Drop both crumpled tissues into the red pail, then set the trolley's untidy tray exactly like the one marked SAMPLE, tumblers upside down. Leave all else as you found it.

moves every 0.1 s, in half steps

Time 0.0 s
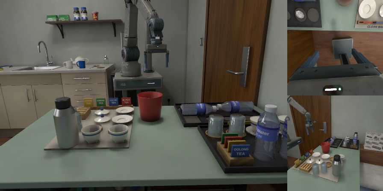C515 R518535526500600500401500490110e484424588

hold
B504500506
B513500520
B525501540
R502502497 B536502557
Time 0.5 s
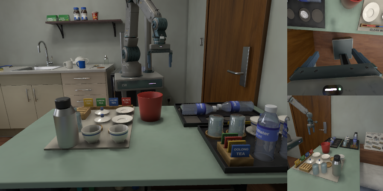C515 R523535524500600499401500485110e486424584

B542503566
R503500500 B541502564
B535502554
B525501537
B513500519
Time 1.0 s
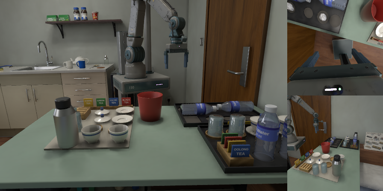C515 R546535517500600500406499465110e496424569

hold
R496498502
hold
hold
hold
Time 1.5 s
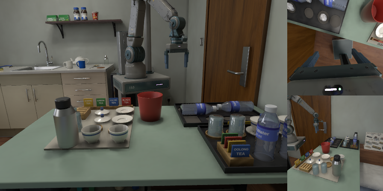C515 R546535517500600500406500465110e496424569

hold
R511510488500500500462
R526522475500502500500
R546540454500504500500
R558554441500504500500
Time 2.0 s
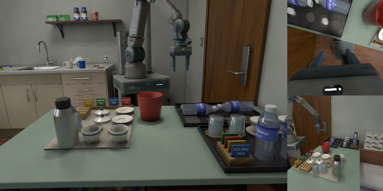C515 R551539512500600500406500466072e502426563

R565566431500504500500
R568572431500506500500
R565580436
R560586442498506499500
R550594450
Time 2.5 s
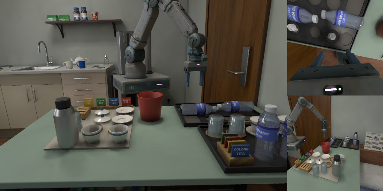C515 R568560495500600500404500471072e520439542

R537594460498506499500
R521578475
R510554490
R504528498
R501514498
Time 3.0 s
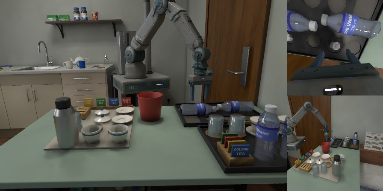C515 R572575491500600500404500473072e530450532

hold
hold
hold
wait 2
R499512494500502500500
R498526489
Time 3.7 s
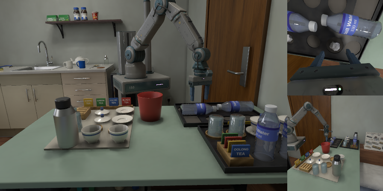C515 R572576490500600500404500473072e530451532

R498540489
R499546494
R500540497
R500530500
R500514500
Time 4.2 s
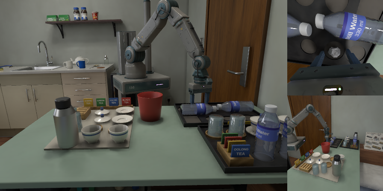C515 R572585489500600500404500473072e533457527

hold
hold
R500500500500500500460
R500500500500500500460
R500500500500500500460
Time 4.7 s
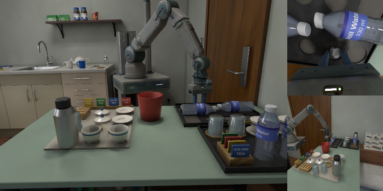C515 R572587489500600500404500473039e534457527

R500500500500500500461
hold
hold
R500500500
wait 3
R500482500
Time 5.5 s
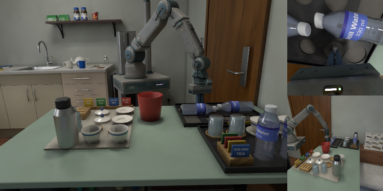C515 R572586489500600500404500473004e534457527

R497462498
R485436494
R467420491
R444414481
R426422476
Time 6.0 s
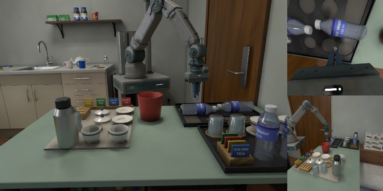C515 R565569486500600499404500473004e525448532

R414436469
R405446467
R400454467
R399460465
R397464464
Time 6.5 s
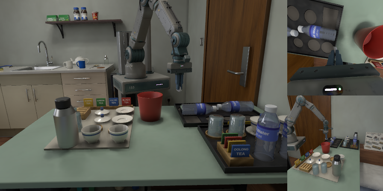C515 R543557478500600500404500473004e509439535

R396468463
R396470463
R396474463
R398482463
R406494466
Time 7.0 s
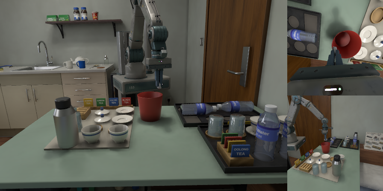C515 R517550469500600500404500473004e497436535

R431508476
R461516486
R483516493
R492510497
hold
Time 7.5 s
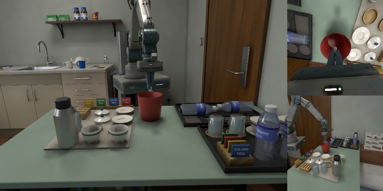C515 R507553465500600500404500473004e494437532

hold
hold
hold
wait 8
R498510499
R498524496
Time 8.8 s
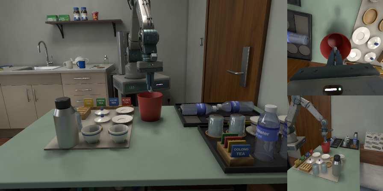C515 R507553465500600500404499473004e494438532

R498538496
R498546499
R497542500
R499534502
R500518500
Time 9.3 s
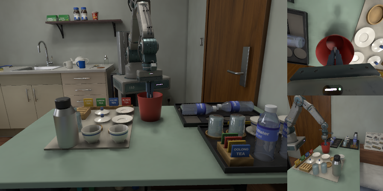C515 R506563464500600500404500473004e494442526

hold
R500500500
hold
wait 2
R500500500500500500540
R500500500500500500540
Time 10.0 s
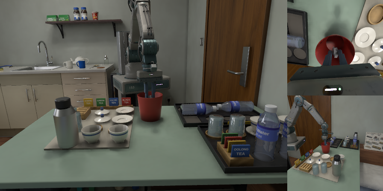C515 R506564465500600500404500473036e494442526

R500500500500500500539
hold
hold
hold
R500492500
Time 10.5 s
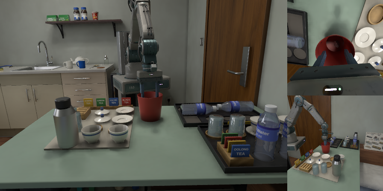C515 R506564465500600500404500473060e494442526

R500476500
R509460502
R526452505
R555458510500500500512
R583474516
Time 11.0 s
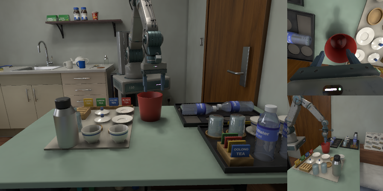C515 R511555465500600500404500473072e496438531

R603492521
R611504522
R611510522
R611514522
R612516520
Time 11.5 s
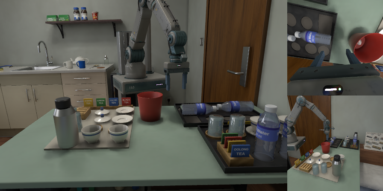C515 R541556472499600500404499473072e508440532

R611516522
R609516521
R609516521
R609518521
R611516522
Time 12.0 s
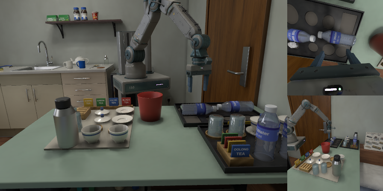C515 R568561477499600500404499474072e522447531

R611516522
R611516522
R609518521
R609518521
R609520521
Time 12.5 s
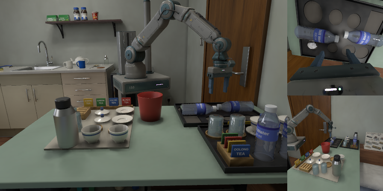C515 R596565483499600500404499474072e538457531

R609524521
R605530520
R597536519
R580538516
R550536510
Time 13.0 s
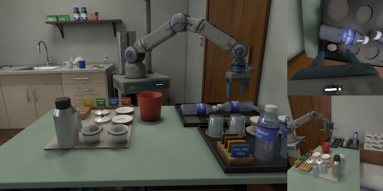C515 R620573488499600500404499474072e553474532

R525526503
R510516500
hold
R502502501500498500500
hold
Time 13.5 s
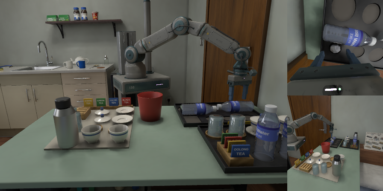C515 R622576488499600500404499473072e555478532

hold
R493512500
R487524501
R488538499
R494544501
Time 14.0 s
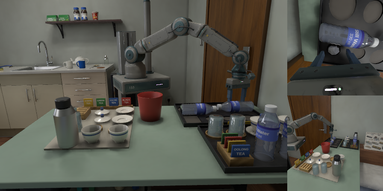C515 R620580488500600500404500473072e555479531

R500540500
R500528500
R500514500
hold
hold
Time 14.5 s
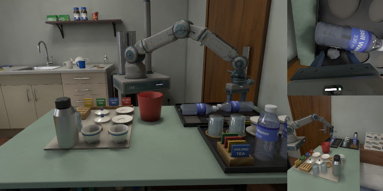C515 R620587488500600500404499473072e557483530

R500498500501500498460
R498498499501500498460
R498500499500500500460
R500500500500500500490
R502500501500500500490
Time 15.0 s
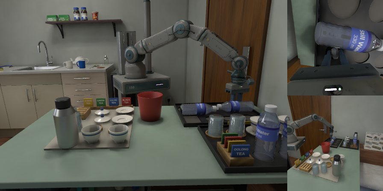C515 R620587488500600500404500473016e556483530

R500500500500500500490
R500500500500500500492
R500500500500500500492
hold
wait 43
R497480500
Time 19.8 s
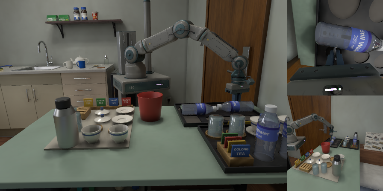C515 R620587488500600500404500473008e556483530

R493458500
R478430496
R457418491
R429418485
R407432481
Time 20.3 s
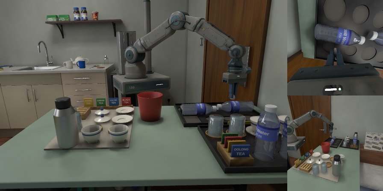C515 R614573487500600500404500473008e549469532

R391448479
R385462478
R382472478
R382478478
R382480478
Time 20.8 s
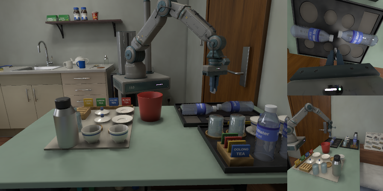C515 R584562481500600500404500473008e532452532

R382482475
R382482475
R382482475
R381482477
R381482477
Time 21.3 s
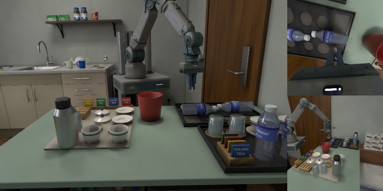C515 R555557475500600500404500473008e515443532

R381482477
R382482478
R382484478
R383486476
R386488476
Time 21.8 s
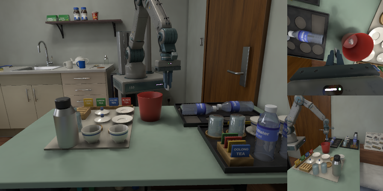C515 R525553468500600500404500473008e501438533

R394492479
R419502485
R448508489
R475510494
R488504496
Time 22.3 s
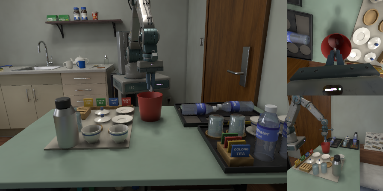C515 R507553465500600500404500473008e494438532

hold
hold
R500500500
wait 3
R500512500
R499524502
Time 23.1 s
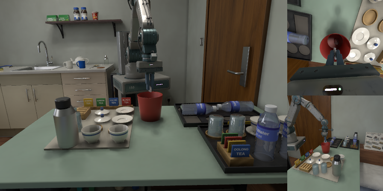C515 R506554464500600500404500473008e494438531

R499538502
R500544500
R500542500
R500534500
R500518500
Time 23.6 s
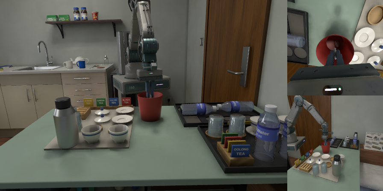C515 R506563464500600500404500473008e495442526

hold
hold
R500500500498500499540
R500500500498500499540
R500500500500500500540
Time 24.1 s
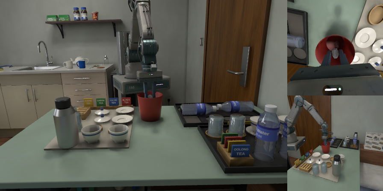C515 R506564465500600500404500473042e495442526

R500498500500500500518
hold
hold
R499498502
R500484500
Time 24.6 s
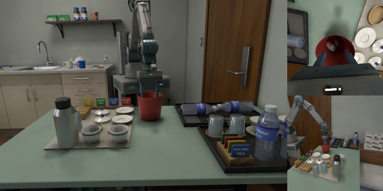C515 R506564465500600500404500473060e495442526

R500466500502498501500
R510454500502492504500
R520456503505482506514
R541468505507472510500
R554480505511466513500
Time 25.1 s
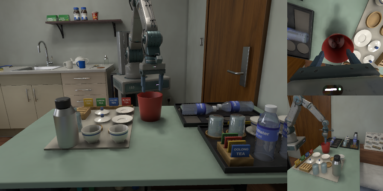C515 R510555465496600502407497462074e496439530

R565490506512464514500
R566498504512464514500
R566502504509464514500
R566504504509464514500
R566504504511464513500
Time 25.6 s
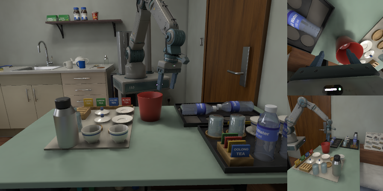C515 R526554466482598508424491435074e507444527

R565506503512464514500
R563508502511464513500
R565510503509464514500
R565510506509464514500
R565510503509464514500
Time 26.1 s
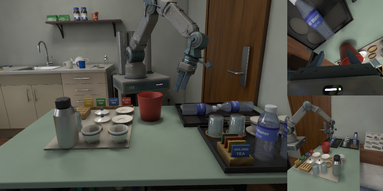C515 R543556467467594509450490414074e519452523

R563512502511464513500
R563514502511464513500
R563516502512462514500
R563520502509462514500
R557526500511464513500
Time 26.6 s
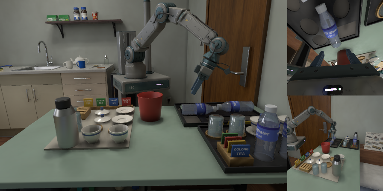C515 R559560468454589504480495402074e532463520

R550528500509468512500
R533528499507476510500
R517522500505482506500
R506514499
R501506498500496500500
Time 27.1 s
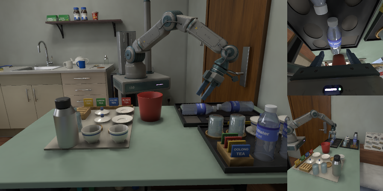C515 R566565468447585500500500400074e539472519

hold
hold
hold
hold
hold
R499516502
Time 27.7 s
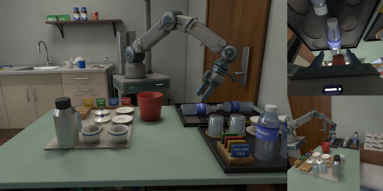C515 R567566468447585499500499400074e539472519

R497532500500502500500
R498548499
R501554498
R500556500
R500554500
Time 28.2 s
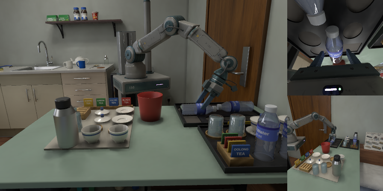C515 R566578468447585500499500400074e541479517

R500544500
R500532500
hold
R498504499
hold
R500500500500500500497
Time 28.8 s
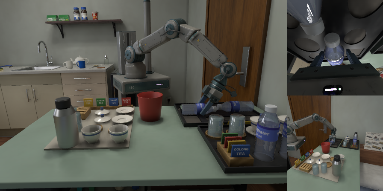C515 R566584468447585500499500400074e543483515

hold
R500500500500500500497
hold
R500500500500500500497
hold
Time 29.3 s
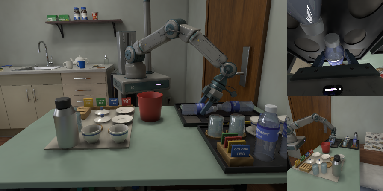C515 R566584468447585500499500400065e543483515

R500500500500500500497
hold
R497500500500500500497
hold
R500498500500500500497
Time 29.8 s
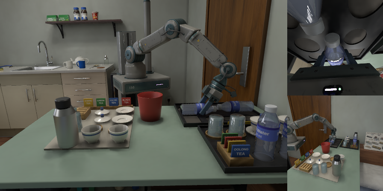C515 R566584468447585500499500400059e543483515

hold
R500500500500500500497
hold
R500500500500500500497
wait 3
R500488500501498498500
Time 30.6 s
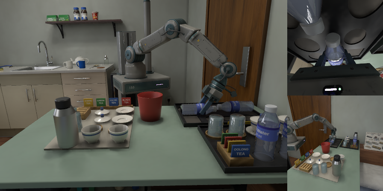C515 R566584468447585500499499400053e543483515

R502478501503498492500
R504470501504496481500
R504472501506492472500
R506470499508490466500
R510470500510490463500
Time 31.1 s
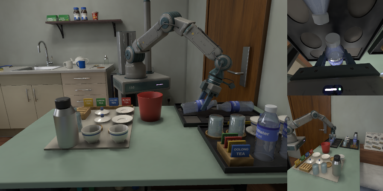C515 R567579468460592501504503400053e534473515

R510470500510490463500e429458482
R508472499510490463500e427466481
R510472497510490463500e430472483
R511470495511490461500
R512470494511490461500
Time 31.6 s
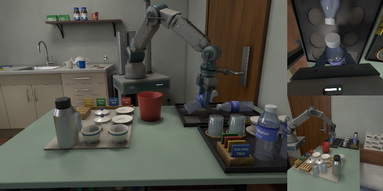C515 R570572467495599509516509402053e517464511

R510470493510490463500
R512472491510488463500
R514472491510488463500
R513474485510490463500
R513476482511490461500
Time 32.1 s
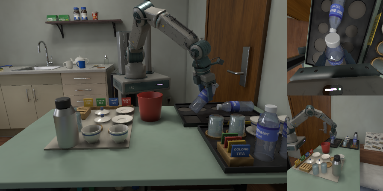C515 R574565465526595518529511405053e500465505

R513480482511490461500
R514482481511490461500
R515484479510490463500
R515488476508490462500
R515490476510490460500
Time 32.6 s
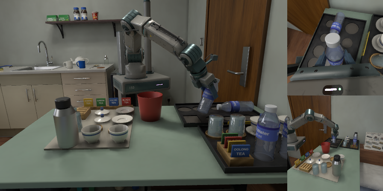C515 R577561460551581529539508408053e486477496

R512490477511490461500
R513494479510490463500
R513500482508490466500
R507504490507492473500
R504504495507494480500
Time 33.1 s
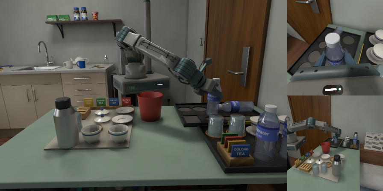C515 R580561455571557541549501413053e479496490

R500502500503498490500
R502500501501500496500
hold
hold
hold
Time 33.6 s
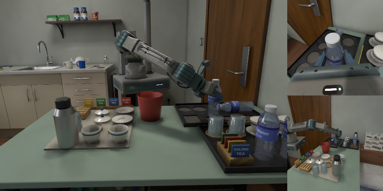C515 R580561455573553542550500413053e479499489

R496508499
R494516498
R495520496
R498516499
R500514500
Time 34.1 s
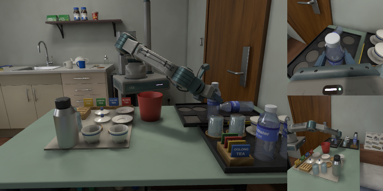C515 R580565454573553542550500413053e479502489

R498512499
R498506499
hold
hold
R499500502500500500519
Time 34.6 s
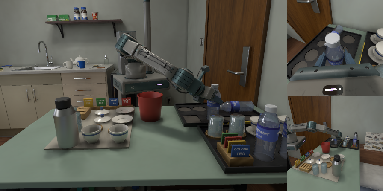C515 R580566454573553542550500413059e479503488

hold
hold
hold
R500492500
R500476500
R502456501
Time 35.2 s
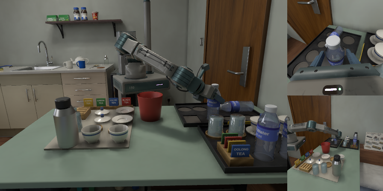C515 R580563454573553542550500413072e479502489

R502442501
R505440504500502503500
R508442506497506508500
R522456514497512515503
R541474525493520522500
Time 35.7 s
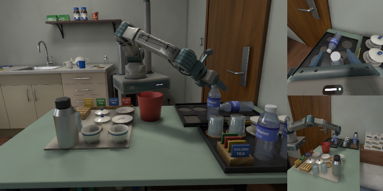C515 R583550456572559537544502410075e479489492

R557496537493524527500
R562510541491526528500
R562520541493526530500
R562524538493526530500
R562528538492526531500
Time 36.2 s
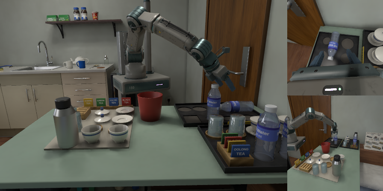C515 R598554466561577518523504403075e494472500

R557532537490526530500
R554536535491524528500
R545542530493524527500
R533542522493520522500
R518536513494516518500
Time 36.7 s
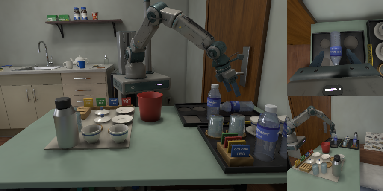C515 R610564474544590502503501400075e518464511

R506522502497510510500
R501512498
hold
R499502502
hold
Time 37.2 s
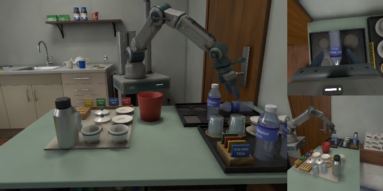C515 R610566474541591500500500400075e523465513

hold
hold
R501514498
R501530498
R501546498499500502500
R501552498
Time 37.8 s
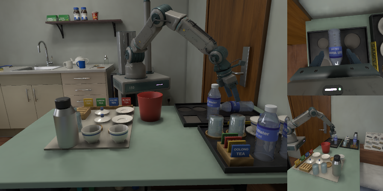C515 R611572474541591500500500400075e524467512

R500554500
R500554500
R500542500
R500530500
hold
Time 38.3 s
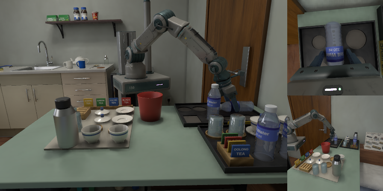C515 R611583474540591500500500400075e527474509

hold
R500500500
R499500502500500500497
hold
R500498500500500500497
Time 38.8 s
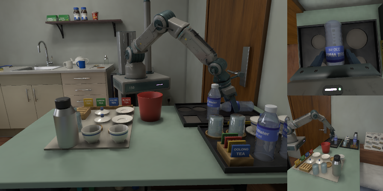C515 R611584474540591500500500400072e527474509

hold
R500500500500500500497
hold
R500500500500500500497
hold
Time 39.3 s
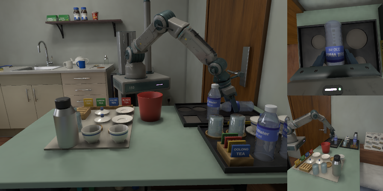C515 R611584474540591500500500400063e527474509

R500500500500500500497
hold
R500500500500500500497
hold
R500500500500500500497
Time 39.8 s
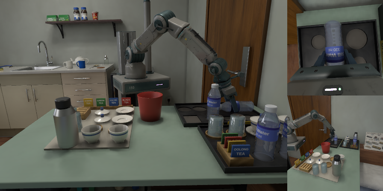C515 R611584474540591500500500400057e527474509

hold
R498500499500500500497
hold
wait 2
R499488502499500502500
R497478500496498505500
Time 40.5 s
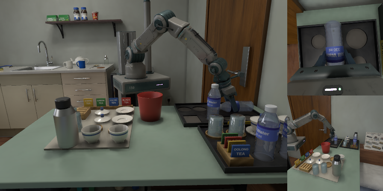C515 R610583474540592500500500400053e527474509

R498470499492492514500
R494470498488488523500
R492468497486486529500
R491466496485486534500
R490468493485484534500
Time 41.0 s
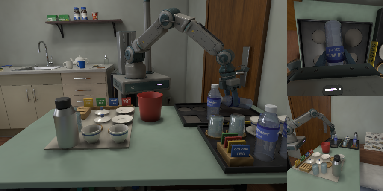C515 R609577473521598494510491401053e535470518

R493470492484484533500
R492470491484484533500
R490468490484484533500
R488470489485484534500
R488470486485484534500
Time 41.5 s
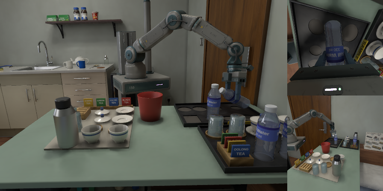C515 R606569471491598480530483406053e545471526

R486472485485484534500
R487472483484484533500
R487474481484484533500
R487474478484484533500
R483480475485484534500
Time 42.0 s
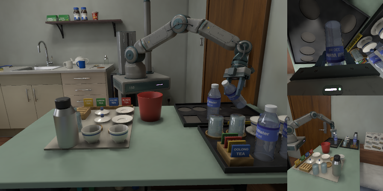C515 R603563466468587464548482414053e554476532

R483482473485484534500
R484486471485486534500
R485486469484486533500
R486488472484484533500
R484488471484484535500
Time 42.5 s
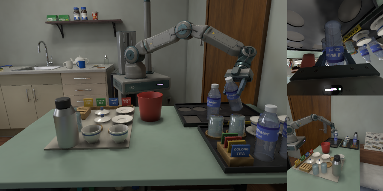C515 R599560458451569447563487424053e560484535

R484490471484484535500
R485494469485484534500
R487496473485484531500
R489500477486486529500
R493504485488488523500
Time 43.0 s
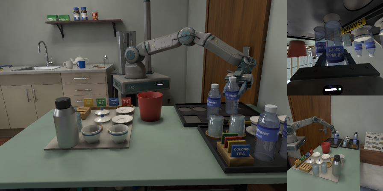C515 R596560452442548434574496433053e565493537

R498504493493492517500
R497502498496496509500
hold
hold
hold
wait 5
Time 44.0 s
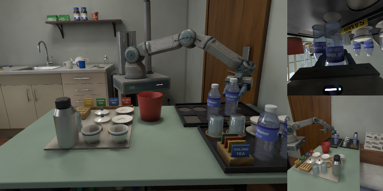C515 R596561451442541430577500436053e566496538

R498506499
R498516499
R500520500
R500518500
R499512502
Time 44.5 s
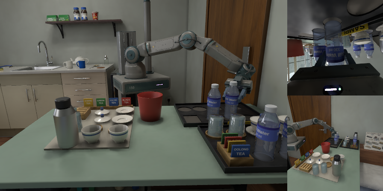C515 R596564451442541430577500436053e567499538

R499512502
hold
hold
hold
hold
hold
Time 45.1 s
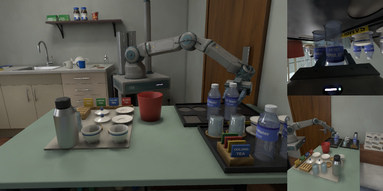C515 R596566451442541430577500436053e567500538

R500500500500500500519
hold
hold
hold
R500490500
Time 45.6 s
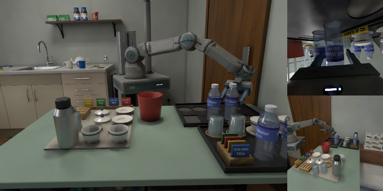C515 R596566451442541430577500436072e567500538

R497472500
R497452500
R497440500
R497430500498504496500
R494424501497510490500
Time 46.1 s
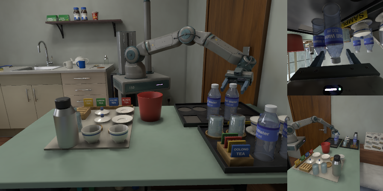C515 R595553451441542431576498435072e565492539

R480420497496518482497
R459418492496524475500
R432428485494528471500
R411452479494530471500
R398476477494530471500
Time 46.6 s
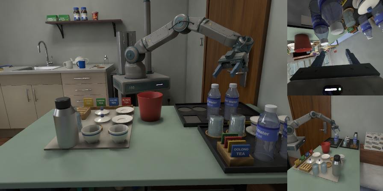C515 R583537448438551440560481422069e557475537

R393492473494530471500
R390498474494528471500
R390502474494528471500
R393500473494530471500
R395500475494530471500
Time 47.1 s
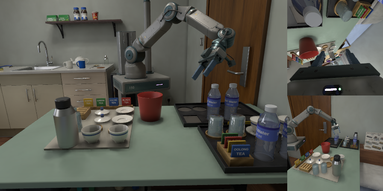C515 R554536440440565454529464411069e543461532

R396500473494528471500
R395500475493528470500
R393500473494530471500
R394500472494530471500
R397500471494528471500
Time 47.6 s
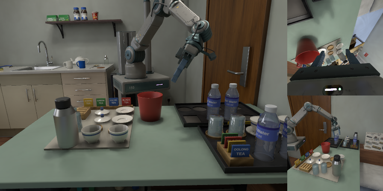C515 R527536433448578465496456410069e528453528

R397500471491528471500
R396500473493528472500
R397500471494528471500
R397498471494528471500
R397498471493528470500
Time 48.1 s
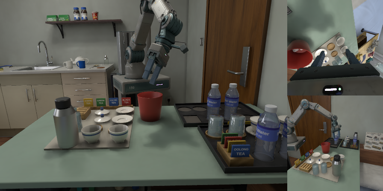C515 R501536426461588471463457418069e511449523

R399498473493528470500
R400498471493528470500
R398498470494528471500
R398498470493528472500
R398498470493528472500
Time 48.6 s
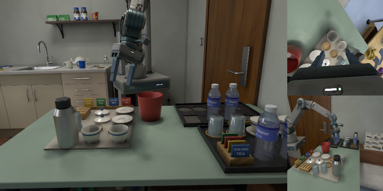C515 R478536419476593474437464431069e493449517

R399498468493528470500
R399498468493528470500
R398498467494528471500
R398496470494528471500
R399496468491528471500
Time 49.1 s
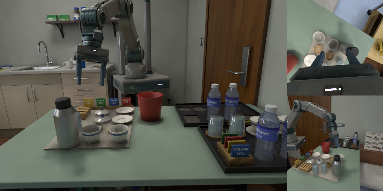C515 R450535410496596472413483454069e474456511

R399498468491528471500
R404504469493528472500
R420510474495524476500
R447516481496516482500
R473514490497510490500
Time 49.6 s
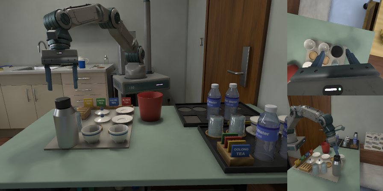C515 R431537404509594467404499472069e457469506

R488510496
R497504498498502499500
hold
R500500500
hold
hold
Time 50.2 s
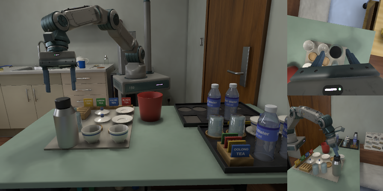C515 R430538403509594467403500474069e455471505

R499516502
R497534500502500501500
R498550499
R501554498
R502546501
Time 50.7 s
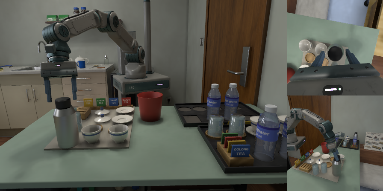C515 R430548403509594467403500474069e455473504

R499532502
R497516500
R500506500
hold
R502500501500500500476
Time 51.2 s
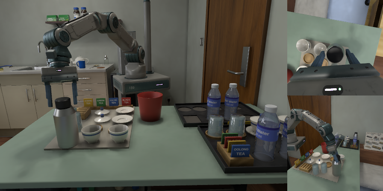C515 R430551403509594467403500474066e454474503

R500500500
hold
hold
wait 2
R500482500
R500460500
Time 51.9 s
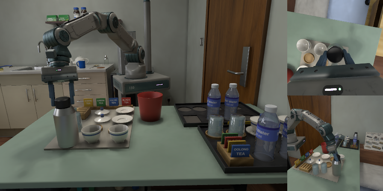C515 R429550403509594468403500474049e454474503

R502424501500498500500
R503400502499496502500
R510384503497496500500
R524384505
R540388510498496499500
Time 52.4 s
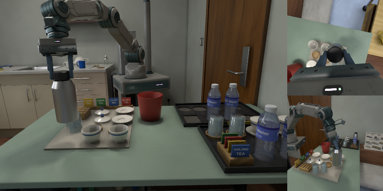C515 R432525404510594467404500472049e456468506

R555396513500496500500
R571408518500496500500
R586422521
R600442526500498500500
R606458528500496500500
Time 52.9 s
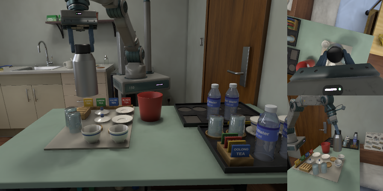C515 R453505409510594468405500469049e466455513

R610474529
R612482530500496500500
R615486530
R615488530501496498500
R613488528
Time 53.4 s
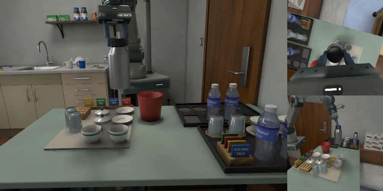C515 R481502416511594468406500466049e479444523

R613488528500496500500
R613488528
R615488530498496499500
R613490528
R613488528501496498500
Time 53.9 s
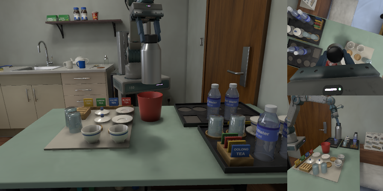C515 R510499424512594468407500464049e490439530

R613490528
R615490530500496500500
R615492530498496499500
R615490530
R613492528500496500500
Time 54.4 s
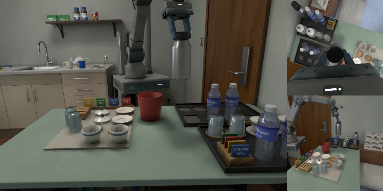C515 R536498430514594468408500461049e500438533

R613494528500496500500
R613496528500496500500
R615496530
R616496528500496500500
R616498528
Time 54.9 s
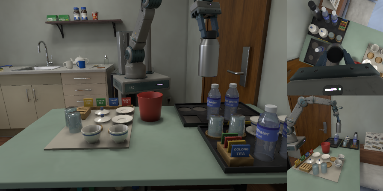C515 R567497438514594469409500458049e512441533

R613500528500496497500
R613502528500496497500
R613504528500496500500
R613508528500496500500
R614512527
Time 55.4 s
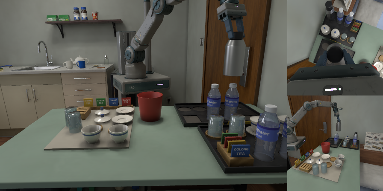C515 R593499445515594470410500456049e527450530

R611516527498496499500
R603536526
R592558523500496500500
R569584518500496500500
R548598513
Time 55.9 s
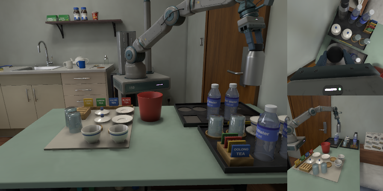C515 R619513451516594470412500453049e543466528

R527608507500496500500
R516610505
R507610500500496500500
R502602501
R498578503
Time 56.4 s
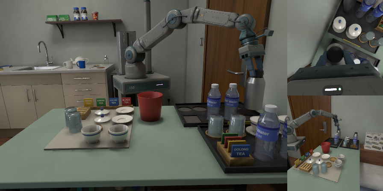C515 R622541452517594470413500451049e546470527

R499550502
R499522502
R497510500
hold
hold
hold
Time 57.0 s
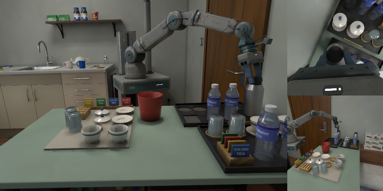C515 R622546452517594470413500451049e547472527

R499506502
R497516500
R497522500
R498516499
R499512502
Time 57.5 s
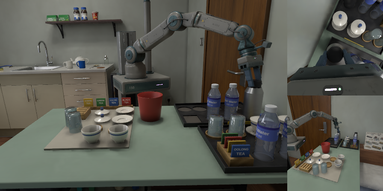C515 R622550452517594470413500451049e547473526

R499510502
R499506502
hold
hold
R500498500500500500519
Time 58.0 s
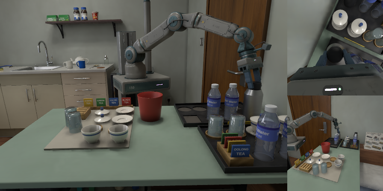C515 R622552452517594470413500451049e547473526

hold
hold
hold
R499500502
R497484500
R497464500
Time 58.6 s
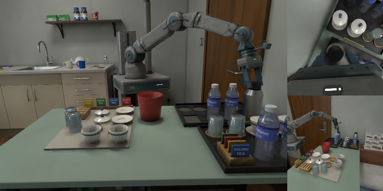C515 R622551453517594470413500451068e547473526

R486446502
R471442506502500501538
R433456513506500502500
R403474518508500503500
R382494522508502503500
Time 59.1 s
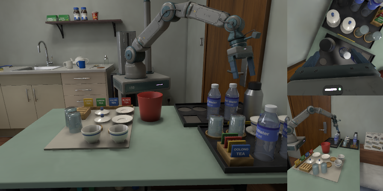C515 R610540454516595473413500451106e539460529

R379502526508502503500
R381510527506502505500
R381512524506502505500
R381514524506502505500
R382514522508502503500
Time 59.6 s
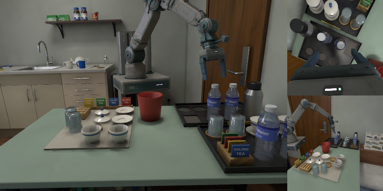C515 R580542460513597477412500452106e522445534

R382514522508502503500
R381516524508502503500
R382516525506502505500
R382514525506502505500
R383514524506502505500
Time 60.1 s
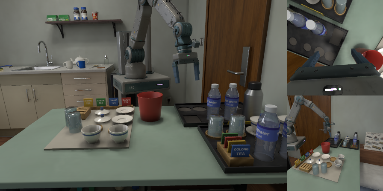C515 R551545466510598482412500453106e507437538

R381514524508502503500
R382514522508502503500
R381514524508500503500
R383516524508502506500
R383516524506502505500
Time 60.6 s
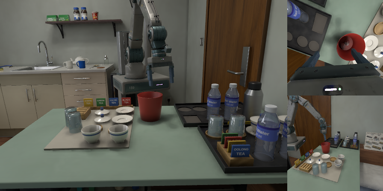C515 R521549472507599488411501454106e495433542

R383516524506502505500
R383518524508502503500
R383524524508502503500
R389534523506502505500
R393548521506502505500
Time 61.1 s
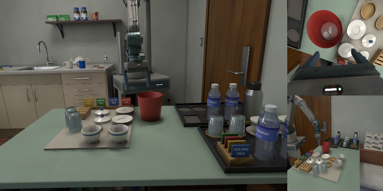C515 R489556478503600494410500456106e486432542

R403564521506500505500
R422580515506500505500
R445586511506502505500
R470574507
R486552502503502502500
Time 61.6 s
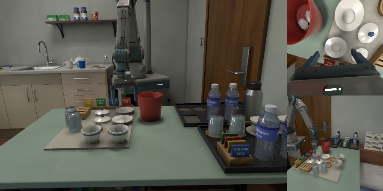C515 R474575481501600499410500457106e479440528

R496528502502500501500
R500514500
hold
hold
hold
R498510499
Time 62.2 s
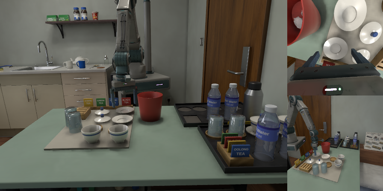C515 R474577481500600500410500457106e479442525

R498522499
R498532499
R498532499
R498528499
R500522500
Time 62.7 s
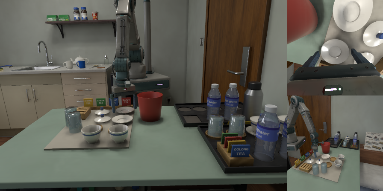C515 R474585480500600500410500457106e478446520

R500512500
hold
hold
R500500500500500500481
hold
hold
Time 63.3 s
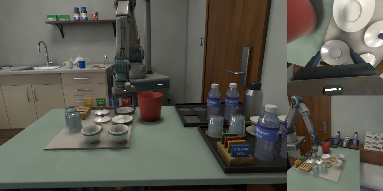C515 R474586480500600500410500457093e478447519

hold
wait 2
R500482500
R502462501
R503430502499496502500
R508410503500494500500
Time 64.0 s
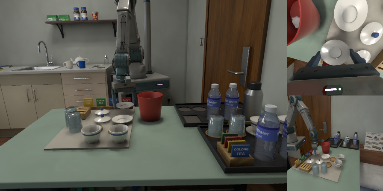C515 R474579480500600500410500456093e479443524

R519394501500492500500
R532394501501492498500
R555406503500492500500
R576426504500492500500
R598454505500492500500
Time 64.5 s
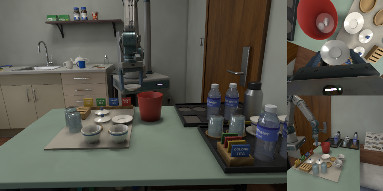C515 R486553481500600499414499449093e484432542

R611478505501492498500
R616494504501492498500
R616498504500492500500
R615502505500492500500
R614504507500492500500
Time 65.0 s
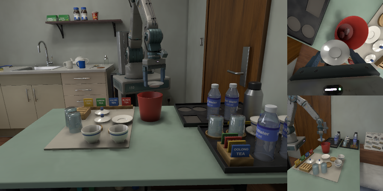C515 R515552483500600500417500444093e493431544

R614508504500492500500
R615510505500492500500
R615512505500492500500
R615512505500492497500
R614514504500492497500
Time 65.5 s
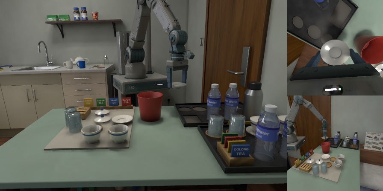C515 R544555485500600500421500438093e505436539

R614516504500492500500
R614516504500492500500
R615516505500492500500
R615518505498492499500
R615520505498492499500
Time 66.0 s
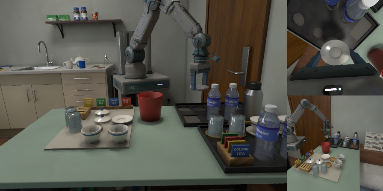C515 R570559486500600500425500433093e521444534

R614520504500492500500
R612520506501492498500
R612522506501492498500
R612526506498492499500
R611534505498492499500
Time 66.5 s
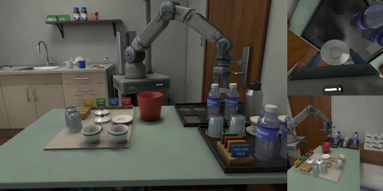C515 R599565488500600500430500429093e537458530

R608542505498492499500
R595552503500492500500
R579558504500492500500
R550554502
R524542501500496497500
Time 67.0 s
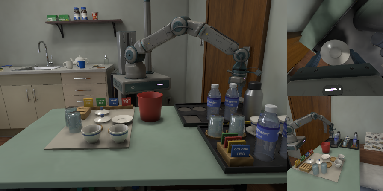C515 R621578489499600500434500424093e553478529

R507524500
R502512501
hold
R500500500
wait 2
R498508499
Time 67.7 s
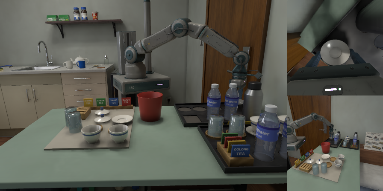C515 R622581489500600500435500424093e554481528

R496518499
R496522499
R498520499
R500516500
R500514500
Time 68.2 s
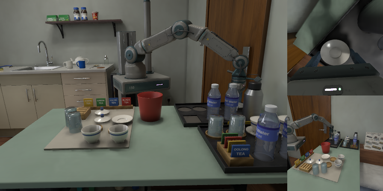C515 R621586489500600500435500424093e554483527

hold
R500502500
hold
hold
R500498500500500500510
R500498500500500500509
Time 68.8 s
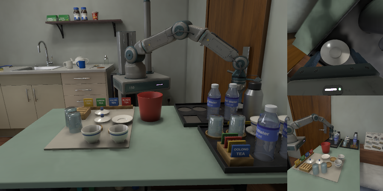C515 R621587489500600500435500424103e555484527

hold
hold
R500490500
R497474500
R485452497500502500500
R460436490500504500500
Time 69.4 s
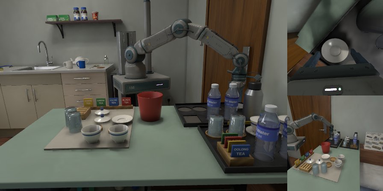C515 R621582489500600500435500424102e553480528

R431432482500508500504
R405442477500508500500
R393456473500508500500
R389464473502508501500
R389468473502508501500
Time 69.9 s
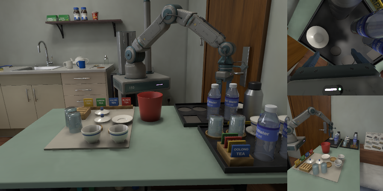C515 R598569483501600500430500428106e538462527

R387468472500508500500
R387470472500508500500
R389470473500508500500
R389474473500508503500
R387474472500508503500
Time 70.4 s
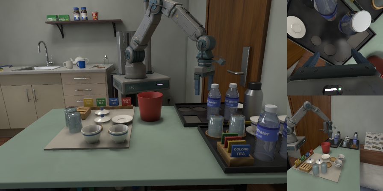C515 R570561476501600500426500433106e521449528

R387476472502508501500
R387476472500508500500
R386478473500508500500
R386478473500508500500
R387480472500508500500
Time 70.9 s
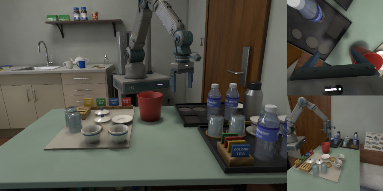C515 R542555468501600500421500439106e506442529

R387482472500508500500
R387484472500508500500
R387486472500508500500
R387488472502508501500
R384488472500508503500
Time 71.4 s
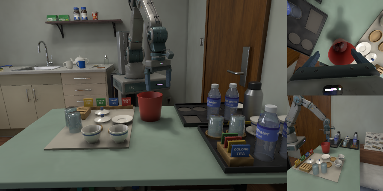C515 R514551461501600500417501444106e494439529

R384488472499508502500
R385490470500508500500
R387498472500508500500
R387510472500508500500
R402534475499508502500
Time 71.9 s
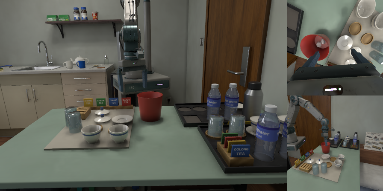C515 R485550453500600500413500450106e483441526

R425568480500508500500
R455594487500508500500
R478606493500508500500
R493594500499508502500
R500568500
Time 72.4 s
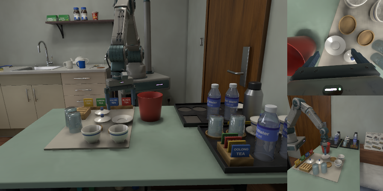C515 R473572450500600500410500456106e478452514

R501540498
R500520500
hold
hold
hold
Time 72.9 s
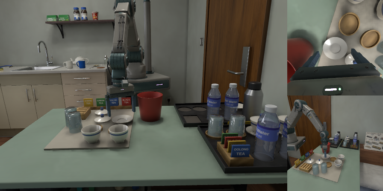C515 R474577450500600500410500457106e478454512

R500510500500502500500
R501522498
R501534498
R501534498
R500530500
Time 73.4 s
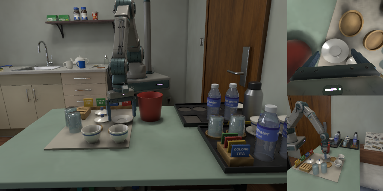C515 R474584450500600500409500458106e478458509

R500522500
R500512500
hold
hold
R500500500500500500482
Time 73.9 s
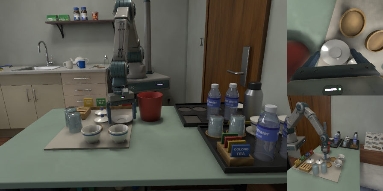C515 R474586450500600500409500458105e477459508

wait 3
R500500500500500500495
hold
hold
R500482500
R500458500500498500500
R502424501500496500500
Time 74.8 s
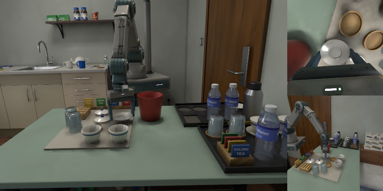C515 R474581450500600500410500457092e478457509

R506402502500496500500
R512386504500496500500
R521384508500494500500
R538390513500494500500
R559404518500494500500
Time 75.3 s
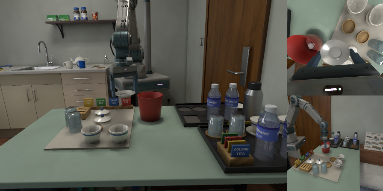C515 R479553452500600499412500453092e480444523

R585438526503494500500
R604472531503494500500
R614500534
R616510535500496500500
R616516538500494500500
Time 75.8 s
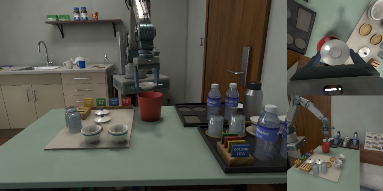C515 R506549460500600500414500449092e490438531

R614518534500494500500
R614522534500494500500
R614524534500494500500
R613526536501494498500
R611528535500494497500
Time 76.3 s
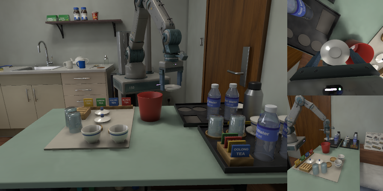C515 R532554469500600500416500445092e502440531

R611530535498494499500
R611530535500494500500
R612530533
R611532532500496500500
R611534535498494499500
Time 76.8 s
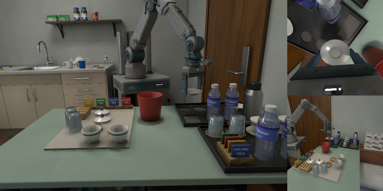C515 R559562477500600500419500442092e517446530

R611536535498494499500
R610538533500494500500
R608542532500494500500
R601548532501494498500
R589552528500494497500
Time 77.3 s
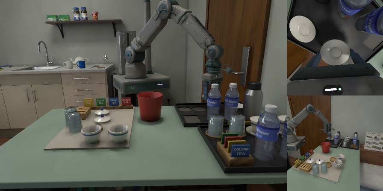C515 R589574487500600500422500437092e534456529

R561548518
R534538508
R513524502500498500500
R503512502
hold
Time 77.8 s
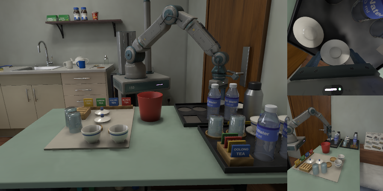C515 R596581489500600500424500436092e541464528

hold
R500498500
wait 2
R497508500
R497518500
R497522500
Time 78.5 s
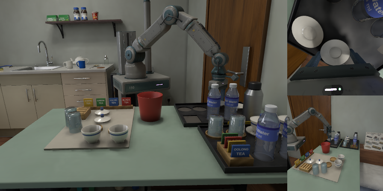C515 R595583489500600500424500436092e542465527

R500518500
R500514500
R500514500
hold
hold
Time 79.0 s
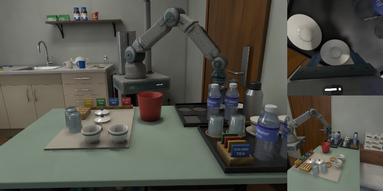C515 R596587489500600500424500436092e543467526

hold
R500500500500502500510
R500500500
R500500500500500500500
hold
R498496499
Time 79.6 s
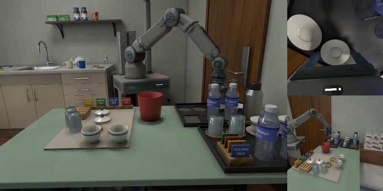C515 R596587489500600500423500436102e543467527

R498482499
R496464499
R479444487
R459434472498498499485
R433438456
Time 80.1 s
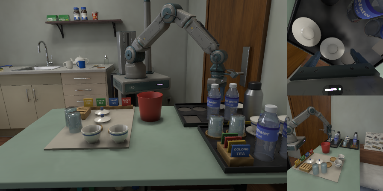C515 R593579487500600500423500436101e538461528

R416454446498498499500
R409470438
R406480436498498499500
R406486436498498499500
R404490435498498499500
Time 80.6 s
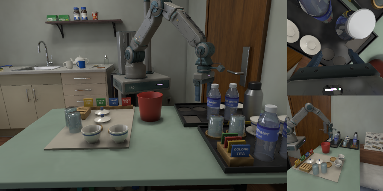C515 R570569471502600498425500434087e523454523

R404492435
R404492435498498499500
R406492436
R406492436498498499500
R406492436498498499500
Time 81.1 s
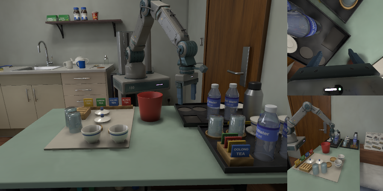C515 R546567455503600497426501433087e509453517

R404492435498498499500
R403492436498498499500
R406494436498498499500
R406492436
R406492436497498500500
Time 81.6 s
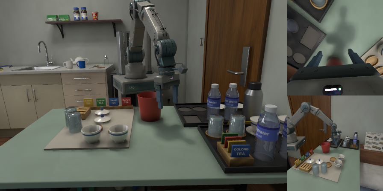C515 R522565438504600496427501432087e496457510

R404492435497498500500
R406492436498498499500
R406494436498498499500
R407496434498498499500
R407498434498498499500
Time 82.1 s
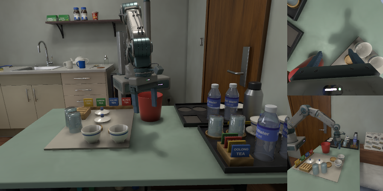C515 R498563422505600495428500430087e483465503

R407502434498498499500
R409508438498498499500
R420516444497498500500
R442524460497498500500
R468526476
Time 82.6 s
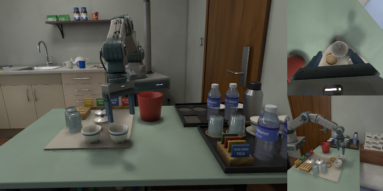C515 R479565408506600494429500429087e474481495

R485518489498500499500
R494510495
hold
hold
hold
hold
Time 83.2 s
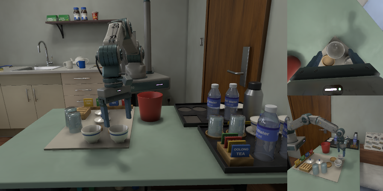C515 R476569406507600494429500429087e473484494

R500512500
R500526500
R500540500
R500544500
R500538500
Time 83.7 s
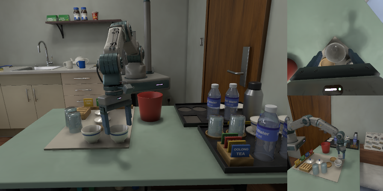C515 R476577406507600494429500429087e473487493

R500526500
R500514500
hold
hold
R500498500502500501480
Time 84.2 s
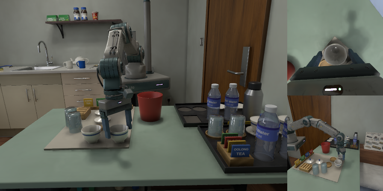C515 R476579406506600494429500429087e473489492

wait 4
R500500500500500500497
hold
hold
R500482500
R502460501
R506426505
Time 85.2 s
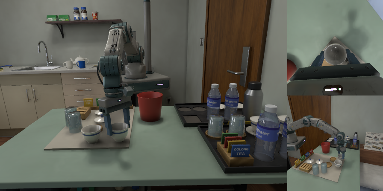C515 R476576406506600494429500429070e473487493

R512406511
R525392521
R538396533
R557410547
R571430559
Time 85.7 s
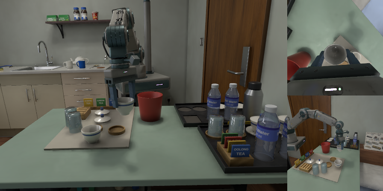C515 R483552412506600494429500429070e476469501

R582456568
R587478574500500500500
R590496576
R590508576
R592512575
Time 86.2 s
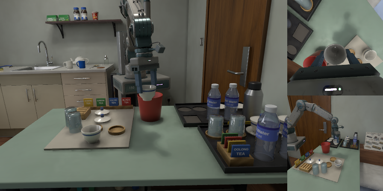C515 R505547430506600494429500429070e486452514

R592514575
R592514575
R592516575
R593516573
R594514571
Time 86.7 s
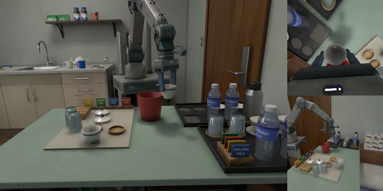C515 R528551449506600494430500429070e496445522

R595514570
R596514568
R599516568
R599514565
R600514563
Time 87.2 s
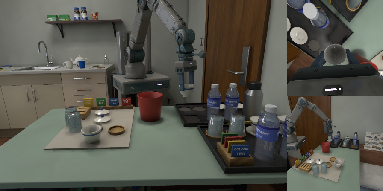C515 R550554465506600494430500429070e508443528

R599516561
R603516559
R605514553
R608514549
R610514543
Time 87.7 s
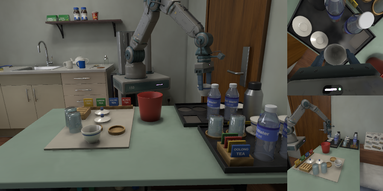C515 R578558481506600494430500429070e522446532

R613516538
R615514532
R616514521
R617516514
R610526506
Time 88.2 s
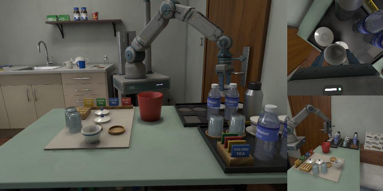C515 R607562488506600494430500429070e539458533

R598536502
R564540500
R533536499
R510522500
R506510499
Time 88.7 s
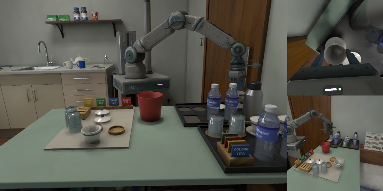C515 R622571489506600494429500429070e550471531

hold
hold
hold
R496510499
R494522498
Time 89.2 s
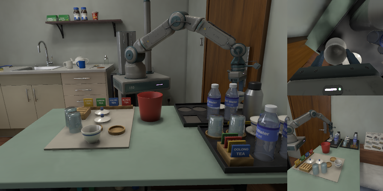C515 R622571489506600494430500429070e550472531

R494526498
R497522498
R498518499
R500514500
R500508500
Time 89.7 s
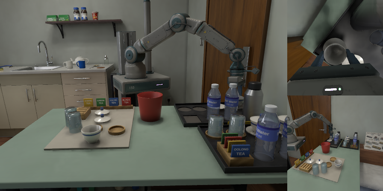C515 R621577488506600494430500429070e551474530

hold
hold
hold
R500500500500500500515
hold
hold
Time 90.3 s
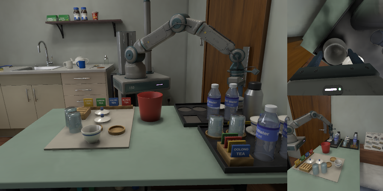C515 R621578489506600494430500429085e551474530

hold
R500490500
R500472500
R497448500
R496426499
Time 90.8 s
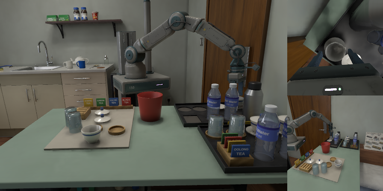C515 R621571489506600494430500429085e550472531

R488408496498500499503
R479396492
R460396483
R441404472
R421426462500500500500
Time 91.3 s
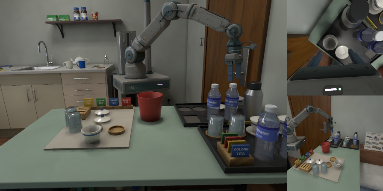C515 R612547484507600493430500429088e540458534

R408448457498500499500
R398472453
R394490452
R392504451500500500500
R392512451
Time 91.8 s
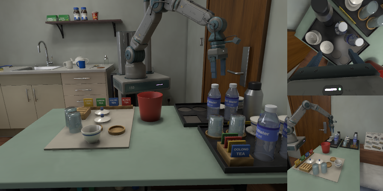C515 R589542473508599492430500429088e524447532

R393514449498500499500
R395514450
R395514450
R394514452e443494476
R393516449498500499500e443496476
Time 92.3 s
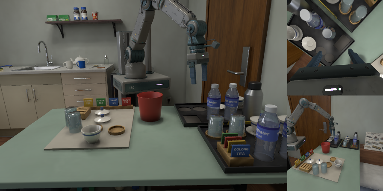C515 R560546459509599491430500429088e511444528

R393514449
R395514450
R395514450
R392516451498500499500
R392514451
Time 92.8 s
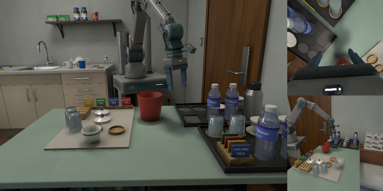C515 R533550446510599490430500429088e498445522

R394514452
R395514450
R395516450498500499500
R395514450
R395514450
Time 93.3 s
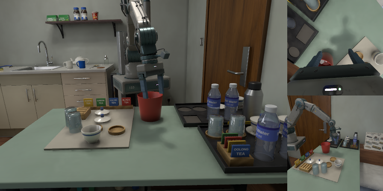C515 R507553434511599489430500429088e485450516

R393514449
R393514449498500499500
R393514449
R395516450
R395516450498500499500
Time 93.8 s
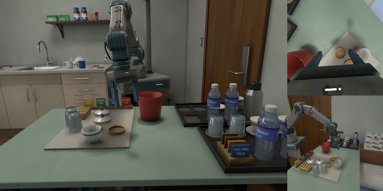C515 R481557421511599489430500429088e473459508

R395518450
R395520450
R400528451498500499500
R406534453
R424538464
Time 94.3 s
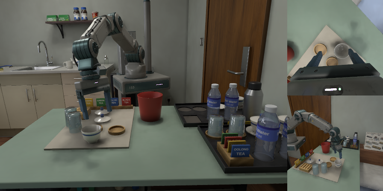C515 R455564409513599488430501429088e460476500

R452536477
R478526489
R492514494
R497506498
hold
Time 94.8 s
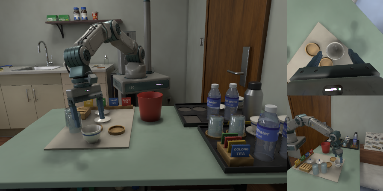C515 R451569406513598488430500429088e457485497

hold
hold
hold
R500512500
R500526500497502500500
R500540500
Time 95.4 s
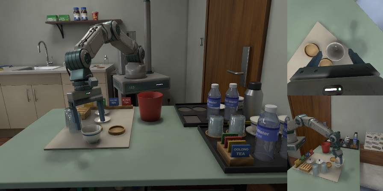C515 R451571406512598488430500429088e457486497

R500542500
R500538503
R500528500
R500512500
R500504500
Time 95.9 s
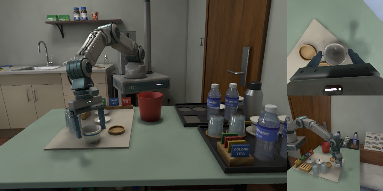C515 R451579406512598487429499429088e457489496

hold
R500500500500500500479
hold
hold
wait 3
R502480501
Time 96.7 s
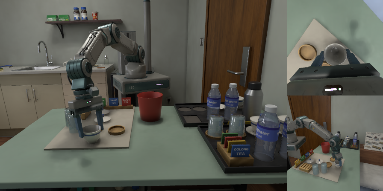C515 R451579407512598487429499429069e457489496

R503458502
R516426509
R533412519
R556410531
R574422544
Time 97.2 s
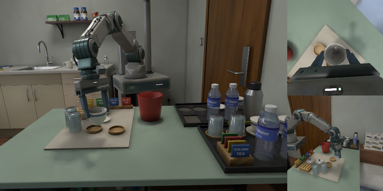C515 R459561411512598487429499429069e460475501

R589438551
R599452555
R602464557503500500500
R603470559
R603476559
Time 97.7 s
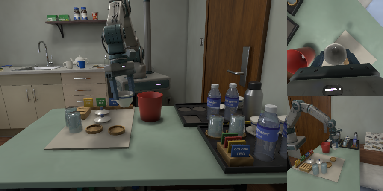C515 R483550425512598487429500429069e471455512

R605478560
R605482560
R606484558
R603488559
R605490557
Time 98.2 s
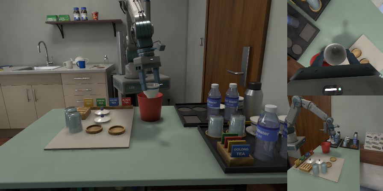C515 R510546440512598487429500429069e483445521

R605494560
R608496559
R605498560
R605502560
R605506560
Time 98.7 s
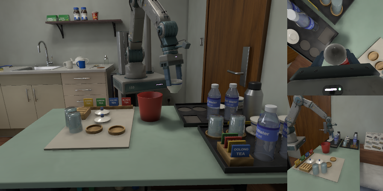C515 R536546455512598487429500429069e495440529

R606510558
R605512557
R605514557
R605518557
R605522557
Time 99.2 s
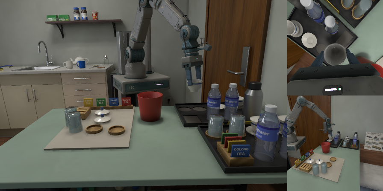C515 R563550470512598488429500429069e508440533

R605524557
R602528557
R600534556
R597544554
R587556547
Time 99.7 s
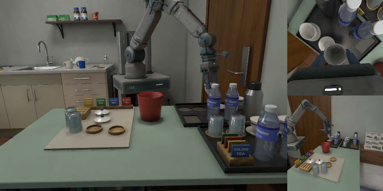C515 R588559484512598488430500429069e524445535

R572564538
R545560523498498499500
R522546511
R506526505
R502512501
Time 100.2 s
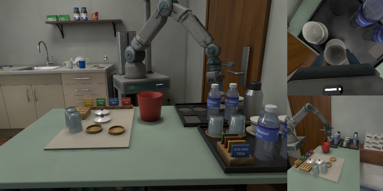C515 R596571489513598487430500428069e535453534

R500504500
hold
hold
R500498500
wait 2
R499510502
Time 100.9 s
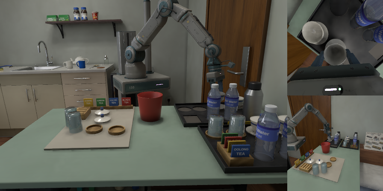C515 R596571489513598487430500428069e535453534

R497520500
R497526500
R498524499
R500520500
R500514500
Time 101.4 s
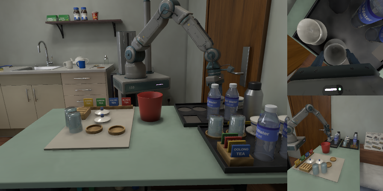C515 R596576489513598487430500428069e537456532

hold
R499502502
hold
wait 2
R500500500500500500515
hold
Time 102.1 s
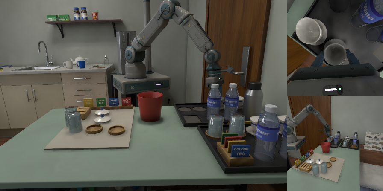C515 R596577489513598487430500428078e537456532

hold
hold
R500490500
R500474500
R491452498
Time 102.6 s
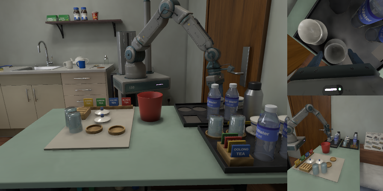C515 R596574489513598487430500428084e536455532

R478434496502500501500
R453430490503500502460
R423438483503500502460
R399454478503500502464
R388466477
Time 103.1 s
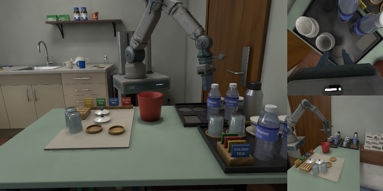C515 R582560486512599489430500428044e523445535

R386478476503500502500
R386484476503500502500
R386488476504500505500
R385490478
R385492478502500504500
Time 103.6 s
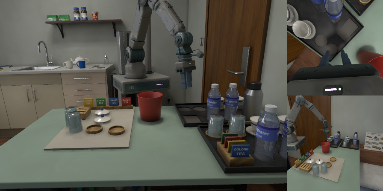C515 R551556479509599491430500428036e507438536

R385494475503500502500
R385494475503502502500
R386494476503502502500
R386494476502500504500
R385496475502500504500
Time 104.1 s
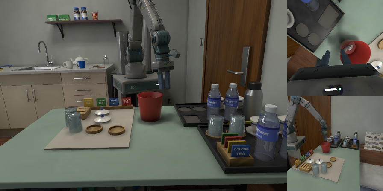C515 R525554473507599493430500429036e494435536

R385498475502500504500
R385498475503500502500
R386498476503500502500
R386500476503500502500
R386504476502500504500
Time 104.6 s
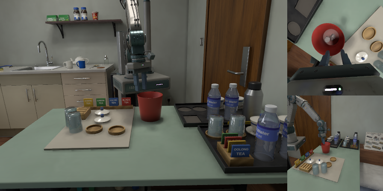C515 R493554466505600496430500428036e482436534

R385506475502500504500
R385508475502500504500
R386512473503500502500
R387518474503500502500e446526475
R391528477502500504500e445532470
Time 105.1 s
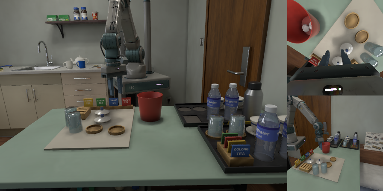C515 R464557459502600498430501429036e470441528

R404546479
R423566483502500504500
R449572488
R475558494
R491536498
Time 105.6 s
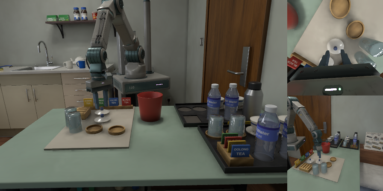C515 R450572456501600500430500428036e461450519

R499518502
R500508500
hold
hold
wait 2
R500510500502500501500
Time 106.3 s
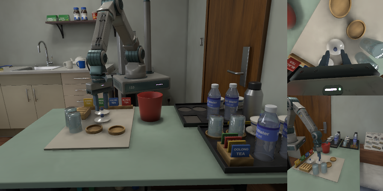C515 R450574456500600499430500428036e460452518

R497522500
R497534500
R497536500
R500532500
R500522500
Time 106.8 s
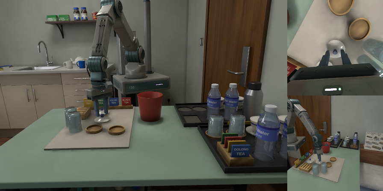C515 R449581456500600500430500428036e460456514

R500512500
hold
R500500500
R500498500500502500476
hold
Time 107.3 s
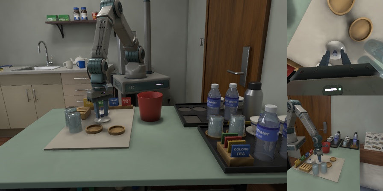C515 R449582456500600500430500429021e460457514

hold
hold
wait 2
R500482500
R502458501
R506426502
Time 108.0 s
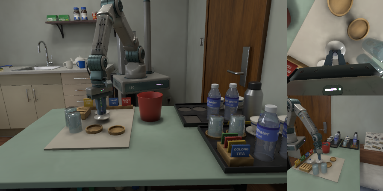C515 R450577456500600500429500429016e460455515

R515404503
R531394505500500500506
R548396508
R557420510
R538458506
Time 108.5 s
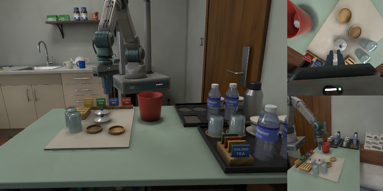C515 R459554458500600500430499429012e467442527

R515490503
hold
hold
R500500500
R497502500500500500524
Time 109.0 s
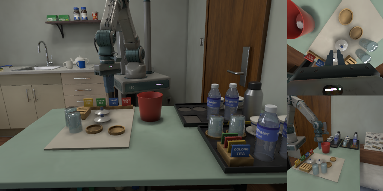C515 R460554458500600500429500429012e468441528

R488510499
R477520498
R463540493
R456556492
R460568493
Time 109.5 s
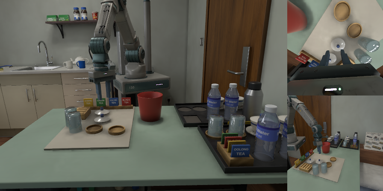C515 R452563457500600500429500429036e464445524

R471570496
R484558498
R494538498
R500518500
R502508501
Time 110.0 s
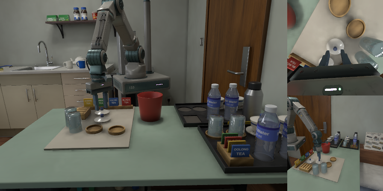C515 R449573456500600500429500429036e461451518

R502504501500498500500
hold
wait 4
R503500500
hold
hold
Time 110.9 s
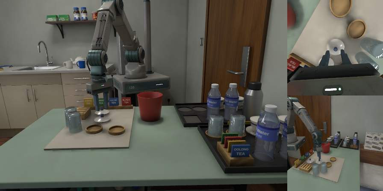C515 R450574456500600500430500428036e461452518

hold
R497510500
R496522499500502500500
R496532499
R498534499
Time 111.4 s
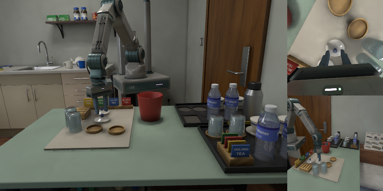C515 R449577456500600500430500429036e460454516

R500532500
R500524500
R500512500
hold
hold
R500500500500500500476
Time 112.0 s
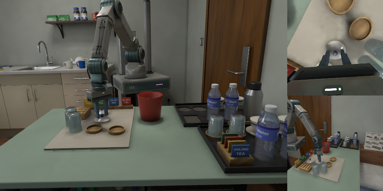C515 R449582456500600500430500429036e460457514

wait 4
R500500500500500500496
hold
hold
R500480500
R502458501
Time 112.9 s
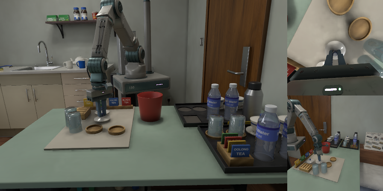C515 R449580456500600500430500429015e460456514

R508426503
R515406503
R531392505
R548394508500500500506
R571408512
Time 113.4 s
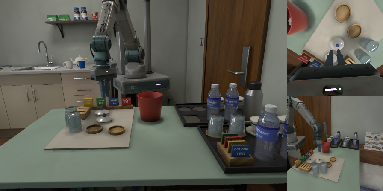C515 R456556458500600499429499429012e466444525

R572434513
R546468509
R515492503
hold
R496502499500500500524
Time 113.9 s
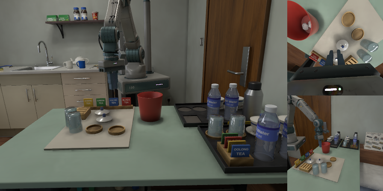C515 R464550459500600500429500429012e471439531

R487510498
R474526495
R458548494
R450566490
R453580490
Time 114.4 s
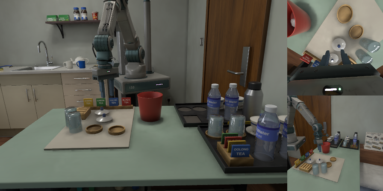C515 R457559458500600500429500429036e467443526

R463582493
R480566497
R492544501500498500500
R497524500
R499512502
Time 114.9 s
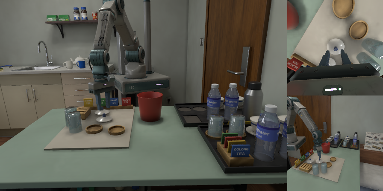C515 R452574457500600500430500428036e462451518

hold
hold
hold
R500502500
R498510499
R498522499500502500500
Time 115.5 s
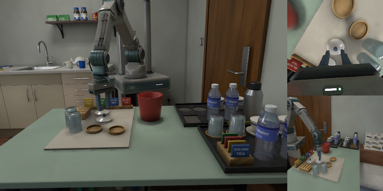C515 R452574457500600500430500428036e462451518

R498532499
R498536499
R498530499
R500522500
R500510500
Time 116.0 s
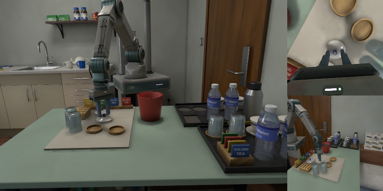C515 R451582457500600500429500429036e461456514

hold
R500500500
R500500500500500500475
hold
hold
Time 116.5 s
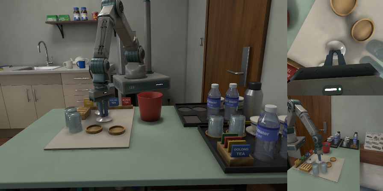C515 R451582457500600500429500429015e461456514

hold
hold
R500500500500500500495
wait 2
R500488500
R500476500
R502468501
R502468501
R500480500
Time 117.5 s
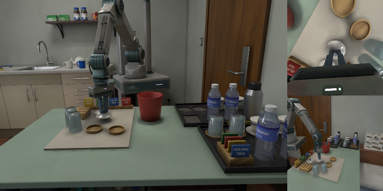C515 R452578457500600500429500429015e462453516

hold
hold
hold
hold
R502480501
R504456501
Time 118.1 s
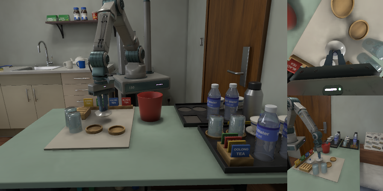C515 R452575457500600500429500429015e462452517

R515426503
R528408506
R553404509
R575414513
R597436517
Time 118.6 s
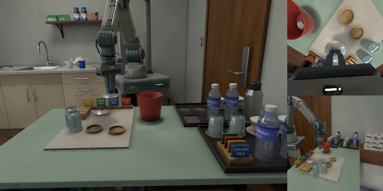C515 R463553459499600500429499429015e469441528

R609456521
R618476522
R619490520
R619500520
R619504520
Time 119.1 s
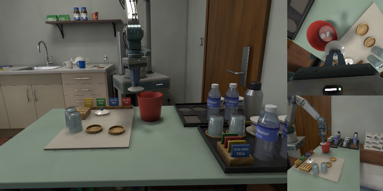C515 R493548465499600500429499429015e481436534

R621504522
R621504522
R621504522
R619506520
R621506522
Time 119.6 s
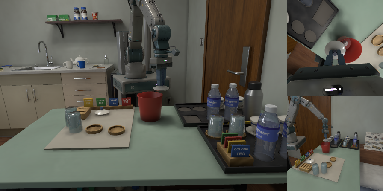C515 R523550470499600500429500429015e493436534

R621504522
R621504522
R619506520
R619504520
R619504520
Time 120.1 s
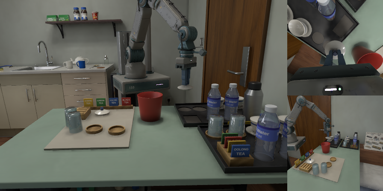C515 R550551475500600500429500429015e507440532

R621504522
R622506520
R622506520
R619504520
R619504520
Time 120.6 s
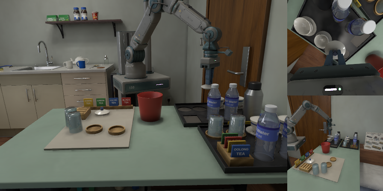C515 R584552481500600500429500429015e523448530

R621506522
R621510522
R619514520
R615520520
R603526519
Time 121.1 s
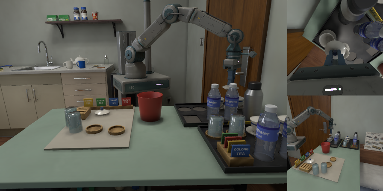C515 R610555487499600500429500429015e541462529

R575532513
R542530506500498497500
R516522502
R506510502
hold
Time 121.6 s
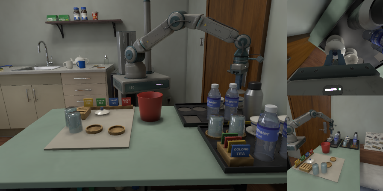C515 R621562489501600500430500429015e549471529

hold
hold
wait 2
R500514500
R500528500
R498534499
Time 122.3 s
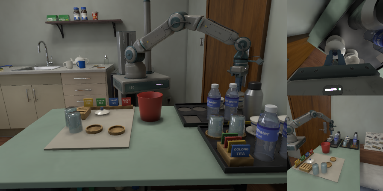C515 R621565489501600500430500429015e549472529

R498526499
R497520500
R499518502
hold
hold
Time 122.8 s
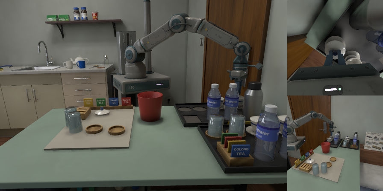C515 R621570489501600500430500429015e550475528

R500498500
hold
hold
R500500500500500500517
hold
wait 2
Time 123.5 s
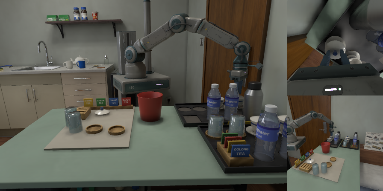C515 R621570489501600500430500429032e550475528

R500488500
R498470499
R481454499
R447446498
R412450498500500500504
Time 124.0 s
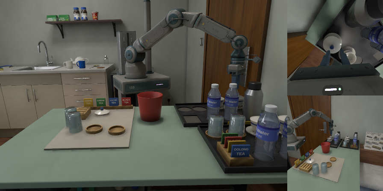C515 R617562488501600500430500429032e546468529

R389460495
R379474496
R378482494
R376486496
R378488497
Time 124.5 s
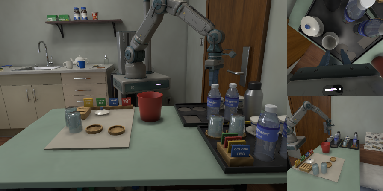C515 R588555487501600500430500429036e527449532

R378492497
R378492494
R378494494500502503500
R378494494
R378498497e435472514
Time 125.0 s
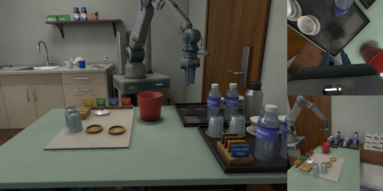C515 R555553485500600500430500429036e511439536

R376498496
R378500494
R379500496
R381502497
R378502497
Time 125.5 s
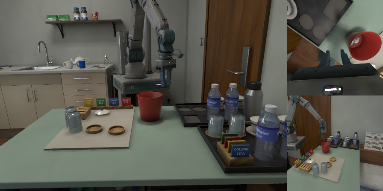C515 R524553484500600500430500429036e496433540

R379504496
R379506496
R378508494500500500500
R376510496
R379510496
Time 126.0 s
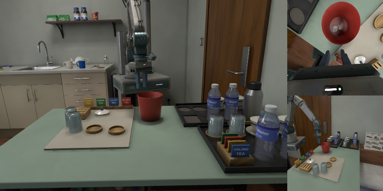C515 R493555483500600500430500429036e484431542

R379512496
R379514496
R379514496
R382520495
R382526495
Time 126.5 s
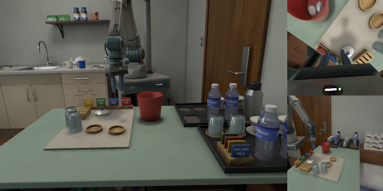C515 R463559481500600500430500429036e473433540

R389538495
R401554497
R428560497
R458552496
R484534498
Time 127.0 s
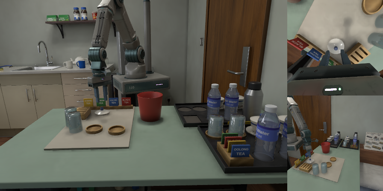C515 R445571480500600500430500429036e460441531

R496520499
hold
R500502500
hold
hold
hold
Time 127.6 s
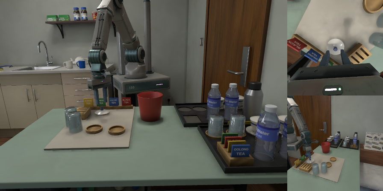C515 R444573480500600500430500429036e459442530

R500510500500498500500
R497522500
R497534500
R497536500
R500532500
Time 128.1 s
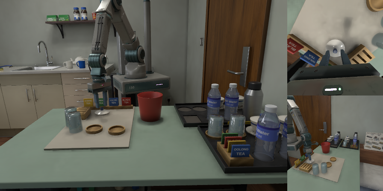C515 R444578480500600500430500428036e458446526

R500524500
hold
hold
hold
R500500500500500500475
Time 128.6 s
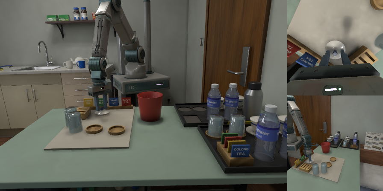C515 R444582480500600500430500428036e457447524

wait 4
R502500501500500500495
hold
hold
hold
R500482500
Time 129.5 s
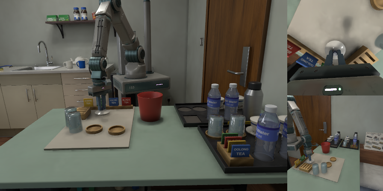C515 R444582480500600500430500428015e457447524

R500460500
R507428500
R516408502
R536396502
R558402503
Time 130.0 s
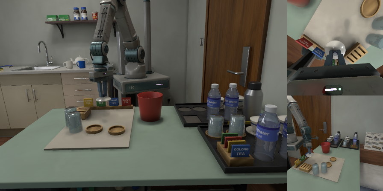C515 R449562481500600499430499428015e463438536

R582424503
R601448505
R612468506
R617478506
R617484506
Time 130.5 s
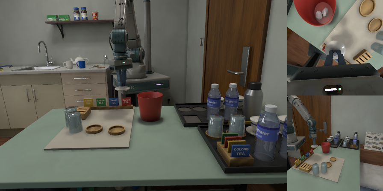C515 R475551482499600500430499428015e476430545

R617488506
R618492505
R620496506
R620496506
R620498506
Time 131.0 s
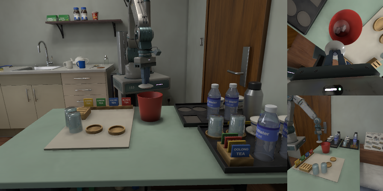C515 R502550484499600500430499428015e486430546

R618500505
R618502505
R620502506
R620502506
R619504503
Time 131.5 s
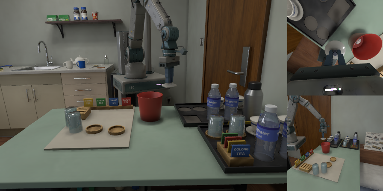C515 R535550486500600500430500428015e497432542

R619506503
R618506505
R620506506
R620508506
R620510506
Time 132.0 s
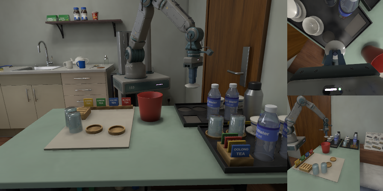C515 R565552487500600500430500428015e511439536

R618512505
R617516506
R611524505
R601530505
R570534502
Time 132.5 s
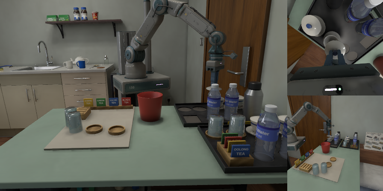C515 R592558489500600500430500428015e528450531

R540532502
R516520499
R506510499
R501502498500502500500
R500500500
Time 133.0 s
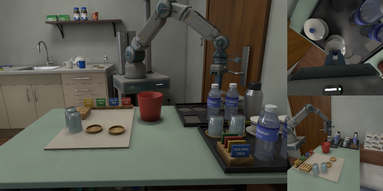C515 R596562489500600500430500429015e533455529

hold
hold
R497514500
R496528502
R496532502
R499526502
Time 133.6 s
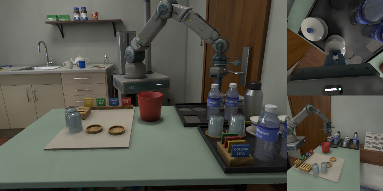C515 R596566489500600500429500429015e534456528

R500522500
R500518500
R500510500
hold
hold
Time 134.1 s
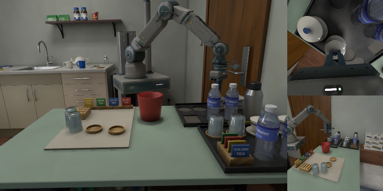C515 R596570490500600500429500429015e535458527

hold
R500500500500500500517
hold
hold
hold
R498490499
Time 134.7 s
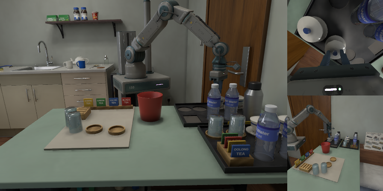C515 R596570490500600500429500429032e535458528

R498472499
R483456493e472476501
R455448480
R424452464500500500540
R406462453500500500540
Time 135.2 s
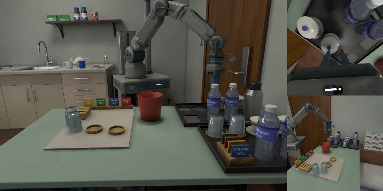C515 R588560486500600500429500429041e527452528

R398476450500500500540
R395484447500500500513
R393488449
R393490449
R393492449
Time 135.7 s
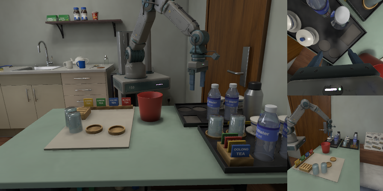C515 R562556473500600500430500429084e512446526

R395492447
R395494447
R395494447
R395494447
R395496447
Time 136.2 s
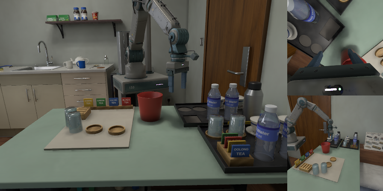C515 R535554459500600500430500429084e499445523

R395498447
R395500447
R395500447
R393502449
R395504447
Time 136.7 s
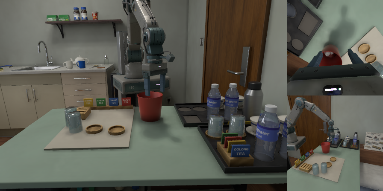C515 R509554446500600500430500429084e487448518

R395508447
R395512447
R395518447500498500500
R400530451
R408548452
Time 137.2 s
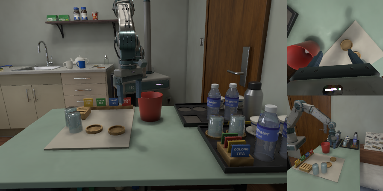C515 R483558433500600500430500429084e475456510

R426568463
R449586475
R472584487
R488566493
R497540498
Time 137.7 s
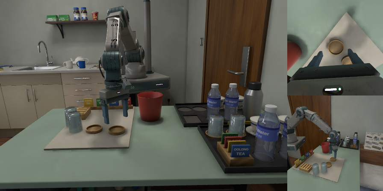C515 R471576427500600500430500429084e469470501

R500520500
hold
hold
hold
R498516499
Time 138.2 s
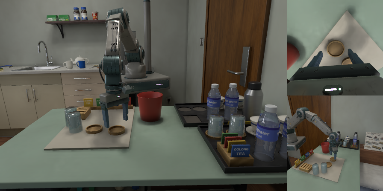C515 R471579427500600500430500429084e469471501

R497532498500502500500
R498540499
R498532499
R499520502
hold
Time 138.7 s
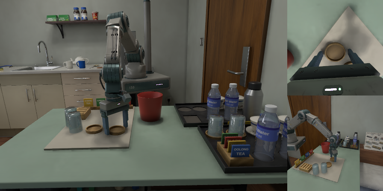C515 R470586426500600500429500429084e469475498

hold
R500498500499500502482
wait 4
R500500500500500500497
hold
hold
R502482501
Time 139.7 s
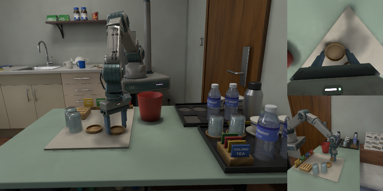C515 R470586426500600499429499429068e469475498

R509466502
R535454506500498500500
R567458514e525468513
R594468517e538470513
R606482521501498498500e550476510
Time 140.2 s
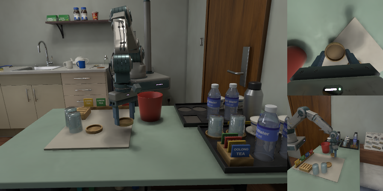C515 R482577428500600499430499429068e474468502

R611494522e558482505
R611498525500498500500e558486505
R610500529500498500500
R608502535
R606502538500498500500
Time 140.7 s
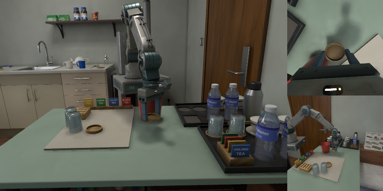C515 R509577435500600500431500427068e488464503

R604502544500498500500
R601500552
R599500555501498498500
R595500560
R593502563500496500500
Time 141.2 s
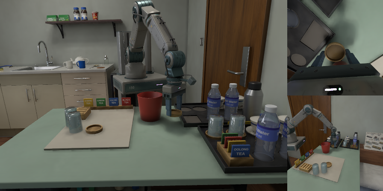C515 R534577448500600500433500426068e502461508

R591502569
R587500574
R581500579501498498500
R577500581
R574502584
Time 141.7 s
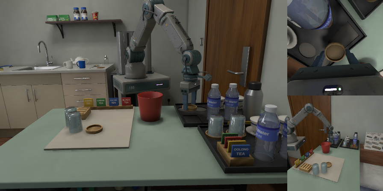C515 R556577467501600500434500425068e514456516

R573502586500498500500
R567506584
R562510575500498500500
R545516558
R528518536
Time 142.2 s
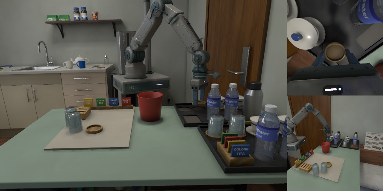C515 R572579487500600500435500424068e525454524

R511514515
R505508506500498500500
hold
hold
hold
hold
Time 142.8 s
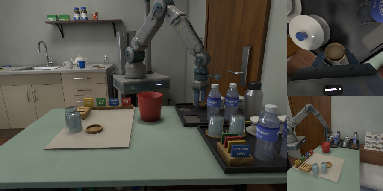C515 R573581489500600500436500423068e527455525

hold
R498510499
R497518498
R497522498
R498520499
R500518500
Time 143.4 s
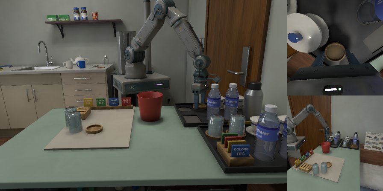C515 R573585489500600500436500423068e528457523

R500514500
hold
hold
R500500500
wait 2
R499500502500500500511
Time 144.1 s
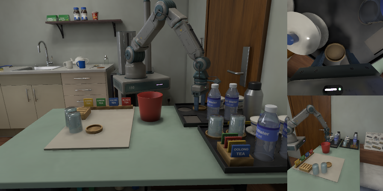C515 R573587489500600500436500423068e529459523

hold
R500500500
hold
R500490500
R500474500
R496448499
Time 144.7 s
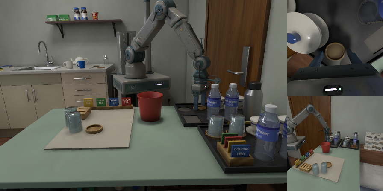C515 R573585489500600500436500423079e528457523

R489422495
R474406488500498500505
R457402481
R437414474
R420428466502498501500
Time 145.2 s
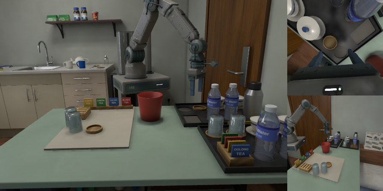C515 R565563485500600499437500423084e517445530

R408446460
R402460455
R397472454500498500500
R397478454
R397482454500498500500
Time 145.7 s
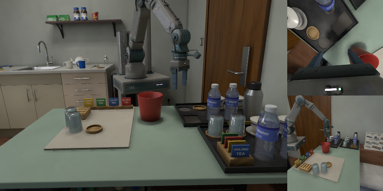C515 R541553474500600500438500422084e502439532

R396484453
R394488452500498500500
R394494452
R396498453500498500500
R396502453500498500500
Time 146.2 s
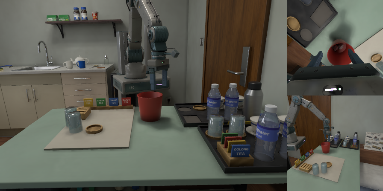C515 R514551462500600500439500421084e490439529

R394504452
R394508452500498500500
R396512453
R397516454499498502500
R398522453499498502500
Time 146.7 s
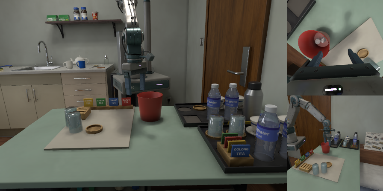C515 R488553450500600500440500420084e479444522

R398524453e447536464
R397528454500498500500
R397532454
R402538455
R406546456499498502500
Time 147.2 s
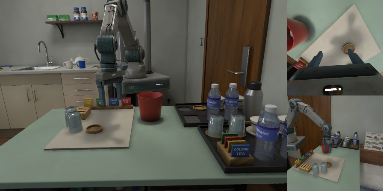C515 R465560439500600500442501419084e466455513

R414556462
R428568467499498502500
R448568477
R472556487500498500500
R489536495
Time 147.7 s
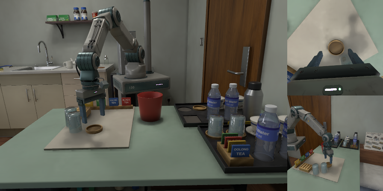C515 R447576431500600501443500418084e457470505

R498518499
R500508500
R500502500
hold
hold
R498516499497500500500
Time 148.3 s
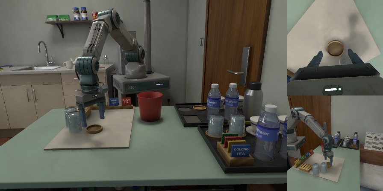C515 R446579430500600500443500418084e457471504

R497532500
R497540500
R498532499
R500518500
hold
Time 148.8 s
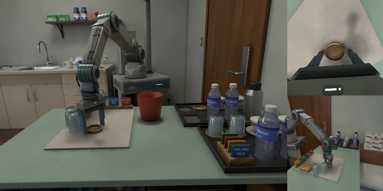C515 R446586430500600499443499418084e456475502

R500500500
R500500500500500500481
hold
hold
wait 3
R502482501
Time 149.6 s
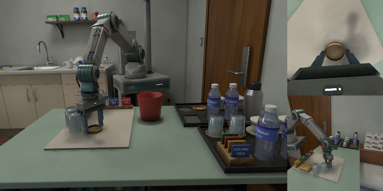C515 R446586430500600499443499418069e456475502

R503460502
R511432505500498500500
R523416512500496500500
R543408522500494500500
R561412532500494500500
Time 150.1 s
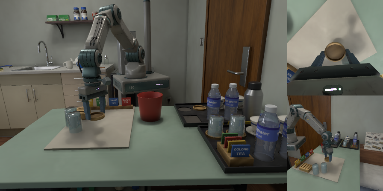C515 R450570433500600499445499416069e459464508

R578426542503494500500
R587442547503494500500
R594454551
R595462553500496500500
R598466552500494500500
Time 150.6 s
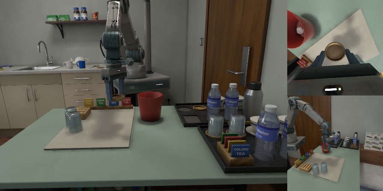C515 R472555444500600499449499414069e470448519

R598472552500494500500
R600476553501494498500
R601482555501494498500
R601486555501494498500
R601490555500494500500
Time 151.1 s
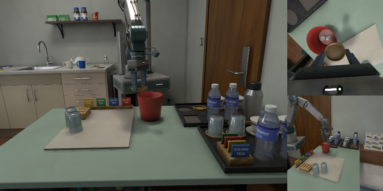C515 R497550458500600499453499411069e481439529

R601496555
R604502554502496501500
R603508553503494500500
R601512555501494498500
R600518553500494500500
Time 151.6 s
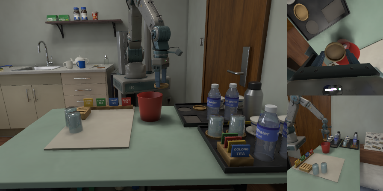C515 R522551472500600500457500410069e491436534

R600522553500494500500
R597532551500494500500
R592544548501494498500
R581562542500494500500
R568578535500496500500
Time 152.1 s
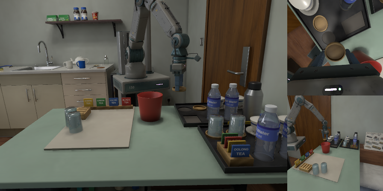C515 R546560485500600500462500407069e504439532

R548590526500496500500
R530592517501496498500
R514576508498496499500
R506552502498496499500
R503526502
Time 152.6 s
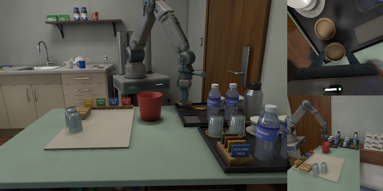C515 R554579489500600500465500406069e514449523

R500510500
hold
R500500500
hold
hold
R497510500
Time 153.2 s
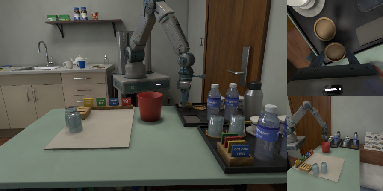C515 R554581489500600500466500406069e515450523

R496518502
R497522500
R500518500
R500516500
R500514500
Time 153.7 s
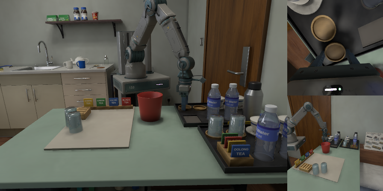C515 R553586489500600500466500406069e517452521

R498508499
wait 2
R500500500
hold
R500500500500500500510
hold
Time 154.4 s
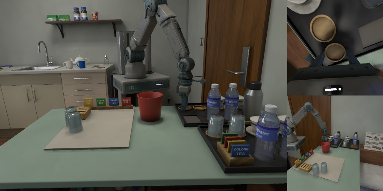C515 R553587489500600500466500406075e517453520

hold
hold
R500490500
R500472500
R496446499500502500500
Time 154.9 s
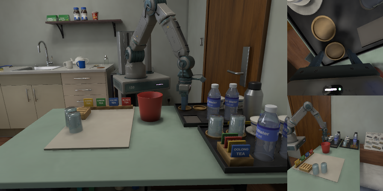C515 R553584489500600500466500406079e516452521

R488418496500504500500
R473402490500506500491
R453400480500506500500
R434414471502506501500
R416430463
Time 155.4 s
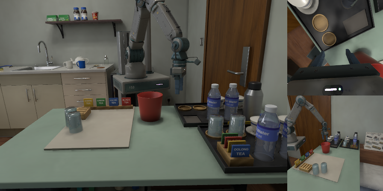C515 R542561484500600500461500408070e504440531

R405450457501504498500
R397466454500506500500
R393478453500506500500
R393488453500506500500
R391494452500506500500
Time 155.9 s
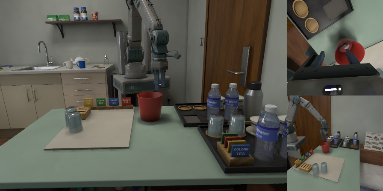C515 R516554472501600500457500410070e490436533

R391496452500506500500
R392496451500506500500
R390494451500506500500
R390494451499506502500e450516480
R391494452
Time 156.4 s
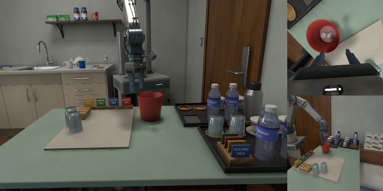C515 R489553460500600500453500412070e478439529

R391496452500504500500
R391494452500506500500
R392496451500506500500
R392494451499506502500
R391496452499506502500
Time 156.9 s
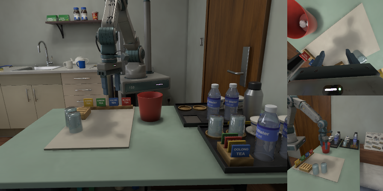C515 R462551447500600500449500414070e466445523

R390496451499506502500
R392502451500504500500
R392508451500504500500
R397522454500506500500
R405536457499506502500
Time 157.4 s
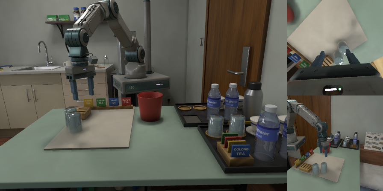C515 R435554436500600500445501417070e454457515

R428544467499504502500
R457544481
R483532493500502500500
R497518498
R498508499
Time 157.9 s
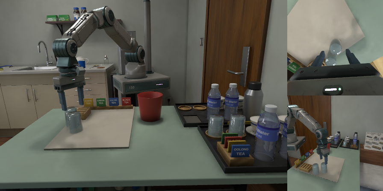C515 R427562432500600500443500418070e449467510

R500502500
hold
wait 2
R498516499499500502500
R498536499
R498554499
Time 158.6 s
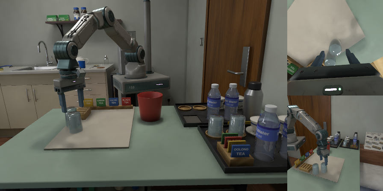C515 R426564432499600500443499418070e449469509

R498558499
R500548500
R500536500
R500518500
hold
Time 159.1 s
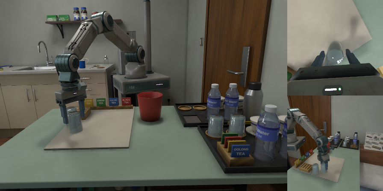C515 R426576432499600500443500418070e448474506

hold
R502498501500500500479
hold
hold
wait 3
R501482498
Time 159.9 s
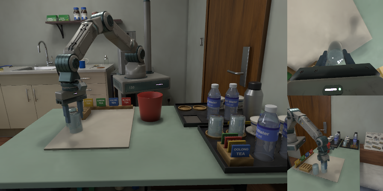C515 R426576432499600500443499418051e448474506

R503460500
R515430506
R532412514
R555408520
R575418530
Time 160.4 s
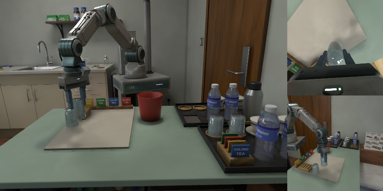C515 R432560434499600500443499418051e452463512

R590436536
R599448538
R605460540
R608466542
R608472542
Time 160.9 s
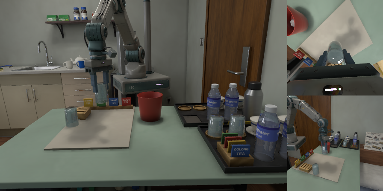C515 R457547443499600500443499418051e465447522

R608476542
R608480542
R610480543
R610484543
R610488543501500498500
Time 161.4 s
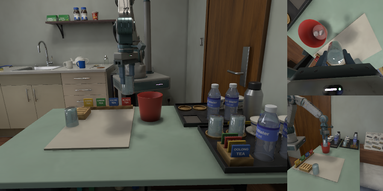C515 R481542453499600499443499418051e477438531

R611492542
R611494542
R611496542
R611500542
R610504543
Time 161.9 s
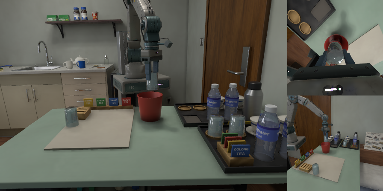C515 R512541465500600500443500418051e487434536

R610508543
R608510542
R609514541
R609518541
R609520541
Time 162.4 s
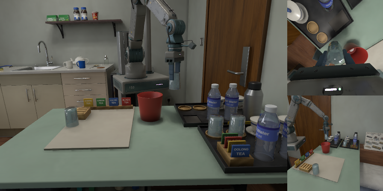C515 R539544476500600500443500418051e498435537

R608524542
R605530540
R600544539e552530476
R594558534
R574574527
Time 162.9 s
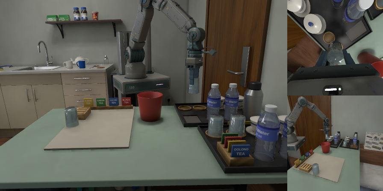C515 R563552485500600500443500418051e512441532

R555580520
R531568513
R514550505
R502526501
R500512500
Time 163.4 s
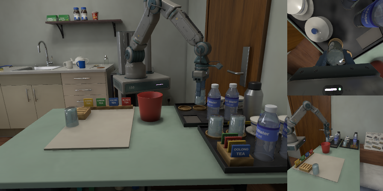C515 R573568489500600500443500418051e521449527

hold
hold
hold
R498512499
R498522496
R498526496
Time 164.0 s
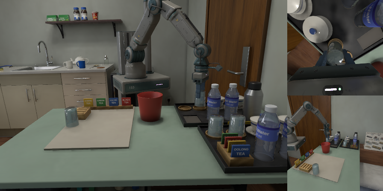C515 R573571489500600500443500418051e521451526

R500520497
R499518502
R499516502
hold
R500502500
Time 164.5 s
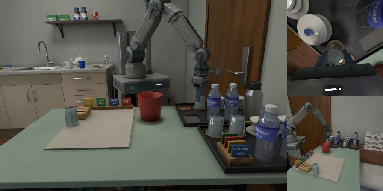C515 R573576489500600500443500418051e523453524

hold
hold
R500500500500500500515
hold
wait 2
R498496499
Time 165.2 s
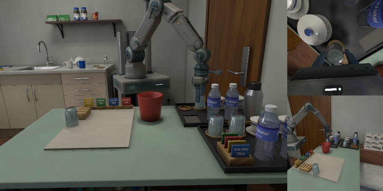C515 R573576489500600500443500418066e523453524

R498482499
R500464500
R500446500
R491438498
R467434491
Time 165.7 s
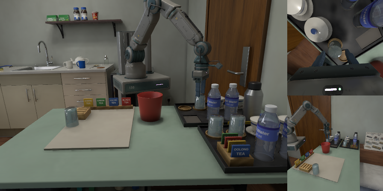C515 R573566489500600500443500418066e519448528

R435436484500500500504
R409450478
R396466473
R390482471
R388490470
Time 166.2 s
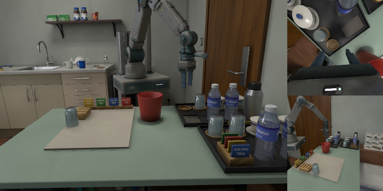C515 R551555483500600500443500418070e505439532

R389496473
R390498471
R388500470
R388500470
R387500472
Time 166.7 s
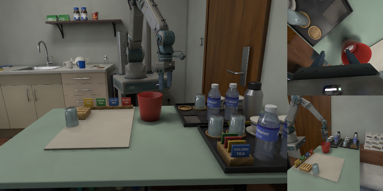C515 R523555475500600500443500418070e492436533

R387500472
R388500470
R390500471
R390500471
R388500470
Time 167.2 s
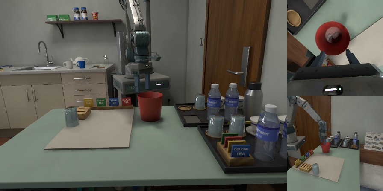C515 R495555468500600500443500418070e480437532

R388500470
R388500470
R390500471
R388500470e445520487
R388500470e443522486
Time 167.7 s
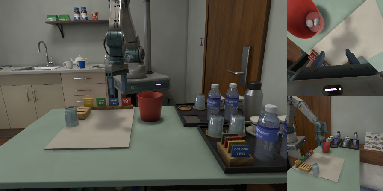C515 R467555460500600500443500418070e468441529

R387500472
R390500471
R390502471
R388504470
R388510470
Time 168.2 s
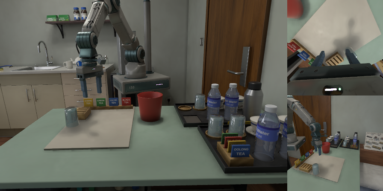C515 R439555452500600500443500418070e454448525

R394516472
R406524476
R434528481
R461528489
R486520495
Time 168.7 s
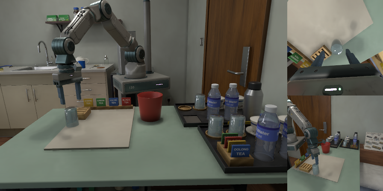C515 R419561447500600500443500418070e444458520

R494510498
hold
hold
hold
R498516499
R497536498
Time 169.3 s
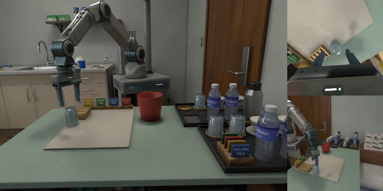C515 R418563446500600500443500418070e443460519

R496554499
R498556499
R500548500
R500536500
R500518500
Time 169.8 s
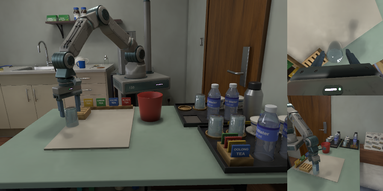C515 R417574446500600500443500418070e441466515

hold
R500500500
R500500500499500502479
hold
R502500501500500500500
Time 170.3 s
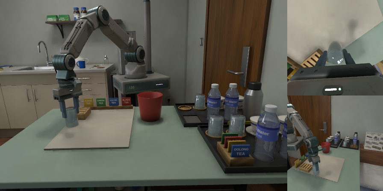C515 R417576446499600499443499418052e442466515

hold
hold
hold
R502482501
R508462503
R530442507
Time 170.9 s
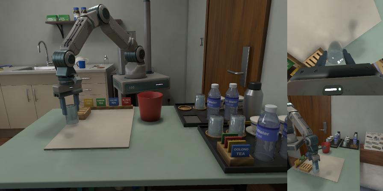C515 R418573446500600500443500418052e442464516

R555432516
R579432524
R590438529
R599448531
R602454530
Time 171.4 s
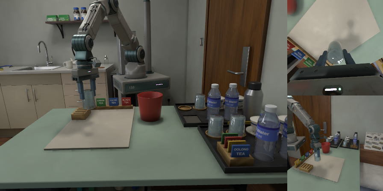C515 R439557453499600499443499418052e454449524

R605458533
R605460533
R605464533
R605466533
R607470534
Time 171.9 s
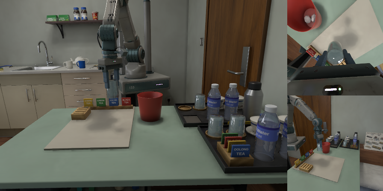C515 R463548460499600499443499418052e467438533

R608474532
R610478533
R608480532
R610484533
R610488533
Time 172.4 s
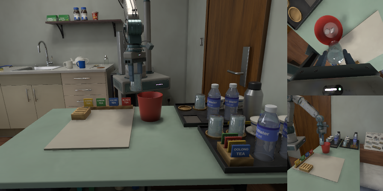C515 R490543469499600499443499418052e479432540

R611492532
R610496533
R610500533
R611504535
R611508532
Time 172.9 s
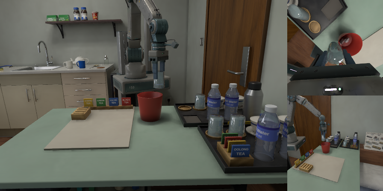C515 R521542478499600500443499418052e488431543

R611512532
R608520532
R604530531e537518473
R593550529
R581568522
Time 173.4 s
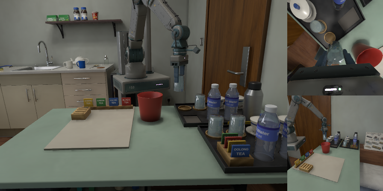C515 R546551486500600500443500418052e498435538

R560584517
R539588511
R518572506
R506550502
R502526501
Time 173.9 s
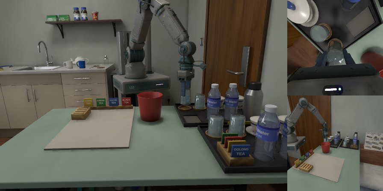C515 R554568489500600500443500418052e508443528

R502512501
hold
hold
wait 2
R496512499
R493522500
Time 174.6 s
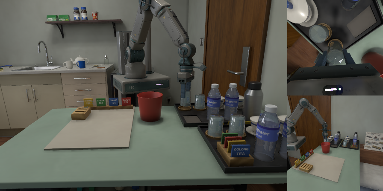C515 R554570489500600500443500418052e509444527

R494526501
R497520500
R499518502
R500516500
hold
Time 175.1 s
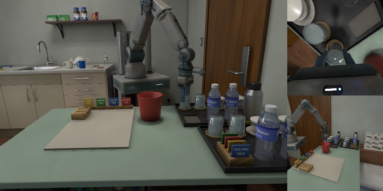C515 R553576489500600500443500418052e511447524

hold
hold
R499500502500500500514
hold
R500500500
hold
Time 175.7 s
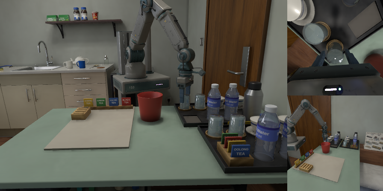C515 R553576489500600500443500418066e511447524

R500498500
R500484500
R499466502
R497448500
R492438501500496500500
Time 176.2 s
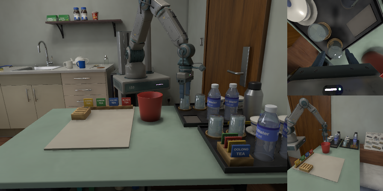C515 R553568489500600500443500418066e509444527

R469432502500490500500
R441434506500486500460
R413448510500484500460
R397466511500482500460
R390480511502482501488
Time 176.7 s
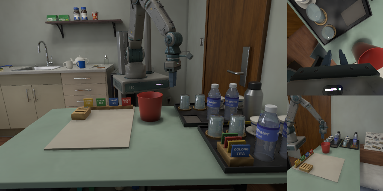C515 R534556490500600499455499411020e496434538

R387488512502482501500
R389494513500482500500
R388498514500482500500
R387498512500482500500
R387498512502482501500
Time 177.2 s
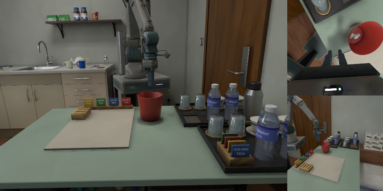C515 R506554493500600499469500405020e484429547

R387498512502482501500
R389498513500482500500
R389502513500482500500
R387504512500482500500
R387512512502482501500
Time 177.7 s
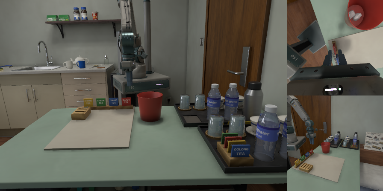C515 R478554496501600500484500401020e475428552

R392520512499482502500
R401532509499482502500
R417544508500484500500e443520476
R445546504502486501500
R473538503
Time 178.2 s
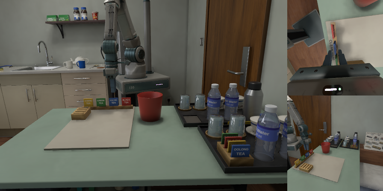C515 R458563498501600500497500400020e462432548

R492522501499496502500
R499512502
hold
hold
hold
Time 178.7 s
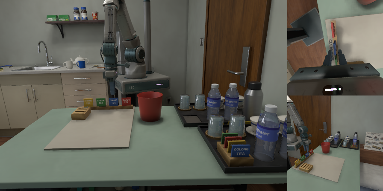C515 R457566498500600500499500400020e461433546

hold
hold
R498512499500496500500
R498526499500494500500
R498540499500494500500
R498544499
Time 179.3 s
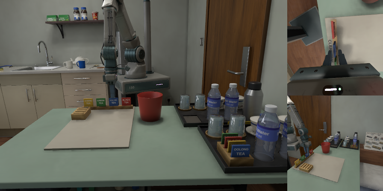C515 R457572498500600500502500400020e459435542

R500538500
R500528500
R500514500
hold
R500500500
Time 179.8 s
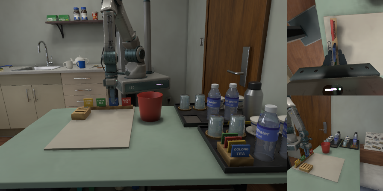C515 R457577498500600500502500400020e458438537

R500500500500500500486
hold
hold
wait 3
R499484502
R498466499
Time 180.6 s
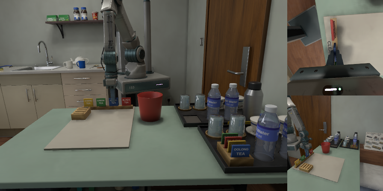C515 R457576498500600500502500400006e458438538

R488448489
R475444477500502500500
R450452456
R433466439500502500500
R422478428
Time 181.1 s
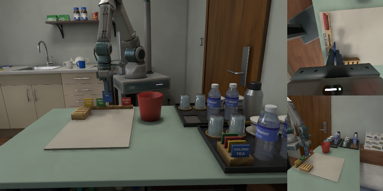C515 R448564490500600500501500400006e456435544

R418486425500502500500
R416492426
R417496427500502500500
R422502428
R429506435499502502500
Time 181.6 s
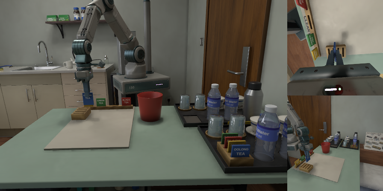C515 R428562471500600500500500400006e445445536

R448512452
R467514471
R486510485
R495506494
R498502499
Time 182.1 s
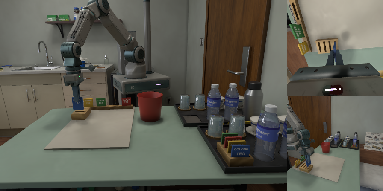C515 R419565464500600500499500400006e440451531

hold
hold
R500514500500502500500
R497526500
R497532500500502500500
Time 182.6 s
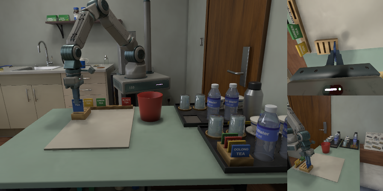C515 R419568464500600500498500400006e439453530

R498524499
R500520500
R500518500
R500518500
R502518501
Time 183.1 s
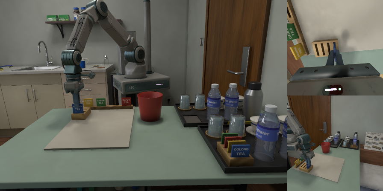C515 R419573464500600500498500400006e438455528

R502518501
R500516500
R500510500
R500504500
hold
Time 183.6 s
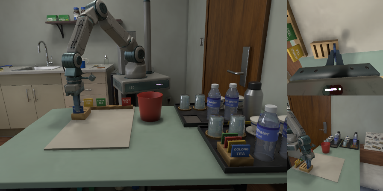C515 R419576464500600499498499400006e438457526

hold
R500502500500500500510
R500502500500500500507
hold
hold
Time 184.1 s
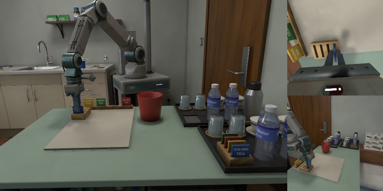C515 R419576464500600500498499400013e437457526

R500496500
R500484500
R500468503
R503452510
R503444522500500500507
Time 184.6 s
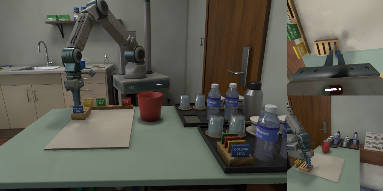C515 R419569465500600499498499400014e439454529

R505450551
R505464581
R508480600
R510492604501498498500
R509502599
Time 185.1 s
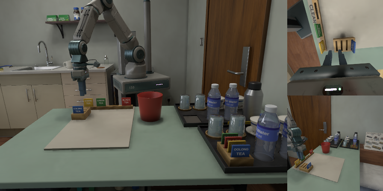C515 R421563483500600499498499400020e443442543

R506510589
R505514564
R504518538
R501514516
R500508507
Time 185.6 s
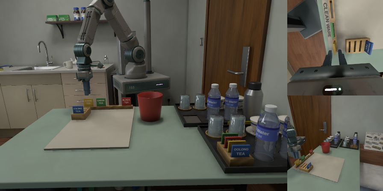C515 R422566498500600500499500400020e444438549

hold
R502500501
hold
R500500500
hold
R498508499
R498520499499498502500
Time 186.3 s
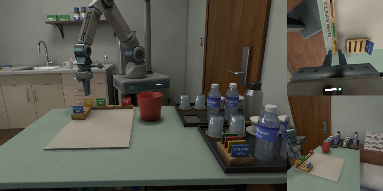C515 R422566498500600500499500400020e444438549

R500534497
R500542497
R500542500
R499532502
R500520503
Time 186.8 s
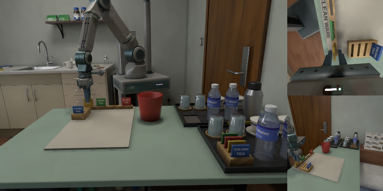C515 R421576498500600499500499400020e440443544

R500508500
hold
hold
R500500500500500500487
hold
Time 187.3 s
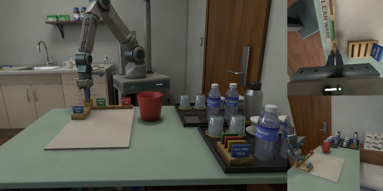C515 R421577498499600499500499400005e440444543

hold
hold
hold
hold
R500484500
R501466498
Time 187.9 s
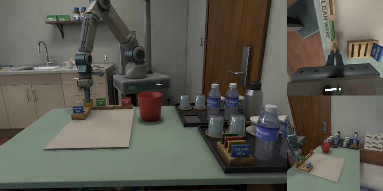C515 R421576498500600499500499400006e440443543

R501444486
R498436469500502500500
R496446435
R492464410
R491484394
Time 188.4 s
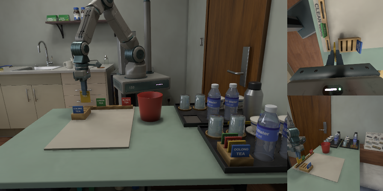C515 R421563486499600499499499400006e443441544

R492496400
R494508426500500500500
R496514455
R497514480
R500508493
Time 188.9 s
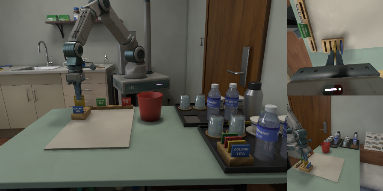C515 R419565470500600500499500400006e441448534

hold
hold
hold
R498512499500502500500
R498524499
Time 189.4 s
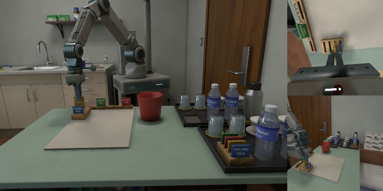C515 R420566470500600500498500400006e440449534

R498530499
R500524500
R500520500
R500518500
R500518500
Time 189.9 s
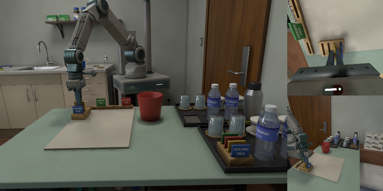C515 R419572470500600500498500400006e439452531

R500518500
R500518500
R499516502
R499510502
hold
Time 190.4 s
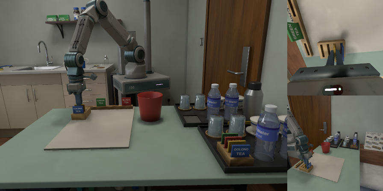C515 R419576470500600500498500400006e438454529

hold
R500500500500500500510
R500500500500500500507
hold
hold
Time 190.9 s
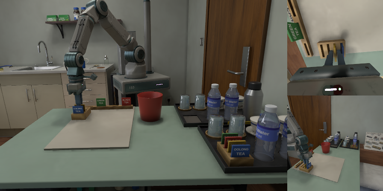C515 R419576470500600500498500400013e438454529

R500498500
R500484500
R504468501
R515452506
R533446516500500500507
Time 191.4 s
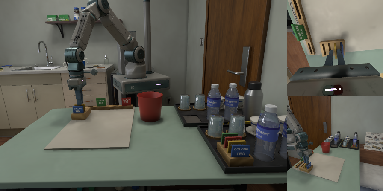C515 R420570470500600500498500400013e440451532

R560454529
R584466542
R596482548
R599490551501498498500
R599496551
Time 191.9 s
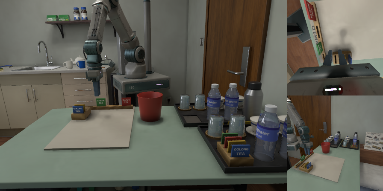C515 R442563481500600500499500400020e452439540

R600498549
R599500551
R598504549
R594506547
R585510543500498500500
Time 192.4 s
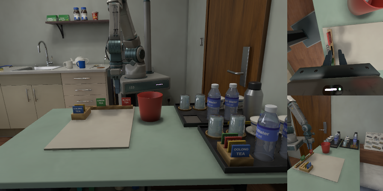C515 R465563493500600500499500400020e465433545

R564514532
R539516521
R518512509
R508506503
hold
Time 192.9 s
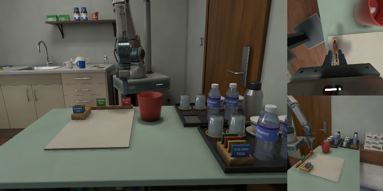C515 R474566498500600500500500400020e469432544

hold
R500500500
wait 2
R501514498
R501528498
R501540498
R498542499
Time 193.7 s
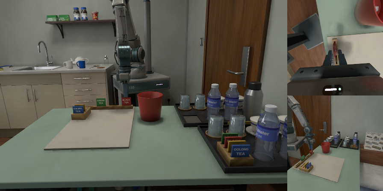C515 R475571497500600500500500400020e469434540

R499538502
R500528500
R500514500
hold
R500500500
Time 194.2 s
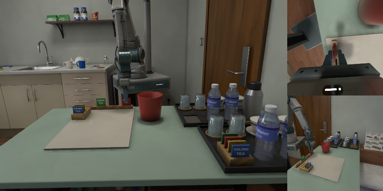C515 R475577497500600500500500400020e468437534

R500500500500500500487
hold
hold
hold
hold
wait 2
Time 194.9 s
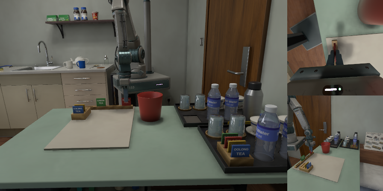C515 R475577497500600500500500400006e468437534

hold
hold
hold
hold
R500484500
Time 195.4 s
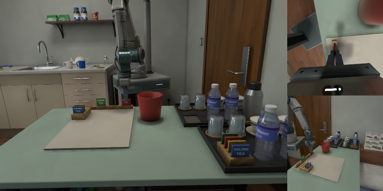C515 R475577497500600500500500400006e468437534

R498468499
R488452496
R471448489
R442454477
R419464468
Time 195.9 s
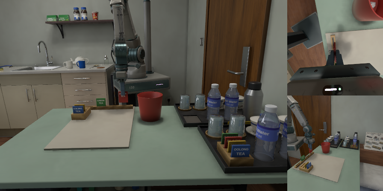C515 R469566495500600500500500400006e466433543

R406476463500502500500
R402484461
R400492461
R400496461
R400498461
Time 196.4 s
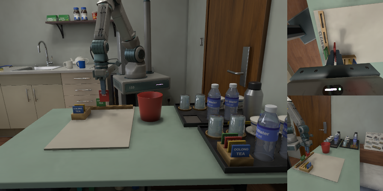C515 R444562485500600500499500400006e454437543

R401498462
R406502463
R415506467
R439512475
R462514484
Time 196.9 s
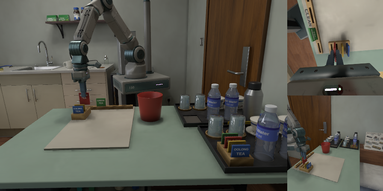C515 R422563477500600500499500400006e443444539

R483510493
R491504496
R497502500
hold
hold
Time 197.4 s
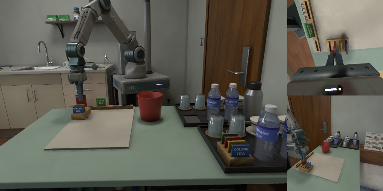C515 R420565476500600500499500400006e441446537

hold
R498512499501502498500
R497526498
R496530499
R498524499
R502518501
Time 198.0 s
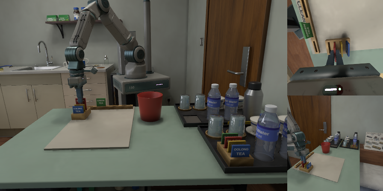C515 R419570476500600500498500400006e439449535

R502518501
R500518500
R500518500
R500518500
R500516500
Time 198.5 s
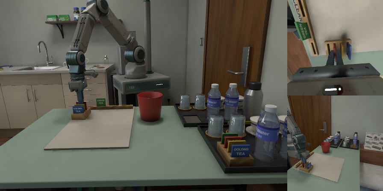C515 R420575476500600500498500400006e438451533

hold
hold
R499500502
hold
hold
hold
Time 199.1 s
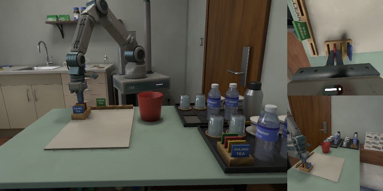C515 R419576476500600500498500400006e438451532

R500500500501500498510
R500500500501500498507
R500498500
R501482498
R504464501
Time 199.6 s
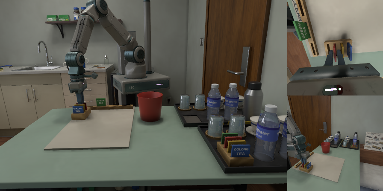C515 R419575476501600501498501400013e438451533

R512444511
R524438528499498502507
R548450553
R566472573
R574492582500498500500
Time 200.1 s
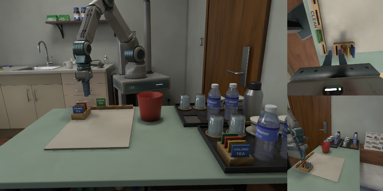C515 R428563485500600500499500400020e446440543

R568504577
R550514557
R531518535500500500500
R515516516
R507508508
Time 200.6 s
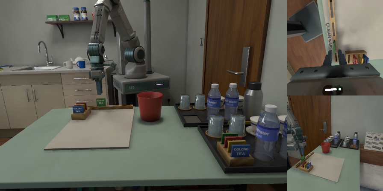C515 R439565497500600499500499400020e453435548

hold
hold
hold
R501514498
R500528497
R500542497
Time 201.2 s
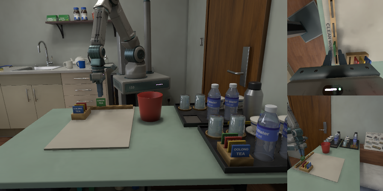C515 R439570497500600500500500400020e452436546

R498544499
R499538502
R500528500
R500514500
hold
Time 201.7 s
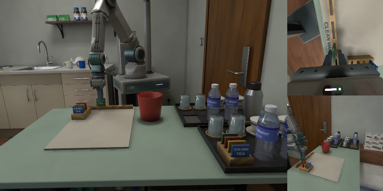C515 R439577497500600500500500400020e449441540

hold
R500500500500500500487
hold
hold
hold
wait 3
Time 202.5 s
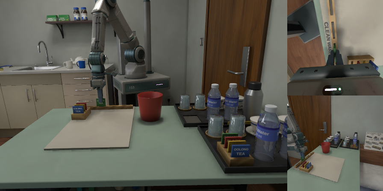C515 R439577497500600500500500400006e449441540

hold
hold
hold
R500484500
R500466500
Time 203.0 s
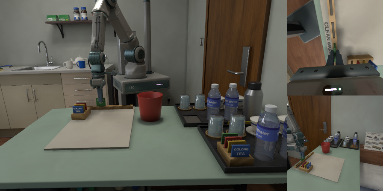C515 R439575497500600500500500400006e449440540

R494446495
R481440486
R457446464
R436460448
R426480438500502500500
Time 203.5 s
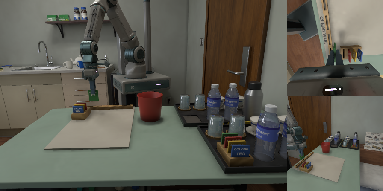C515 R430563490500600500500500400006e449437546

R428494442e454532478
R446508458
R466514475
R487514488
hold
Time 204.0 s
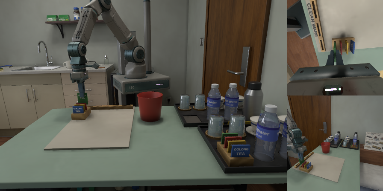C515 R420565482500600500499500400006e441443542

hold
hold
R500502500501502496500
R501506498501502488500
R501508498500500483500
R504510498500500483500
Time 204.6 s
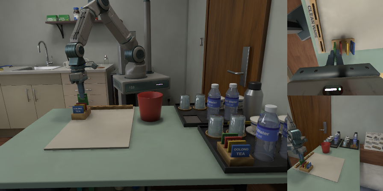C515 R420566481506600500498500400006e437445542

R504516498501500486500
R504524498
R500524500
R500520500
R500516500
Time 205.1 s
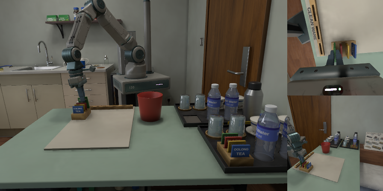C515 R421570481513599500498501400006e433449541

R500518500
R499518502
R500520500
R500520500
R501518498
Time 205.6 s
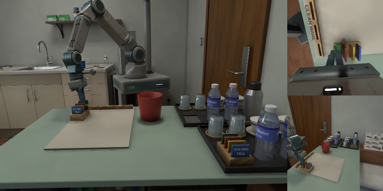C515 R421574481513599500498501400006e431451539

hold
hold
R499502502501500498500
hold
hold
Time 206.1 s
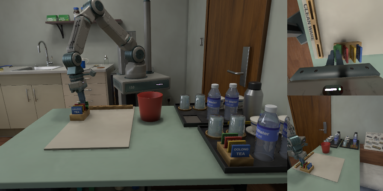C515 R421576481513599500498500400006e431452539

R500500500500500500500
hold
hold
hold
hold
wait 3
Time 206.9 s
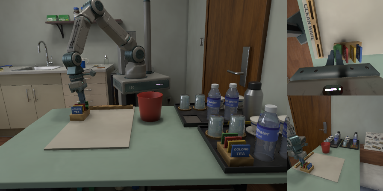C515 R421576481513599500498500400006e431452539

R500500500500500500510
R500500500500500500507
hold
hold
R500496500
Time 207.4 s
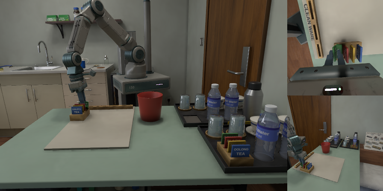C515 R421576481513599500498500400013e431452539

R500482500
R500468500500504500500
R500468500502512501500
R500476500502524501540
R500482500503532502540
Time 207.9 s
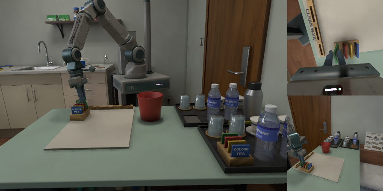C515 R420570481512599500490501400031e434449541

R500484500503538502540
R501484498503540502527
R500486497503542502500
R499486494502540504500
R499486494502540504500
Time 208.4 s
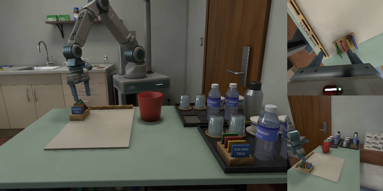C515 R420566481510600498457503410080e439445540

R499486494503540502500
R499486494503542502500
R500488490503542502500
R498490489502540504500
R499492487502540504500
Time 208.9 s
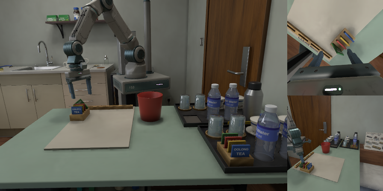C515 R420563479507600498428503430080e444443538

R498494486502540504500
R498496486503540502500
R498498486502540501500
R501502486502540501500
R499504487502540504500
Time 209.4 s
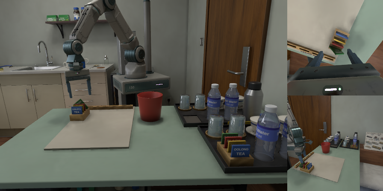C515 R420562475504600498409502459080e449444534

R499506487502542504500
R498508489503540502500
R499510492503538502500
R498510496503536502500
R501508498500528503500
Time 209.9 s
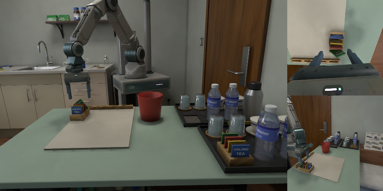C515 R420564473500600500400500493080e452445529

R500506500502520501500
hold
R500502500
hold
hold
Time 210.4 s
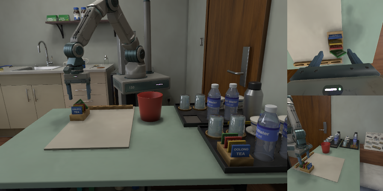C515 R420565473500600500400500502080e453446528

hold
R500498500501506498460
R502496501504514495460
R503492502506522492460
R502490504508528489471
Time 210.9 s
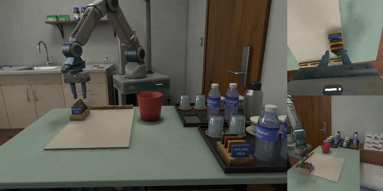C515 R420565473503600502401503510038e453446528

R499488504509534487500
R498490506511536485500
R497492508512536487500
R496494509512536487500
R494494508511538485500
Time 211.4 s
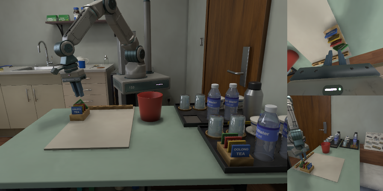C515 R419562475517598510410512543018e450449526

R496494509511538485500
R496496509511536485500
R496496509511536485500
R494498508511536485500
R494498508512536487500
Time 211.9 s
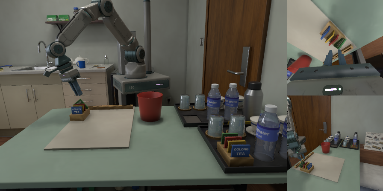C515 R418561477533594511431516570018e446452525

R495500506513536485500
R495500506511538485500
R492500507511538485500
R492500507511536485500
R494502505511536485500
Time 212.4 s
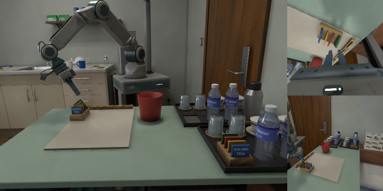C515 R416561479547588507459515590018e441456524

R496504505511536485500
R496506505512538487500
R498506503512536487500
R497510500511534488500
R498508499509532487500
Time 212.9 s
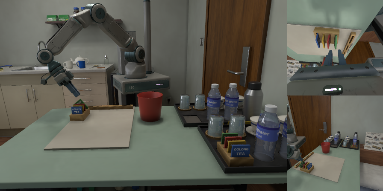C515 R416563480557582500490508599018e436460524

R500506500507528490500
R500504500506520492500
hold
R500502500
hold
hold
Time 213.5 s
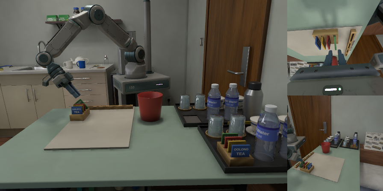C515 R416564480561579495502504600018e434461525

R502508501504500501500
R502520501510502503500
R503538500
R501548498504500501500
R500546500
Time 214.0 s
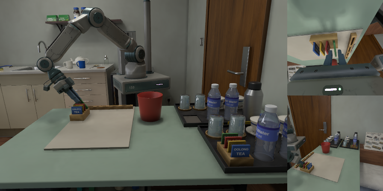C515 R416572480560580499502499600018e433465521

R498532499
R500516500
hold
hold
R500500500500500500489
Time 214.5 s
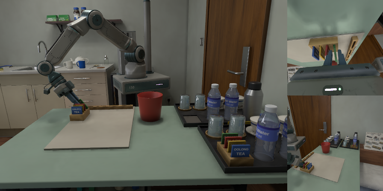C515 R416575480560580499502499600018e432468520

hold
hold
hold
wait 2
R502490501
R502478501500500503500
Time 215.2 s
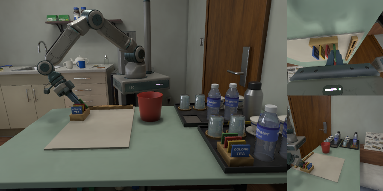C515 R416574480560580499502499600006e432468520

R503476500501500513500
R503484500501500523500
R506490499500500530500
R507490500502500534500
R507488500503500537500
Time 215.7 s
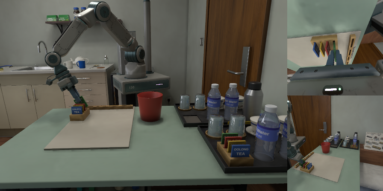C515 R417570480541591500502499600006e442458521

R506486499502500538500
R506486499502500538500
R506486499500500537500
R506486499501500536500
R503486500501500533500
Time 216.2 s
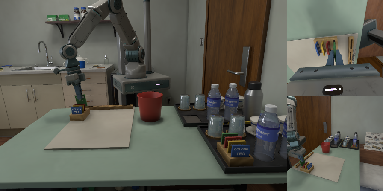C515 R418566479510599500502500600006e458448523

R503490500501498526500
R503494500501500518500
R500496500501500508500
R500498500
hold
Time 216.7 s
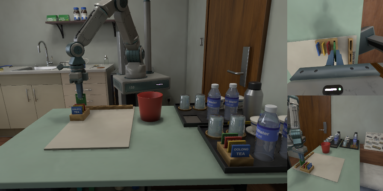C515 R419565479500600500502500600006e466445523

hold
R503514500
R503528500
R501532498
R498524499
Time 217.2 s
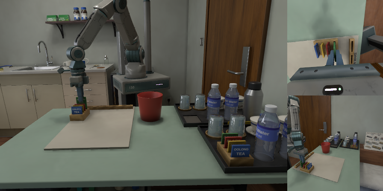C515 R419569479500600501502499600006e465447521

R499518502
R499518502
R500518500
R500518500
R500518500
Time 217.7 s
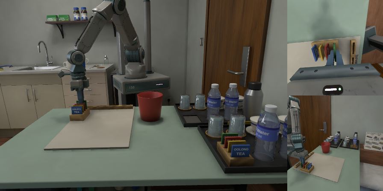C515 R419574479500600500502500600006e463450519

R500516500
R500510500
hold
hold
hold
R500500500500500500510
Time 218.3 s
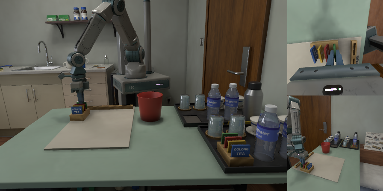C515 R419576479500600500502500600006e462451518

R500500500500500500507
hold
hold
R500490500
R500472500
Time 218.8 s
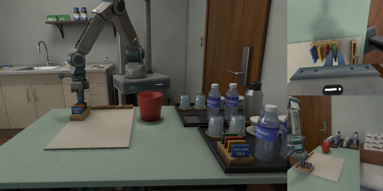C515 R419576479500600500502500600013e462451518

R500462500500494500500
R500468500500484500500
R500478500500474500540
R501484498500466500540
R501484498500460500540
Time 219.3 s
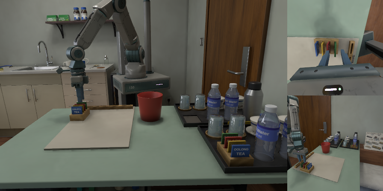C515 R419569479500600500489500599037e463447522

R501486498500458500528
R500484497500458500500
R500486497500460500500
R499486494500460500500
R498488493500460500500
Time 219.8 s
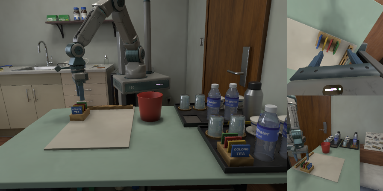C515 R419565478500600500452500588080e461445526

R499488492500458500500
R500488490500458500500
R499490487500460500500
R499494487500460500500
R498496486500460500500
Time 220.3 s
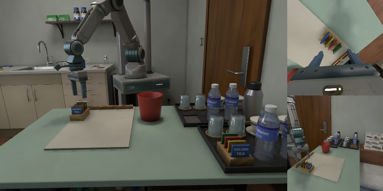C515 R419563476500600500424500565080e459444527

R499498484500460500500
R499500484500460500500
R501502486500458500500
R499502487500458500500
R501506488500460500500
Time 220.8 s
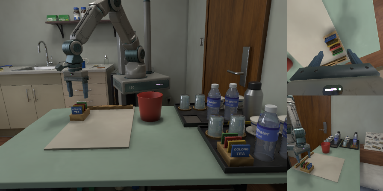C515 R418563472500600500406500534080e456445527

R499510492500462500500
R500512493500462500500
R498510496500466500500
R500508497500474500500
R500506500500484500500
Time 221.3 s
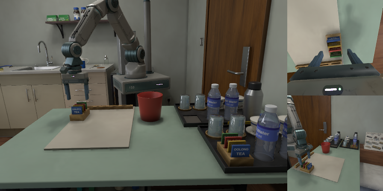C515 R418565470500600500400500505080e453447527

hold
hold
hold
R501514498
R501530498
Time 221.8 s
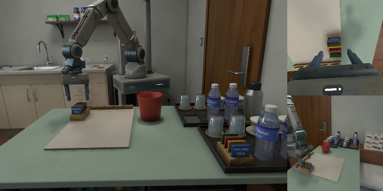C515 R418567470500600500400500502080e453448526

R501548498
R501556498
R500558500
R500554500
R500542500
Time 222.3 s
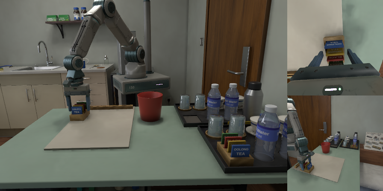C515 R419581470500600500400500502080e449454520

R500530500
R498516499
hold
R500500500
R500498500499500502483
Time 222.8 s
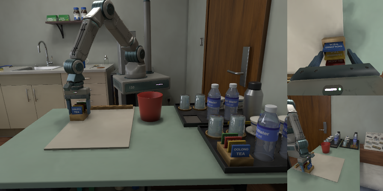C515 R419584470500600500400500502080e448457519

hold
hold
hold
hold
hold
R502482501
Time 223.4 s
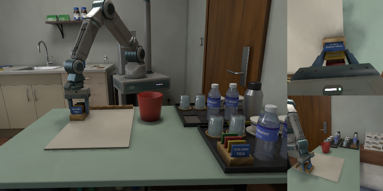C515 R419584470499600500400499502065e448457519

R504462501
R518434499
R536418494
R562416491
R582426490501500498500
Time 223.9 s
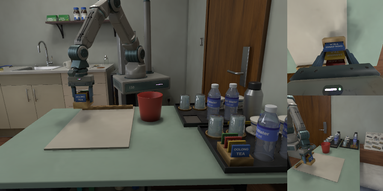C515 R425568469499600500400499502065e456447525

R597442487
R604454487
R609464486
R611470487
R611474485
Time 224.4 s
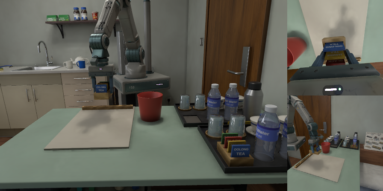C515 R454556466499600500400499502065e471439530

R611478485
R612478486
R612480486
R613480484
R613484484
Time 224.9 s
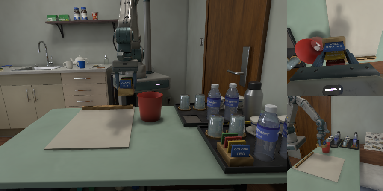C515 R479551462499600500400499502065e483437532

R613486484500498500500
R612488486
R613490484
R615494485
R615498485
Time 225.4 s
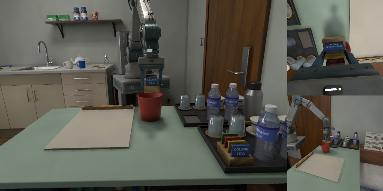C515 R511549459499600500400499501065e494439530

R613504484
R613510484
R612516486500498497500
R609526486e545536469
R605538485e548544466
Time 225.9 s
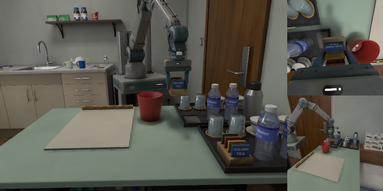C515 R539553455500600500400500501065e507445524

R592560486500500500500
R578576488
R553590492
R534590495
R516574499
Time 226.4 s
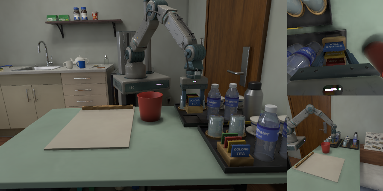C515 R554573453500600500400500501065e518459515

R506550499
R500526500
R500512500
hold
hold
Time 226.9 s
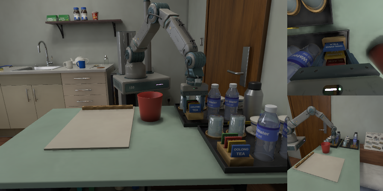C515 R555579453500600500400500501065e520464512

hold
R497508500500498500500
R496518502
R496522502
R498518499
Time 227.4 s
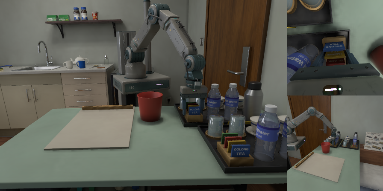C515 R554582454500600500400500500065e520465512

R500514500
R500512500
R500508500
hold
hold
hold
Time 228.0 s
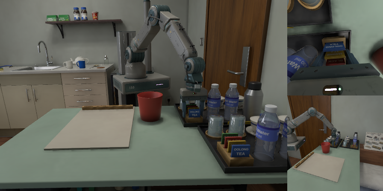C515 R554584453500600500400500500065e521467511

R500498500500500500509
hold
hold
hold
R500492500
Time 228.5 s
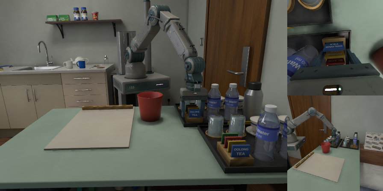C515 R554584453500600500400500500074e521466511

R499474502
R499454502
R499440502
R499430502
R499422504
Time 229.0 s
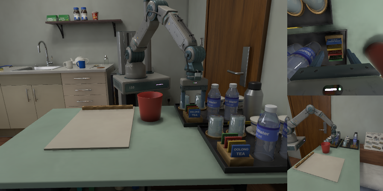C515 R554573453500600500400500500074e519460515

R495410514
R488400526
R479396542
R471400556
R466412567
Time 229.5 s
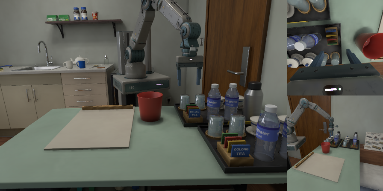C515 R551549461500600500400500500074e512445528

R462424572
R466440567
R472458551
R484478533
R492492514
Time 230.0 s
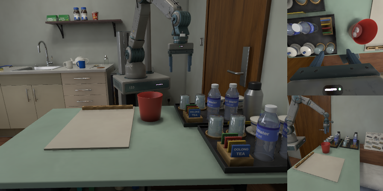C515 R543535476500600500400500500074e504433543

hold
hold
hold
hold
hold
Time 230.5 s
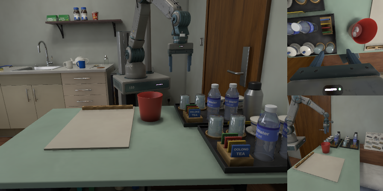C515 R543535476500600500400500500074e504433543

hold
hold
hold
hold
hold
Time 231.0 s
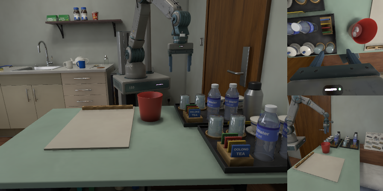C515 R543535476500600500400500500074e504433543

done
